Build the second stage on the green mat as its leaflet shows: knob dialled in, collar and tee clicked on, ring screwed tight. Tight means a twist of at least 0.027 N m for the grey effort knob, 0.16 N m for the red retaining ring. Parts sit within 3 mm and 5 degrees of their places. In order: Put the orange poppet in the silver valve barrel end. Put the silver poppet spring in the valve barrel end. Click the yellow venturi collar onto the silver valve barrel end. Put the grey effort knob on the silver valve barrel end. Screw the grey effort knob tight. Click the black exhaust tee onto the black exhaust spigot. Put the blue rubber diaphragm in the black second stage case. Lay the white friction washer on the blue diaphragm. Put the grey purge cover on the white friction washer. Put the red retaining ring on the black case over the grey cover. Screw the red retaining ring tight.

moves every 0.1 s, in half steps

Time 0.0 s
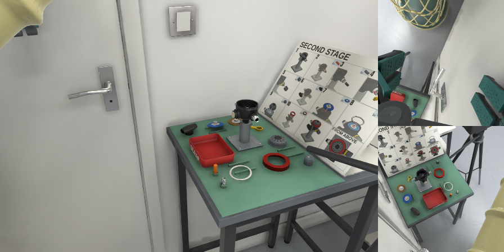C528 R400524421500600501457500590112e487471337

hold
R509500492
R524500479500500500460
R546504462500502500460
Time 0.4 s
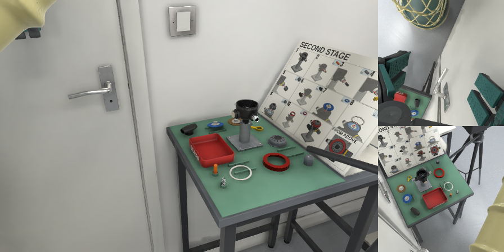C528 R404524418500600501458500591092e489471335

R565510446500504498460
R572526443499510496467
R571546445498518492500
R566560450498524490500
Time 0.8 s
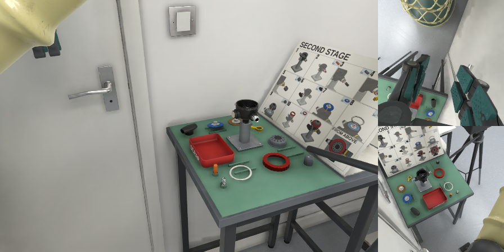C528 R419531406504600500467501594048e498474320

R564562453498526490500
R566562452498526490500
R568562452498526490500
R569562456496526491500
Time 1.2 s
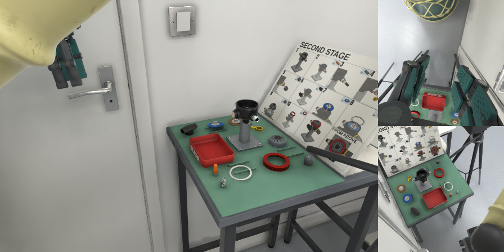C528 R434546395511599498487504599048e504476307

R572560463496526489500
R578558470498526488500
R583554476500526488500
R586550483498526490500e520522466
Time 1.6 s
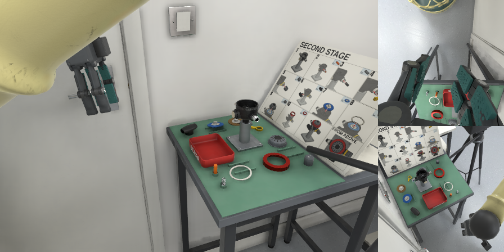C528 R451558389518598493507506600048e509479297

R590548490498526490500e519524472
R593546496498526488500e514520477
R594542500498526488500e511518484
R595540504500526488500e512518487
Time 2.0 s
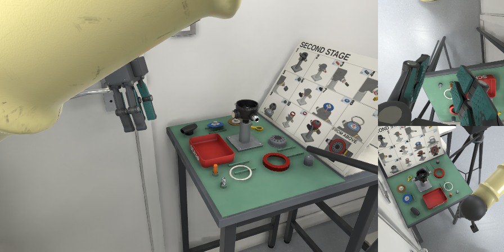C528 R472568388523597487527506596048e512484291

R595538506500526488500
R595540506498526488500
R595540506498524488500
R595540504500524488500
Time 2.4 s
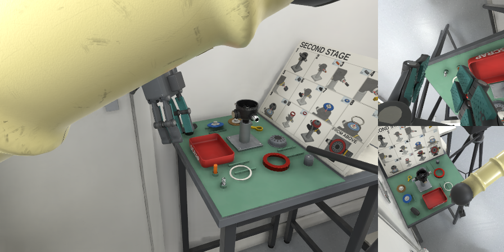C528 R493577388527594481545505589048e515488290

R596538503500526490500e512526498
R595538506500526490500e511528504
R593540506500524488500e510524508
R576532505498520490500
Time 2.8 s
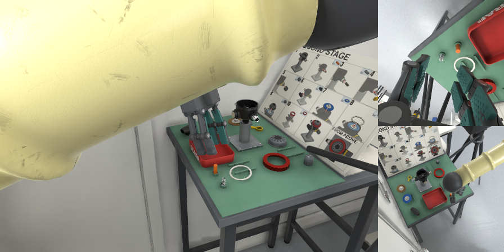C528 R513586389529592475562502579048e517494291

R556522503498514492500
R533512504501508494500
hold
R500500502
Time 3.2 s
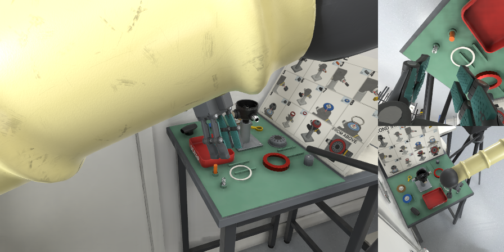C528 R519588389531591473566500575048e518496292

hold
R500500500500500500474
R495512505
R488530513
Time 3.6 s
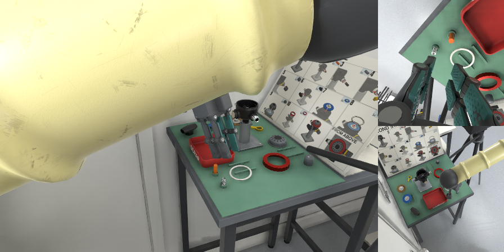C528 R518590390531591473566500575023e518496293

R485544519
R485550519500502500500
R488546513
R493536505
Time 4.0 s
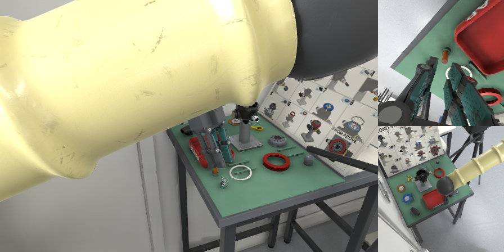C528 R516600393530591473567500575022e519501299

R498522502
R500510500
hold
hold
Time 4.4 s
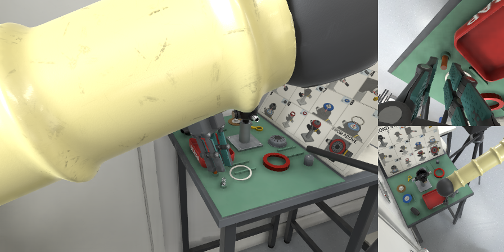C528 R516602393530591473567500575022e519503300

R500498500500500500484
hold
hold
hold
hold
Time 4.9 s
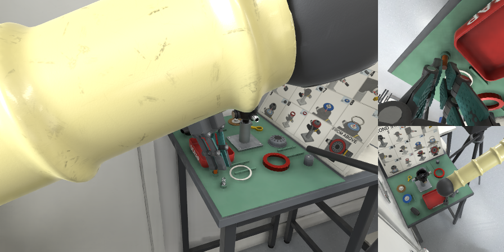C528 R516602393530591473567500575008e519503300

R500488500
R500470500502500500500e499490486
R504464501511502494500
R510474500524504487500
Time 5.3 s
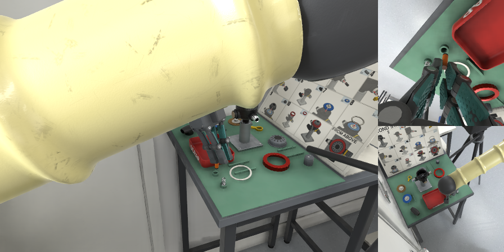C528 R517597393533592478567493574008e519500297

R514486499531504484500
R516492501535504483500
R516494501536502485500
R515496501534500485500
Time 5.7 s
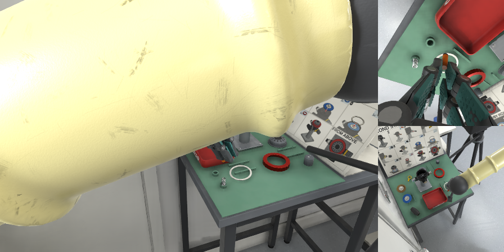C528 R520595393544590501566467567008e520499285

R516496499533500483500
R516496501535498483500e510524439
R516496501536494485500
R518496498536492487500
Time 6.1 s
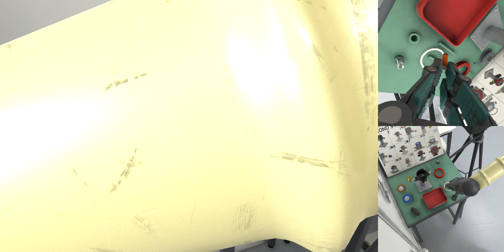C528 R524594393554581524559443557008e521503273

R518496500537488489500
R517496503535486493500
R521496502534484495500
R521496502534482497500
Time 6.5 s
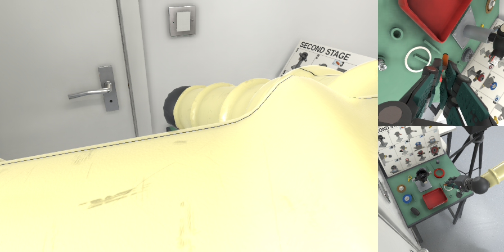C528 R528593393554568549551427546008e522512257

R523494504533480502500
R524494506532478506500
R524494508533478510500
R526496507531478514500
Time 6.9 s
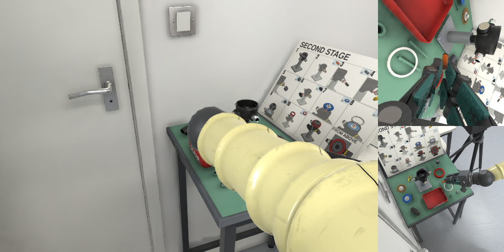C528 R532592395543558569548420537008e521523241

R529496511528476517500
R529494515526476517500
R532494518526480519500
R537494521525480522500
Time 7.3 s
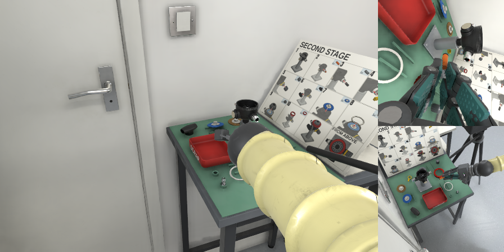C528 R539591398521546586554421528009e520528234

R542492526523480524500
R547490532523482524500
R545490532523486522500
R540490527520488520500
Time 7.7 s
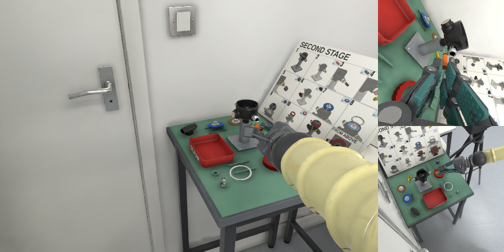C528 R548589404505534594563426524009e521521242

R528494517513492516500
R512498508
hold
hold
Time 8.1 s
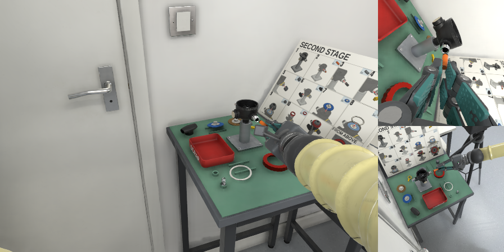C528 R552588406499529596567429522009e522520246

R500500500500500500500
hold
hold
hold
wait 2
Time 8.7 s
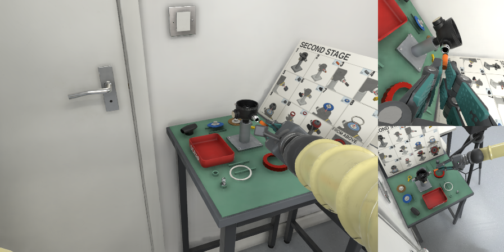C528 R552588406499529596567429522009e522520246

R496502509502500502500
R491502514504498501500
R493502514
R496498509502500500500
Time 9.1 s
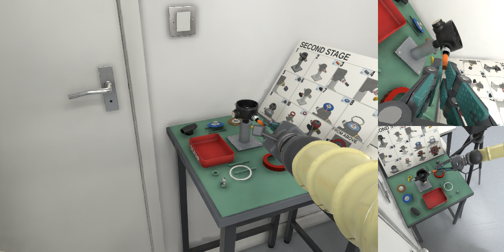C528 R550588408498527596567429521009e523522247

R495500507
R497500507
R498500509
R497500507
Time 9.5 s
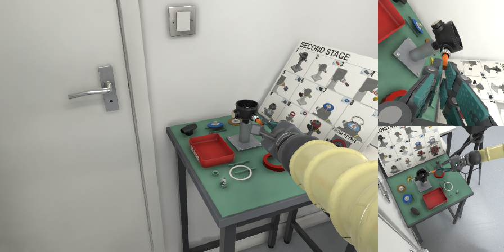C528 R550589409498527596568429521009e523524248

R499498504
hold
hold
R498500500
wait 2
R498500502
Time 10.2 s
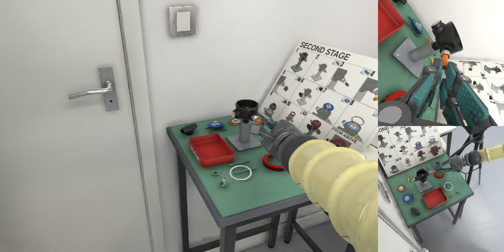C528 R550588410498526596567429521009e523524248

R497500507
R496498511
R496498513
R496500511
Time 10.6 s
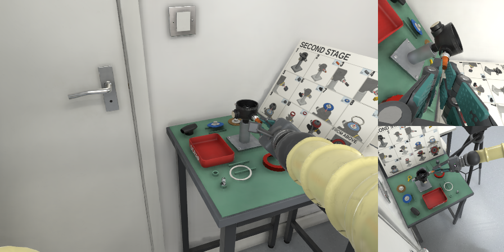C528 R549588412498526596567429521009e524524249

R496500511
R496500511
R496500509
hold
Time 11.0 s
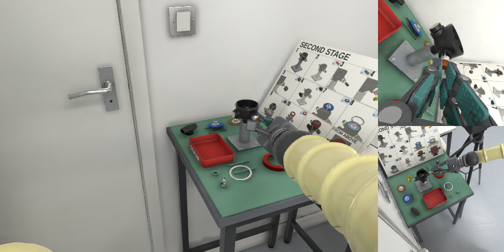C528 R548588414498526596567429521009e524525251

hold
hold
R500500502500500500513
hold
hold
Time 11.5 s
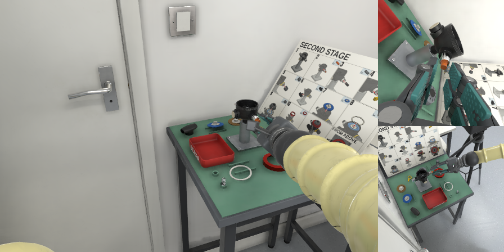C528 R549589414498526596568429521022e524525251

hold
R500500492498500500504
R504500477496502499500
R500500467491504494500
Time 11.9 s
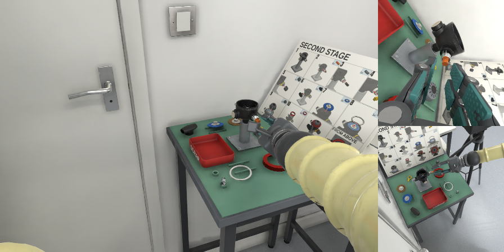C528 R549589411499529596567429522026e524524249

R490502469479508486500
R479504476470510483500
R474504481468512484500
R476506482468512484500
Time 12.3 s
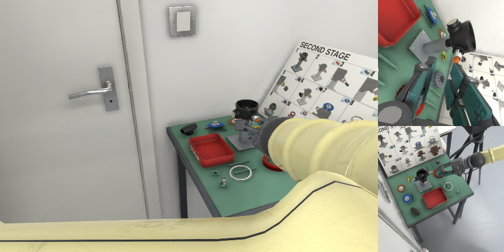C528 R546589406509544589562427530026e521513247

R478508480466512484500e485426525
R476506480467514486500e481418536
R474506481465514487500e477410547
R476506480463514489500e471402561
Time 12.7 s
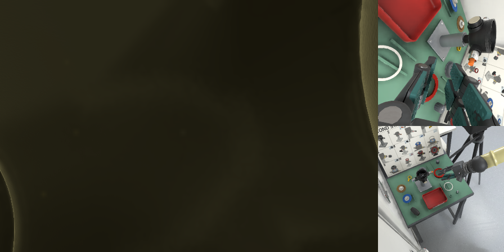C528 R540591401525564572557430543026e517498253

R475506478464514491500
R473506477464514493500
R475506476462512493500
R475504478460512496500
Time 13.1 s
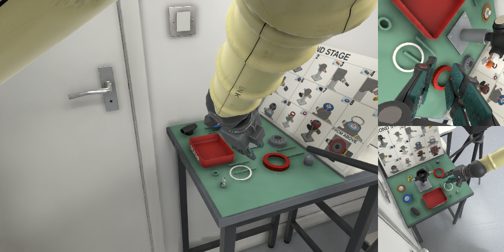C528 R535593395535579551558440554026e510478268

R475504478461512498500
R473504477461510499500
R475504476462508501500e458452576
R475504478460508504500e470470565
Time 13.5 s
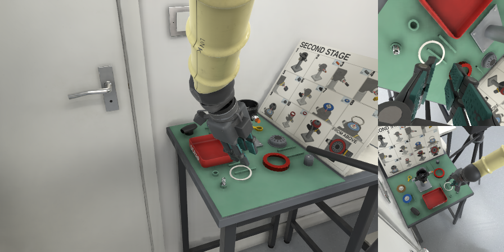C528 R530594390537589525563456564026e499463285

R473506479460506504500
R474506481460504506500
R474504481460504506500
R476504480462502505500
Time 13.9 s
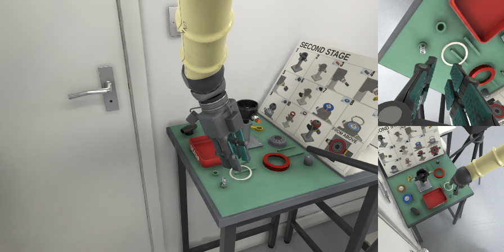C528 R524595385534594497566478572026e495460297

R476504480462500505500
R478504482467500507500
R481504485471500506500
R486502491478500504500
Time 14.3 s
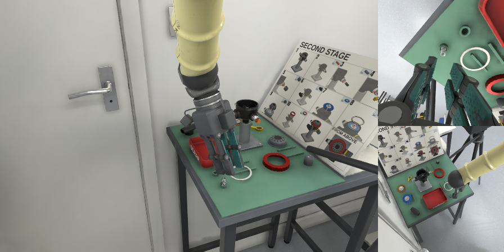C528 R520596381530592475567498575026e494461306

hold
hold
hold
R502512500500500498496
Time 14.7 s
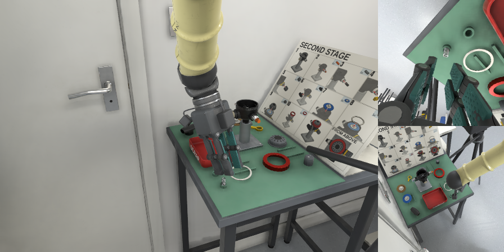C528 R520596381530592473567500575025e494462308

R504524499
R502530500
R502528498
R500524498
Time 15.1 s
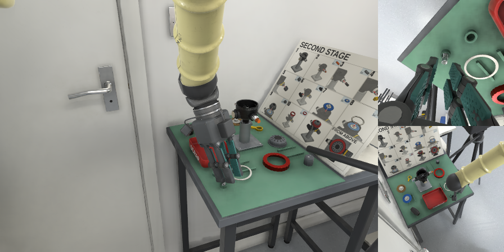C528 R520602381531591473567500574022e495465311

R500520500
hold
hold
R498500500
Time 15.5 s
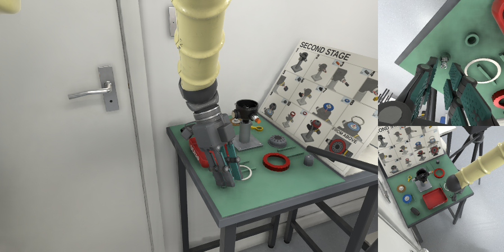C528 R520604381531591473567500575022e496466312

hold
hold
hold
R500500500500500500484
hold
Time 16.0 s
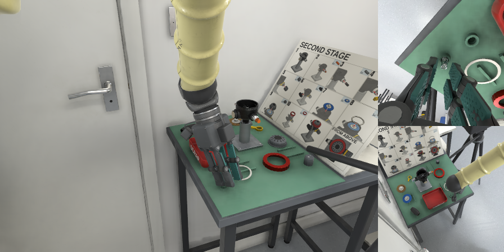C528 R520604381531591473567500575018e496466312

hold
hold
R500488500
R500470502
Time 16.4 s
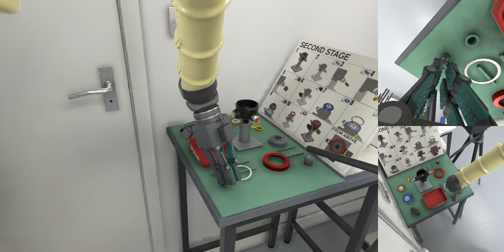C528 R520603381531591473567500575008e496466312

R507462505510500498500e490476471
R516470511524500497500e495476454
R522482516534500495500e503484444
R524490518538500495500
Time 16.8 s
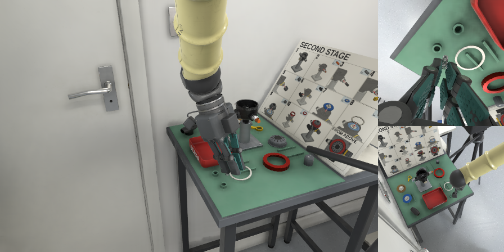C528 R523597383533594487566487574009e495461303

R524492520538500495500
R524494520538498495500
R525494522540496494500
R524494520540494494500
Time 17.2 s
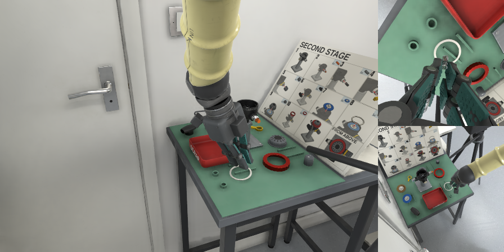C528 R529596388537592513565464568008e497461292

R524492520538494497500
R524492520538492499500
R525492522539490501500
R527492521537490501500
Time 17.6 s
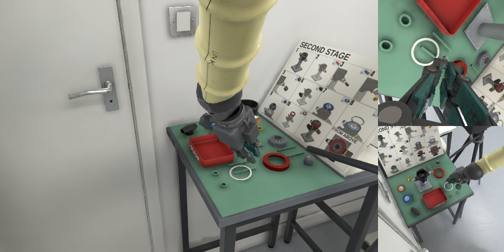C528 R534594392536584540560446559008e502466279

R527492521537488503500
R525494522538488505500
R526492519538488507500
R526492519536486509500
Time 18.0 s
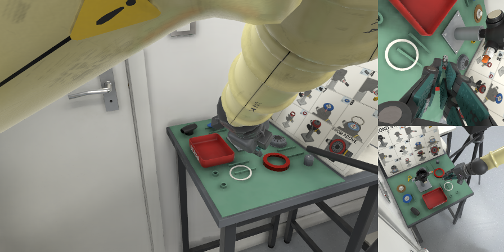C528 R539592396531573561558435549008e512484261

R524492520534486510500
R524492520535486511500
R524492518535486513500
R525492515535486513500
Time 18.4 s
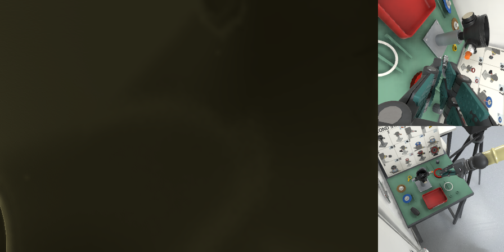C528 R545590401516555582559428536008e518501249

R524492518534486516500
R522492518532488516500
R522492516529490515500
R519496513525492513500
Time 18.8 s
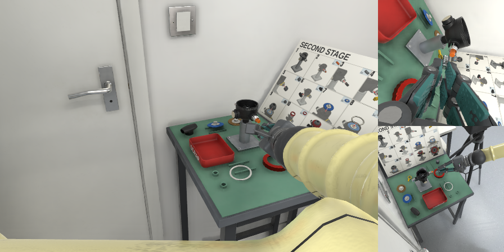C528 R550589404503536593565428526008e521515246

R512496508518494511500
hold
R500498502
hold
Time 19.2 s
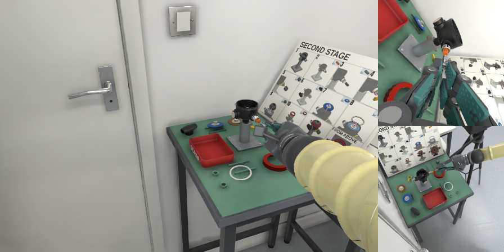C528 R551588405499529596567429522008e522520245

hold
hold
hold
hold
hold
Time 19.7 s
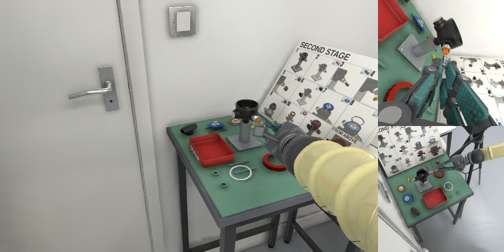C528 R551588405499529596567429522008e522520245

hold
hold
R496500509
R493500516500498500500
R493500518
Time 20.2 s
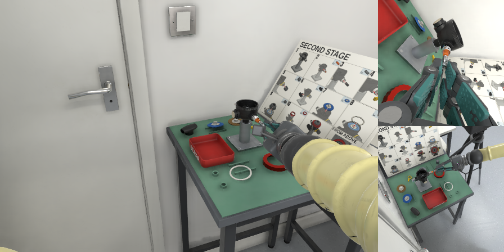C528 R551588407498529596567429522008e522520247

R493498518498500498500
R494500513
R496498509500500500500
R497500507
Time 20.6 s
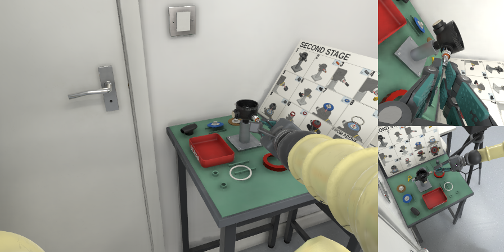C528 R550588410499529596567429523008e523520249

R497500507
R497500507
R497498507
hold
hold
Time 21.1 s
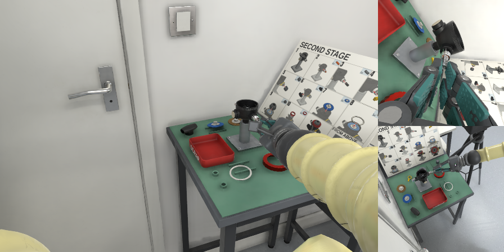C528 R549588411499529596567429523008e523521250

hold
R495500507
R494500511
R493498514
R494498513
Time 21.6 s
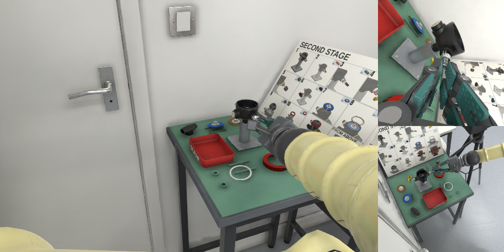C528 R549588413499530596567429523008e523522251

R494500511
R496500509
hold
hold
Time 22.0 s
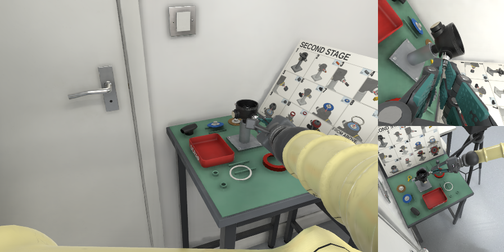C528 R549588414499529596567429523008e524522252

R496500503500498500506
hold
hold
hold
R501500496
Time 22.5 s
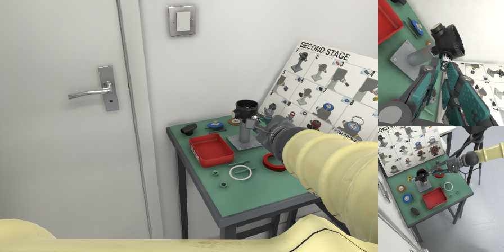C528 R548588414498529596567429523015e524522252

R506500487
R506498480
R504498487
hold
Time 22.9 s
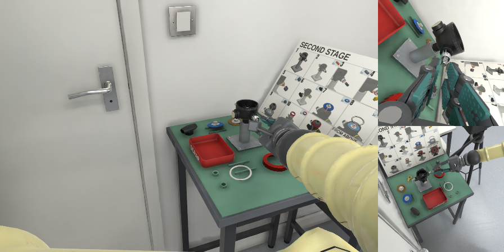C528 R549588411498529596567429523015e523521250

hold
R500500502500500500485
hold
hold
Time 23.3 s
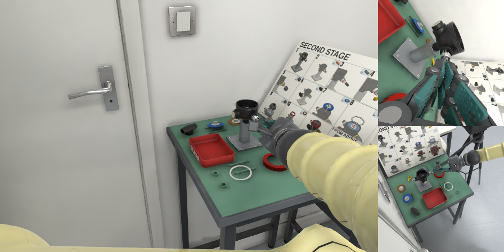C528 R549588411498529596567429523000e523521250

hold
hold
R497498505
R496500509
R496500509
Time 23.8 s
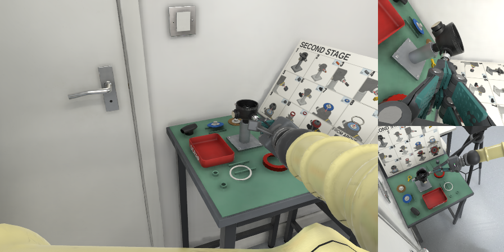C528 R549588412498529596567429523000e523521251

R496500509
R496502511
R498500509
hold
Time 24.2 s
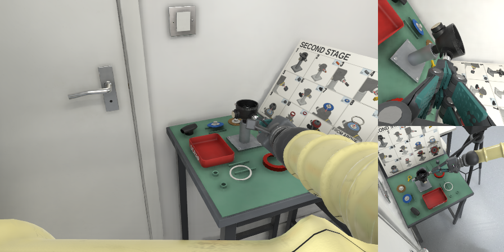C528 R548589414498529596567430523000e524522252

hold
hold
R508502488496500501539
R517504480492498502500
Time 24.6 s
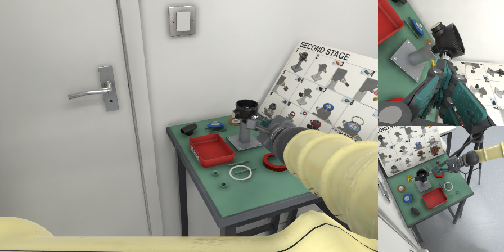C528 R549589413498530595567430524000e523520252

R524506499482494503500
R528510527471490508500e481380620
R531510543465488507500e473386642
R530512541462488505500e468408647
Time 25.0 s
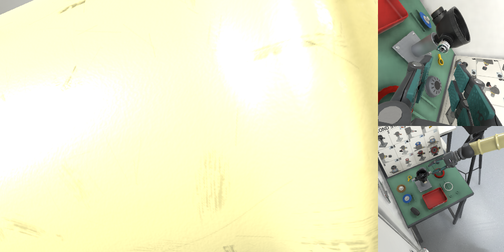C528 R555591416490546588568439540039e520499273

R532510537462488505500e461424652
R532512539464488503500
R527512544463488499500
R521512545463490497500
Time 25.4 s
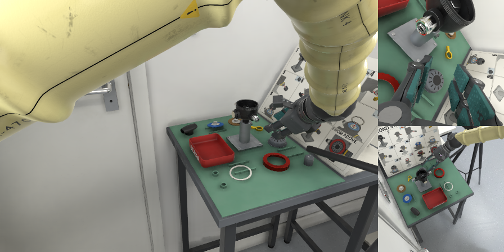C528 R561593423481565574566452558039e512487304

R517510544462492495500
R511512545462492493500
R505514548464494491500
R499514549465496489500
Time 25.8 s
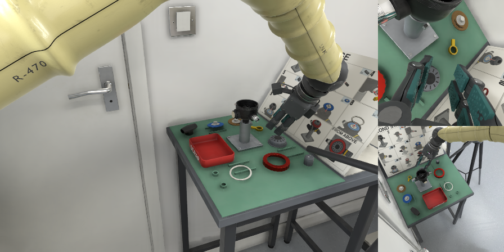C528 R565595433480585550559470575039e501488332

R493512548465496487500
R487512547464498485500
R481514551466500482500
R479512549466502482500e440536589
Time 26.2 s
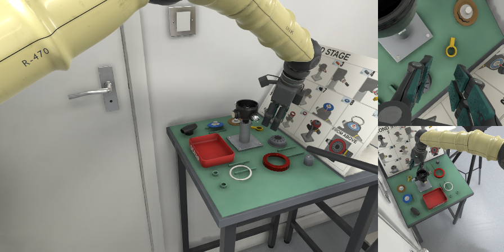C528 R563598443489596526556484581039e488493355

R479512547466504482500e453544572
R481514547468506482500e465552562
R482512542470506483500e472556552
R484510534475504485500e480554543
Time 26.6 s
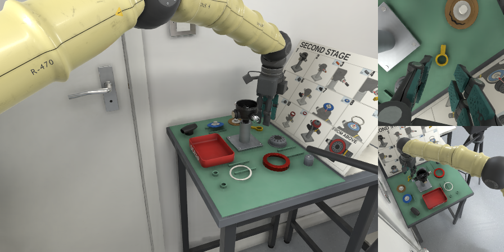C528 R559600453501600502558497581039e480504369

R490506520486502491500
R497502507495502497500
hold
hold
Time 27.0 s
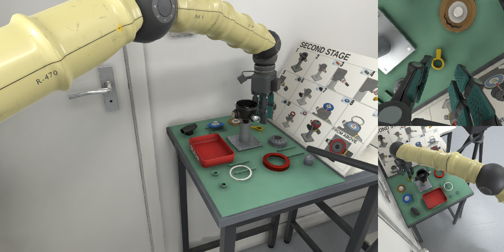C528 R558600456506600496559500581039e479508372

R496512499500498500496
R493524497500496500500e507502495
R493530495500494500500e516502487
R495530493e519502484
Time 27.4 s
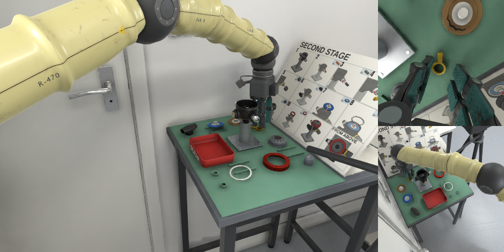C528 R557605455506600496557500582035e481509371

R495526495500498500500e514504487
R495520497500498500500e510504490
R500510498
hold
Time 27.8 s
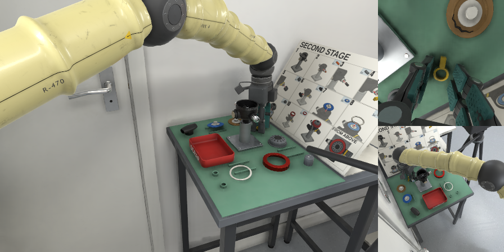C528 R557609454506600496556500583035e483509369

hold
R498500500
R496498501e504500497
R496498503500500500481
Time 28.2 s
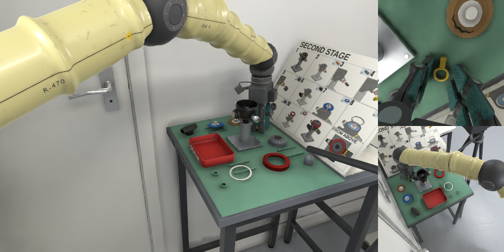C528 R556609454506600496556500583035e483509368

R498498500
R498498500
hold
hold
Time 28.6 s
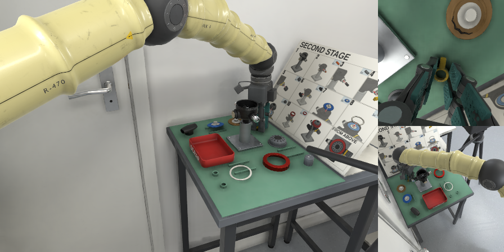C528 R556608455506600496556500583021e484509368

R500500500500500500492
R500488502
R501468506e508494490
R502446508505494503500e519482474
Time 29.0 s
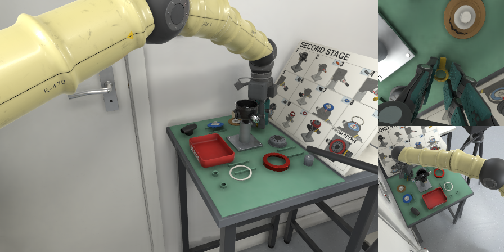C528 R556604456506600497555500583021e484508367

R501434506514484511500
R501428504522478516500
R500430500524476518500
R498432500526476517500
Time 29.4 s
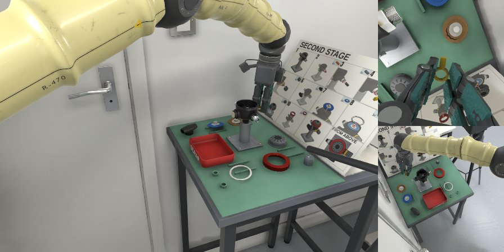C528 R556589456495599512542492590021e490501357

R498432502526478519500
R498434500527480521500
R497438494529482521500
R495442487531482520500
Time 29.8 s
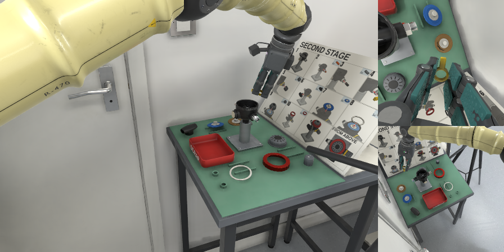C528 R556575456478593529530478593021e497497346

R493448477531484520500
R491458465532486518500
R487470456534490518500
R484478442534492518500
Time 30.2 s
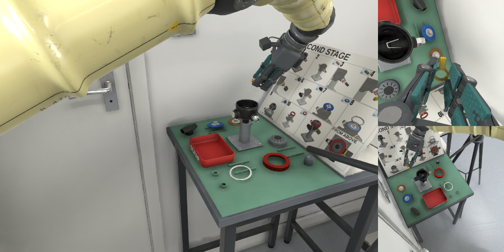C528 R553567448464580547526460588021e506493327

R483488432536494515500
R481494424537496511500
R480496420536498509500
R480496420538502507500
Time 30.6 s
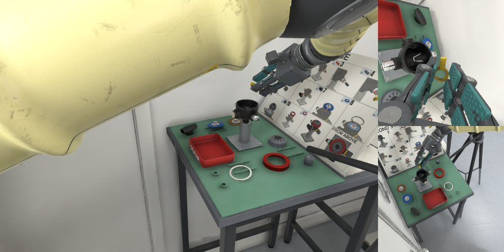C528 R549565432458562566527439575021e516494297

R481498422538504505500
R482502428537504501500
R483506434536506499500
R485514444538506497500
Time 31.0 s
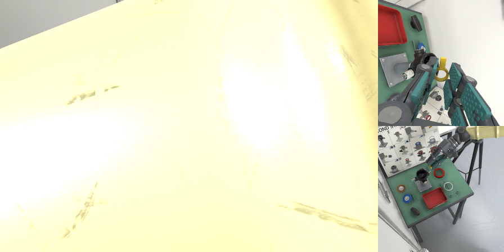C528 R545566417462542582529421554021e521504267

R489524453537508493500
R493534465535508491500
R495540476535508491500
R495548487535508489500
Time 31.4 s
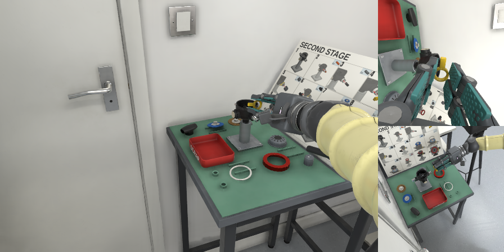C528 R544573410469522593525408530021e524526248

R498556492534508487500e501624461
R499560496534508485500e498618478
R498554500530506488500
R498540500521504492500
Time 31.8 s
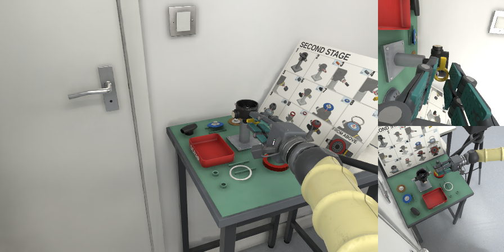C528 R544585409475504597516402508021e523551242

R500522500511502496500
hold
hold
hold
hold
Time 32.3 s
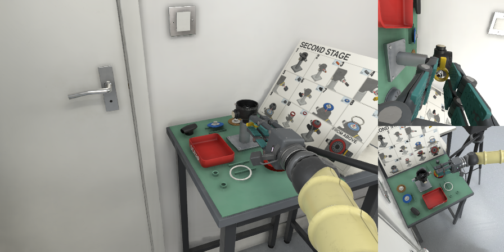C528 R544586409475501597515401504021e523558242

R500502512
R500502520
R504502520
R508502511
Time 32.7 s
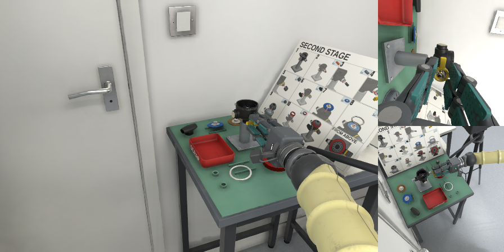C528 R545587413475501597515401505021e523558245

R509502506
R507502507
R505500505
hold
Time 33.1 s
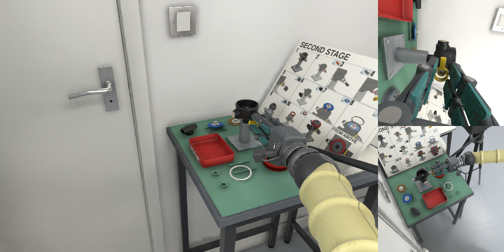C528 R546587414475501597515401505021e524558247

hold
hold
R498500502
R495500507
R494500511
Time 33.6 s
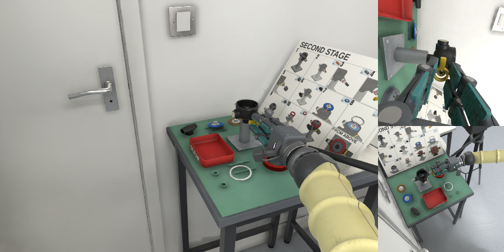C528 R546587414475501597515401505021e524558247

R496500511
R496500511
R494500511
R494500513
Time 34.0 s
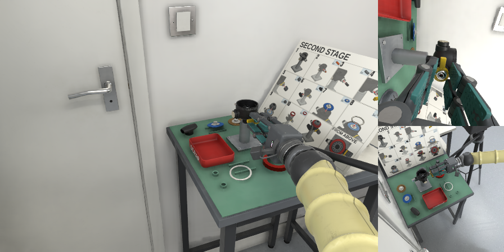C528 R545587416475501597515401504021e524559249

R494500513
R494500513
R496500511
R497500505498500498500
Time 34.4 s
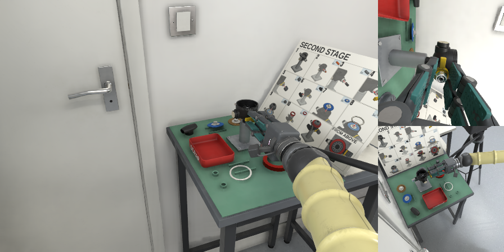C528 R545587419475501597515401504021e524559251

R499500504
hold
hold
R500500500
R500502498
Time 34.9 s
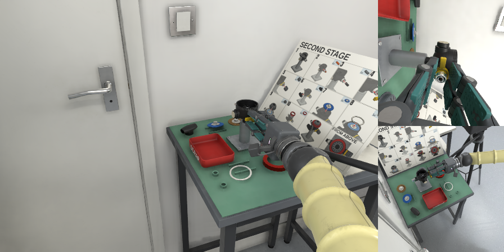C528 R545587419475502597515401505021e525558251

hold
R500502498
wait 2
R500500500
hold
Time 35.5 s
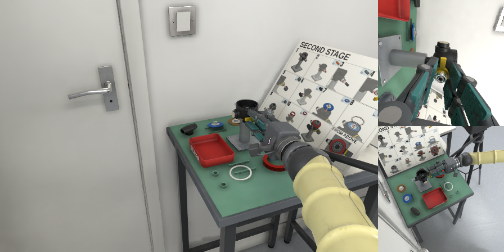C528 R545587419475502597515401505021e525558251

hold
R500500500
R500500500500500500514
hold
hold
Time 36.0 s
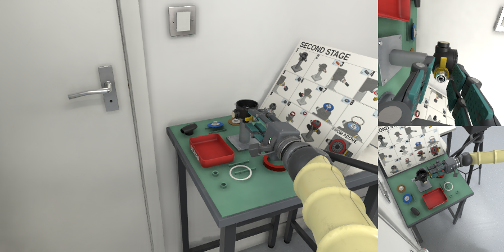C528 R545587419475502597515401506035e525558251

hold
R498498492
R499498474
R501498461496502499503
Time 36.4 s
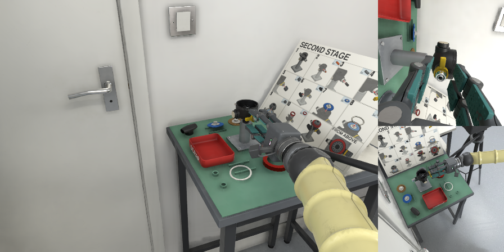C528 R545587416475502597515401506035e524557248

R505498462485502495500
R511496473472502491500
R514496487465502489500
R517498495465502489500
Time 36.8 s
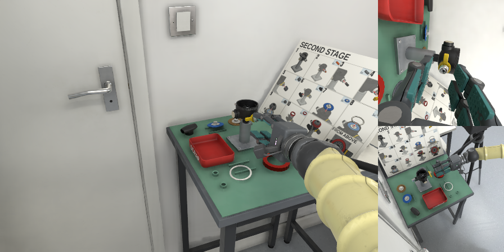C528 R547586410478520596510403522038e524540245

R518498497465502489500
R520498496463504489500
R518498497463504487500
R518498497463502487500
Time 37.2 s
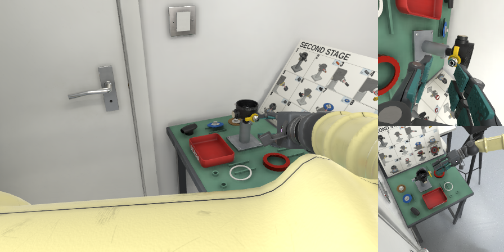C528 R551586409483545588503411546038e522512255

R520498498461502489500
R520498498461504489500
R518500497463504487500
R520500496463504487500
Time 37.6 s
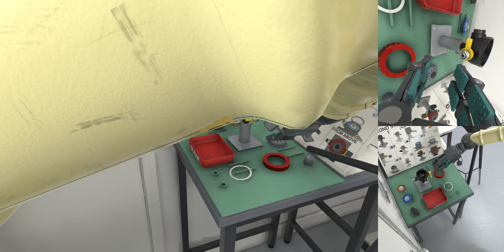C528 R556586407490567573498426568038e515487272

R522502496463504487500
R520504496463504489500
R522504496463502489500
R524506495463502489500
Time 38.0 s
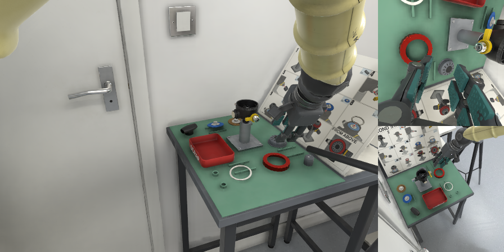C528 R561586406498585553494447584038e504470294

R528510497463504487500
R530514496463504487500
R531518494463502489500
R537524493465502489500
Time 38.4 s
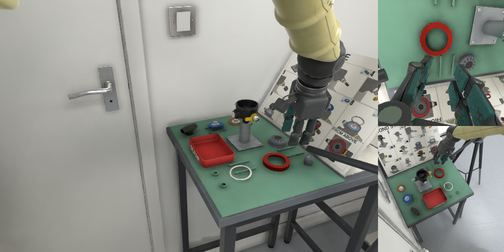C528 R568589404506595529493471596038e493466318

R543532492465504489500
R546536493466504490500
R540534494470502492500
R528528497478502492500
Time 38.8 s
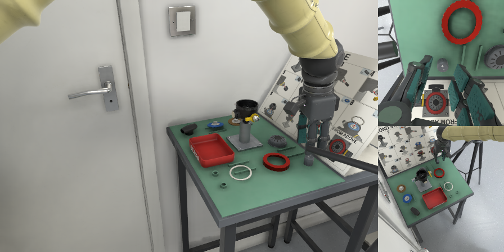C528 R578595402514599506495495600038e489474337

R512516498
hold
hold
hold
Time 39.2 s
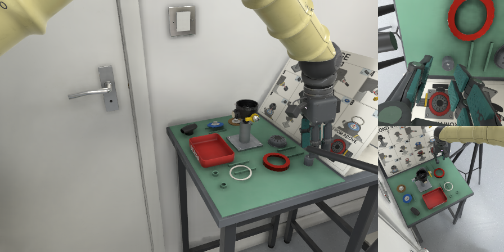C528 R580596401516599501495500600038e488476341

hold
hold
R498500502
R498502502
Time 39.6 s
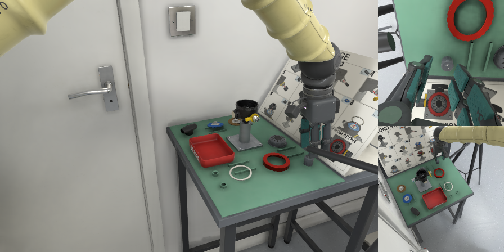C528 R579597401516599501495500600038e488476341

hold
R498500500
hold
R500500500500500500496
R499510504e506508499
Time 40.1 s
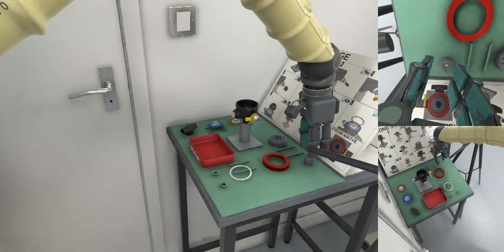C528 R579597402516599501495500600036e488476341

R500524508e509516504
R500530510e508520511
R498528509e506518511
R495526507e504516509
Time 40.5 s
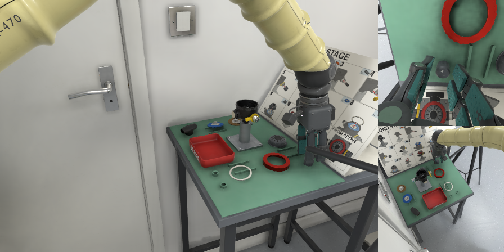C528 R579603404515599501495500600034e490480342

R497522505e504514507
R499514504e503510506
R498506502
hold
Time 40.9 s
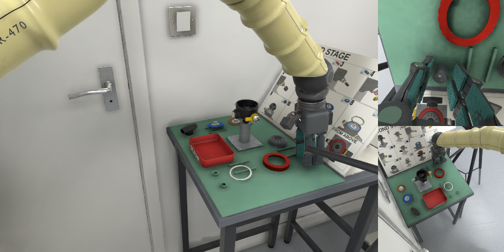C528 R579606404516599501495500600034e490482344

hold
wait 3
R502498500
hold
hold
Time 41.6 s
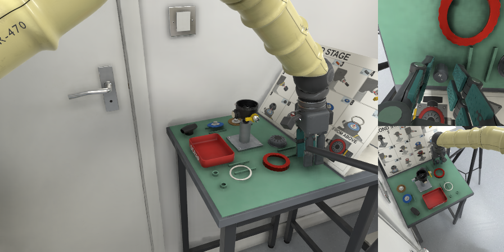C528 R579606404516599501495500600034e490482344

hold
R498500500500500500483
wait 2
R500498500
hold
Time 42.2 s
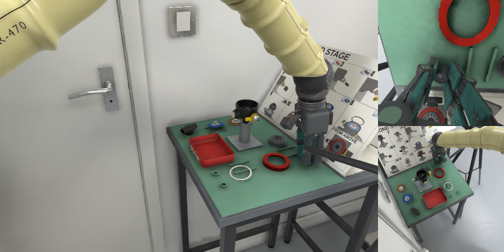C528 R579606404516599501495500600021e490482344

R501482496500500500494
R500464492502500502500
R491458494513500506500
R477464498526500509500
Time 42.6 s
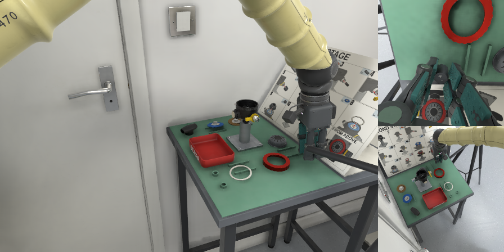C528 R579601403515599503495498600021e490477339

R470472504533502514500
R467474507536502515500
R465478507538502515500
R465478507538502515500
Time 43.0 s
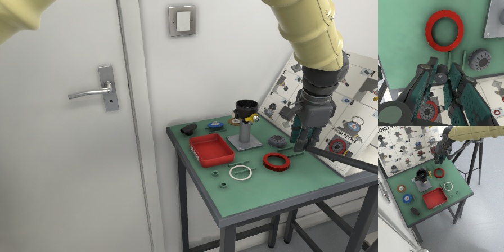C528 R571595404506595529498471596021e497471319

R466478505538500515500
R466478505538500515500
R467478507538502515500
R467478507538502515500
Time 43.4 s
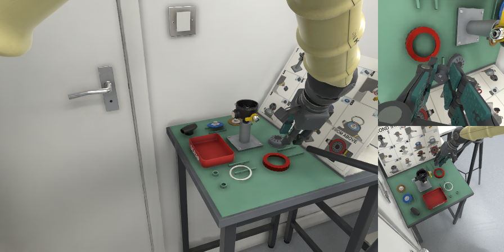C528 R564590406497584554503446584021e506474296

R466478505538502515500
R466478505538500515500
R466478505538500515500
R468480504538502515500
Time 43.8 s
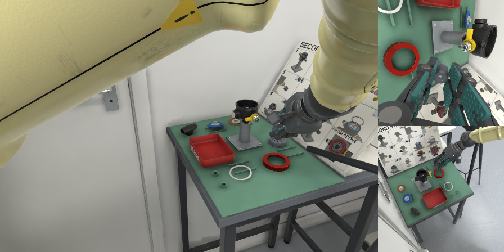C528 R558586407490569572509429570021e514486273

R470482504538502515500
R472484503540502515500
R474488503540502515500
R476494503538502515500
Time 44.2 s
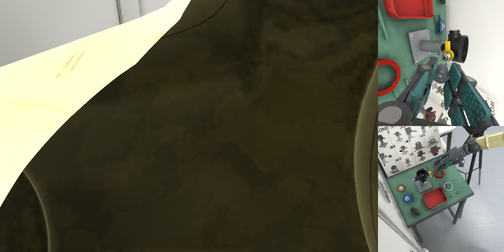C528 R551582408485543589520413545021e521509253

R482502502538500515500
R488512500539500513500e510642449
R494524499537502513500e506634468
R498528500533502514500
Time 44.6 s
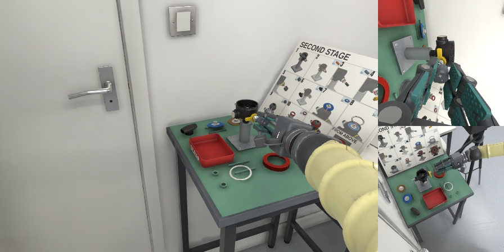C528 R548583408483520597527407524021e523536243

R500520500524502509500
R500510500e500534498
Re500500502
R496500503
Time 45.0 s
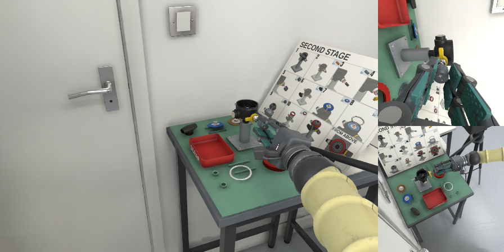C528 R548586408483505598533406510021e523547242

hold
hold
hold
hold
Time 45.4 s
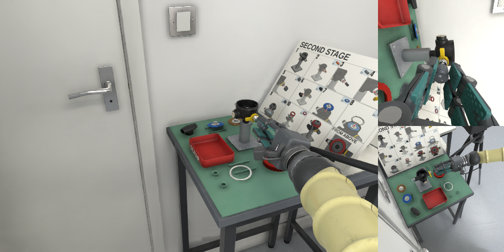C528 R548587408483505598533406511021e523547242

Re504474507
hold
hold
hold
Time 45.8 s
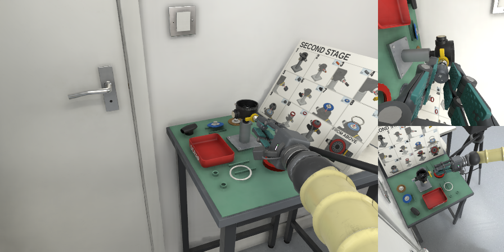C528 R548587408483505598533406511021e524544243

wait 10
R500500500
hold
hold
hold
hold
R500500500
hold
hold
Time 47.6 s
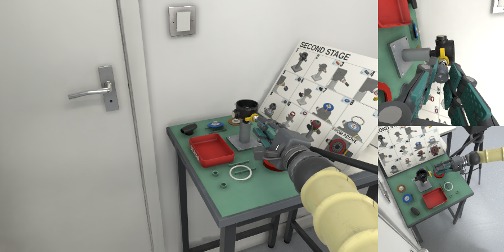C528 R548587408483505598533406511021e524544243

hold
hold
R500500500500502500500
hold
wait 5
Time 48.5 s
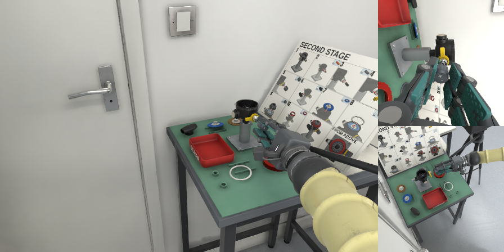C528 R548587408484505599533406510021e523544242

R496498509500498500500
R493496516
R493496518
R494498513
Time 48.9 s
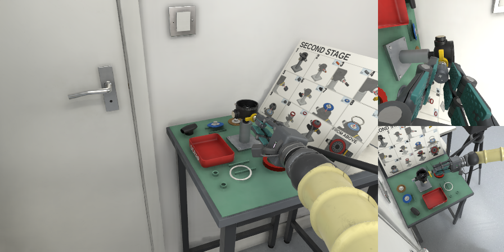C528 R547586410483505598533406511021e524544244

R495498507
hold
hold
hold
R499500504
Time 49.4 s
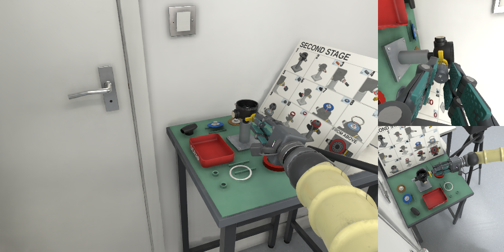C528 R547586411483505598533406511021e524544245

R498500509
R496500511
R494500511
R494500511
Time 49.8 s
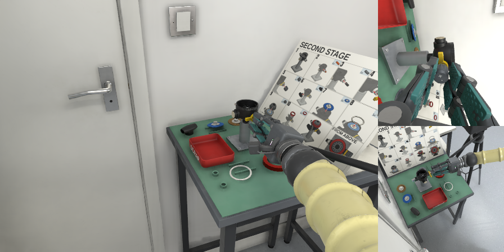C528 R546587413483505598533406511021e525545247

R496500511
hold
hold
R499500504497500515500
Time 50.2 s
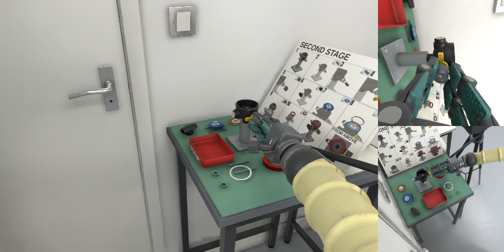C528 R546587414483505598534407511021e525545247

R499500504492502534500
R497500505488504565500
R497500505484506593500
R497500505480506606500
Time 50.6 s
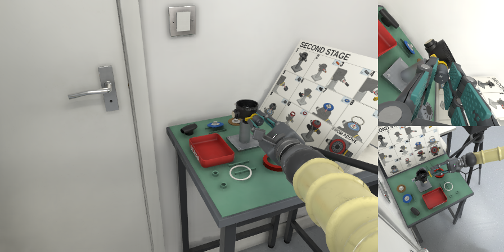C528 R546586414483505598571431516021e525538250

R497500505480506608500
R497500505480506608500
R499500504481506610500
R499500504481506610500
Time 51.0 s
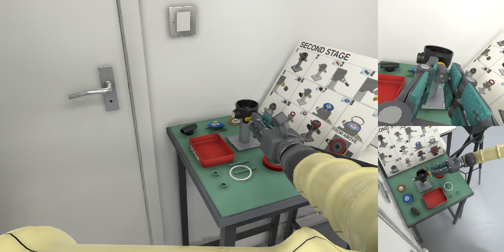C528 R546586414482505598597517517022e525527256

R499500504480506608500
R499500504478506608500
R499500504479508610500
R499500504478508608500
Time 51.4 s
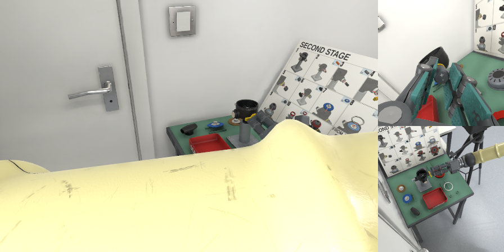C528 R546586414483504598554584505021e524518262

R498500502481506602500
R498500502488504564500
hold
R499500504499500504500
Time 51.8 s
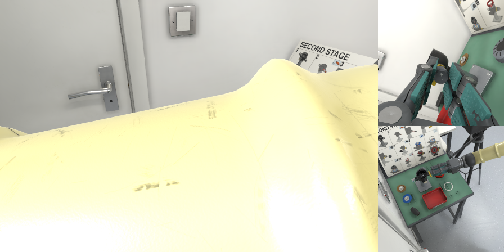C528 R546586414484505599519598498021e524513265

hold
hold
R498500502
hold
hold
hold
R500500500
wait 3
R498500502500500500515
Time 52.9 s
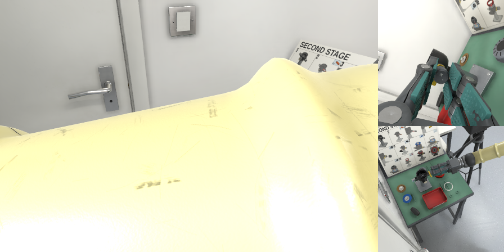C528 R546586414483505598518598498021e524513265

R498500502500500500509
R499500504
hold
hold
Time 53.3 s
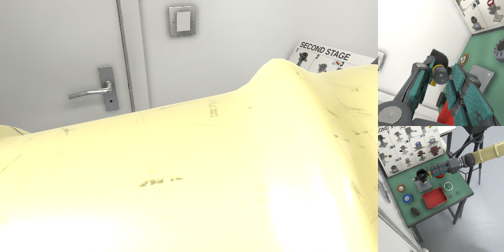C528 R546586415483505598518598498030e524514265

R498500500504498471500
R498500500512496428500
R500500500517494401500
R500500498520494394500
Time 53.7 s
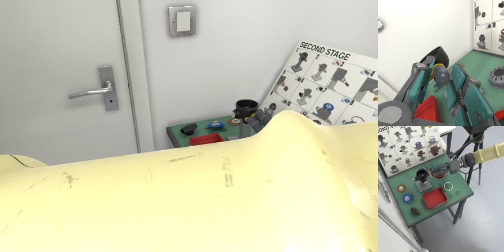C528 R546586415483505598567574508030e524517262

R500498500520494392500
R498500500520494392500
R500498500520494392500
R500500500520494392500
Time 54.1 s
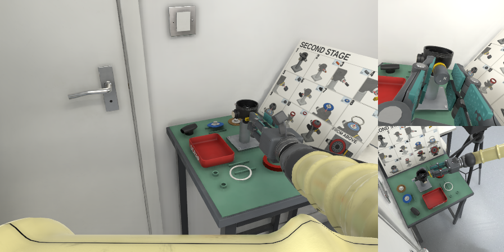C528 R546586415483505598598510517030e525526257

R500500500520494392500
R498500500520494392500
R498500500520494392500
R500498500520494394500
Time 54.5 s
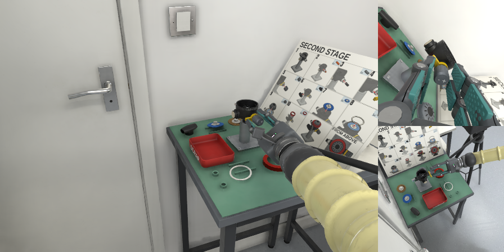C528 R546587415483506598565426516030e525537251

R500498500520494392500
R500500500520494392500
R498500500520494392500
R498500500520494392500
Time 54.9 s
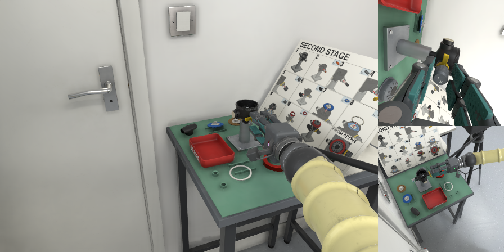C528 R546586415483506598489401504030e525547247

R500500498520494392500
R500500500520494394500
R498500500520494394500
R498498500520494394500
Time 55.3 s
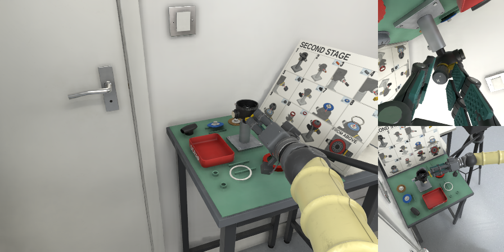C528 R546587414483506598421440490030e523559244

R498498500520494392500
R500500500520494392500
R500500500515496422500
R500500500508498466500
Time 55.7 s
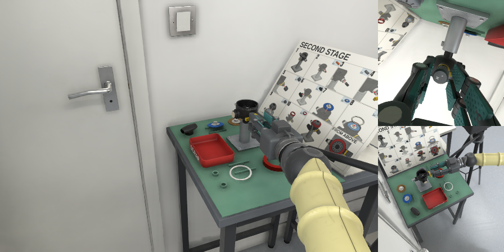C528 R546586414484506598401503483030e521568243

hold
R498500502500500500487
hold
hold
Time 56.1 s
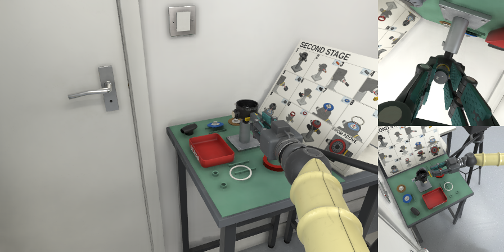C528 R546586414483506598401504483022e521569243

hold
hold
R498500500496502529493
R498500500486504572504
R498500500481506600500
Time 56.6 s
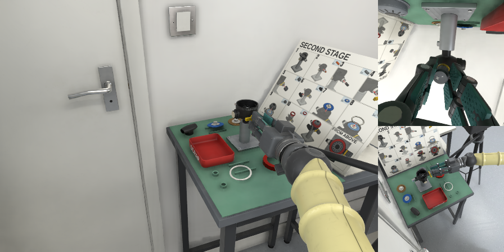C528 R546586414483506598406468486022e522566243

R498500502478508608500
R498500502480506608500
R498500502480506608500
R498500502480506606500
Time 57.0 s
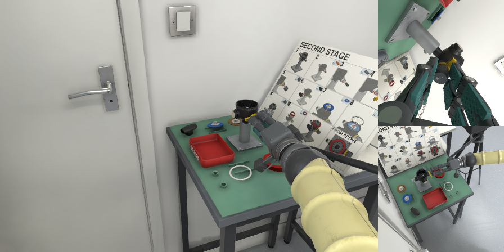C528 R546586414483505598460408498022e524556245

R496500503478506606500
R496500503480504606500
R496500503480504608500
R498500502480506608500
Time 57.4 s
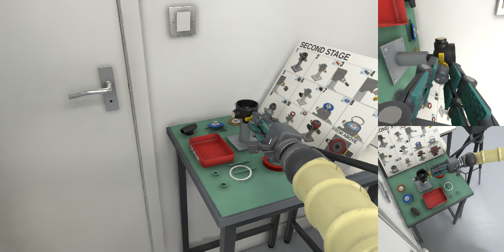C528 R546587414483506598540409512021e525544248

R498500502480506606500
R498500502480506606500
R498500502480506608500
R498500502480506608500
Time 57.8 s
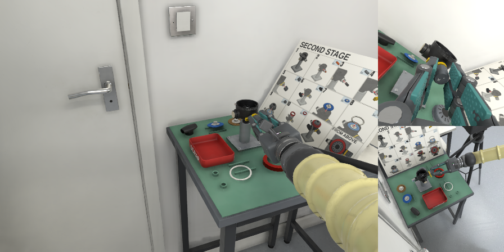C528 R546586415482505598593469519022e525532254

R498500500480508608500
R498500500480508608500
R498500500480506606500
R498500502480506608500
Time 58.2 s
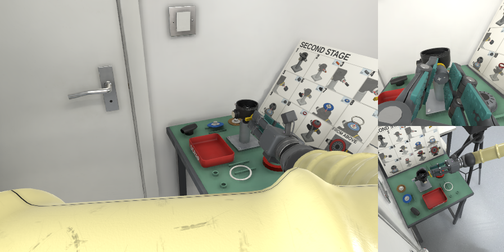C528 R546586415482505598586549513022e525522259

R498500502480506608500
R498500502480508606500
R498500502480506606500
R498500502485504580500
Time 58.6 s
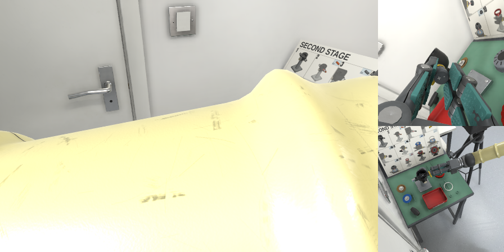C528 R546586415483504598526597500021e524514265

R498500502493502536500
hold
hold
R498500502500500498514
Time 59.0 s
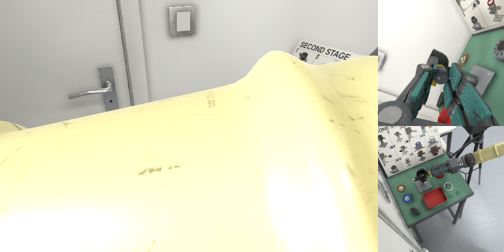C528 R546586415483504599518598499021e524513266

R498500502500500498509
hold
hold
R500498500502500489500
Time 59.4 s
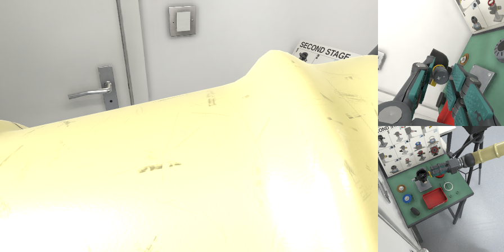C528 R546586415483505599519598499030e524513266

R500498500509498451500
R498500500515494411500
R500502498518494395500
R500500498520494392500
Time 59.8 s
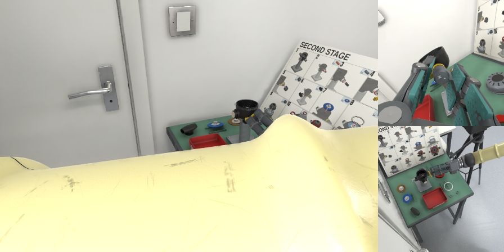C528 R546587415483505598567573508030e525518262

R500498500520494392500
R498498500520494392500
R498500500520494392500
R500500500520494392500
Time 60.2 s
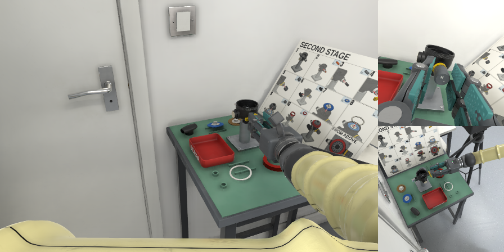C528 R545586415483505598598489518030e525527256

R500500500520494392500
R498500500520494392500
R500500500520494392500
R500498500520494392500
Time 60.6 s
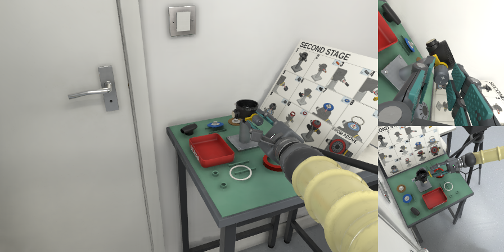C528 R546586415483506598557419515030e525537251

R500498500520494392500
R500500500520494394500
R498500500520494394500
R498500500520494394500
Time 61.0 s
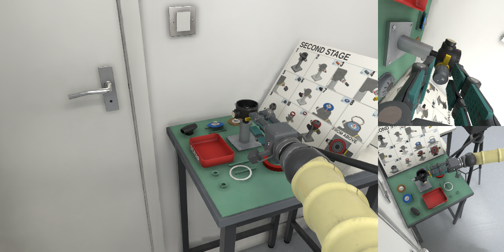C528 R546586415483506598480402502030e525548247

R498500500520494392500
R500500500520494392500
R500498500520494392500
R498500500520494394500
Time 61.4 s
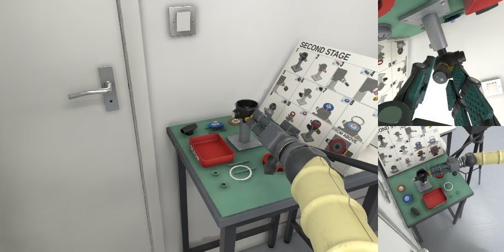C528 R546586415483506598420441490030e523559244

R498500500520494394500
R500500500518496405500
R500500500511498443500
hold
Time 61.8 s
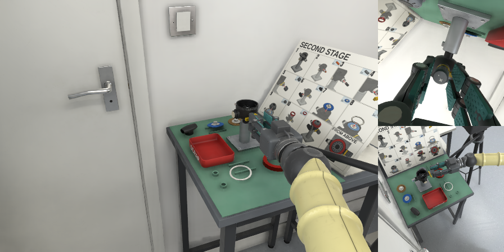C528 R546587415484506599401502484030e521568243

hold
R498498502500500500487
hold
hold
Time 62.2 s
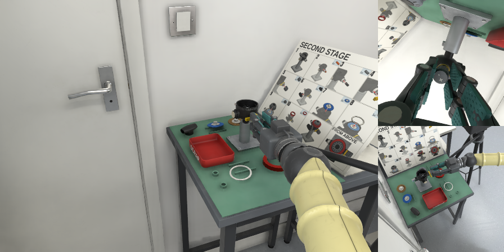C528 R546586415484506598401504483022e521568243

hold
R498500500498502511500
R498500500492504551493
R498500500485504589500
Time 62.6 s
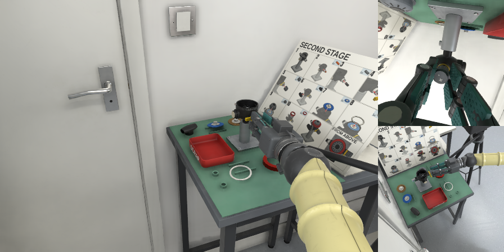C528 R546586415484505599404478485022e522566243

R498500500480506606500
R498500500478506608500
R498500500478506608500
R496500503480506606500
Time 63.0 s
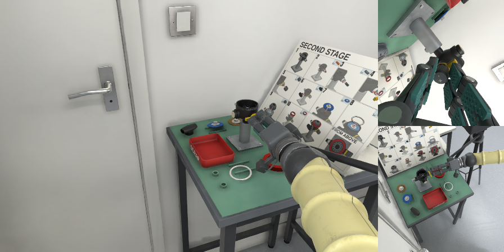C528 R546586415484506598451413497022e524556245

R496500503480506606500
R496500503480504606500
R498500502480504608500
R498500502480506608500
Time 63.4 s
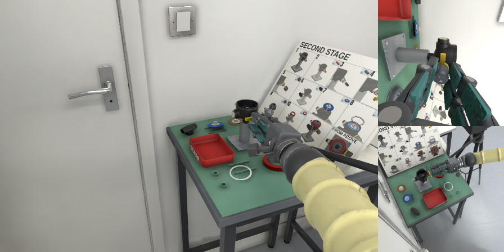C528 R546587415483506598530405511021e525544248

R498500502480506608500
R498500502480506606500
R498500502480506608500
R498500502480506608500
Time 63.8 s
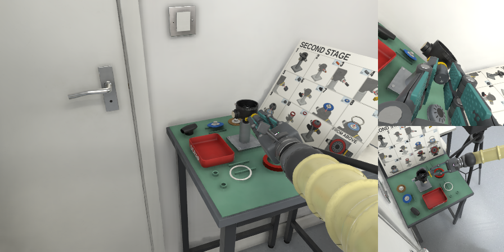C528 R546586415482505598589459518022e525533253

R498500502480506608500
R498500502480506606500
R498500502480508606500
R498500502480508608500
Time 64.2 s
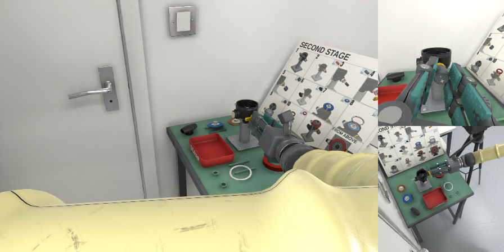C528 R546586415482505598591539514022e525522259

R498500502480508608500
R498500502480506608500
R498500502480506606500
R498500502482506595500
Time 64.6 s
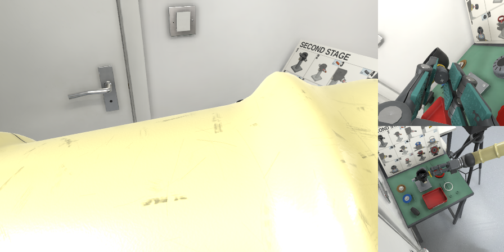C528 R546586415483504598534594502021e524515265

R498500502489504557500
R498500502496500519500
hold
hold
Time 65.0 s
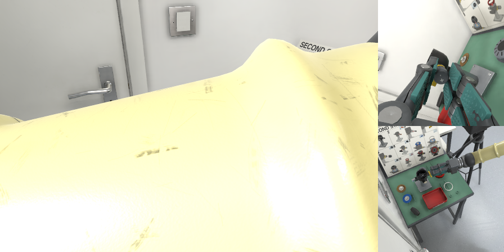C528 R546586415483505598518598499021e524512267

R498500502500500498515
R498500502500500498509
hold
hold
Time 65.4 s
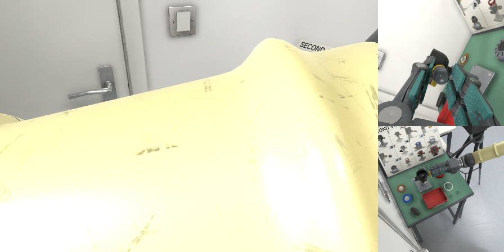C528 R546586415483505598519598498030e524512267

R500500500502500489500
R500500500509498451500
R498500500516496413500
R498498500518494395500
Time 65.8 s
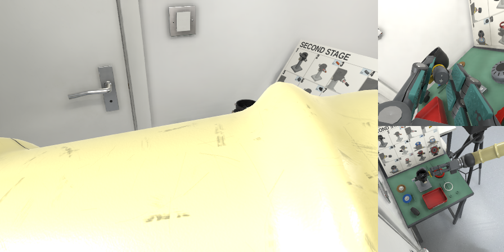C528 R546587415483505598559580506030e524515264

R500500498520494392500
R500498500520494392500
R498500500520494392500
R500498500520494392500
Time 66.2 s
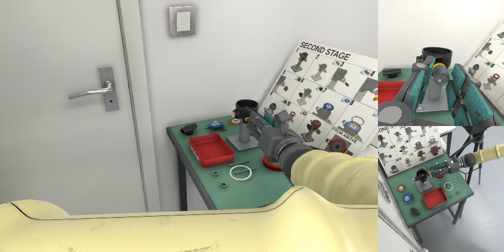C528 R546587415483505598598510516030e525524258

R500500500520494392500
R500500500520494392500
R498500500520494392500
R498498500520494392500
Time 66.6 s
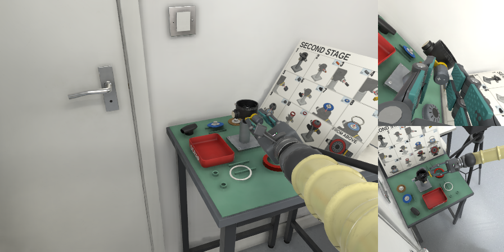C528 R546586415483505598573433516030e525534253

R500498500520494392500
R500500500518494393500
R500500500520494392500
R498500500520494394500
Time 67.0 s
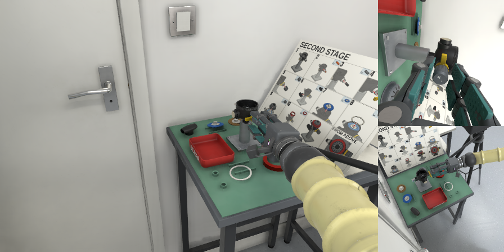C528 R546586415483506598500400506030e525544248

R498500500520494394500
R498498500520494392500
R500500500520494392500
R500500500520494392500
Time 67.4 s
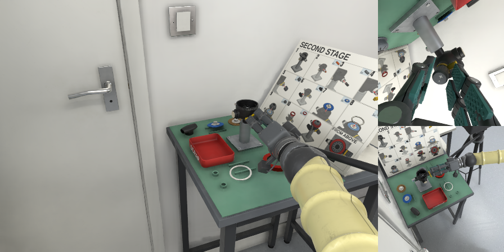C528 R546587415483506598427432492030e524556245

R500500500520494394500
R498500500520494392500
R498500500518496403500
R498498500511498443500
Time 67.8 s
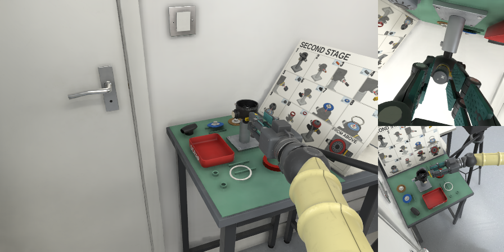C528 R546587415484506599401500484030e522566243

hold
hold
R500500500500500502487
R500500500
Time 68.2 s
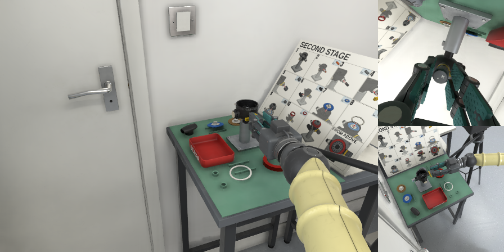C528 R546586415484505599401503484027e521568243

hold
hold
R498500500498500511500
R498500502491502549493
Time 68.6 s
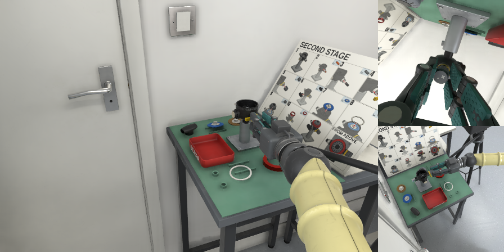C528 R546586415483505598401495484022e521567243

R498500502482506587500
R498500502480506604504
R498500502480506608500
R496500503480506608500
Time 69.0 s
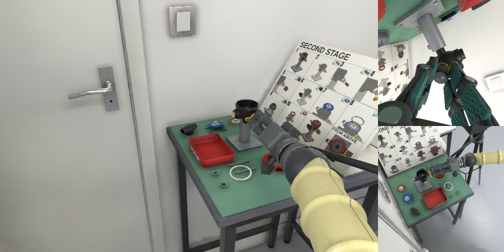C528 R546586415483505598434425493022e523558245

R496500503478506608500
R496500503478506608500
R496500503480504606500
R496500503480504608500
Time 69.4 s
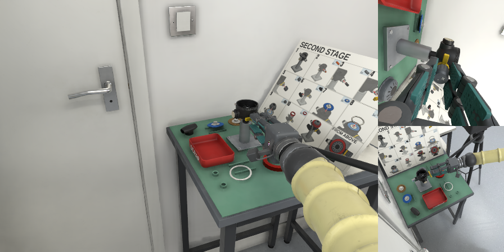C528 R546587415483505598510401507021e525547247

R498500502480506606500
R498500502480506606500
R498500502480506608500
R498500502480506608500
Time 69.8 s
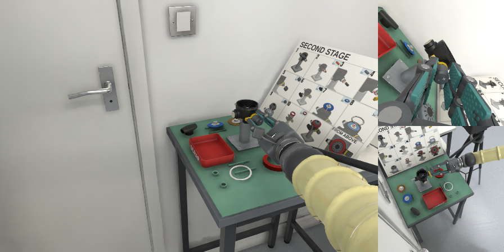C528 R546586415482506598579441517022e525535252

R498500502480506608500
R498500502480506606500
R498500502480506608500
R498500502480508608500
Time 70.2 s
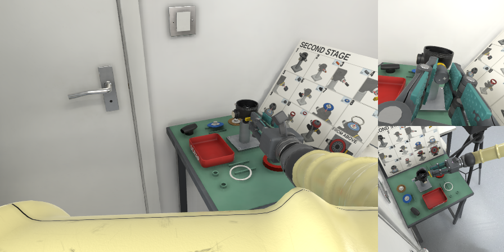C528 R546586415482505598597520517022e525524258

R498500502480508606500
R498500502480506608500
R498500502480506608500
R498500502480506606500
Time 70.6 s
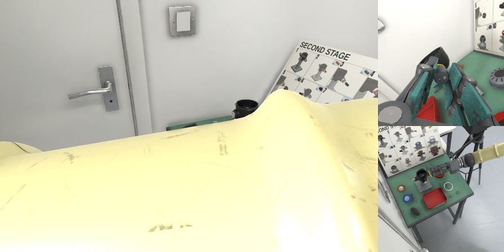C528 R546586415483504598552586505022e524516264

R498500502480506596500
R498500502489504557500
R498500502496502519500
hold
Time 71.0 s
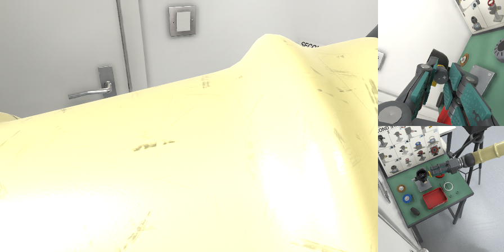C528 R546586415484505599518598498021e524512267

R498500502500500500500
R498500502500500500515
R498500502500500500509
hold
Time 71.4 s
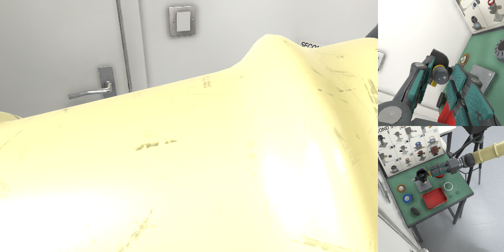C528 R546586415483505599518598498031e524512267

hold
R500500500502498489500
R500500500509496451500
R500500500516496415500
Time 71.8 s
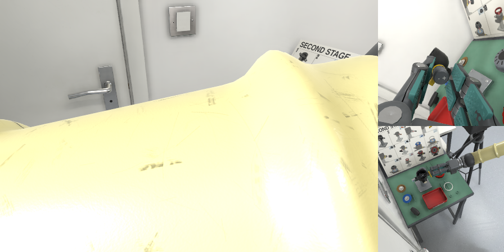C528 R546587415483505598542591503030e524513266

R500498498519496398500
R498500498518494397500
R498498500518494397500
R498500502519494398500
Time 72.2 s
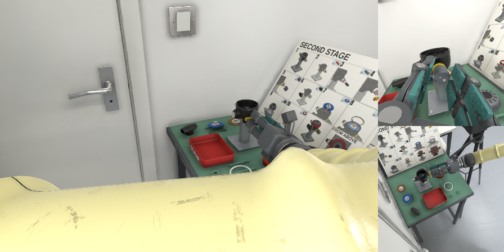C528 R545586415483505598593534515030e525521261

R500500500519494398500
R500500500519494398500
R500498500518494397500
R500498500519494398500
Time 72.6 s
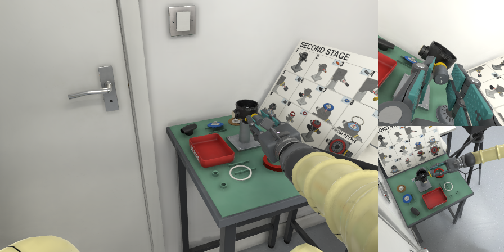C528 R546586415482506598589458518030e525529255

R498500500519494398500
R500500500518496397500
R500500500518494397500
R498498500519494398500
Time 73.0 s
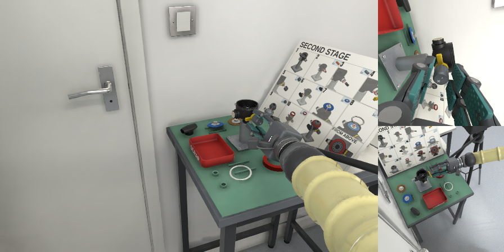C528 R546586415483506598532406512030e525539251

R498500500519494398500
R498500498519494398500
R500500500519494398500
R500500500519494398500
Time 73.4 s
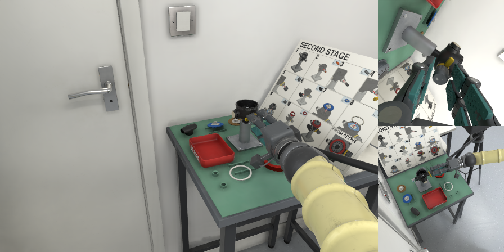C528 R546587415483506598456410498030e524550247

R500498500520494396500
R498498500520494396500
R498500500519494398500
R498500502519496398500
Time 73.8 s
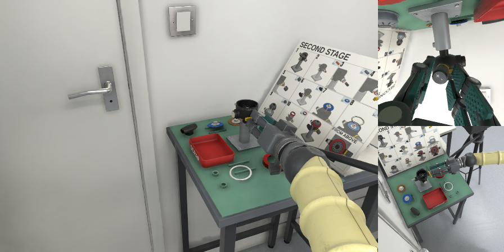C528 R546586415483506598406468486030e523561244

R500500502519496398500
R500500500517494409500
R500500500510496447500
R498500500505500483500
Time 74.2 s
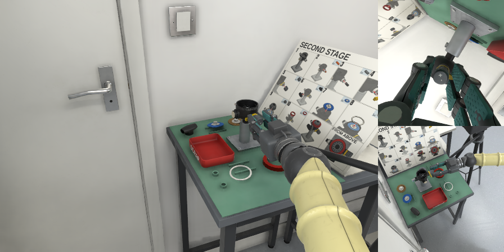C528 R546587415484506598404522483030e521569243

hold
R498498500500500500487
hold
hold
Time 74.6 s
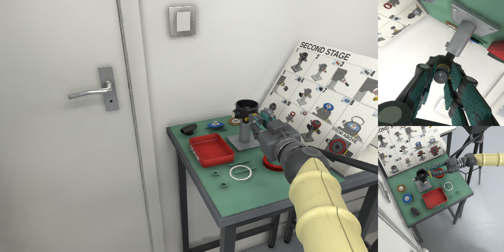C528 R546586415484506599404522483023e521570243

hold
R498500500498500511500
R498500500491502547492
R498500502486506582500
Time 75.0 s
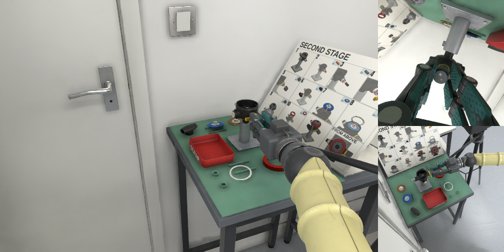C528 R546586415483506598402507483022e522568244

R498500502482506597500
R498500502481506600500
R498500502481506600500
R498500502481506600500
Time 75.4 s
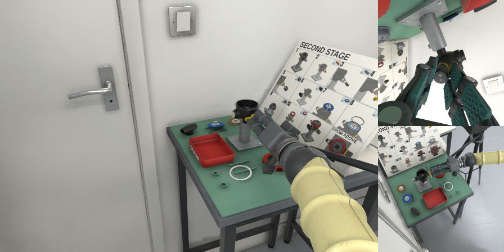C528 R546586415483505598429430492022e523558245

R496500503481506602500
R496500503481506600500
R496500503481504600500
R496500503481504600504
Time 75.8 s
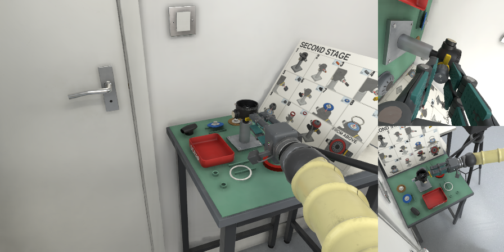C528 R546586415483506598498400505022e525548247

R496500503481504600500
R496500503482506595500
R496500503486504574500
R498500502490502555500
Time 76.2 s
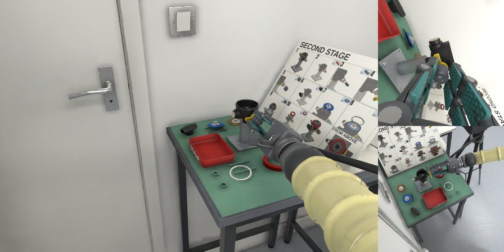C528 R546586415483506598556419515022e525538251

R498500502491502549500
R498500502491504547500
R498500502492504544500
R498500502494502542500
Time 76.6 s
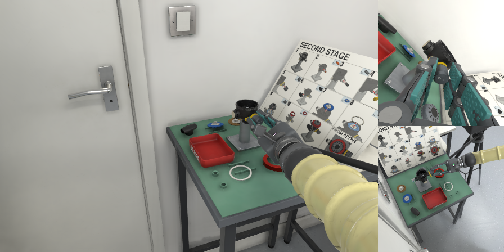C528 R546586415483505598581443517022e525534253

R498500502495500525500
R498500502498500509500
R498500502
hold
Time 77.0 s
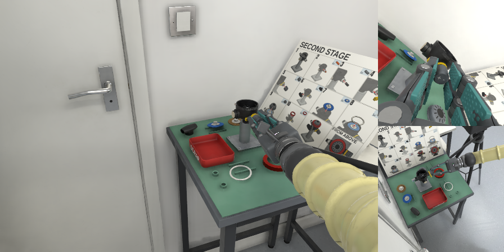C528 R546586415482506598585450518021e525532254

R498500502500500500514
R498500502500500500513
hold
hold
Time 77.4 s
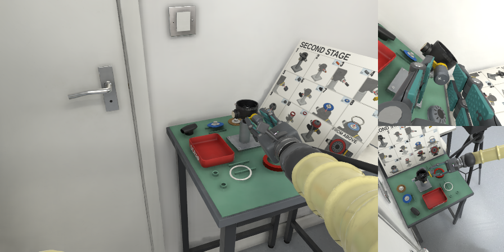C528 R545586415482506598585450518035e525532254

R501498496
R502490479
R501478465498504500514
R502454467489510506500
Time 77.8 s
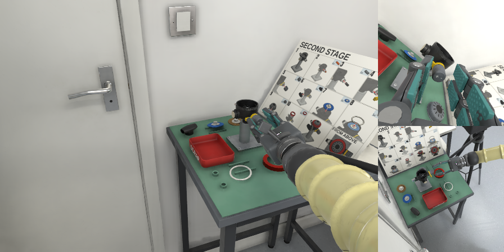C528 R546584410485507599586451517044e524530250

R502434481480516512500
R496432499476520515500
R490440510475522517500
R483454518475522517500
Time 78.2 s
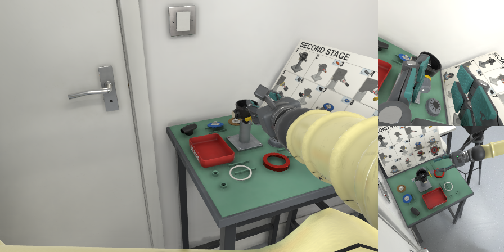C528 R545571410496520598592463511049e520514245

R474466523475522517500
R462478534475522517500
R457486539474522515500
R451494542474522515500
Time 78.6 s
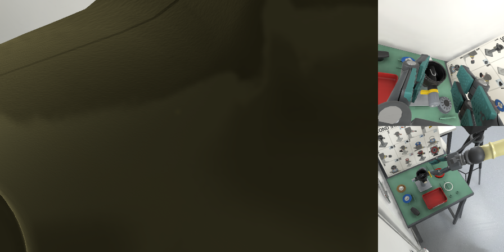C528 R537565417510541591598478499049e519505250

R448498545475522517500
R446500547475522517500
R445502550475522517500
R443502550475522517500
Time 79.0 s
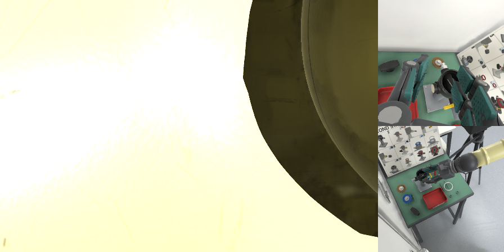C528 R526566428517558579598490486049e520500264

R445500550474522515500
R444500548472522516500
R445500550473522518500
R446500549475522517500
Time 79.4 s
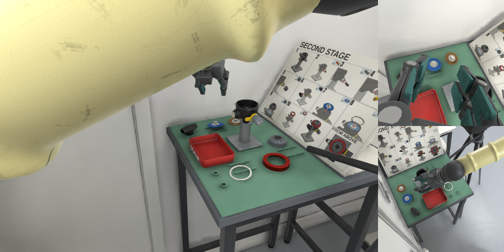C528 R514566438521575563595499470049e515489285

R446502547475522517500
R447504543475522517500
R451508540474522515500
R458516537476522515500
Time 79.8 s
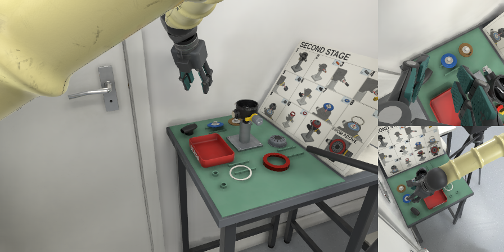C528 R503567448519587545589503454049e509483305

R465526531477522517500
R472538522475522517500
R479546516475522517500
R485556509475522517500
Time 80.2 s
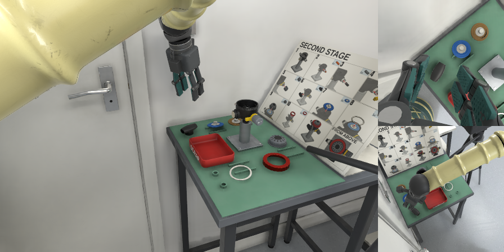C528 R498575452514595527581505441049e505486322

R493562504476522515500
R496568501476522515500
R498568498477520517500
R498562498478518514500
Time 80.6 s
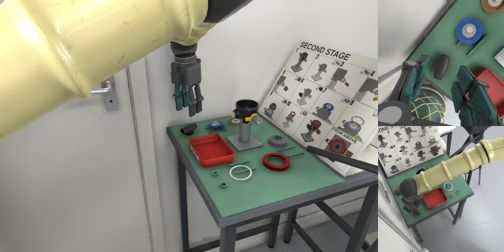C528 R496591452503600506568502427049e505496333

R498548500484514511500
R500524500493508505500
R500506498498502500500
R500498498
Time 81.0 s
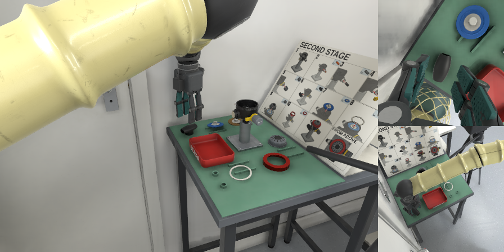C528 R496596452500600501564501423049e504501337

hold
R500504500500500500496
R500518498
R497532496
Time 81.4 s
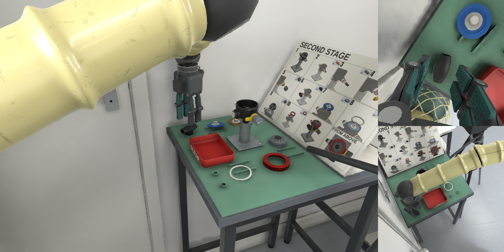C528 R496598452500600501564501423045e505502338

R495538497
R498534498
R500530498
R500524498
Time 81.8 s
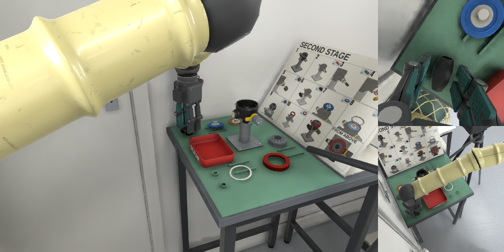C528 R496606451500600500564501423045e505505339

R500514500
hold
hold
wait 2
R500498500500500500478
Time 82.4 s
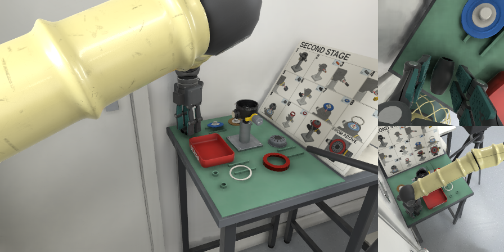C528 R496607451500600501564501423045e505506339

hold
hold
hold
R498496500
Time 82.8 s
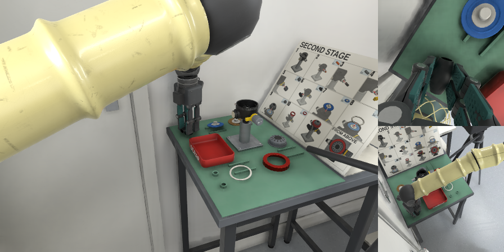C528 R496607451500600501564501423029e505506339

R500478500
R503460495499498496490
R512452479495492487500
R522454465493486477500
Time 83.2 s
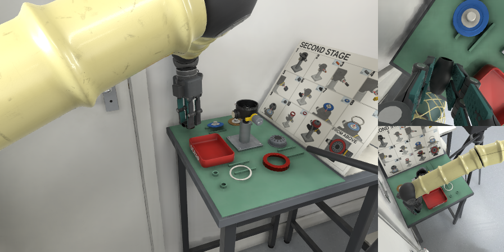C528 R498598448507600499567495426029e504501337

R527460460492482471500
R527466460490482469500
R526472466490482469500
R523478471490484469500
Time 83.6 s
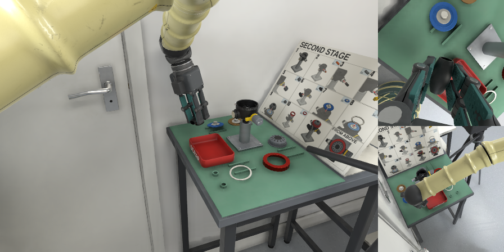C528 R504591440529596495573475437029e500487335

R519484474490484469500
R517486474492482469500
R516488477492482469500
R514490479492482469500
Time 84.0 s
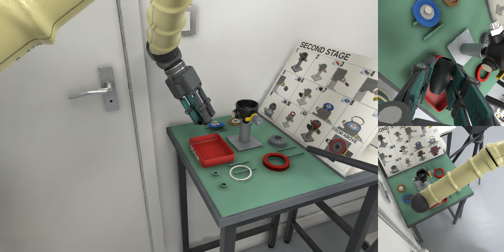C528 R508589435551586495572454448029e493478336

R515494481490482469500
R513494483490482469500
R511496484492482469500
R511496484492482469500
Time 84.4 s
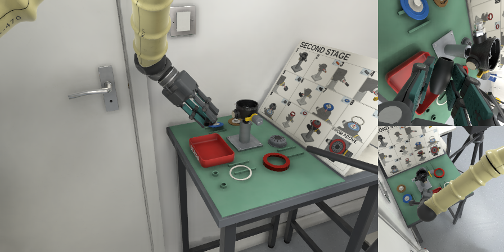C528 R511588431570572498566435462029e485471340

R511496484492484469500
R511498486492484469500
R509500486492482469500
R509498486490482469500
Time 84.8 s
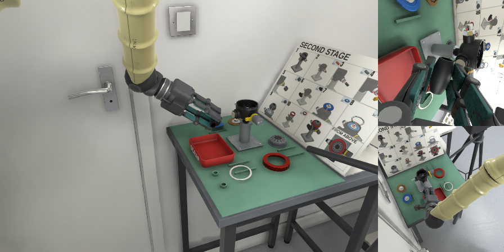C528 R513587428584554504553419475029e477467346

R509498486490482469500
R510500488492482469500e490510520
R509500486492482469500e516524509
R511500486492484469500e524528506
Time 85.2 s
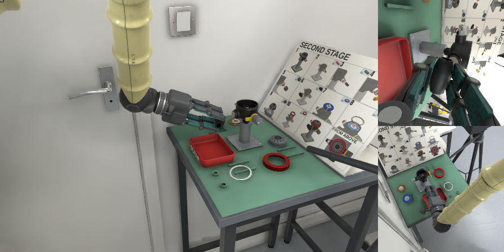C528 R515587425593534513535407487029e474468350

R510500488492482469500e524530506
R508500488492482469500e524532506
R510500488492482469500e523532504
R509502486492482469500e527534503
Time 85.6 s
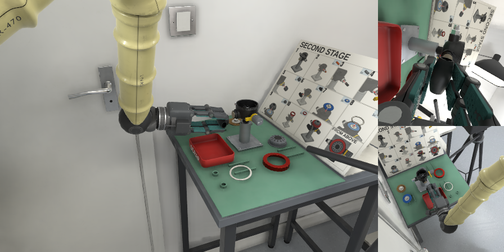C528 R517587422596513524514401497029e479475351

R507500486492484471500e523532504
R508500490495488476500e510522508
R503500495497492486500
hold
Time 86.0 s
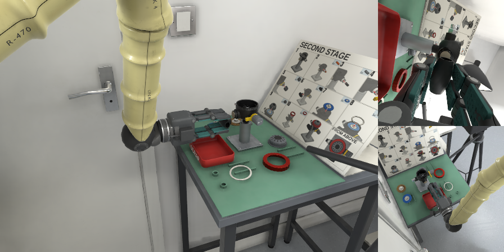C528 R518587421595501532500400501029e481479352

hold
hold
hold
R500500502
R505500515
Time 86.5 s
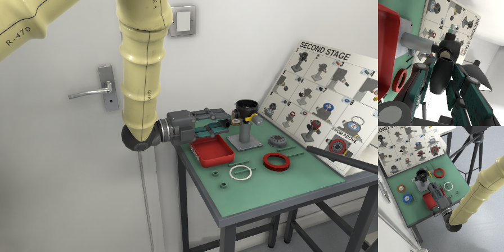C528 R518587421595501532501400501029e481479352

R508500531
R509498535e516520499
R510498531e533526483
R509498515500500500500e528520484
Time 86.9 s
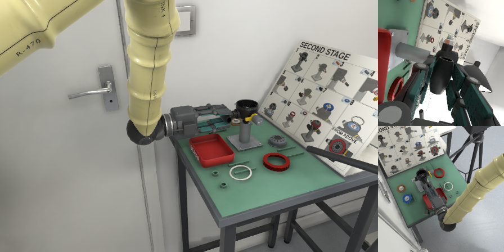C528 R521587428595501531501400501029e485483352

hold
hold
hold
hold
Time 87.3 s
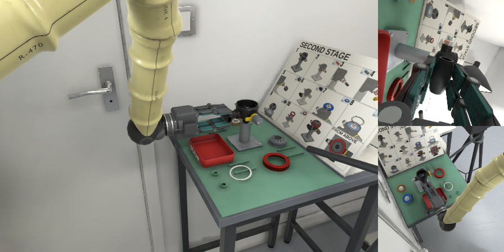C528 R521587428595501531501400501029e486484351

hold
R500500500
hold
R502500498
hold
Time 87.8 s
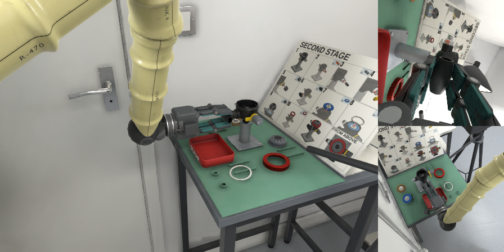C528 R521587428595501531501400501029e486484351

hold
hold
R502500502
R507500503
R509500504
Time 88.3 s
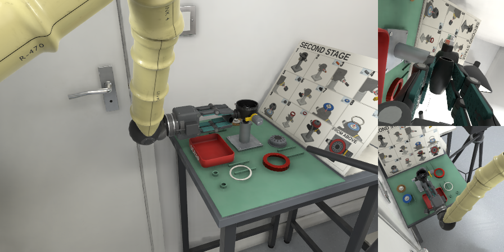C528 R522587428595501531501400501029e486484350

R511500504
R511500502
R511498504
R509498504
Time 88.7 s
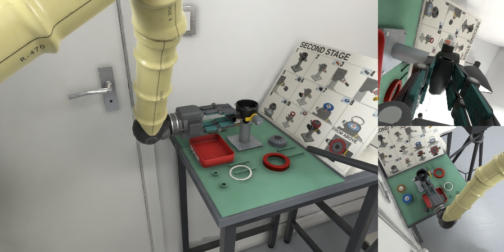C528 R524587429595501531501400501029e487484350

R507500503
hold
hold
R500500502
R496500501
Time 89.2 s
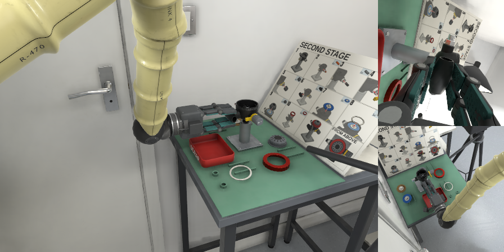C528 R524587429595501531501400501029e487484350

R496500499
hold
hold
R498498500
hold
hold
hold
R500500500
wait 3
R498500500500500500515
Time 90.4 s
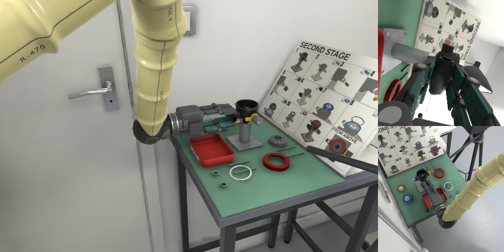C528 R524587429595501531501400501029e487484350

hold
hold
hold
R496498499
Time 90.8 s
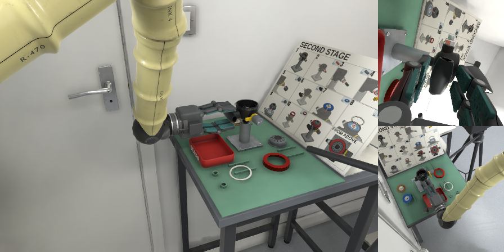C528 R524587429595501531501400501044e487484350

R478498492
R461500489496498499485
R459502498483494497500
R467502510473490497500
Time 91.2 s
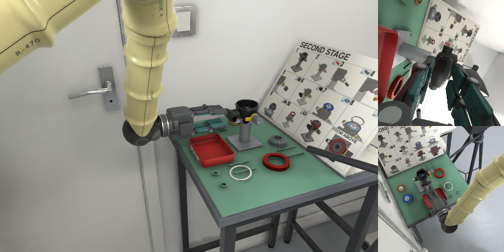C528 R517587428594503534499400509029e484482352

R477504519467488498500e498490492
R484506522465486499500e509494484
R490506522465486501500
R487502525465484501500
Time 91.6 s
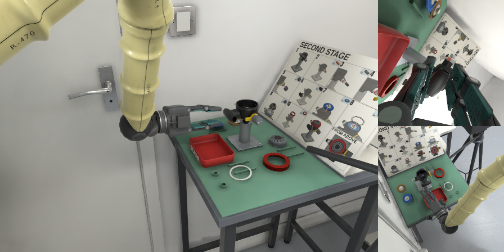C528 R513588433590512541497406534029e483479351

R485502525465484501500e487476494
R488504521466486503500e510490480
R492506520466486503500e508488480
R488506521466484503500
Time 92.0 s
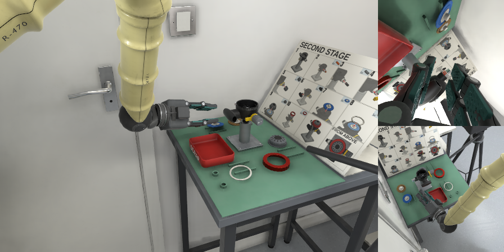C528 R511590438585524546492418557029e482475349

R484502523468482502500
R486504523468482504500
R490506522467482507500
R490506522467482507500
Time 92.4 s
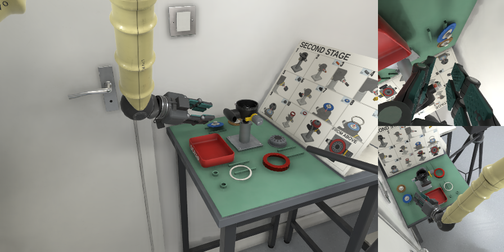C528 R508591442579537549487432572029e476469349

R490502522468482504500e488480492
R492504520469480506500e512494479
R498506519469480506500e507490482
R498506521469480506500
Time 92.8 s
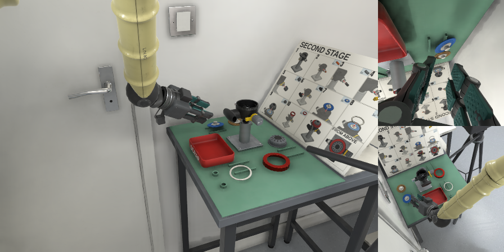C528 R507592447569553549477453585029e475466346

R494504524471478506500
R496502521471478506500e491488496
R502504518471478506500e504496491
R507506517471476508500e494496501
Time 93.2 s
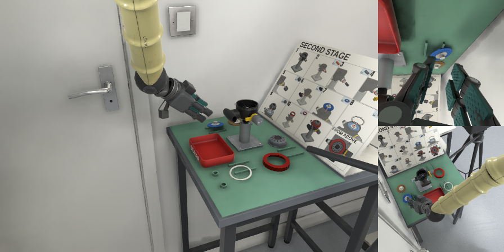C528 R507593452559567546464471589029e472464347

R504506520473476507500e502500500
R502504520473476505500e504504501
R509506517473474505500e512510500
R512504518474474505500e536526487
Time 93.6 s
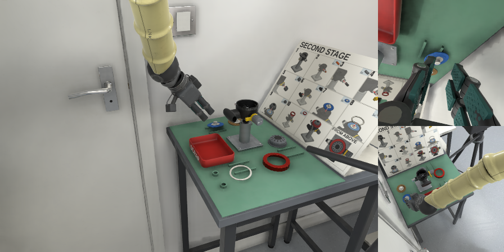C528 R508594456548578541448487585029e473465347

R512504518474472505500e549536482
R513508516474472503500e548540486
R516506517474472503500e549544488
R516506517474472503500
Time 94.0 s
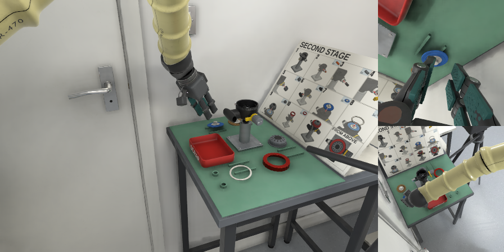C528 R511596460537587533432501574029e483473344

R518504517476472503500
R517506515476470503500
R517506515476470501500
R517506515478472500500
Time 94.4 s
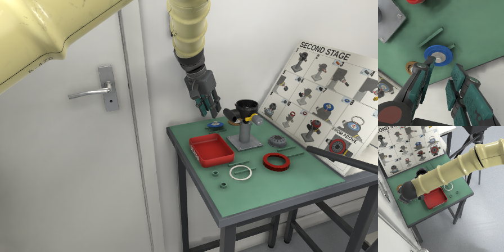C528 R515597463530592524418512556029e492485343

R513506516480474500500
R513504514482476500500
R508502509489486498500
hold
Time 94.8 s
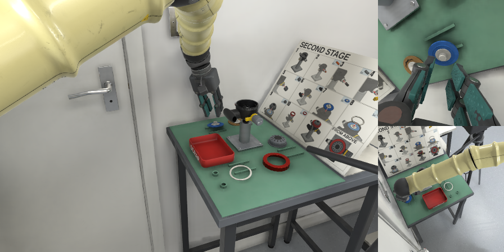C528 R518598465527595517411518543029e494492346

hold
hold
R506514501500500498496
R511528502
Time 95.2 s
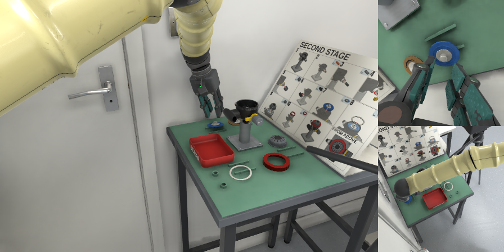C528 R518600465528594517411519543026e494493347

R513532502502500498500e500514510
R511528502e500510508
R504514501
R500504500
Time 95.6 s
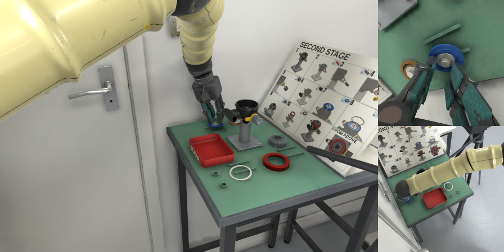C528 R520604466529594518412519543025e495496349

hold
hold
R500500500
hold
R500500500500500500483
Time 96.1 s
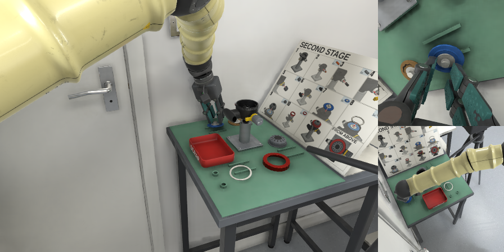C528 R520604465529594518412519543025e495495348

hold
hold
hold
hold
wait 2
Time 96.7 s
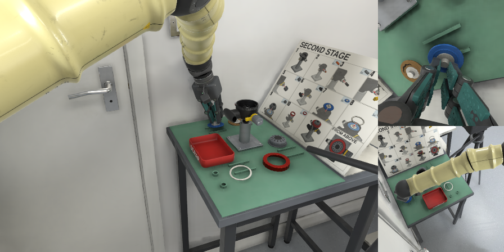C528 R520604465529594518412519543013e495495348

hold
R496490499
R489472498
R493446493502506500490
R502420487504516501500
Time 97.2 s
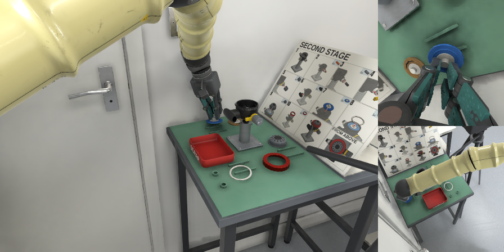C528 R519598465530594518413519545012e494491347

R513404483508526500500e484438471
R518400480508532500500e480436471
R520402480508532500500e480442471
R524408477510532500500e484446469
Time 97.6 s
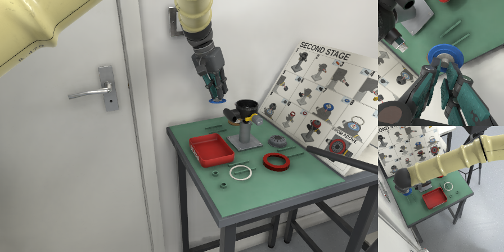C528 R522577461533593518424515563012e490478340

R527416472510534500500e486450468
R530428466510534500500e486454468
R534448457510534500500e489460465
R543470447510534500500e496468460
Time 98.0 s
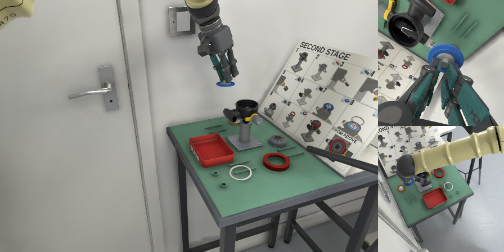C528 R528563455537591517440510580012e487468332

R549490437510532500500e504476458
R551512429508532500500e508482458
R546520434506528501500e509486464
R535518450506520501500e507492474
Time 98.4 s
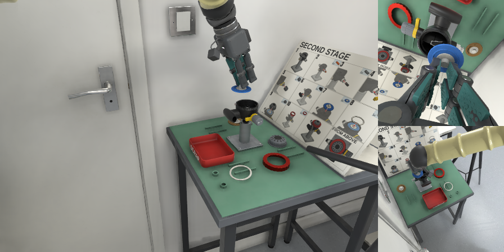C528 R539563439541590514463502593012e489464324

R522510469504512499500
R508504488
hold
hold
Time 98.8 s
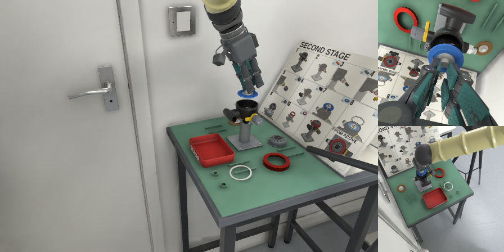C528 R542564435542590514468500595012e489463321

hold
R500512500498500500500
R500526500496500501500
R502530500496500501500
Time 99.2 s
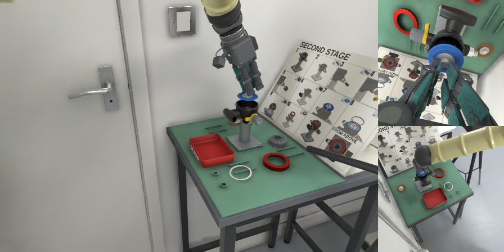C528 R542567435541590512468502595012e490464323

R500524500
R498514500498500500500
hold
hold
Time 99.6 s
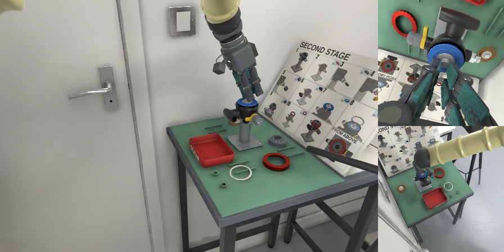C528 R543571435541591511468503595012e490466324

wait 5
R498498500
hold
hold
hold
R500502500
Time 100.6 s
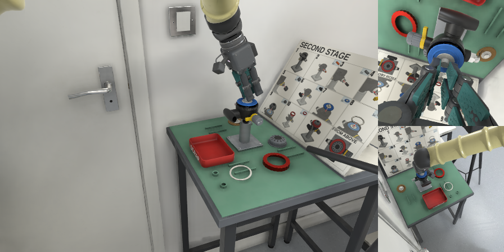C528 R542570435541591511468503595012e490466324

R500508500
R500510500
R500512500
R500510500
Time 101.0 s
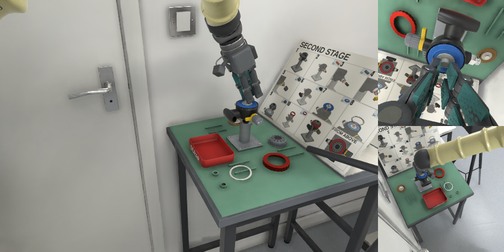C528 R542572435541591511468503595012e491467325

R500508500
R500504500
hold
hold
R500502500500500500514
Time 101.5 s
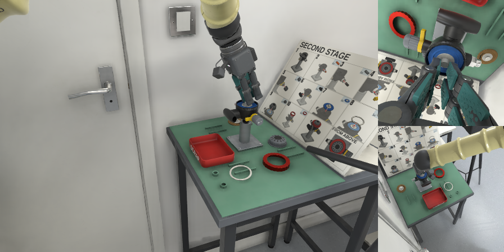C528 R542573435541591511468503595012e491467325

R500502500500500500513
hold
hold
R500496500
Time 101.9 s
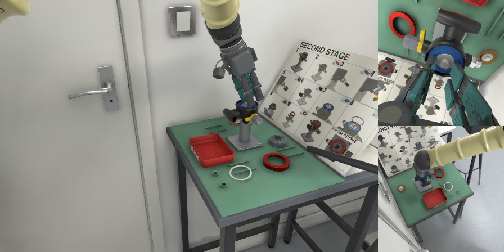C528 R542574435541591511468503595026e491468325

R500480500502502500500
R497466496504506499540
R496474489508518500540e482472491
R493490483514528499540e477470496
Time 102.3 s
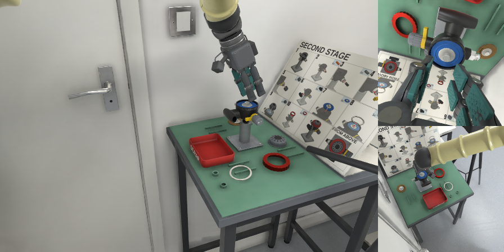C528 R542569434542590511474500597047e489464323

R492502481518532498524e475472497
R493506477518532498500
R493506477520532498500
R494508479520530498500
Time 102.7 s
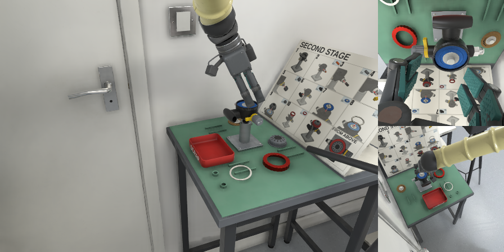C528 R541570429546588514498486599070e484458323

R494508479522530498500
R492508479522530498500
R491506477522528498500
R493508477524528497500e454468515
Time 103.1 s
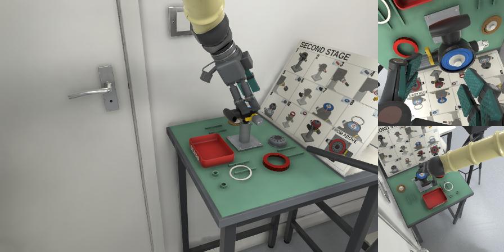C528 R539572424551584517519469593070e477452324

R494508479526528497500
R492510481526526499500
R492510479526524499500
R494510479527524501500
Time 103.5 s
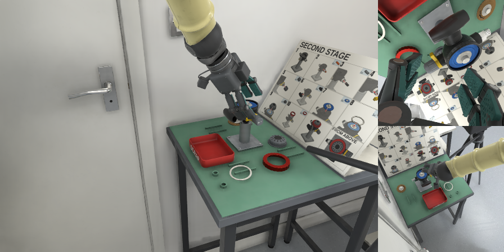C528 R538574421555580523534453581070e465446329

R492512479529524500500e449484530
R492512479529524500500e486492503
R494514479529522502500e529502470
R496514480531522504500e560510443
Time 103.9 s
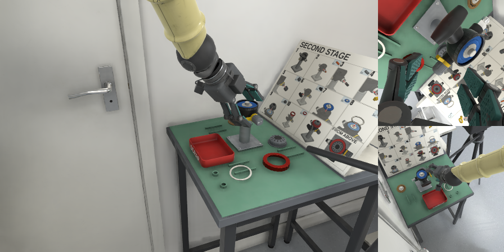C528 R536577416560574530548436560070e462444329

R496516480532520506500e571518435
R494516481532518506500e578524430
R493514483532518506500
R495516483534518508500
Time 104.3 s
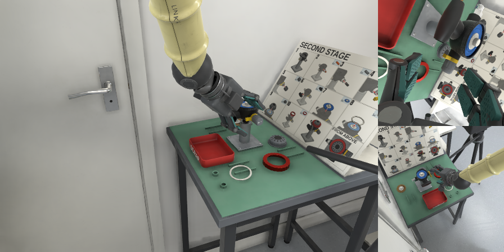C528 R535580411562568538558427536070e478449314

R494518481533516510500
R495516483533514510500
R493516485533514512500
R495518483533514514500
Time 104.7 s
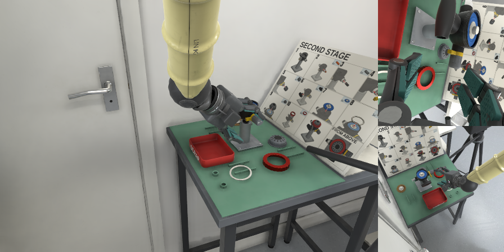C528 R534583408562563547567426510070e496461297

R497518482531514514500
R495520483530512517500
R493518485530512519500
R493518485530512519500
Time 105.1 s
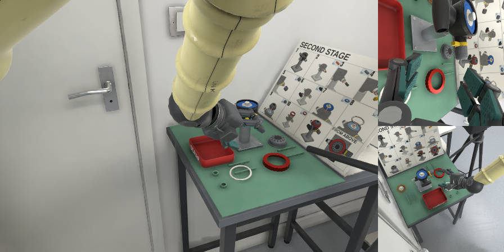C528 R533587404560559554574434489070e509476281

R493518485530512519500
R495518485530512519500
R495518485529512521500
R495518485527510523500
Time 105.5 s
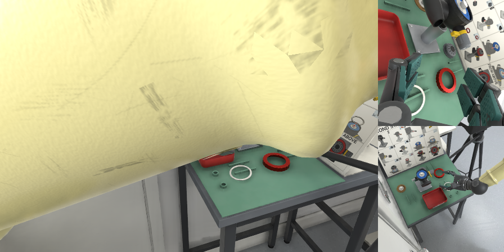C528 R531591400557554562581453466070e517493267

R495518485527512523500
R493518485527512523500
R493516485525512524500
R493516485523512524500
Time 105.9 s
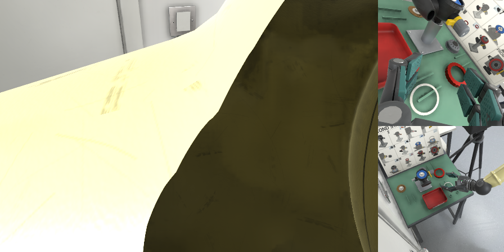C528 R530595397554551567584473453070e521508255

R493516487521512522500
R496512491518510519500
R499506494
R500502498503500504500
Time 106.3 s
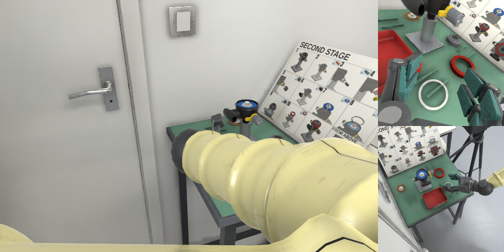C528 R529598395552550569582494443070e522518248

hold
hold
R500518502500500500496
R502534502
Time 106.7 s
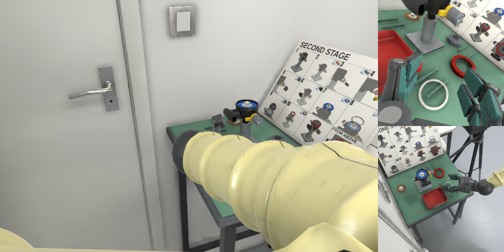C528 R529598395551550570582494444070e522519248

R504538501
R502530500
R498516500
hold
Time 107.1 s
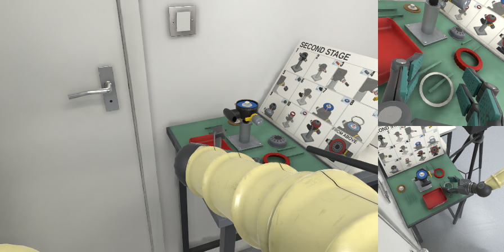C528 R530606395551550570582494444066e523524249

hold
hold
R500500498
R500502498500500500486
hold
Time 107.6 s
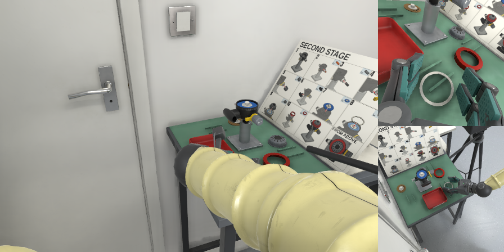C528 R530606395551550570582494444060e523524249

hold
hold
R500496500
R500482500500500500494
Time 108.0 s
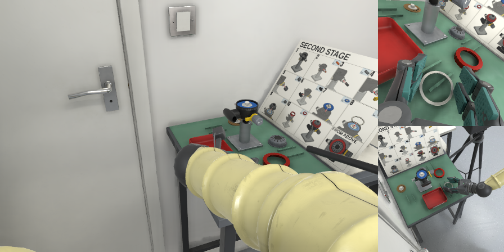C528 R530605395551550570582494444057e523524249

R500462500
R500434500500506502500
R500412502498510502500
R500402502496514503500
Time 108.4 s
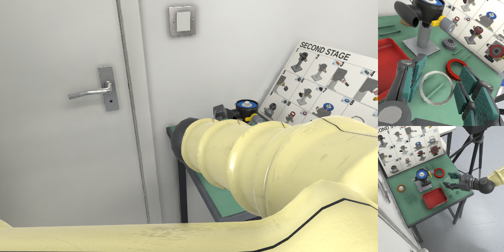C528 R530590394554551567580495440057e521514248

R498400500497516505500
R500398500499516504500
R503400504498516502500
R505402515499516504500
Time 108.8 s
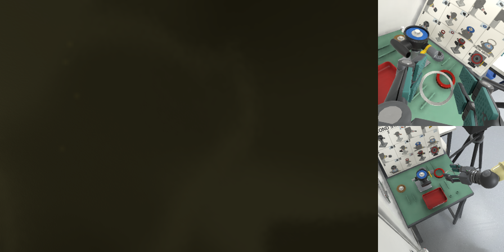C528 R530571394559553561573497432057e516497249

R506410531497518505500
R513432557497520505500
R520456580499520504500
R523480595498518502500
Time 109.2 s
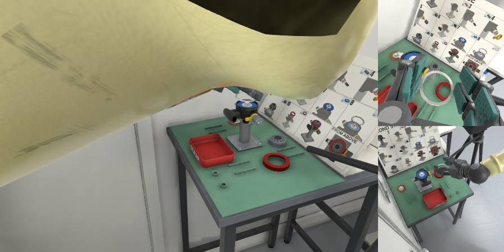C528 R533556406565556552563499422057e513484263

R521494598498516502500
R521502598498516502500
R522512593500516502500
R519536578500518502500
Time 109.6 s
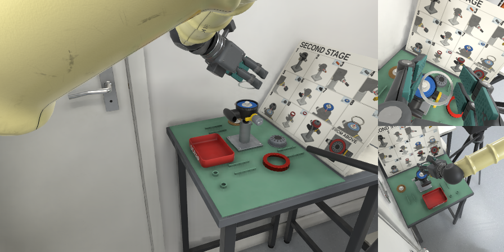C528 R538556426569558542553499415057e512483289

R513556557501518504500
R506556529500514502500
R502546508500508500500
R500524498
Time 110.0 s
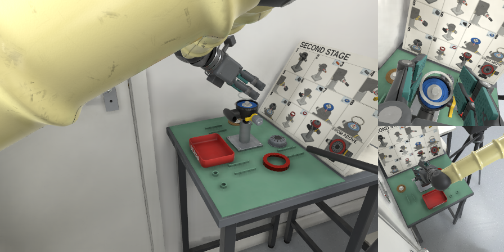C528 R540567434572560535543500410057e513489303

R500508498
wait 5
R500500500
hold
R500502500
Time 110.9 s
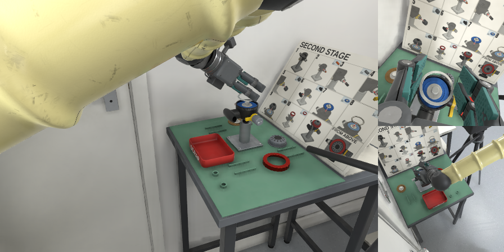C528 R540568434572560535544500410057e513490303

R498510500496500501500
R498520502494500501500
R498520502
R500516500
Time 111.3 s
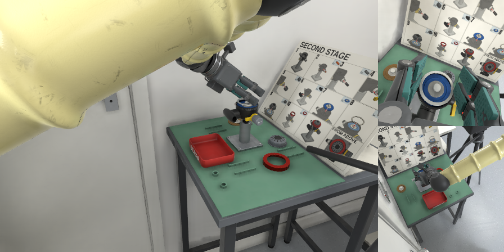C528 R540572434572561533543498410057e513491304

R500508500
hold
hold
hold
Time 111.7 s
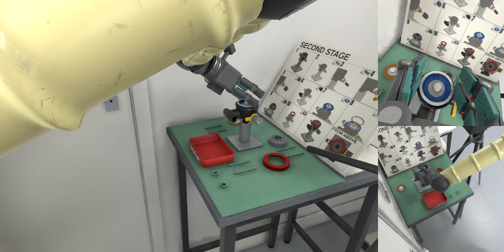C528 R540572434572561533543498410057e514492305

R498500500500500498515
R498500500500500498510
hold
hold
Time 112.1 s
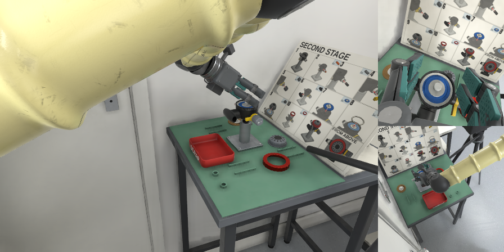C528 R540572434572560533543498410067e513492305

R500498498
R493482497
R487466494498498502497
R494462489494492503500
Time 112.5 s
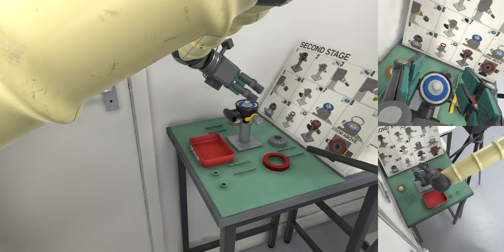C528 R538567434571561534545497411064e513489304

R507470486489482506500
R524484487483476507500
R535496489479472508500
R537504491480470510500
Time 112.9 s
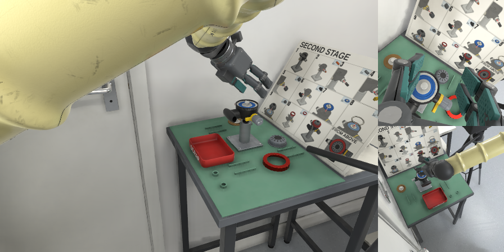C528 R544565431561570537561488421064e513486296

R539502490482470510500
R537502489482472510500
R537502489480472510500
R535502491482470510500
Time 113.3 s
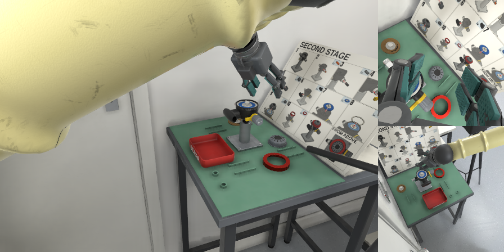C528 R552565428547579538577483439064e515488291

R537504491482470510500
R537504491481470508500
R533504491481470508500
R531506492479470508500
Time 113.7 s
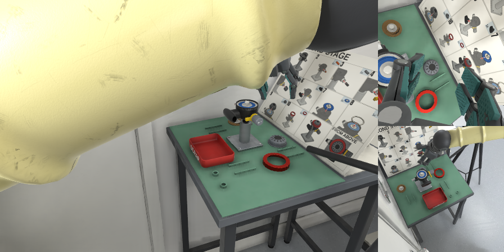C528 R560566426533587535590482460064e517494290

R531510494482472510500
R532514496482472510500
R530516496479472508500
R526520497479470508500
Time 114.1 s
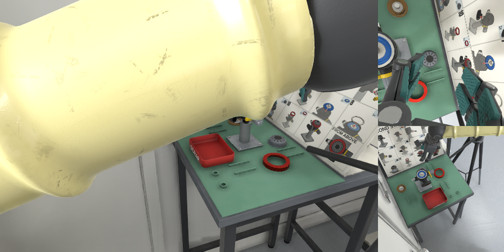C528 R566569425521594528597484480064e519501294

R522526500481470508500
R517532503481472508500
R511538506481474508500
R502550512481474506500
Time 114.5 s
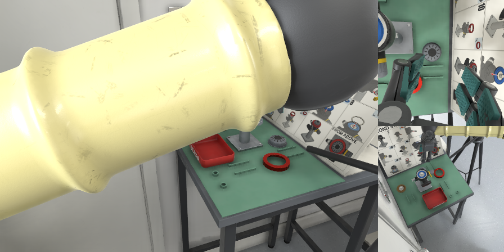C528 R570577425509598516599490506064e520509304

R495562517481474506500
R486578523481472508500
R481586528483472507500
R482574524485478505500
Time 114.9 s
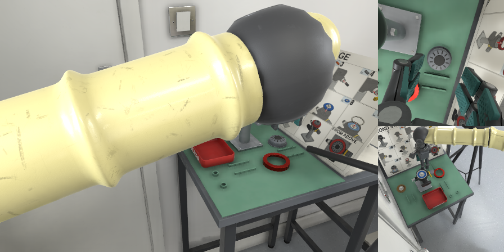C528 R568592430501600505597497525064e519519317

R487550517489486504500
R493524507
R496510503500498500500
hold
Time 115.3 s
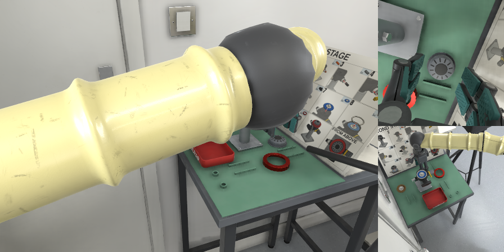C528 R566599432499600500595501532064e517524323

hold
R500510500500500498496
R502522498
R500528498
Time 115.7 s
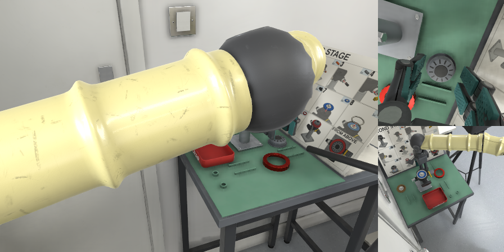C528 R566602432500600500595500532060e518525323

R500526500
R498526500
R498522500
R500514500
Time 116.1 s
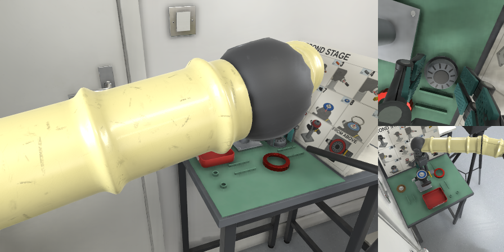C528 R566607432500600500595500532060e518528324

hold
hold
hold
R500498500500500500482
hold
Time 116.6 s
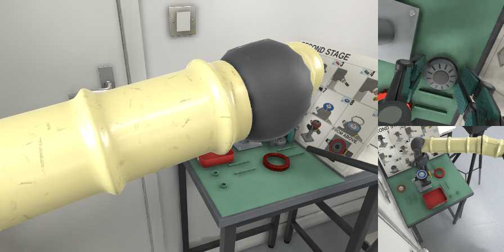C528 R566608432500600500595500532059e518528324

hold
R498500500
hold
R500500500500500500492
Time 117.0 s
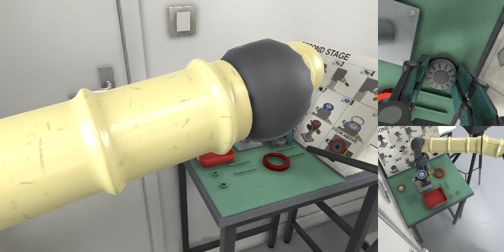C528 R566608432500600500595500532047e518528324

R500490500
R500474500
R500450498
R501426494
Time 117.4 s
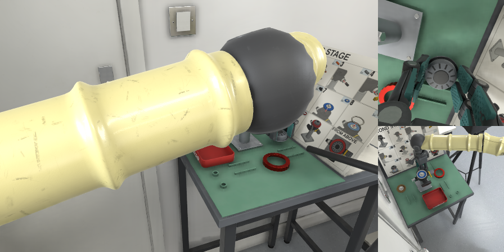C528 R566600432500600500595500532047e518525323

R504410489
R506404487
R498406488
R484408491
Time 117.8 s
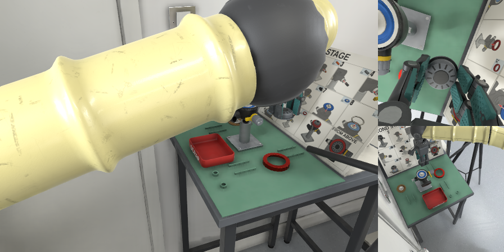C528 R566580429500600501595500532047e517515320

R460420496498500500500
R433442501
R418464508
R413482513
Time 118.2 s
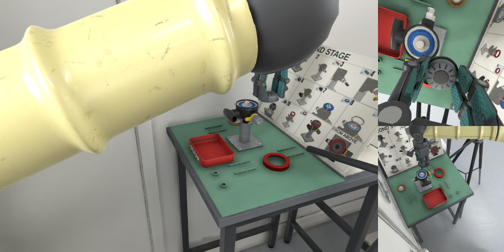C528 R551568430501600500595499532047e516505315

R423494511
R441496510
R464498505
hold
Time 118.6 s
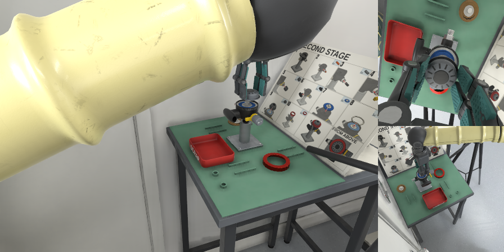C528 R541568431500600500595500532047e515502314

hold
hold
R498500500
hold
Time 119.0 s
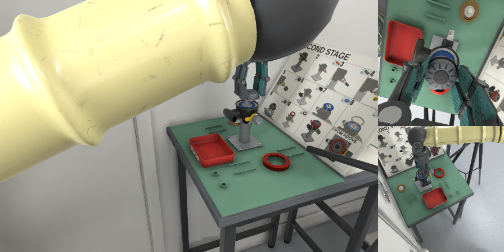C528 R540568432500600500595500532047e515502314

hold
R499510506
R496518511
R496522511
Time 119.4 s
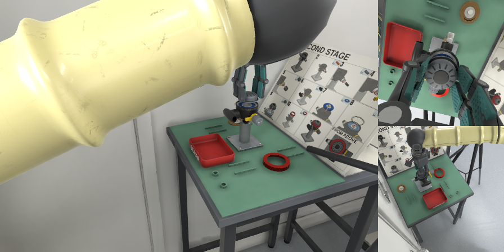C528 R540571433500600500595500532047e515503316

R497520507502500502500
hold
R500502500
hold
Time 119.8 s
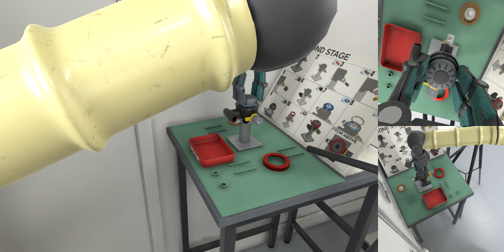C528 R540573434499600501595501532047e515505316

hold
R498502500
R500506500
R500510500
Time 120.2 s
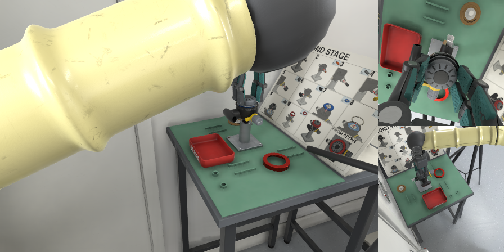C528 R540574434499600501595501532047e515505316

R498510500
R498506500
hold
R500502500
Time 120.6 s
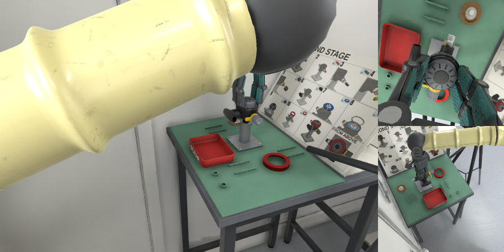C528 R540575434499600501595501532047e516505316

hold
R500502500500500500515
R500502500500500500512
hold
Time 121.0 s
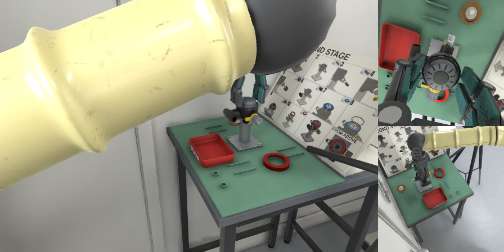C528 R540575434499600501595501532059e516506316

hold
R498496500
R500480500
R501464496500498500528
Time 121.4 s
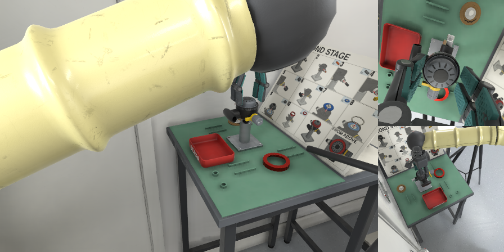C528 R540572434499600501595501532059e515505316

R510472480500486498500
R523494463500472498500
R530512453500466500500
R531520451500464502500
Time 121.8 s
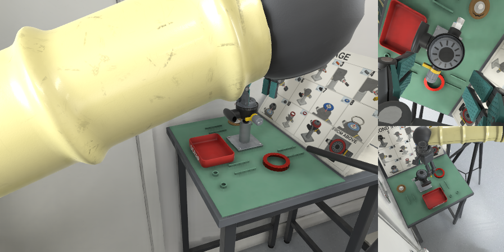C528 R545572425500600500586500551087e517504309

R528522454500464500500
R526524456500464500500
R524530459500464500500
R523536463500464500500
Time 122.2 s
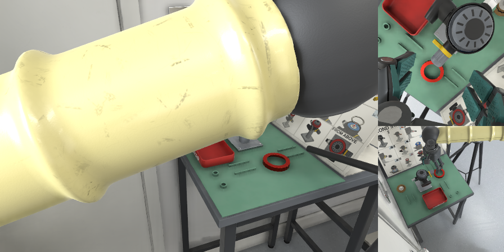C528 R551578416500600501569500572087e521509300

R518540466500464500500
R517544470500466500500
R515548475500466500500
R512552479500464500500
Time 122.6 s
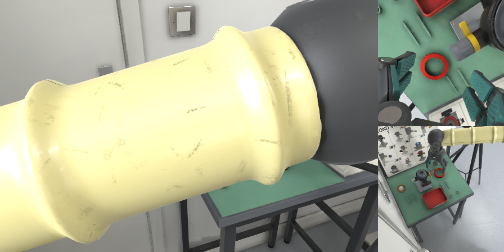C528 R554588410500600500547500588087e523515294

R510556480500464498500
R509556482500466498500
R509548484500470500500
R507540486500476500500
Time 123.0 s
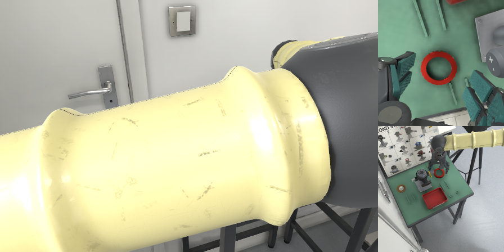C528 R556599406500600500524500597087e525521291

R505520493500486500500
R500506498
hold
hold
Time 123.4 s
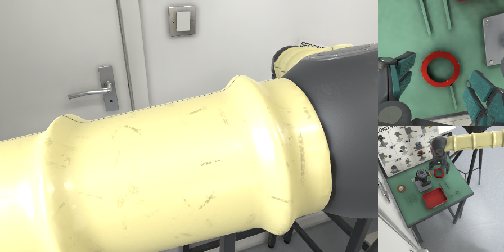C528 R557601405500600500520500598087e525523291

R502512500500500500496
R504522497
R502528498
R500526500
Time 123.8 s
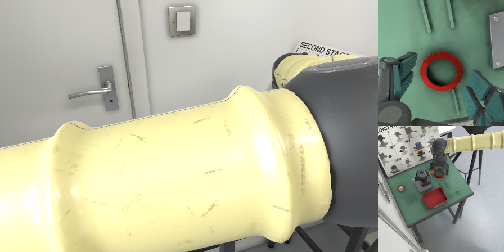C528 R557606405500600500520500598083e526525291

R500522502
R500518500
R500512500
hold
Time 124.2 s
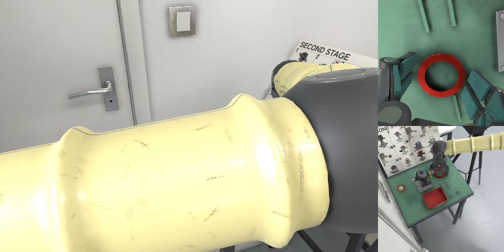C528 R557609405500600500520500598083e526527291

hold
R498498500
R498498500500500500482
hold
R500500500
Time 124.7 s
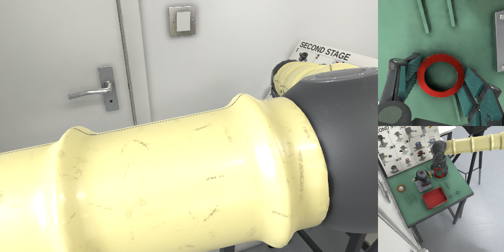C528 R557609405500600500520500598071e526527291

hold
R500496500
R500478500500500500492
R500456498
R503426493500492500500
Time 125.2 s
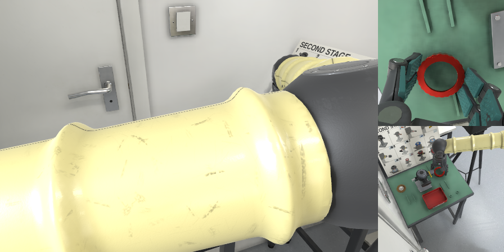C528 R557605405500600500520500598070e526525290

R508404488500486500500
R509392486498482500500
R509392486498480500500
R505398493500478500500
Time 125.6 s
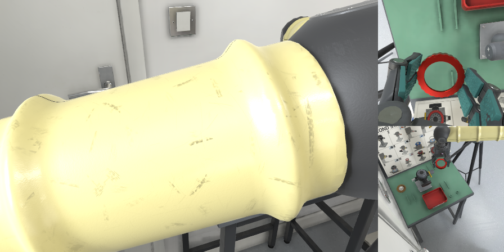C528 R559583402500600500507500600070e524514287

R500404502500472500500
R491424516500468500500
R481448528500466500500
R476468541500464500500
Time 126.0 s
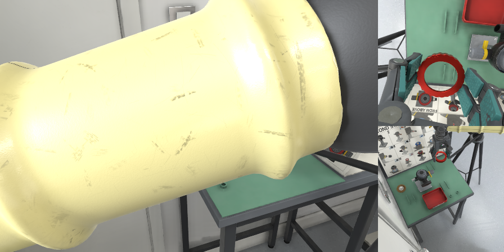C528 R557566404500600500484500599070e522508289

R472482546500462500500
R467496551500464500500
R464504556500464500500
R465508558500464500500
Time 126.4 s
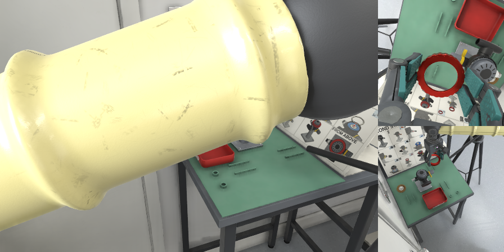C528 R551564415500600500457500590070e521508299

R465510558500464498500
R463512558502462500500
R463512558502464500500
R469512549500468500500
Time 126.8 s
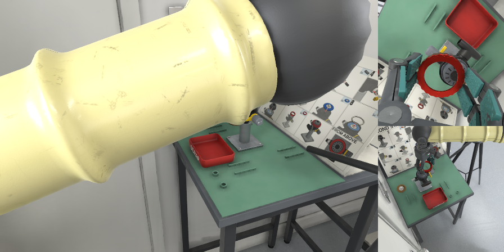C528 R543567428500600500434500575070e519510310

R475508540500474500500
R486502523502486500500
R495500507
hold
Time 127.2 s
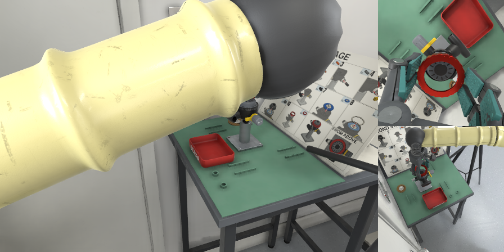C528 R540568434500600500425500566070e518511315

hold
R500506500
R500512498
R500516498
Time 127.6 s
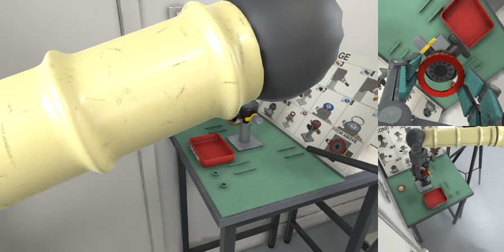C528 R540569434500600500425500566070e518512315

R500514500
hold
hold
hold
hold
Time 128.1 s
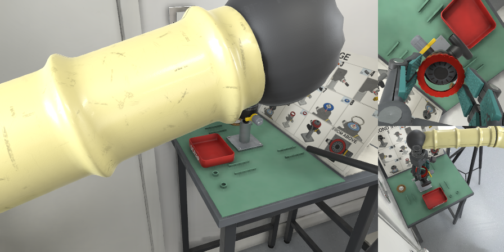C528 R540571434500600500425500566070e518513315

R500504500
R498510500
R498512500
R500510500
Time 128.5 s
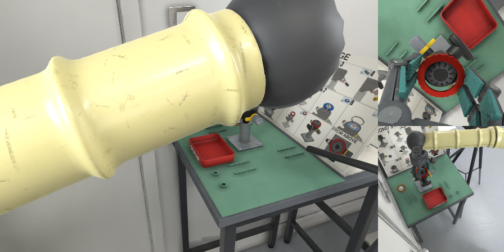C528 R540573434500600500425500566070e518514315

R500510500
R500510498
R500510500
R500510500
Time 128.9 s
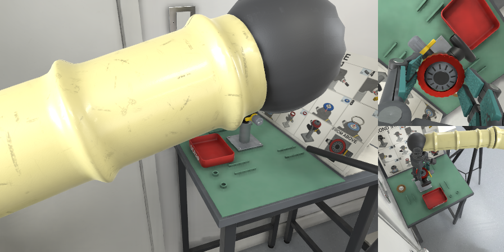C528 R540575433500600500425500566070e519515315

R498510500
R500508500
hold
hold
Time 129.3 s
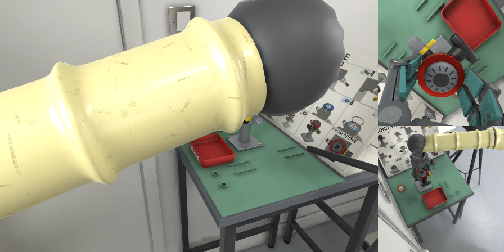C528 R540576433500600500425500567070e519516315

R500502500500516500500
R500502500500536500500
R500502500498564500500
R500504500498588500500
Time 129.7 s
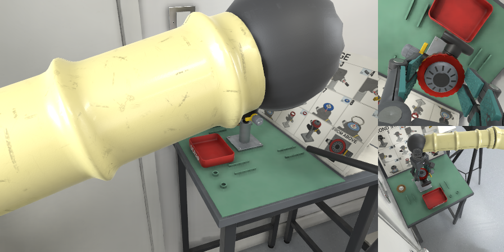C528 R540576433500600500446500584070e518514315

R500504500500600500500
R500504500498602498500
R500504500498602500500
R500504500498602500500
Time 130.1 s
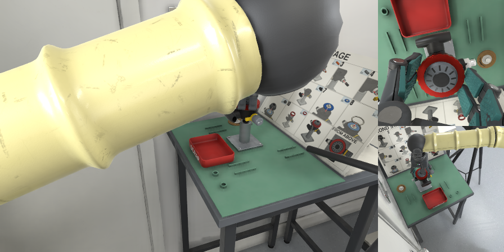C528 R540577434500600500529500596070e517511315

R500504500498602498500
R500504500498602498500
R500504500498602500500
R500504498498602500500
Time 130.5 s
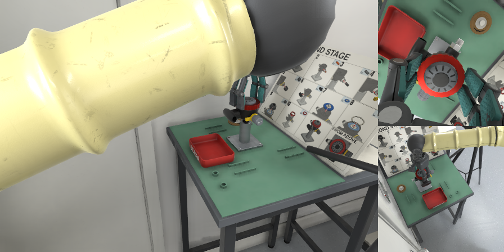C528 R540577434500600501588500548070e516506316

R500504498498604500500
R500504498498604500500
R500504498498602500500
R498504498498602500500
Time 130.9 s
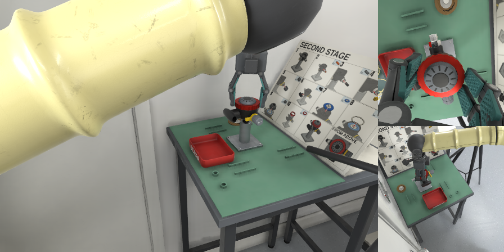C528 R540577434500600501596500472070e514501317

R498504498498602500500
R498504498498602500500
R498504498498602500500
R498504498498602500500
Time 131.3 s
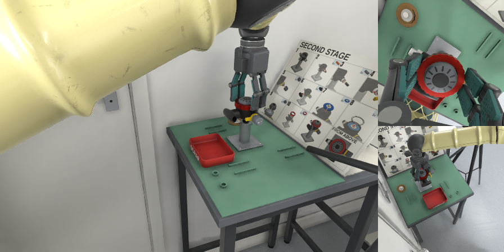C528 R540577434500600500549500413070e511495319

R498504498498602500500
R498504498498602500500
R498504498498602500500
R498504498498602500500
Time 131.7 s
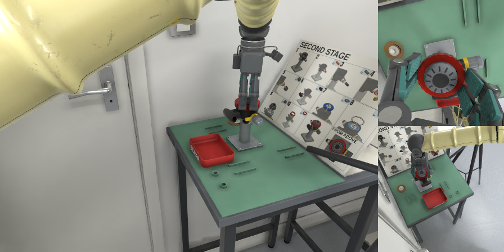C528 R540577434500600501474501404070e507489321

R498504498498602500500
R498504498498602500500
R498504500498602500500e468466525
R498504500496602501500
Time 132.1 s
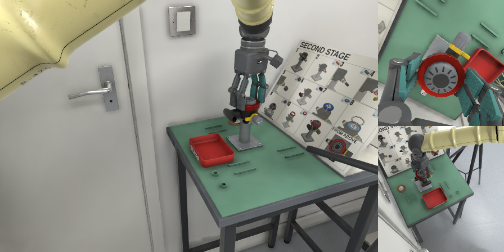C528 R540577434500600501414501450070e502483325

R498504500496602501500
R498504500498596500500
R498504500498560500500
hold
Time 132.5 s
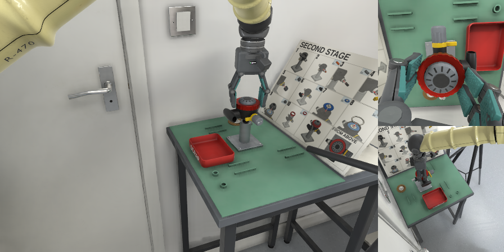C528 R540577434500600501400500503070e496477329

hold
hold
R500500500500500500500
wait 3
R500500500500500500514
R500500500500500500508
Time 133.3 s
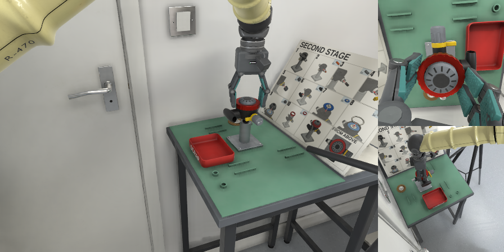C528 R540577434500600501400500504071e496477330

hold
hold
R498500500500482500500
R498502500500444500500
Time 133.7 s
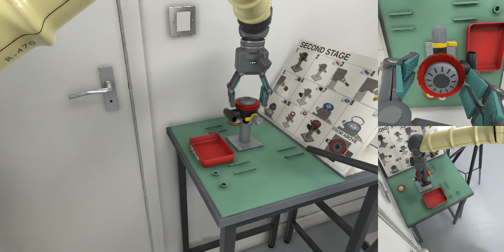C528 R540577434500600500400500498078e496477329

R498502500500412500500
R500502498500402500500
R500500500500400502500
R500498500500400502500
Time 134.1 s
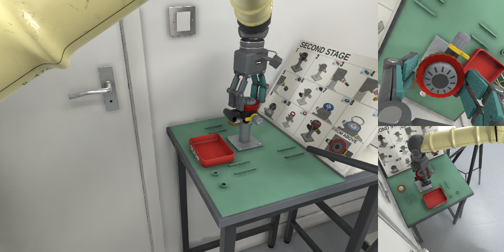C528 R540577433500600500419500441078e502484325

R500500500502400500500
R500500500502400500500
R498500500500400500500
R498500502500398500500
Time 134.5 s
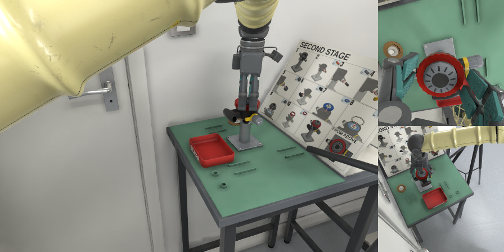C528 R540577433500600500492500400078e508491321

R500502500500400500500
R500500500502400502500e515524491
R500500500500400502500
R500498500500400500500
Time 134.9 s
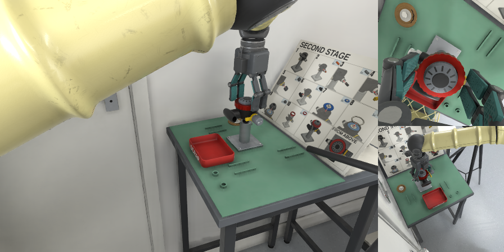C528 R540577433500600500563500422078e511496319

R498500500502400500500
R500500500502400500500
R500500500500400500500
R498502500500400500500
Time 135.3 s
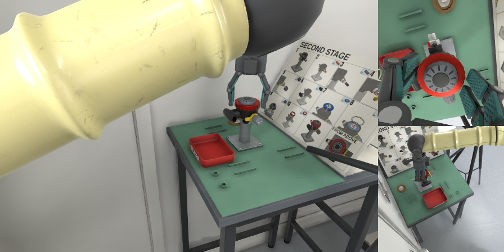C528 R540577433500600500599500487078e514502317

R498500502500416502500
R500500500500456502500
R500500500500488500500
hold
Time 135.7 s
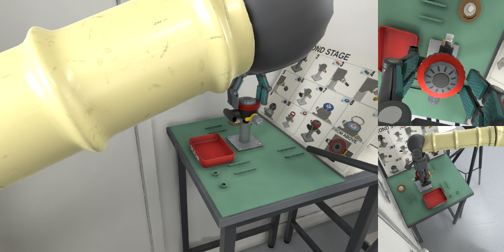C528 R540577434500600500597500526078e515505317

R500498500500500500487
hold
R500500500
hold
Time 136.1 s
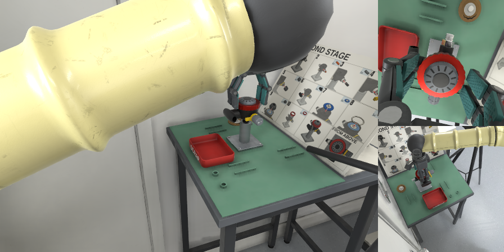C528 R540577434500600500597500526078e515505317

hold
hold
R498500500500516500500
R498500500500556500500
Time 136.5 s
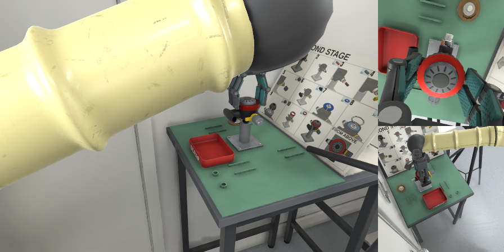C528 R540577434500600500598500521071e515505317

R498500500498588500490
R498500498498598500500
R498500498498600500500
R498500498498602500500
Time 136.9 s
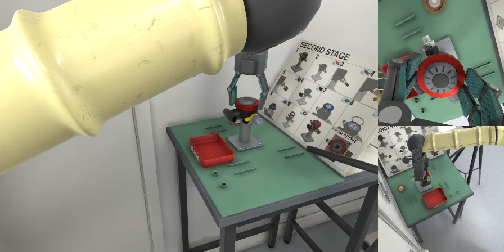C528 R540577434500600500588500453071e513500318

R498500498498600500500
R498500500498600500500
R498500500498600498500
R498500498498600498500
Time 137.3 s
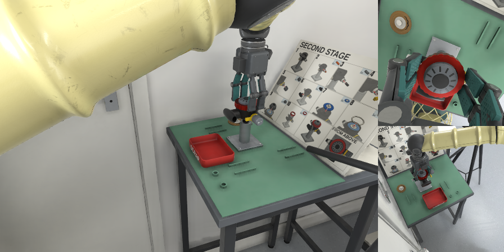C528 R540577434499600501531501405071e510495320

R498500498498600498500e478464514
R498500498498600500500
R498500500498600500500
R498500500496600501500
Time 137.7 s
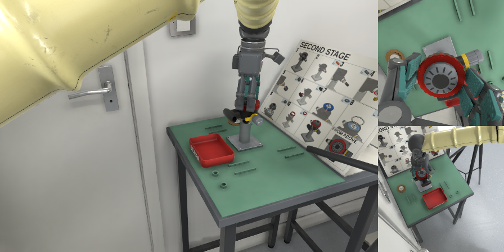C528 R540577434500600502457501410071e506488322

R498500500496600501500
R498500500496602501500
R498500500496600501500
R498500500496600501500
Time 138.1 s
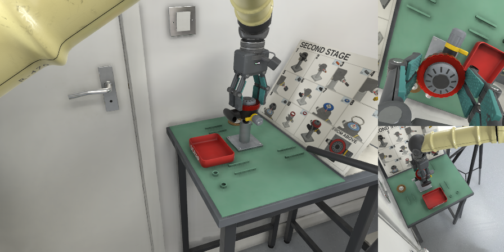C528 R540577434500600502410501456071e500481326

R498500500496586501500
R500500500496544503500
R500500500498512502500
hold
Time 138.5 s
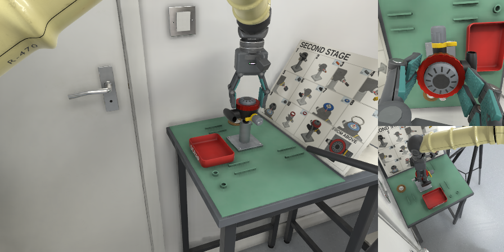C528 R540577434501600500400501503071e497478329

hold
R500500500500500502514
R500500500500500502508
hold
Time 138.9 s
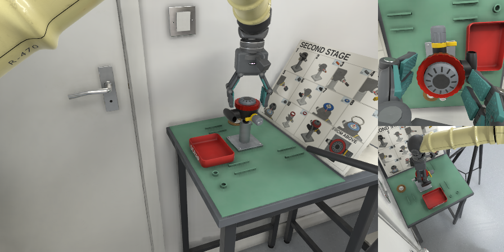C528 R540577434501600500400501503082e497478329

hold
R498500500500484500500e500500500
R498500500500446500500
R500500500500412500500
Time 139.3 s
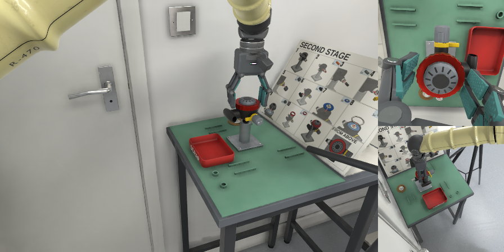C528 R540577434500600500400500493079e498479328

R500500498500400502500
R500500500502400502500
R500500500502400500500
R498500500500400500500
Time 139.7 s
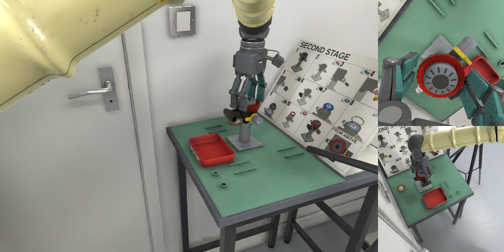C528 R540577433500600500439500421079e504486323

R498500500500400500500
R500500502502400500500
R500500500502400502500
R500500500500400502500
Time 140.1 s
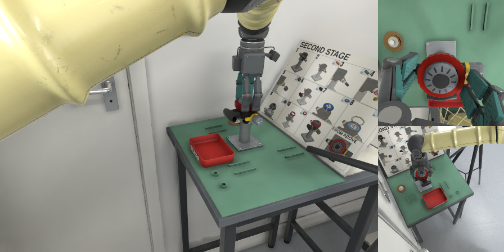C528 R540577433500600500511500401079e509493320

R498500500500400500500
R498500500500400500500e511520494
R500500500502400500500
R500500500502400500500
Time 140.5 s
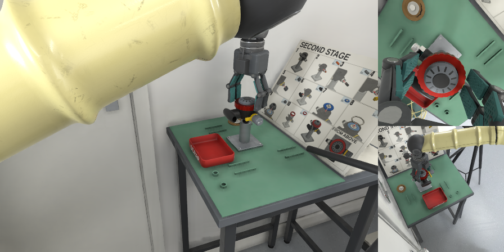C528 R540577434500600500570500428079e512498318

R500500500500400500500
R498500500500400500500
R498500500500400500500
R500500500500416502500
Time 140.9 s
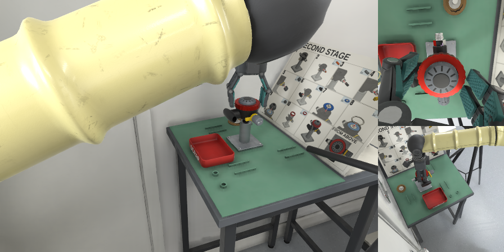C528 R540577434500600500600500506079e515504317

R500500500500454502500
hold
hold
R500500500500502500486
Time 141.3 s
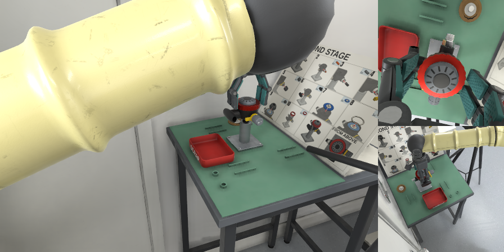C528 R540577433500600500597500526079e515506317

hold
hold
hold
R498500500500516500500
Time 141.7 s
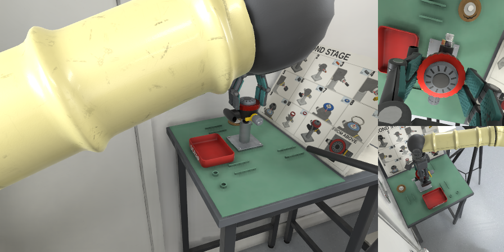C528 R540577433500600500597500526071e515506317

R498500500500556498491
R498500500498590498500
R498500500498604500500
R498500500500606500500
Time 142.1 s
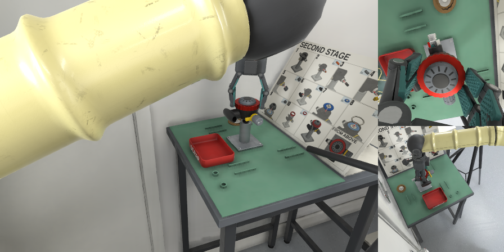C528 R540577434500600500595500468071e514502318

R498500500500604498500
R498500500498604500500
R498500500498604500500
R498500500498604498500
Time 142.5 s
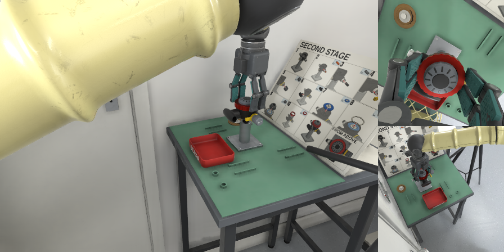C528 R540577434499600500544501410071e511496319

R500500500498606498500
R500500500498608498500e475464517
R500500500498610500500
R498500500496610501500
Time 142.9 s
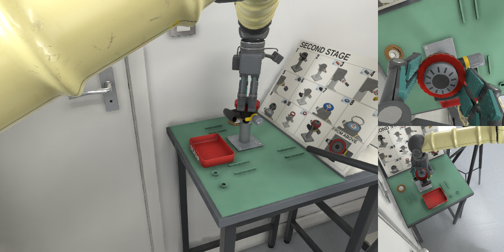C528 R540578434500600501465501406071e507489322

R498500498496610501500
R498500498496606501500
R498500498496584501500
R498500498496560501500
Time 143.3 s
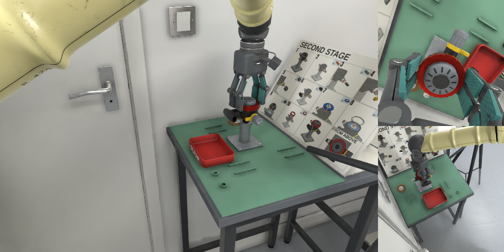C528 R540578434501600501410501456071e501482325

R500500498498548500500
R500500498498546502500
R500500498498546502500
R498500500498544500500
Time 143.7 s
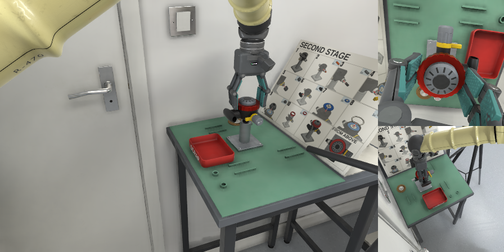C528 R540578434501600501401501490071e498480328

R498500500498528500500
hold
R500500498500504502500
hold
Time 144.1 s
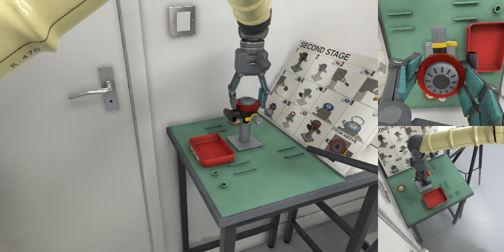C528 R540578434500600500400500502071e497479329

R500500498500500500514
R500500500500500500513
hold
R500498500
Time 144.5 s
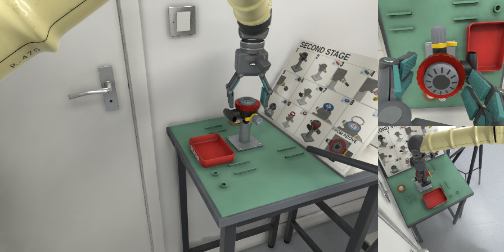C528 R540578434500600500400500503084e497479329

R498496500
R498480500
R500456500
R500426500
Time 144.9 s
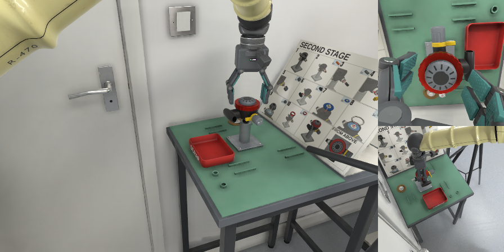C528 R540573434500600500400500503084e496477328

R500408500
R500418500
R500440500e485478499
R500470500e490488502
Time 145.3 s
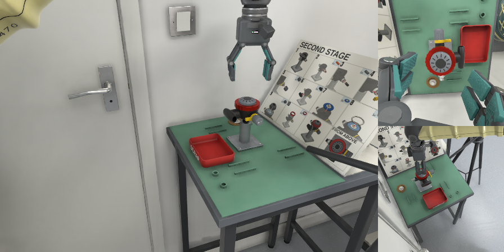C528 R540556433500600500400500503084e493471326

Re494494503
hold
hold
hold
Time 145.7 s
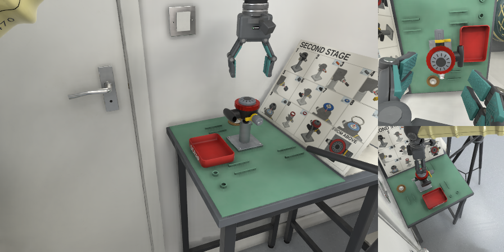C528 R540555433500600500400500503084e492470326

hold
hold
hold
hold
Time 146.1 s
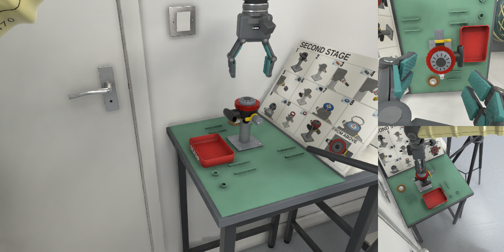C528 R540555433500600500400500503084e492470326

hold
hold
hold
hold
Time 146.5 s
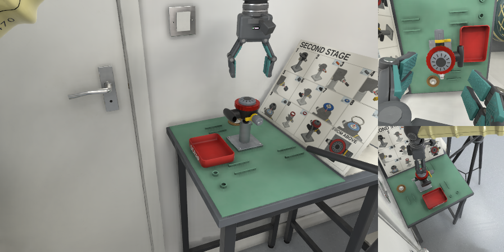C528 R540555433500600500400500503084e492470326

done
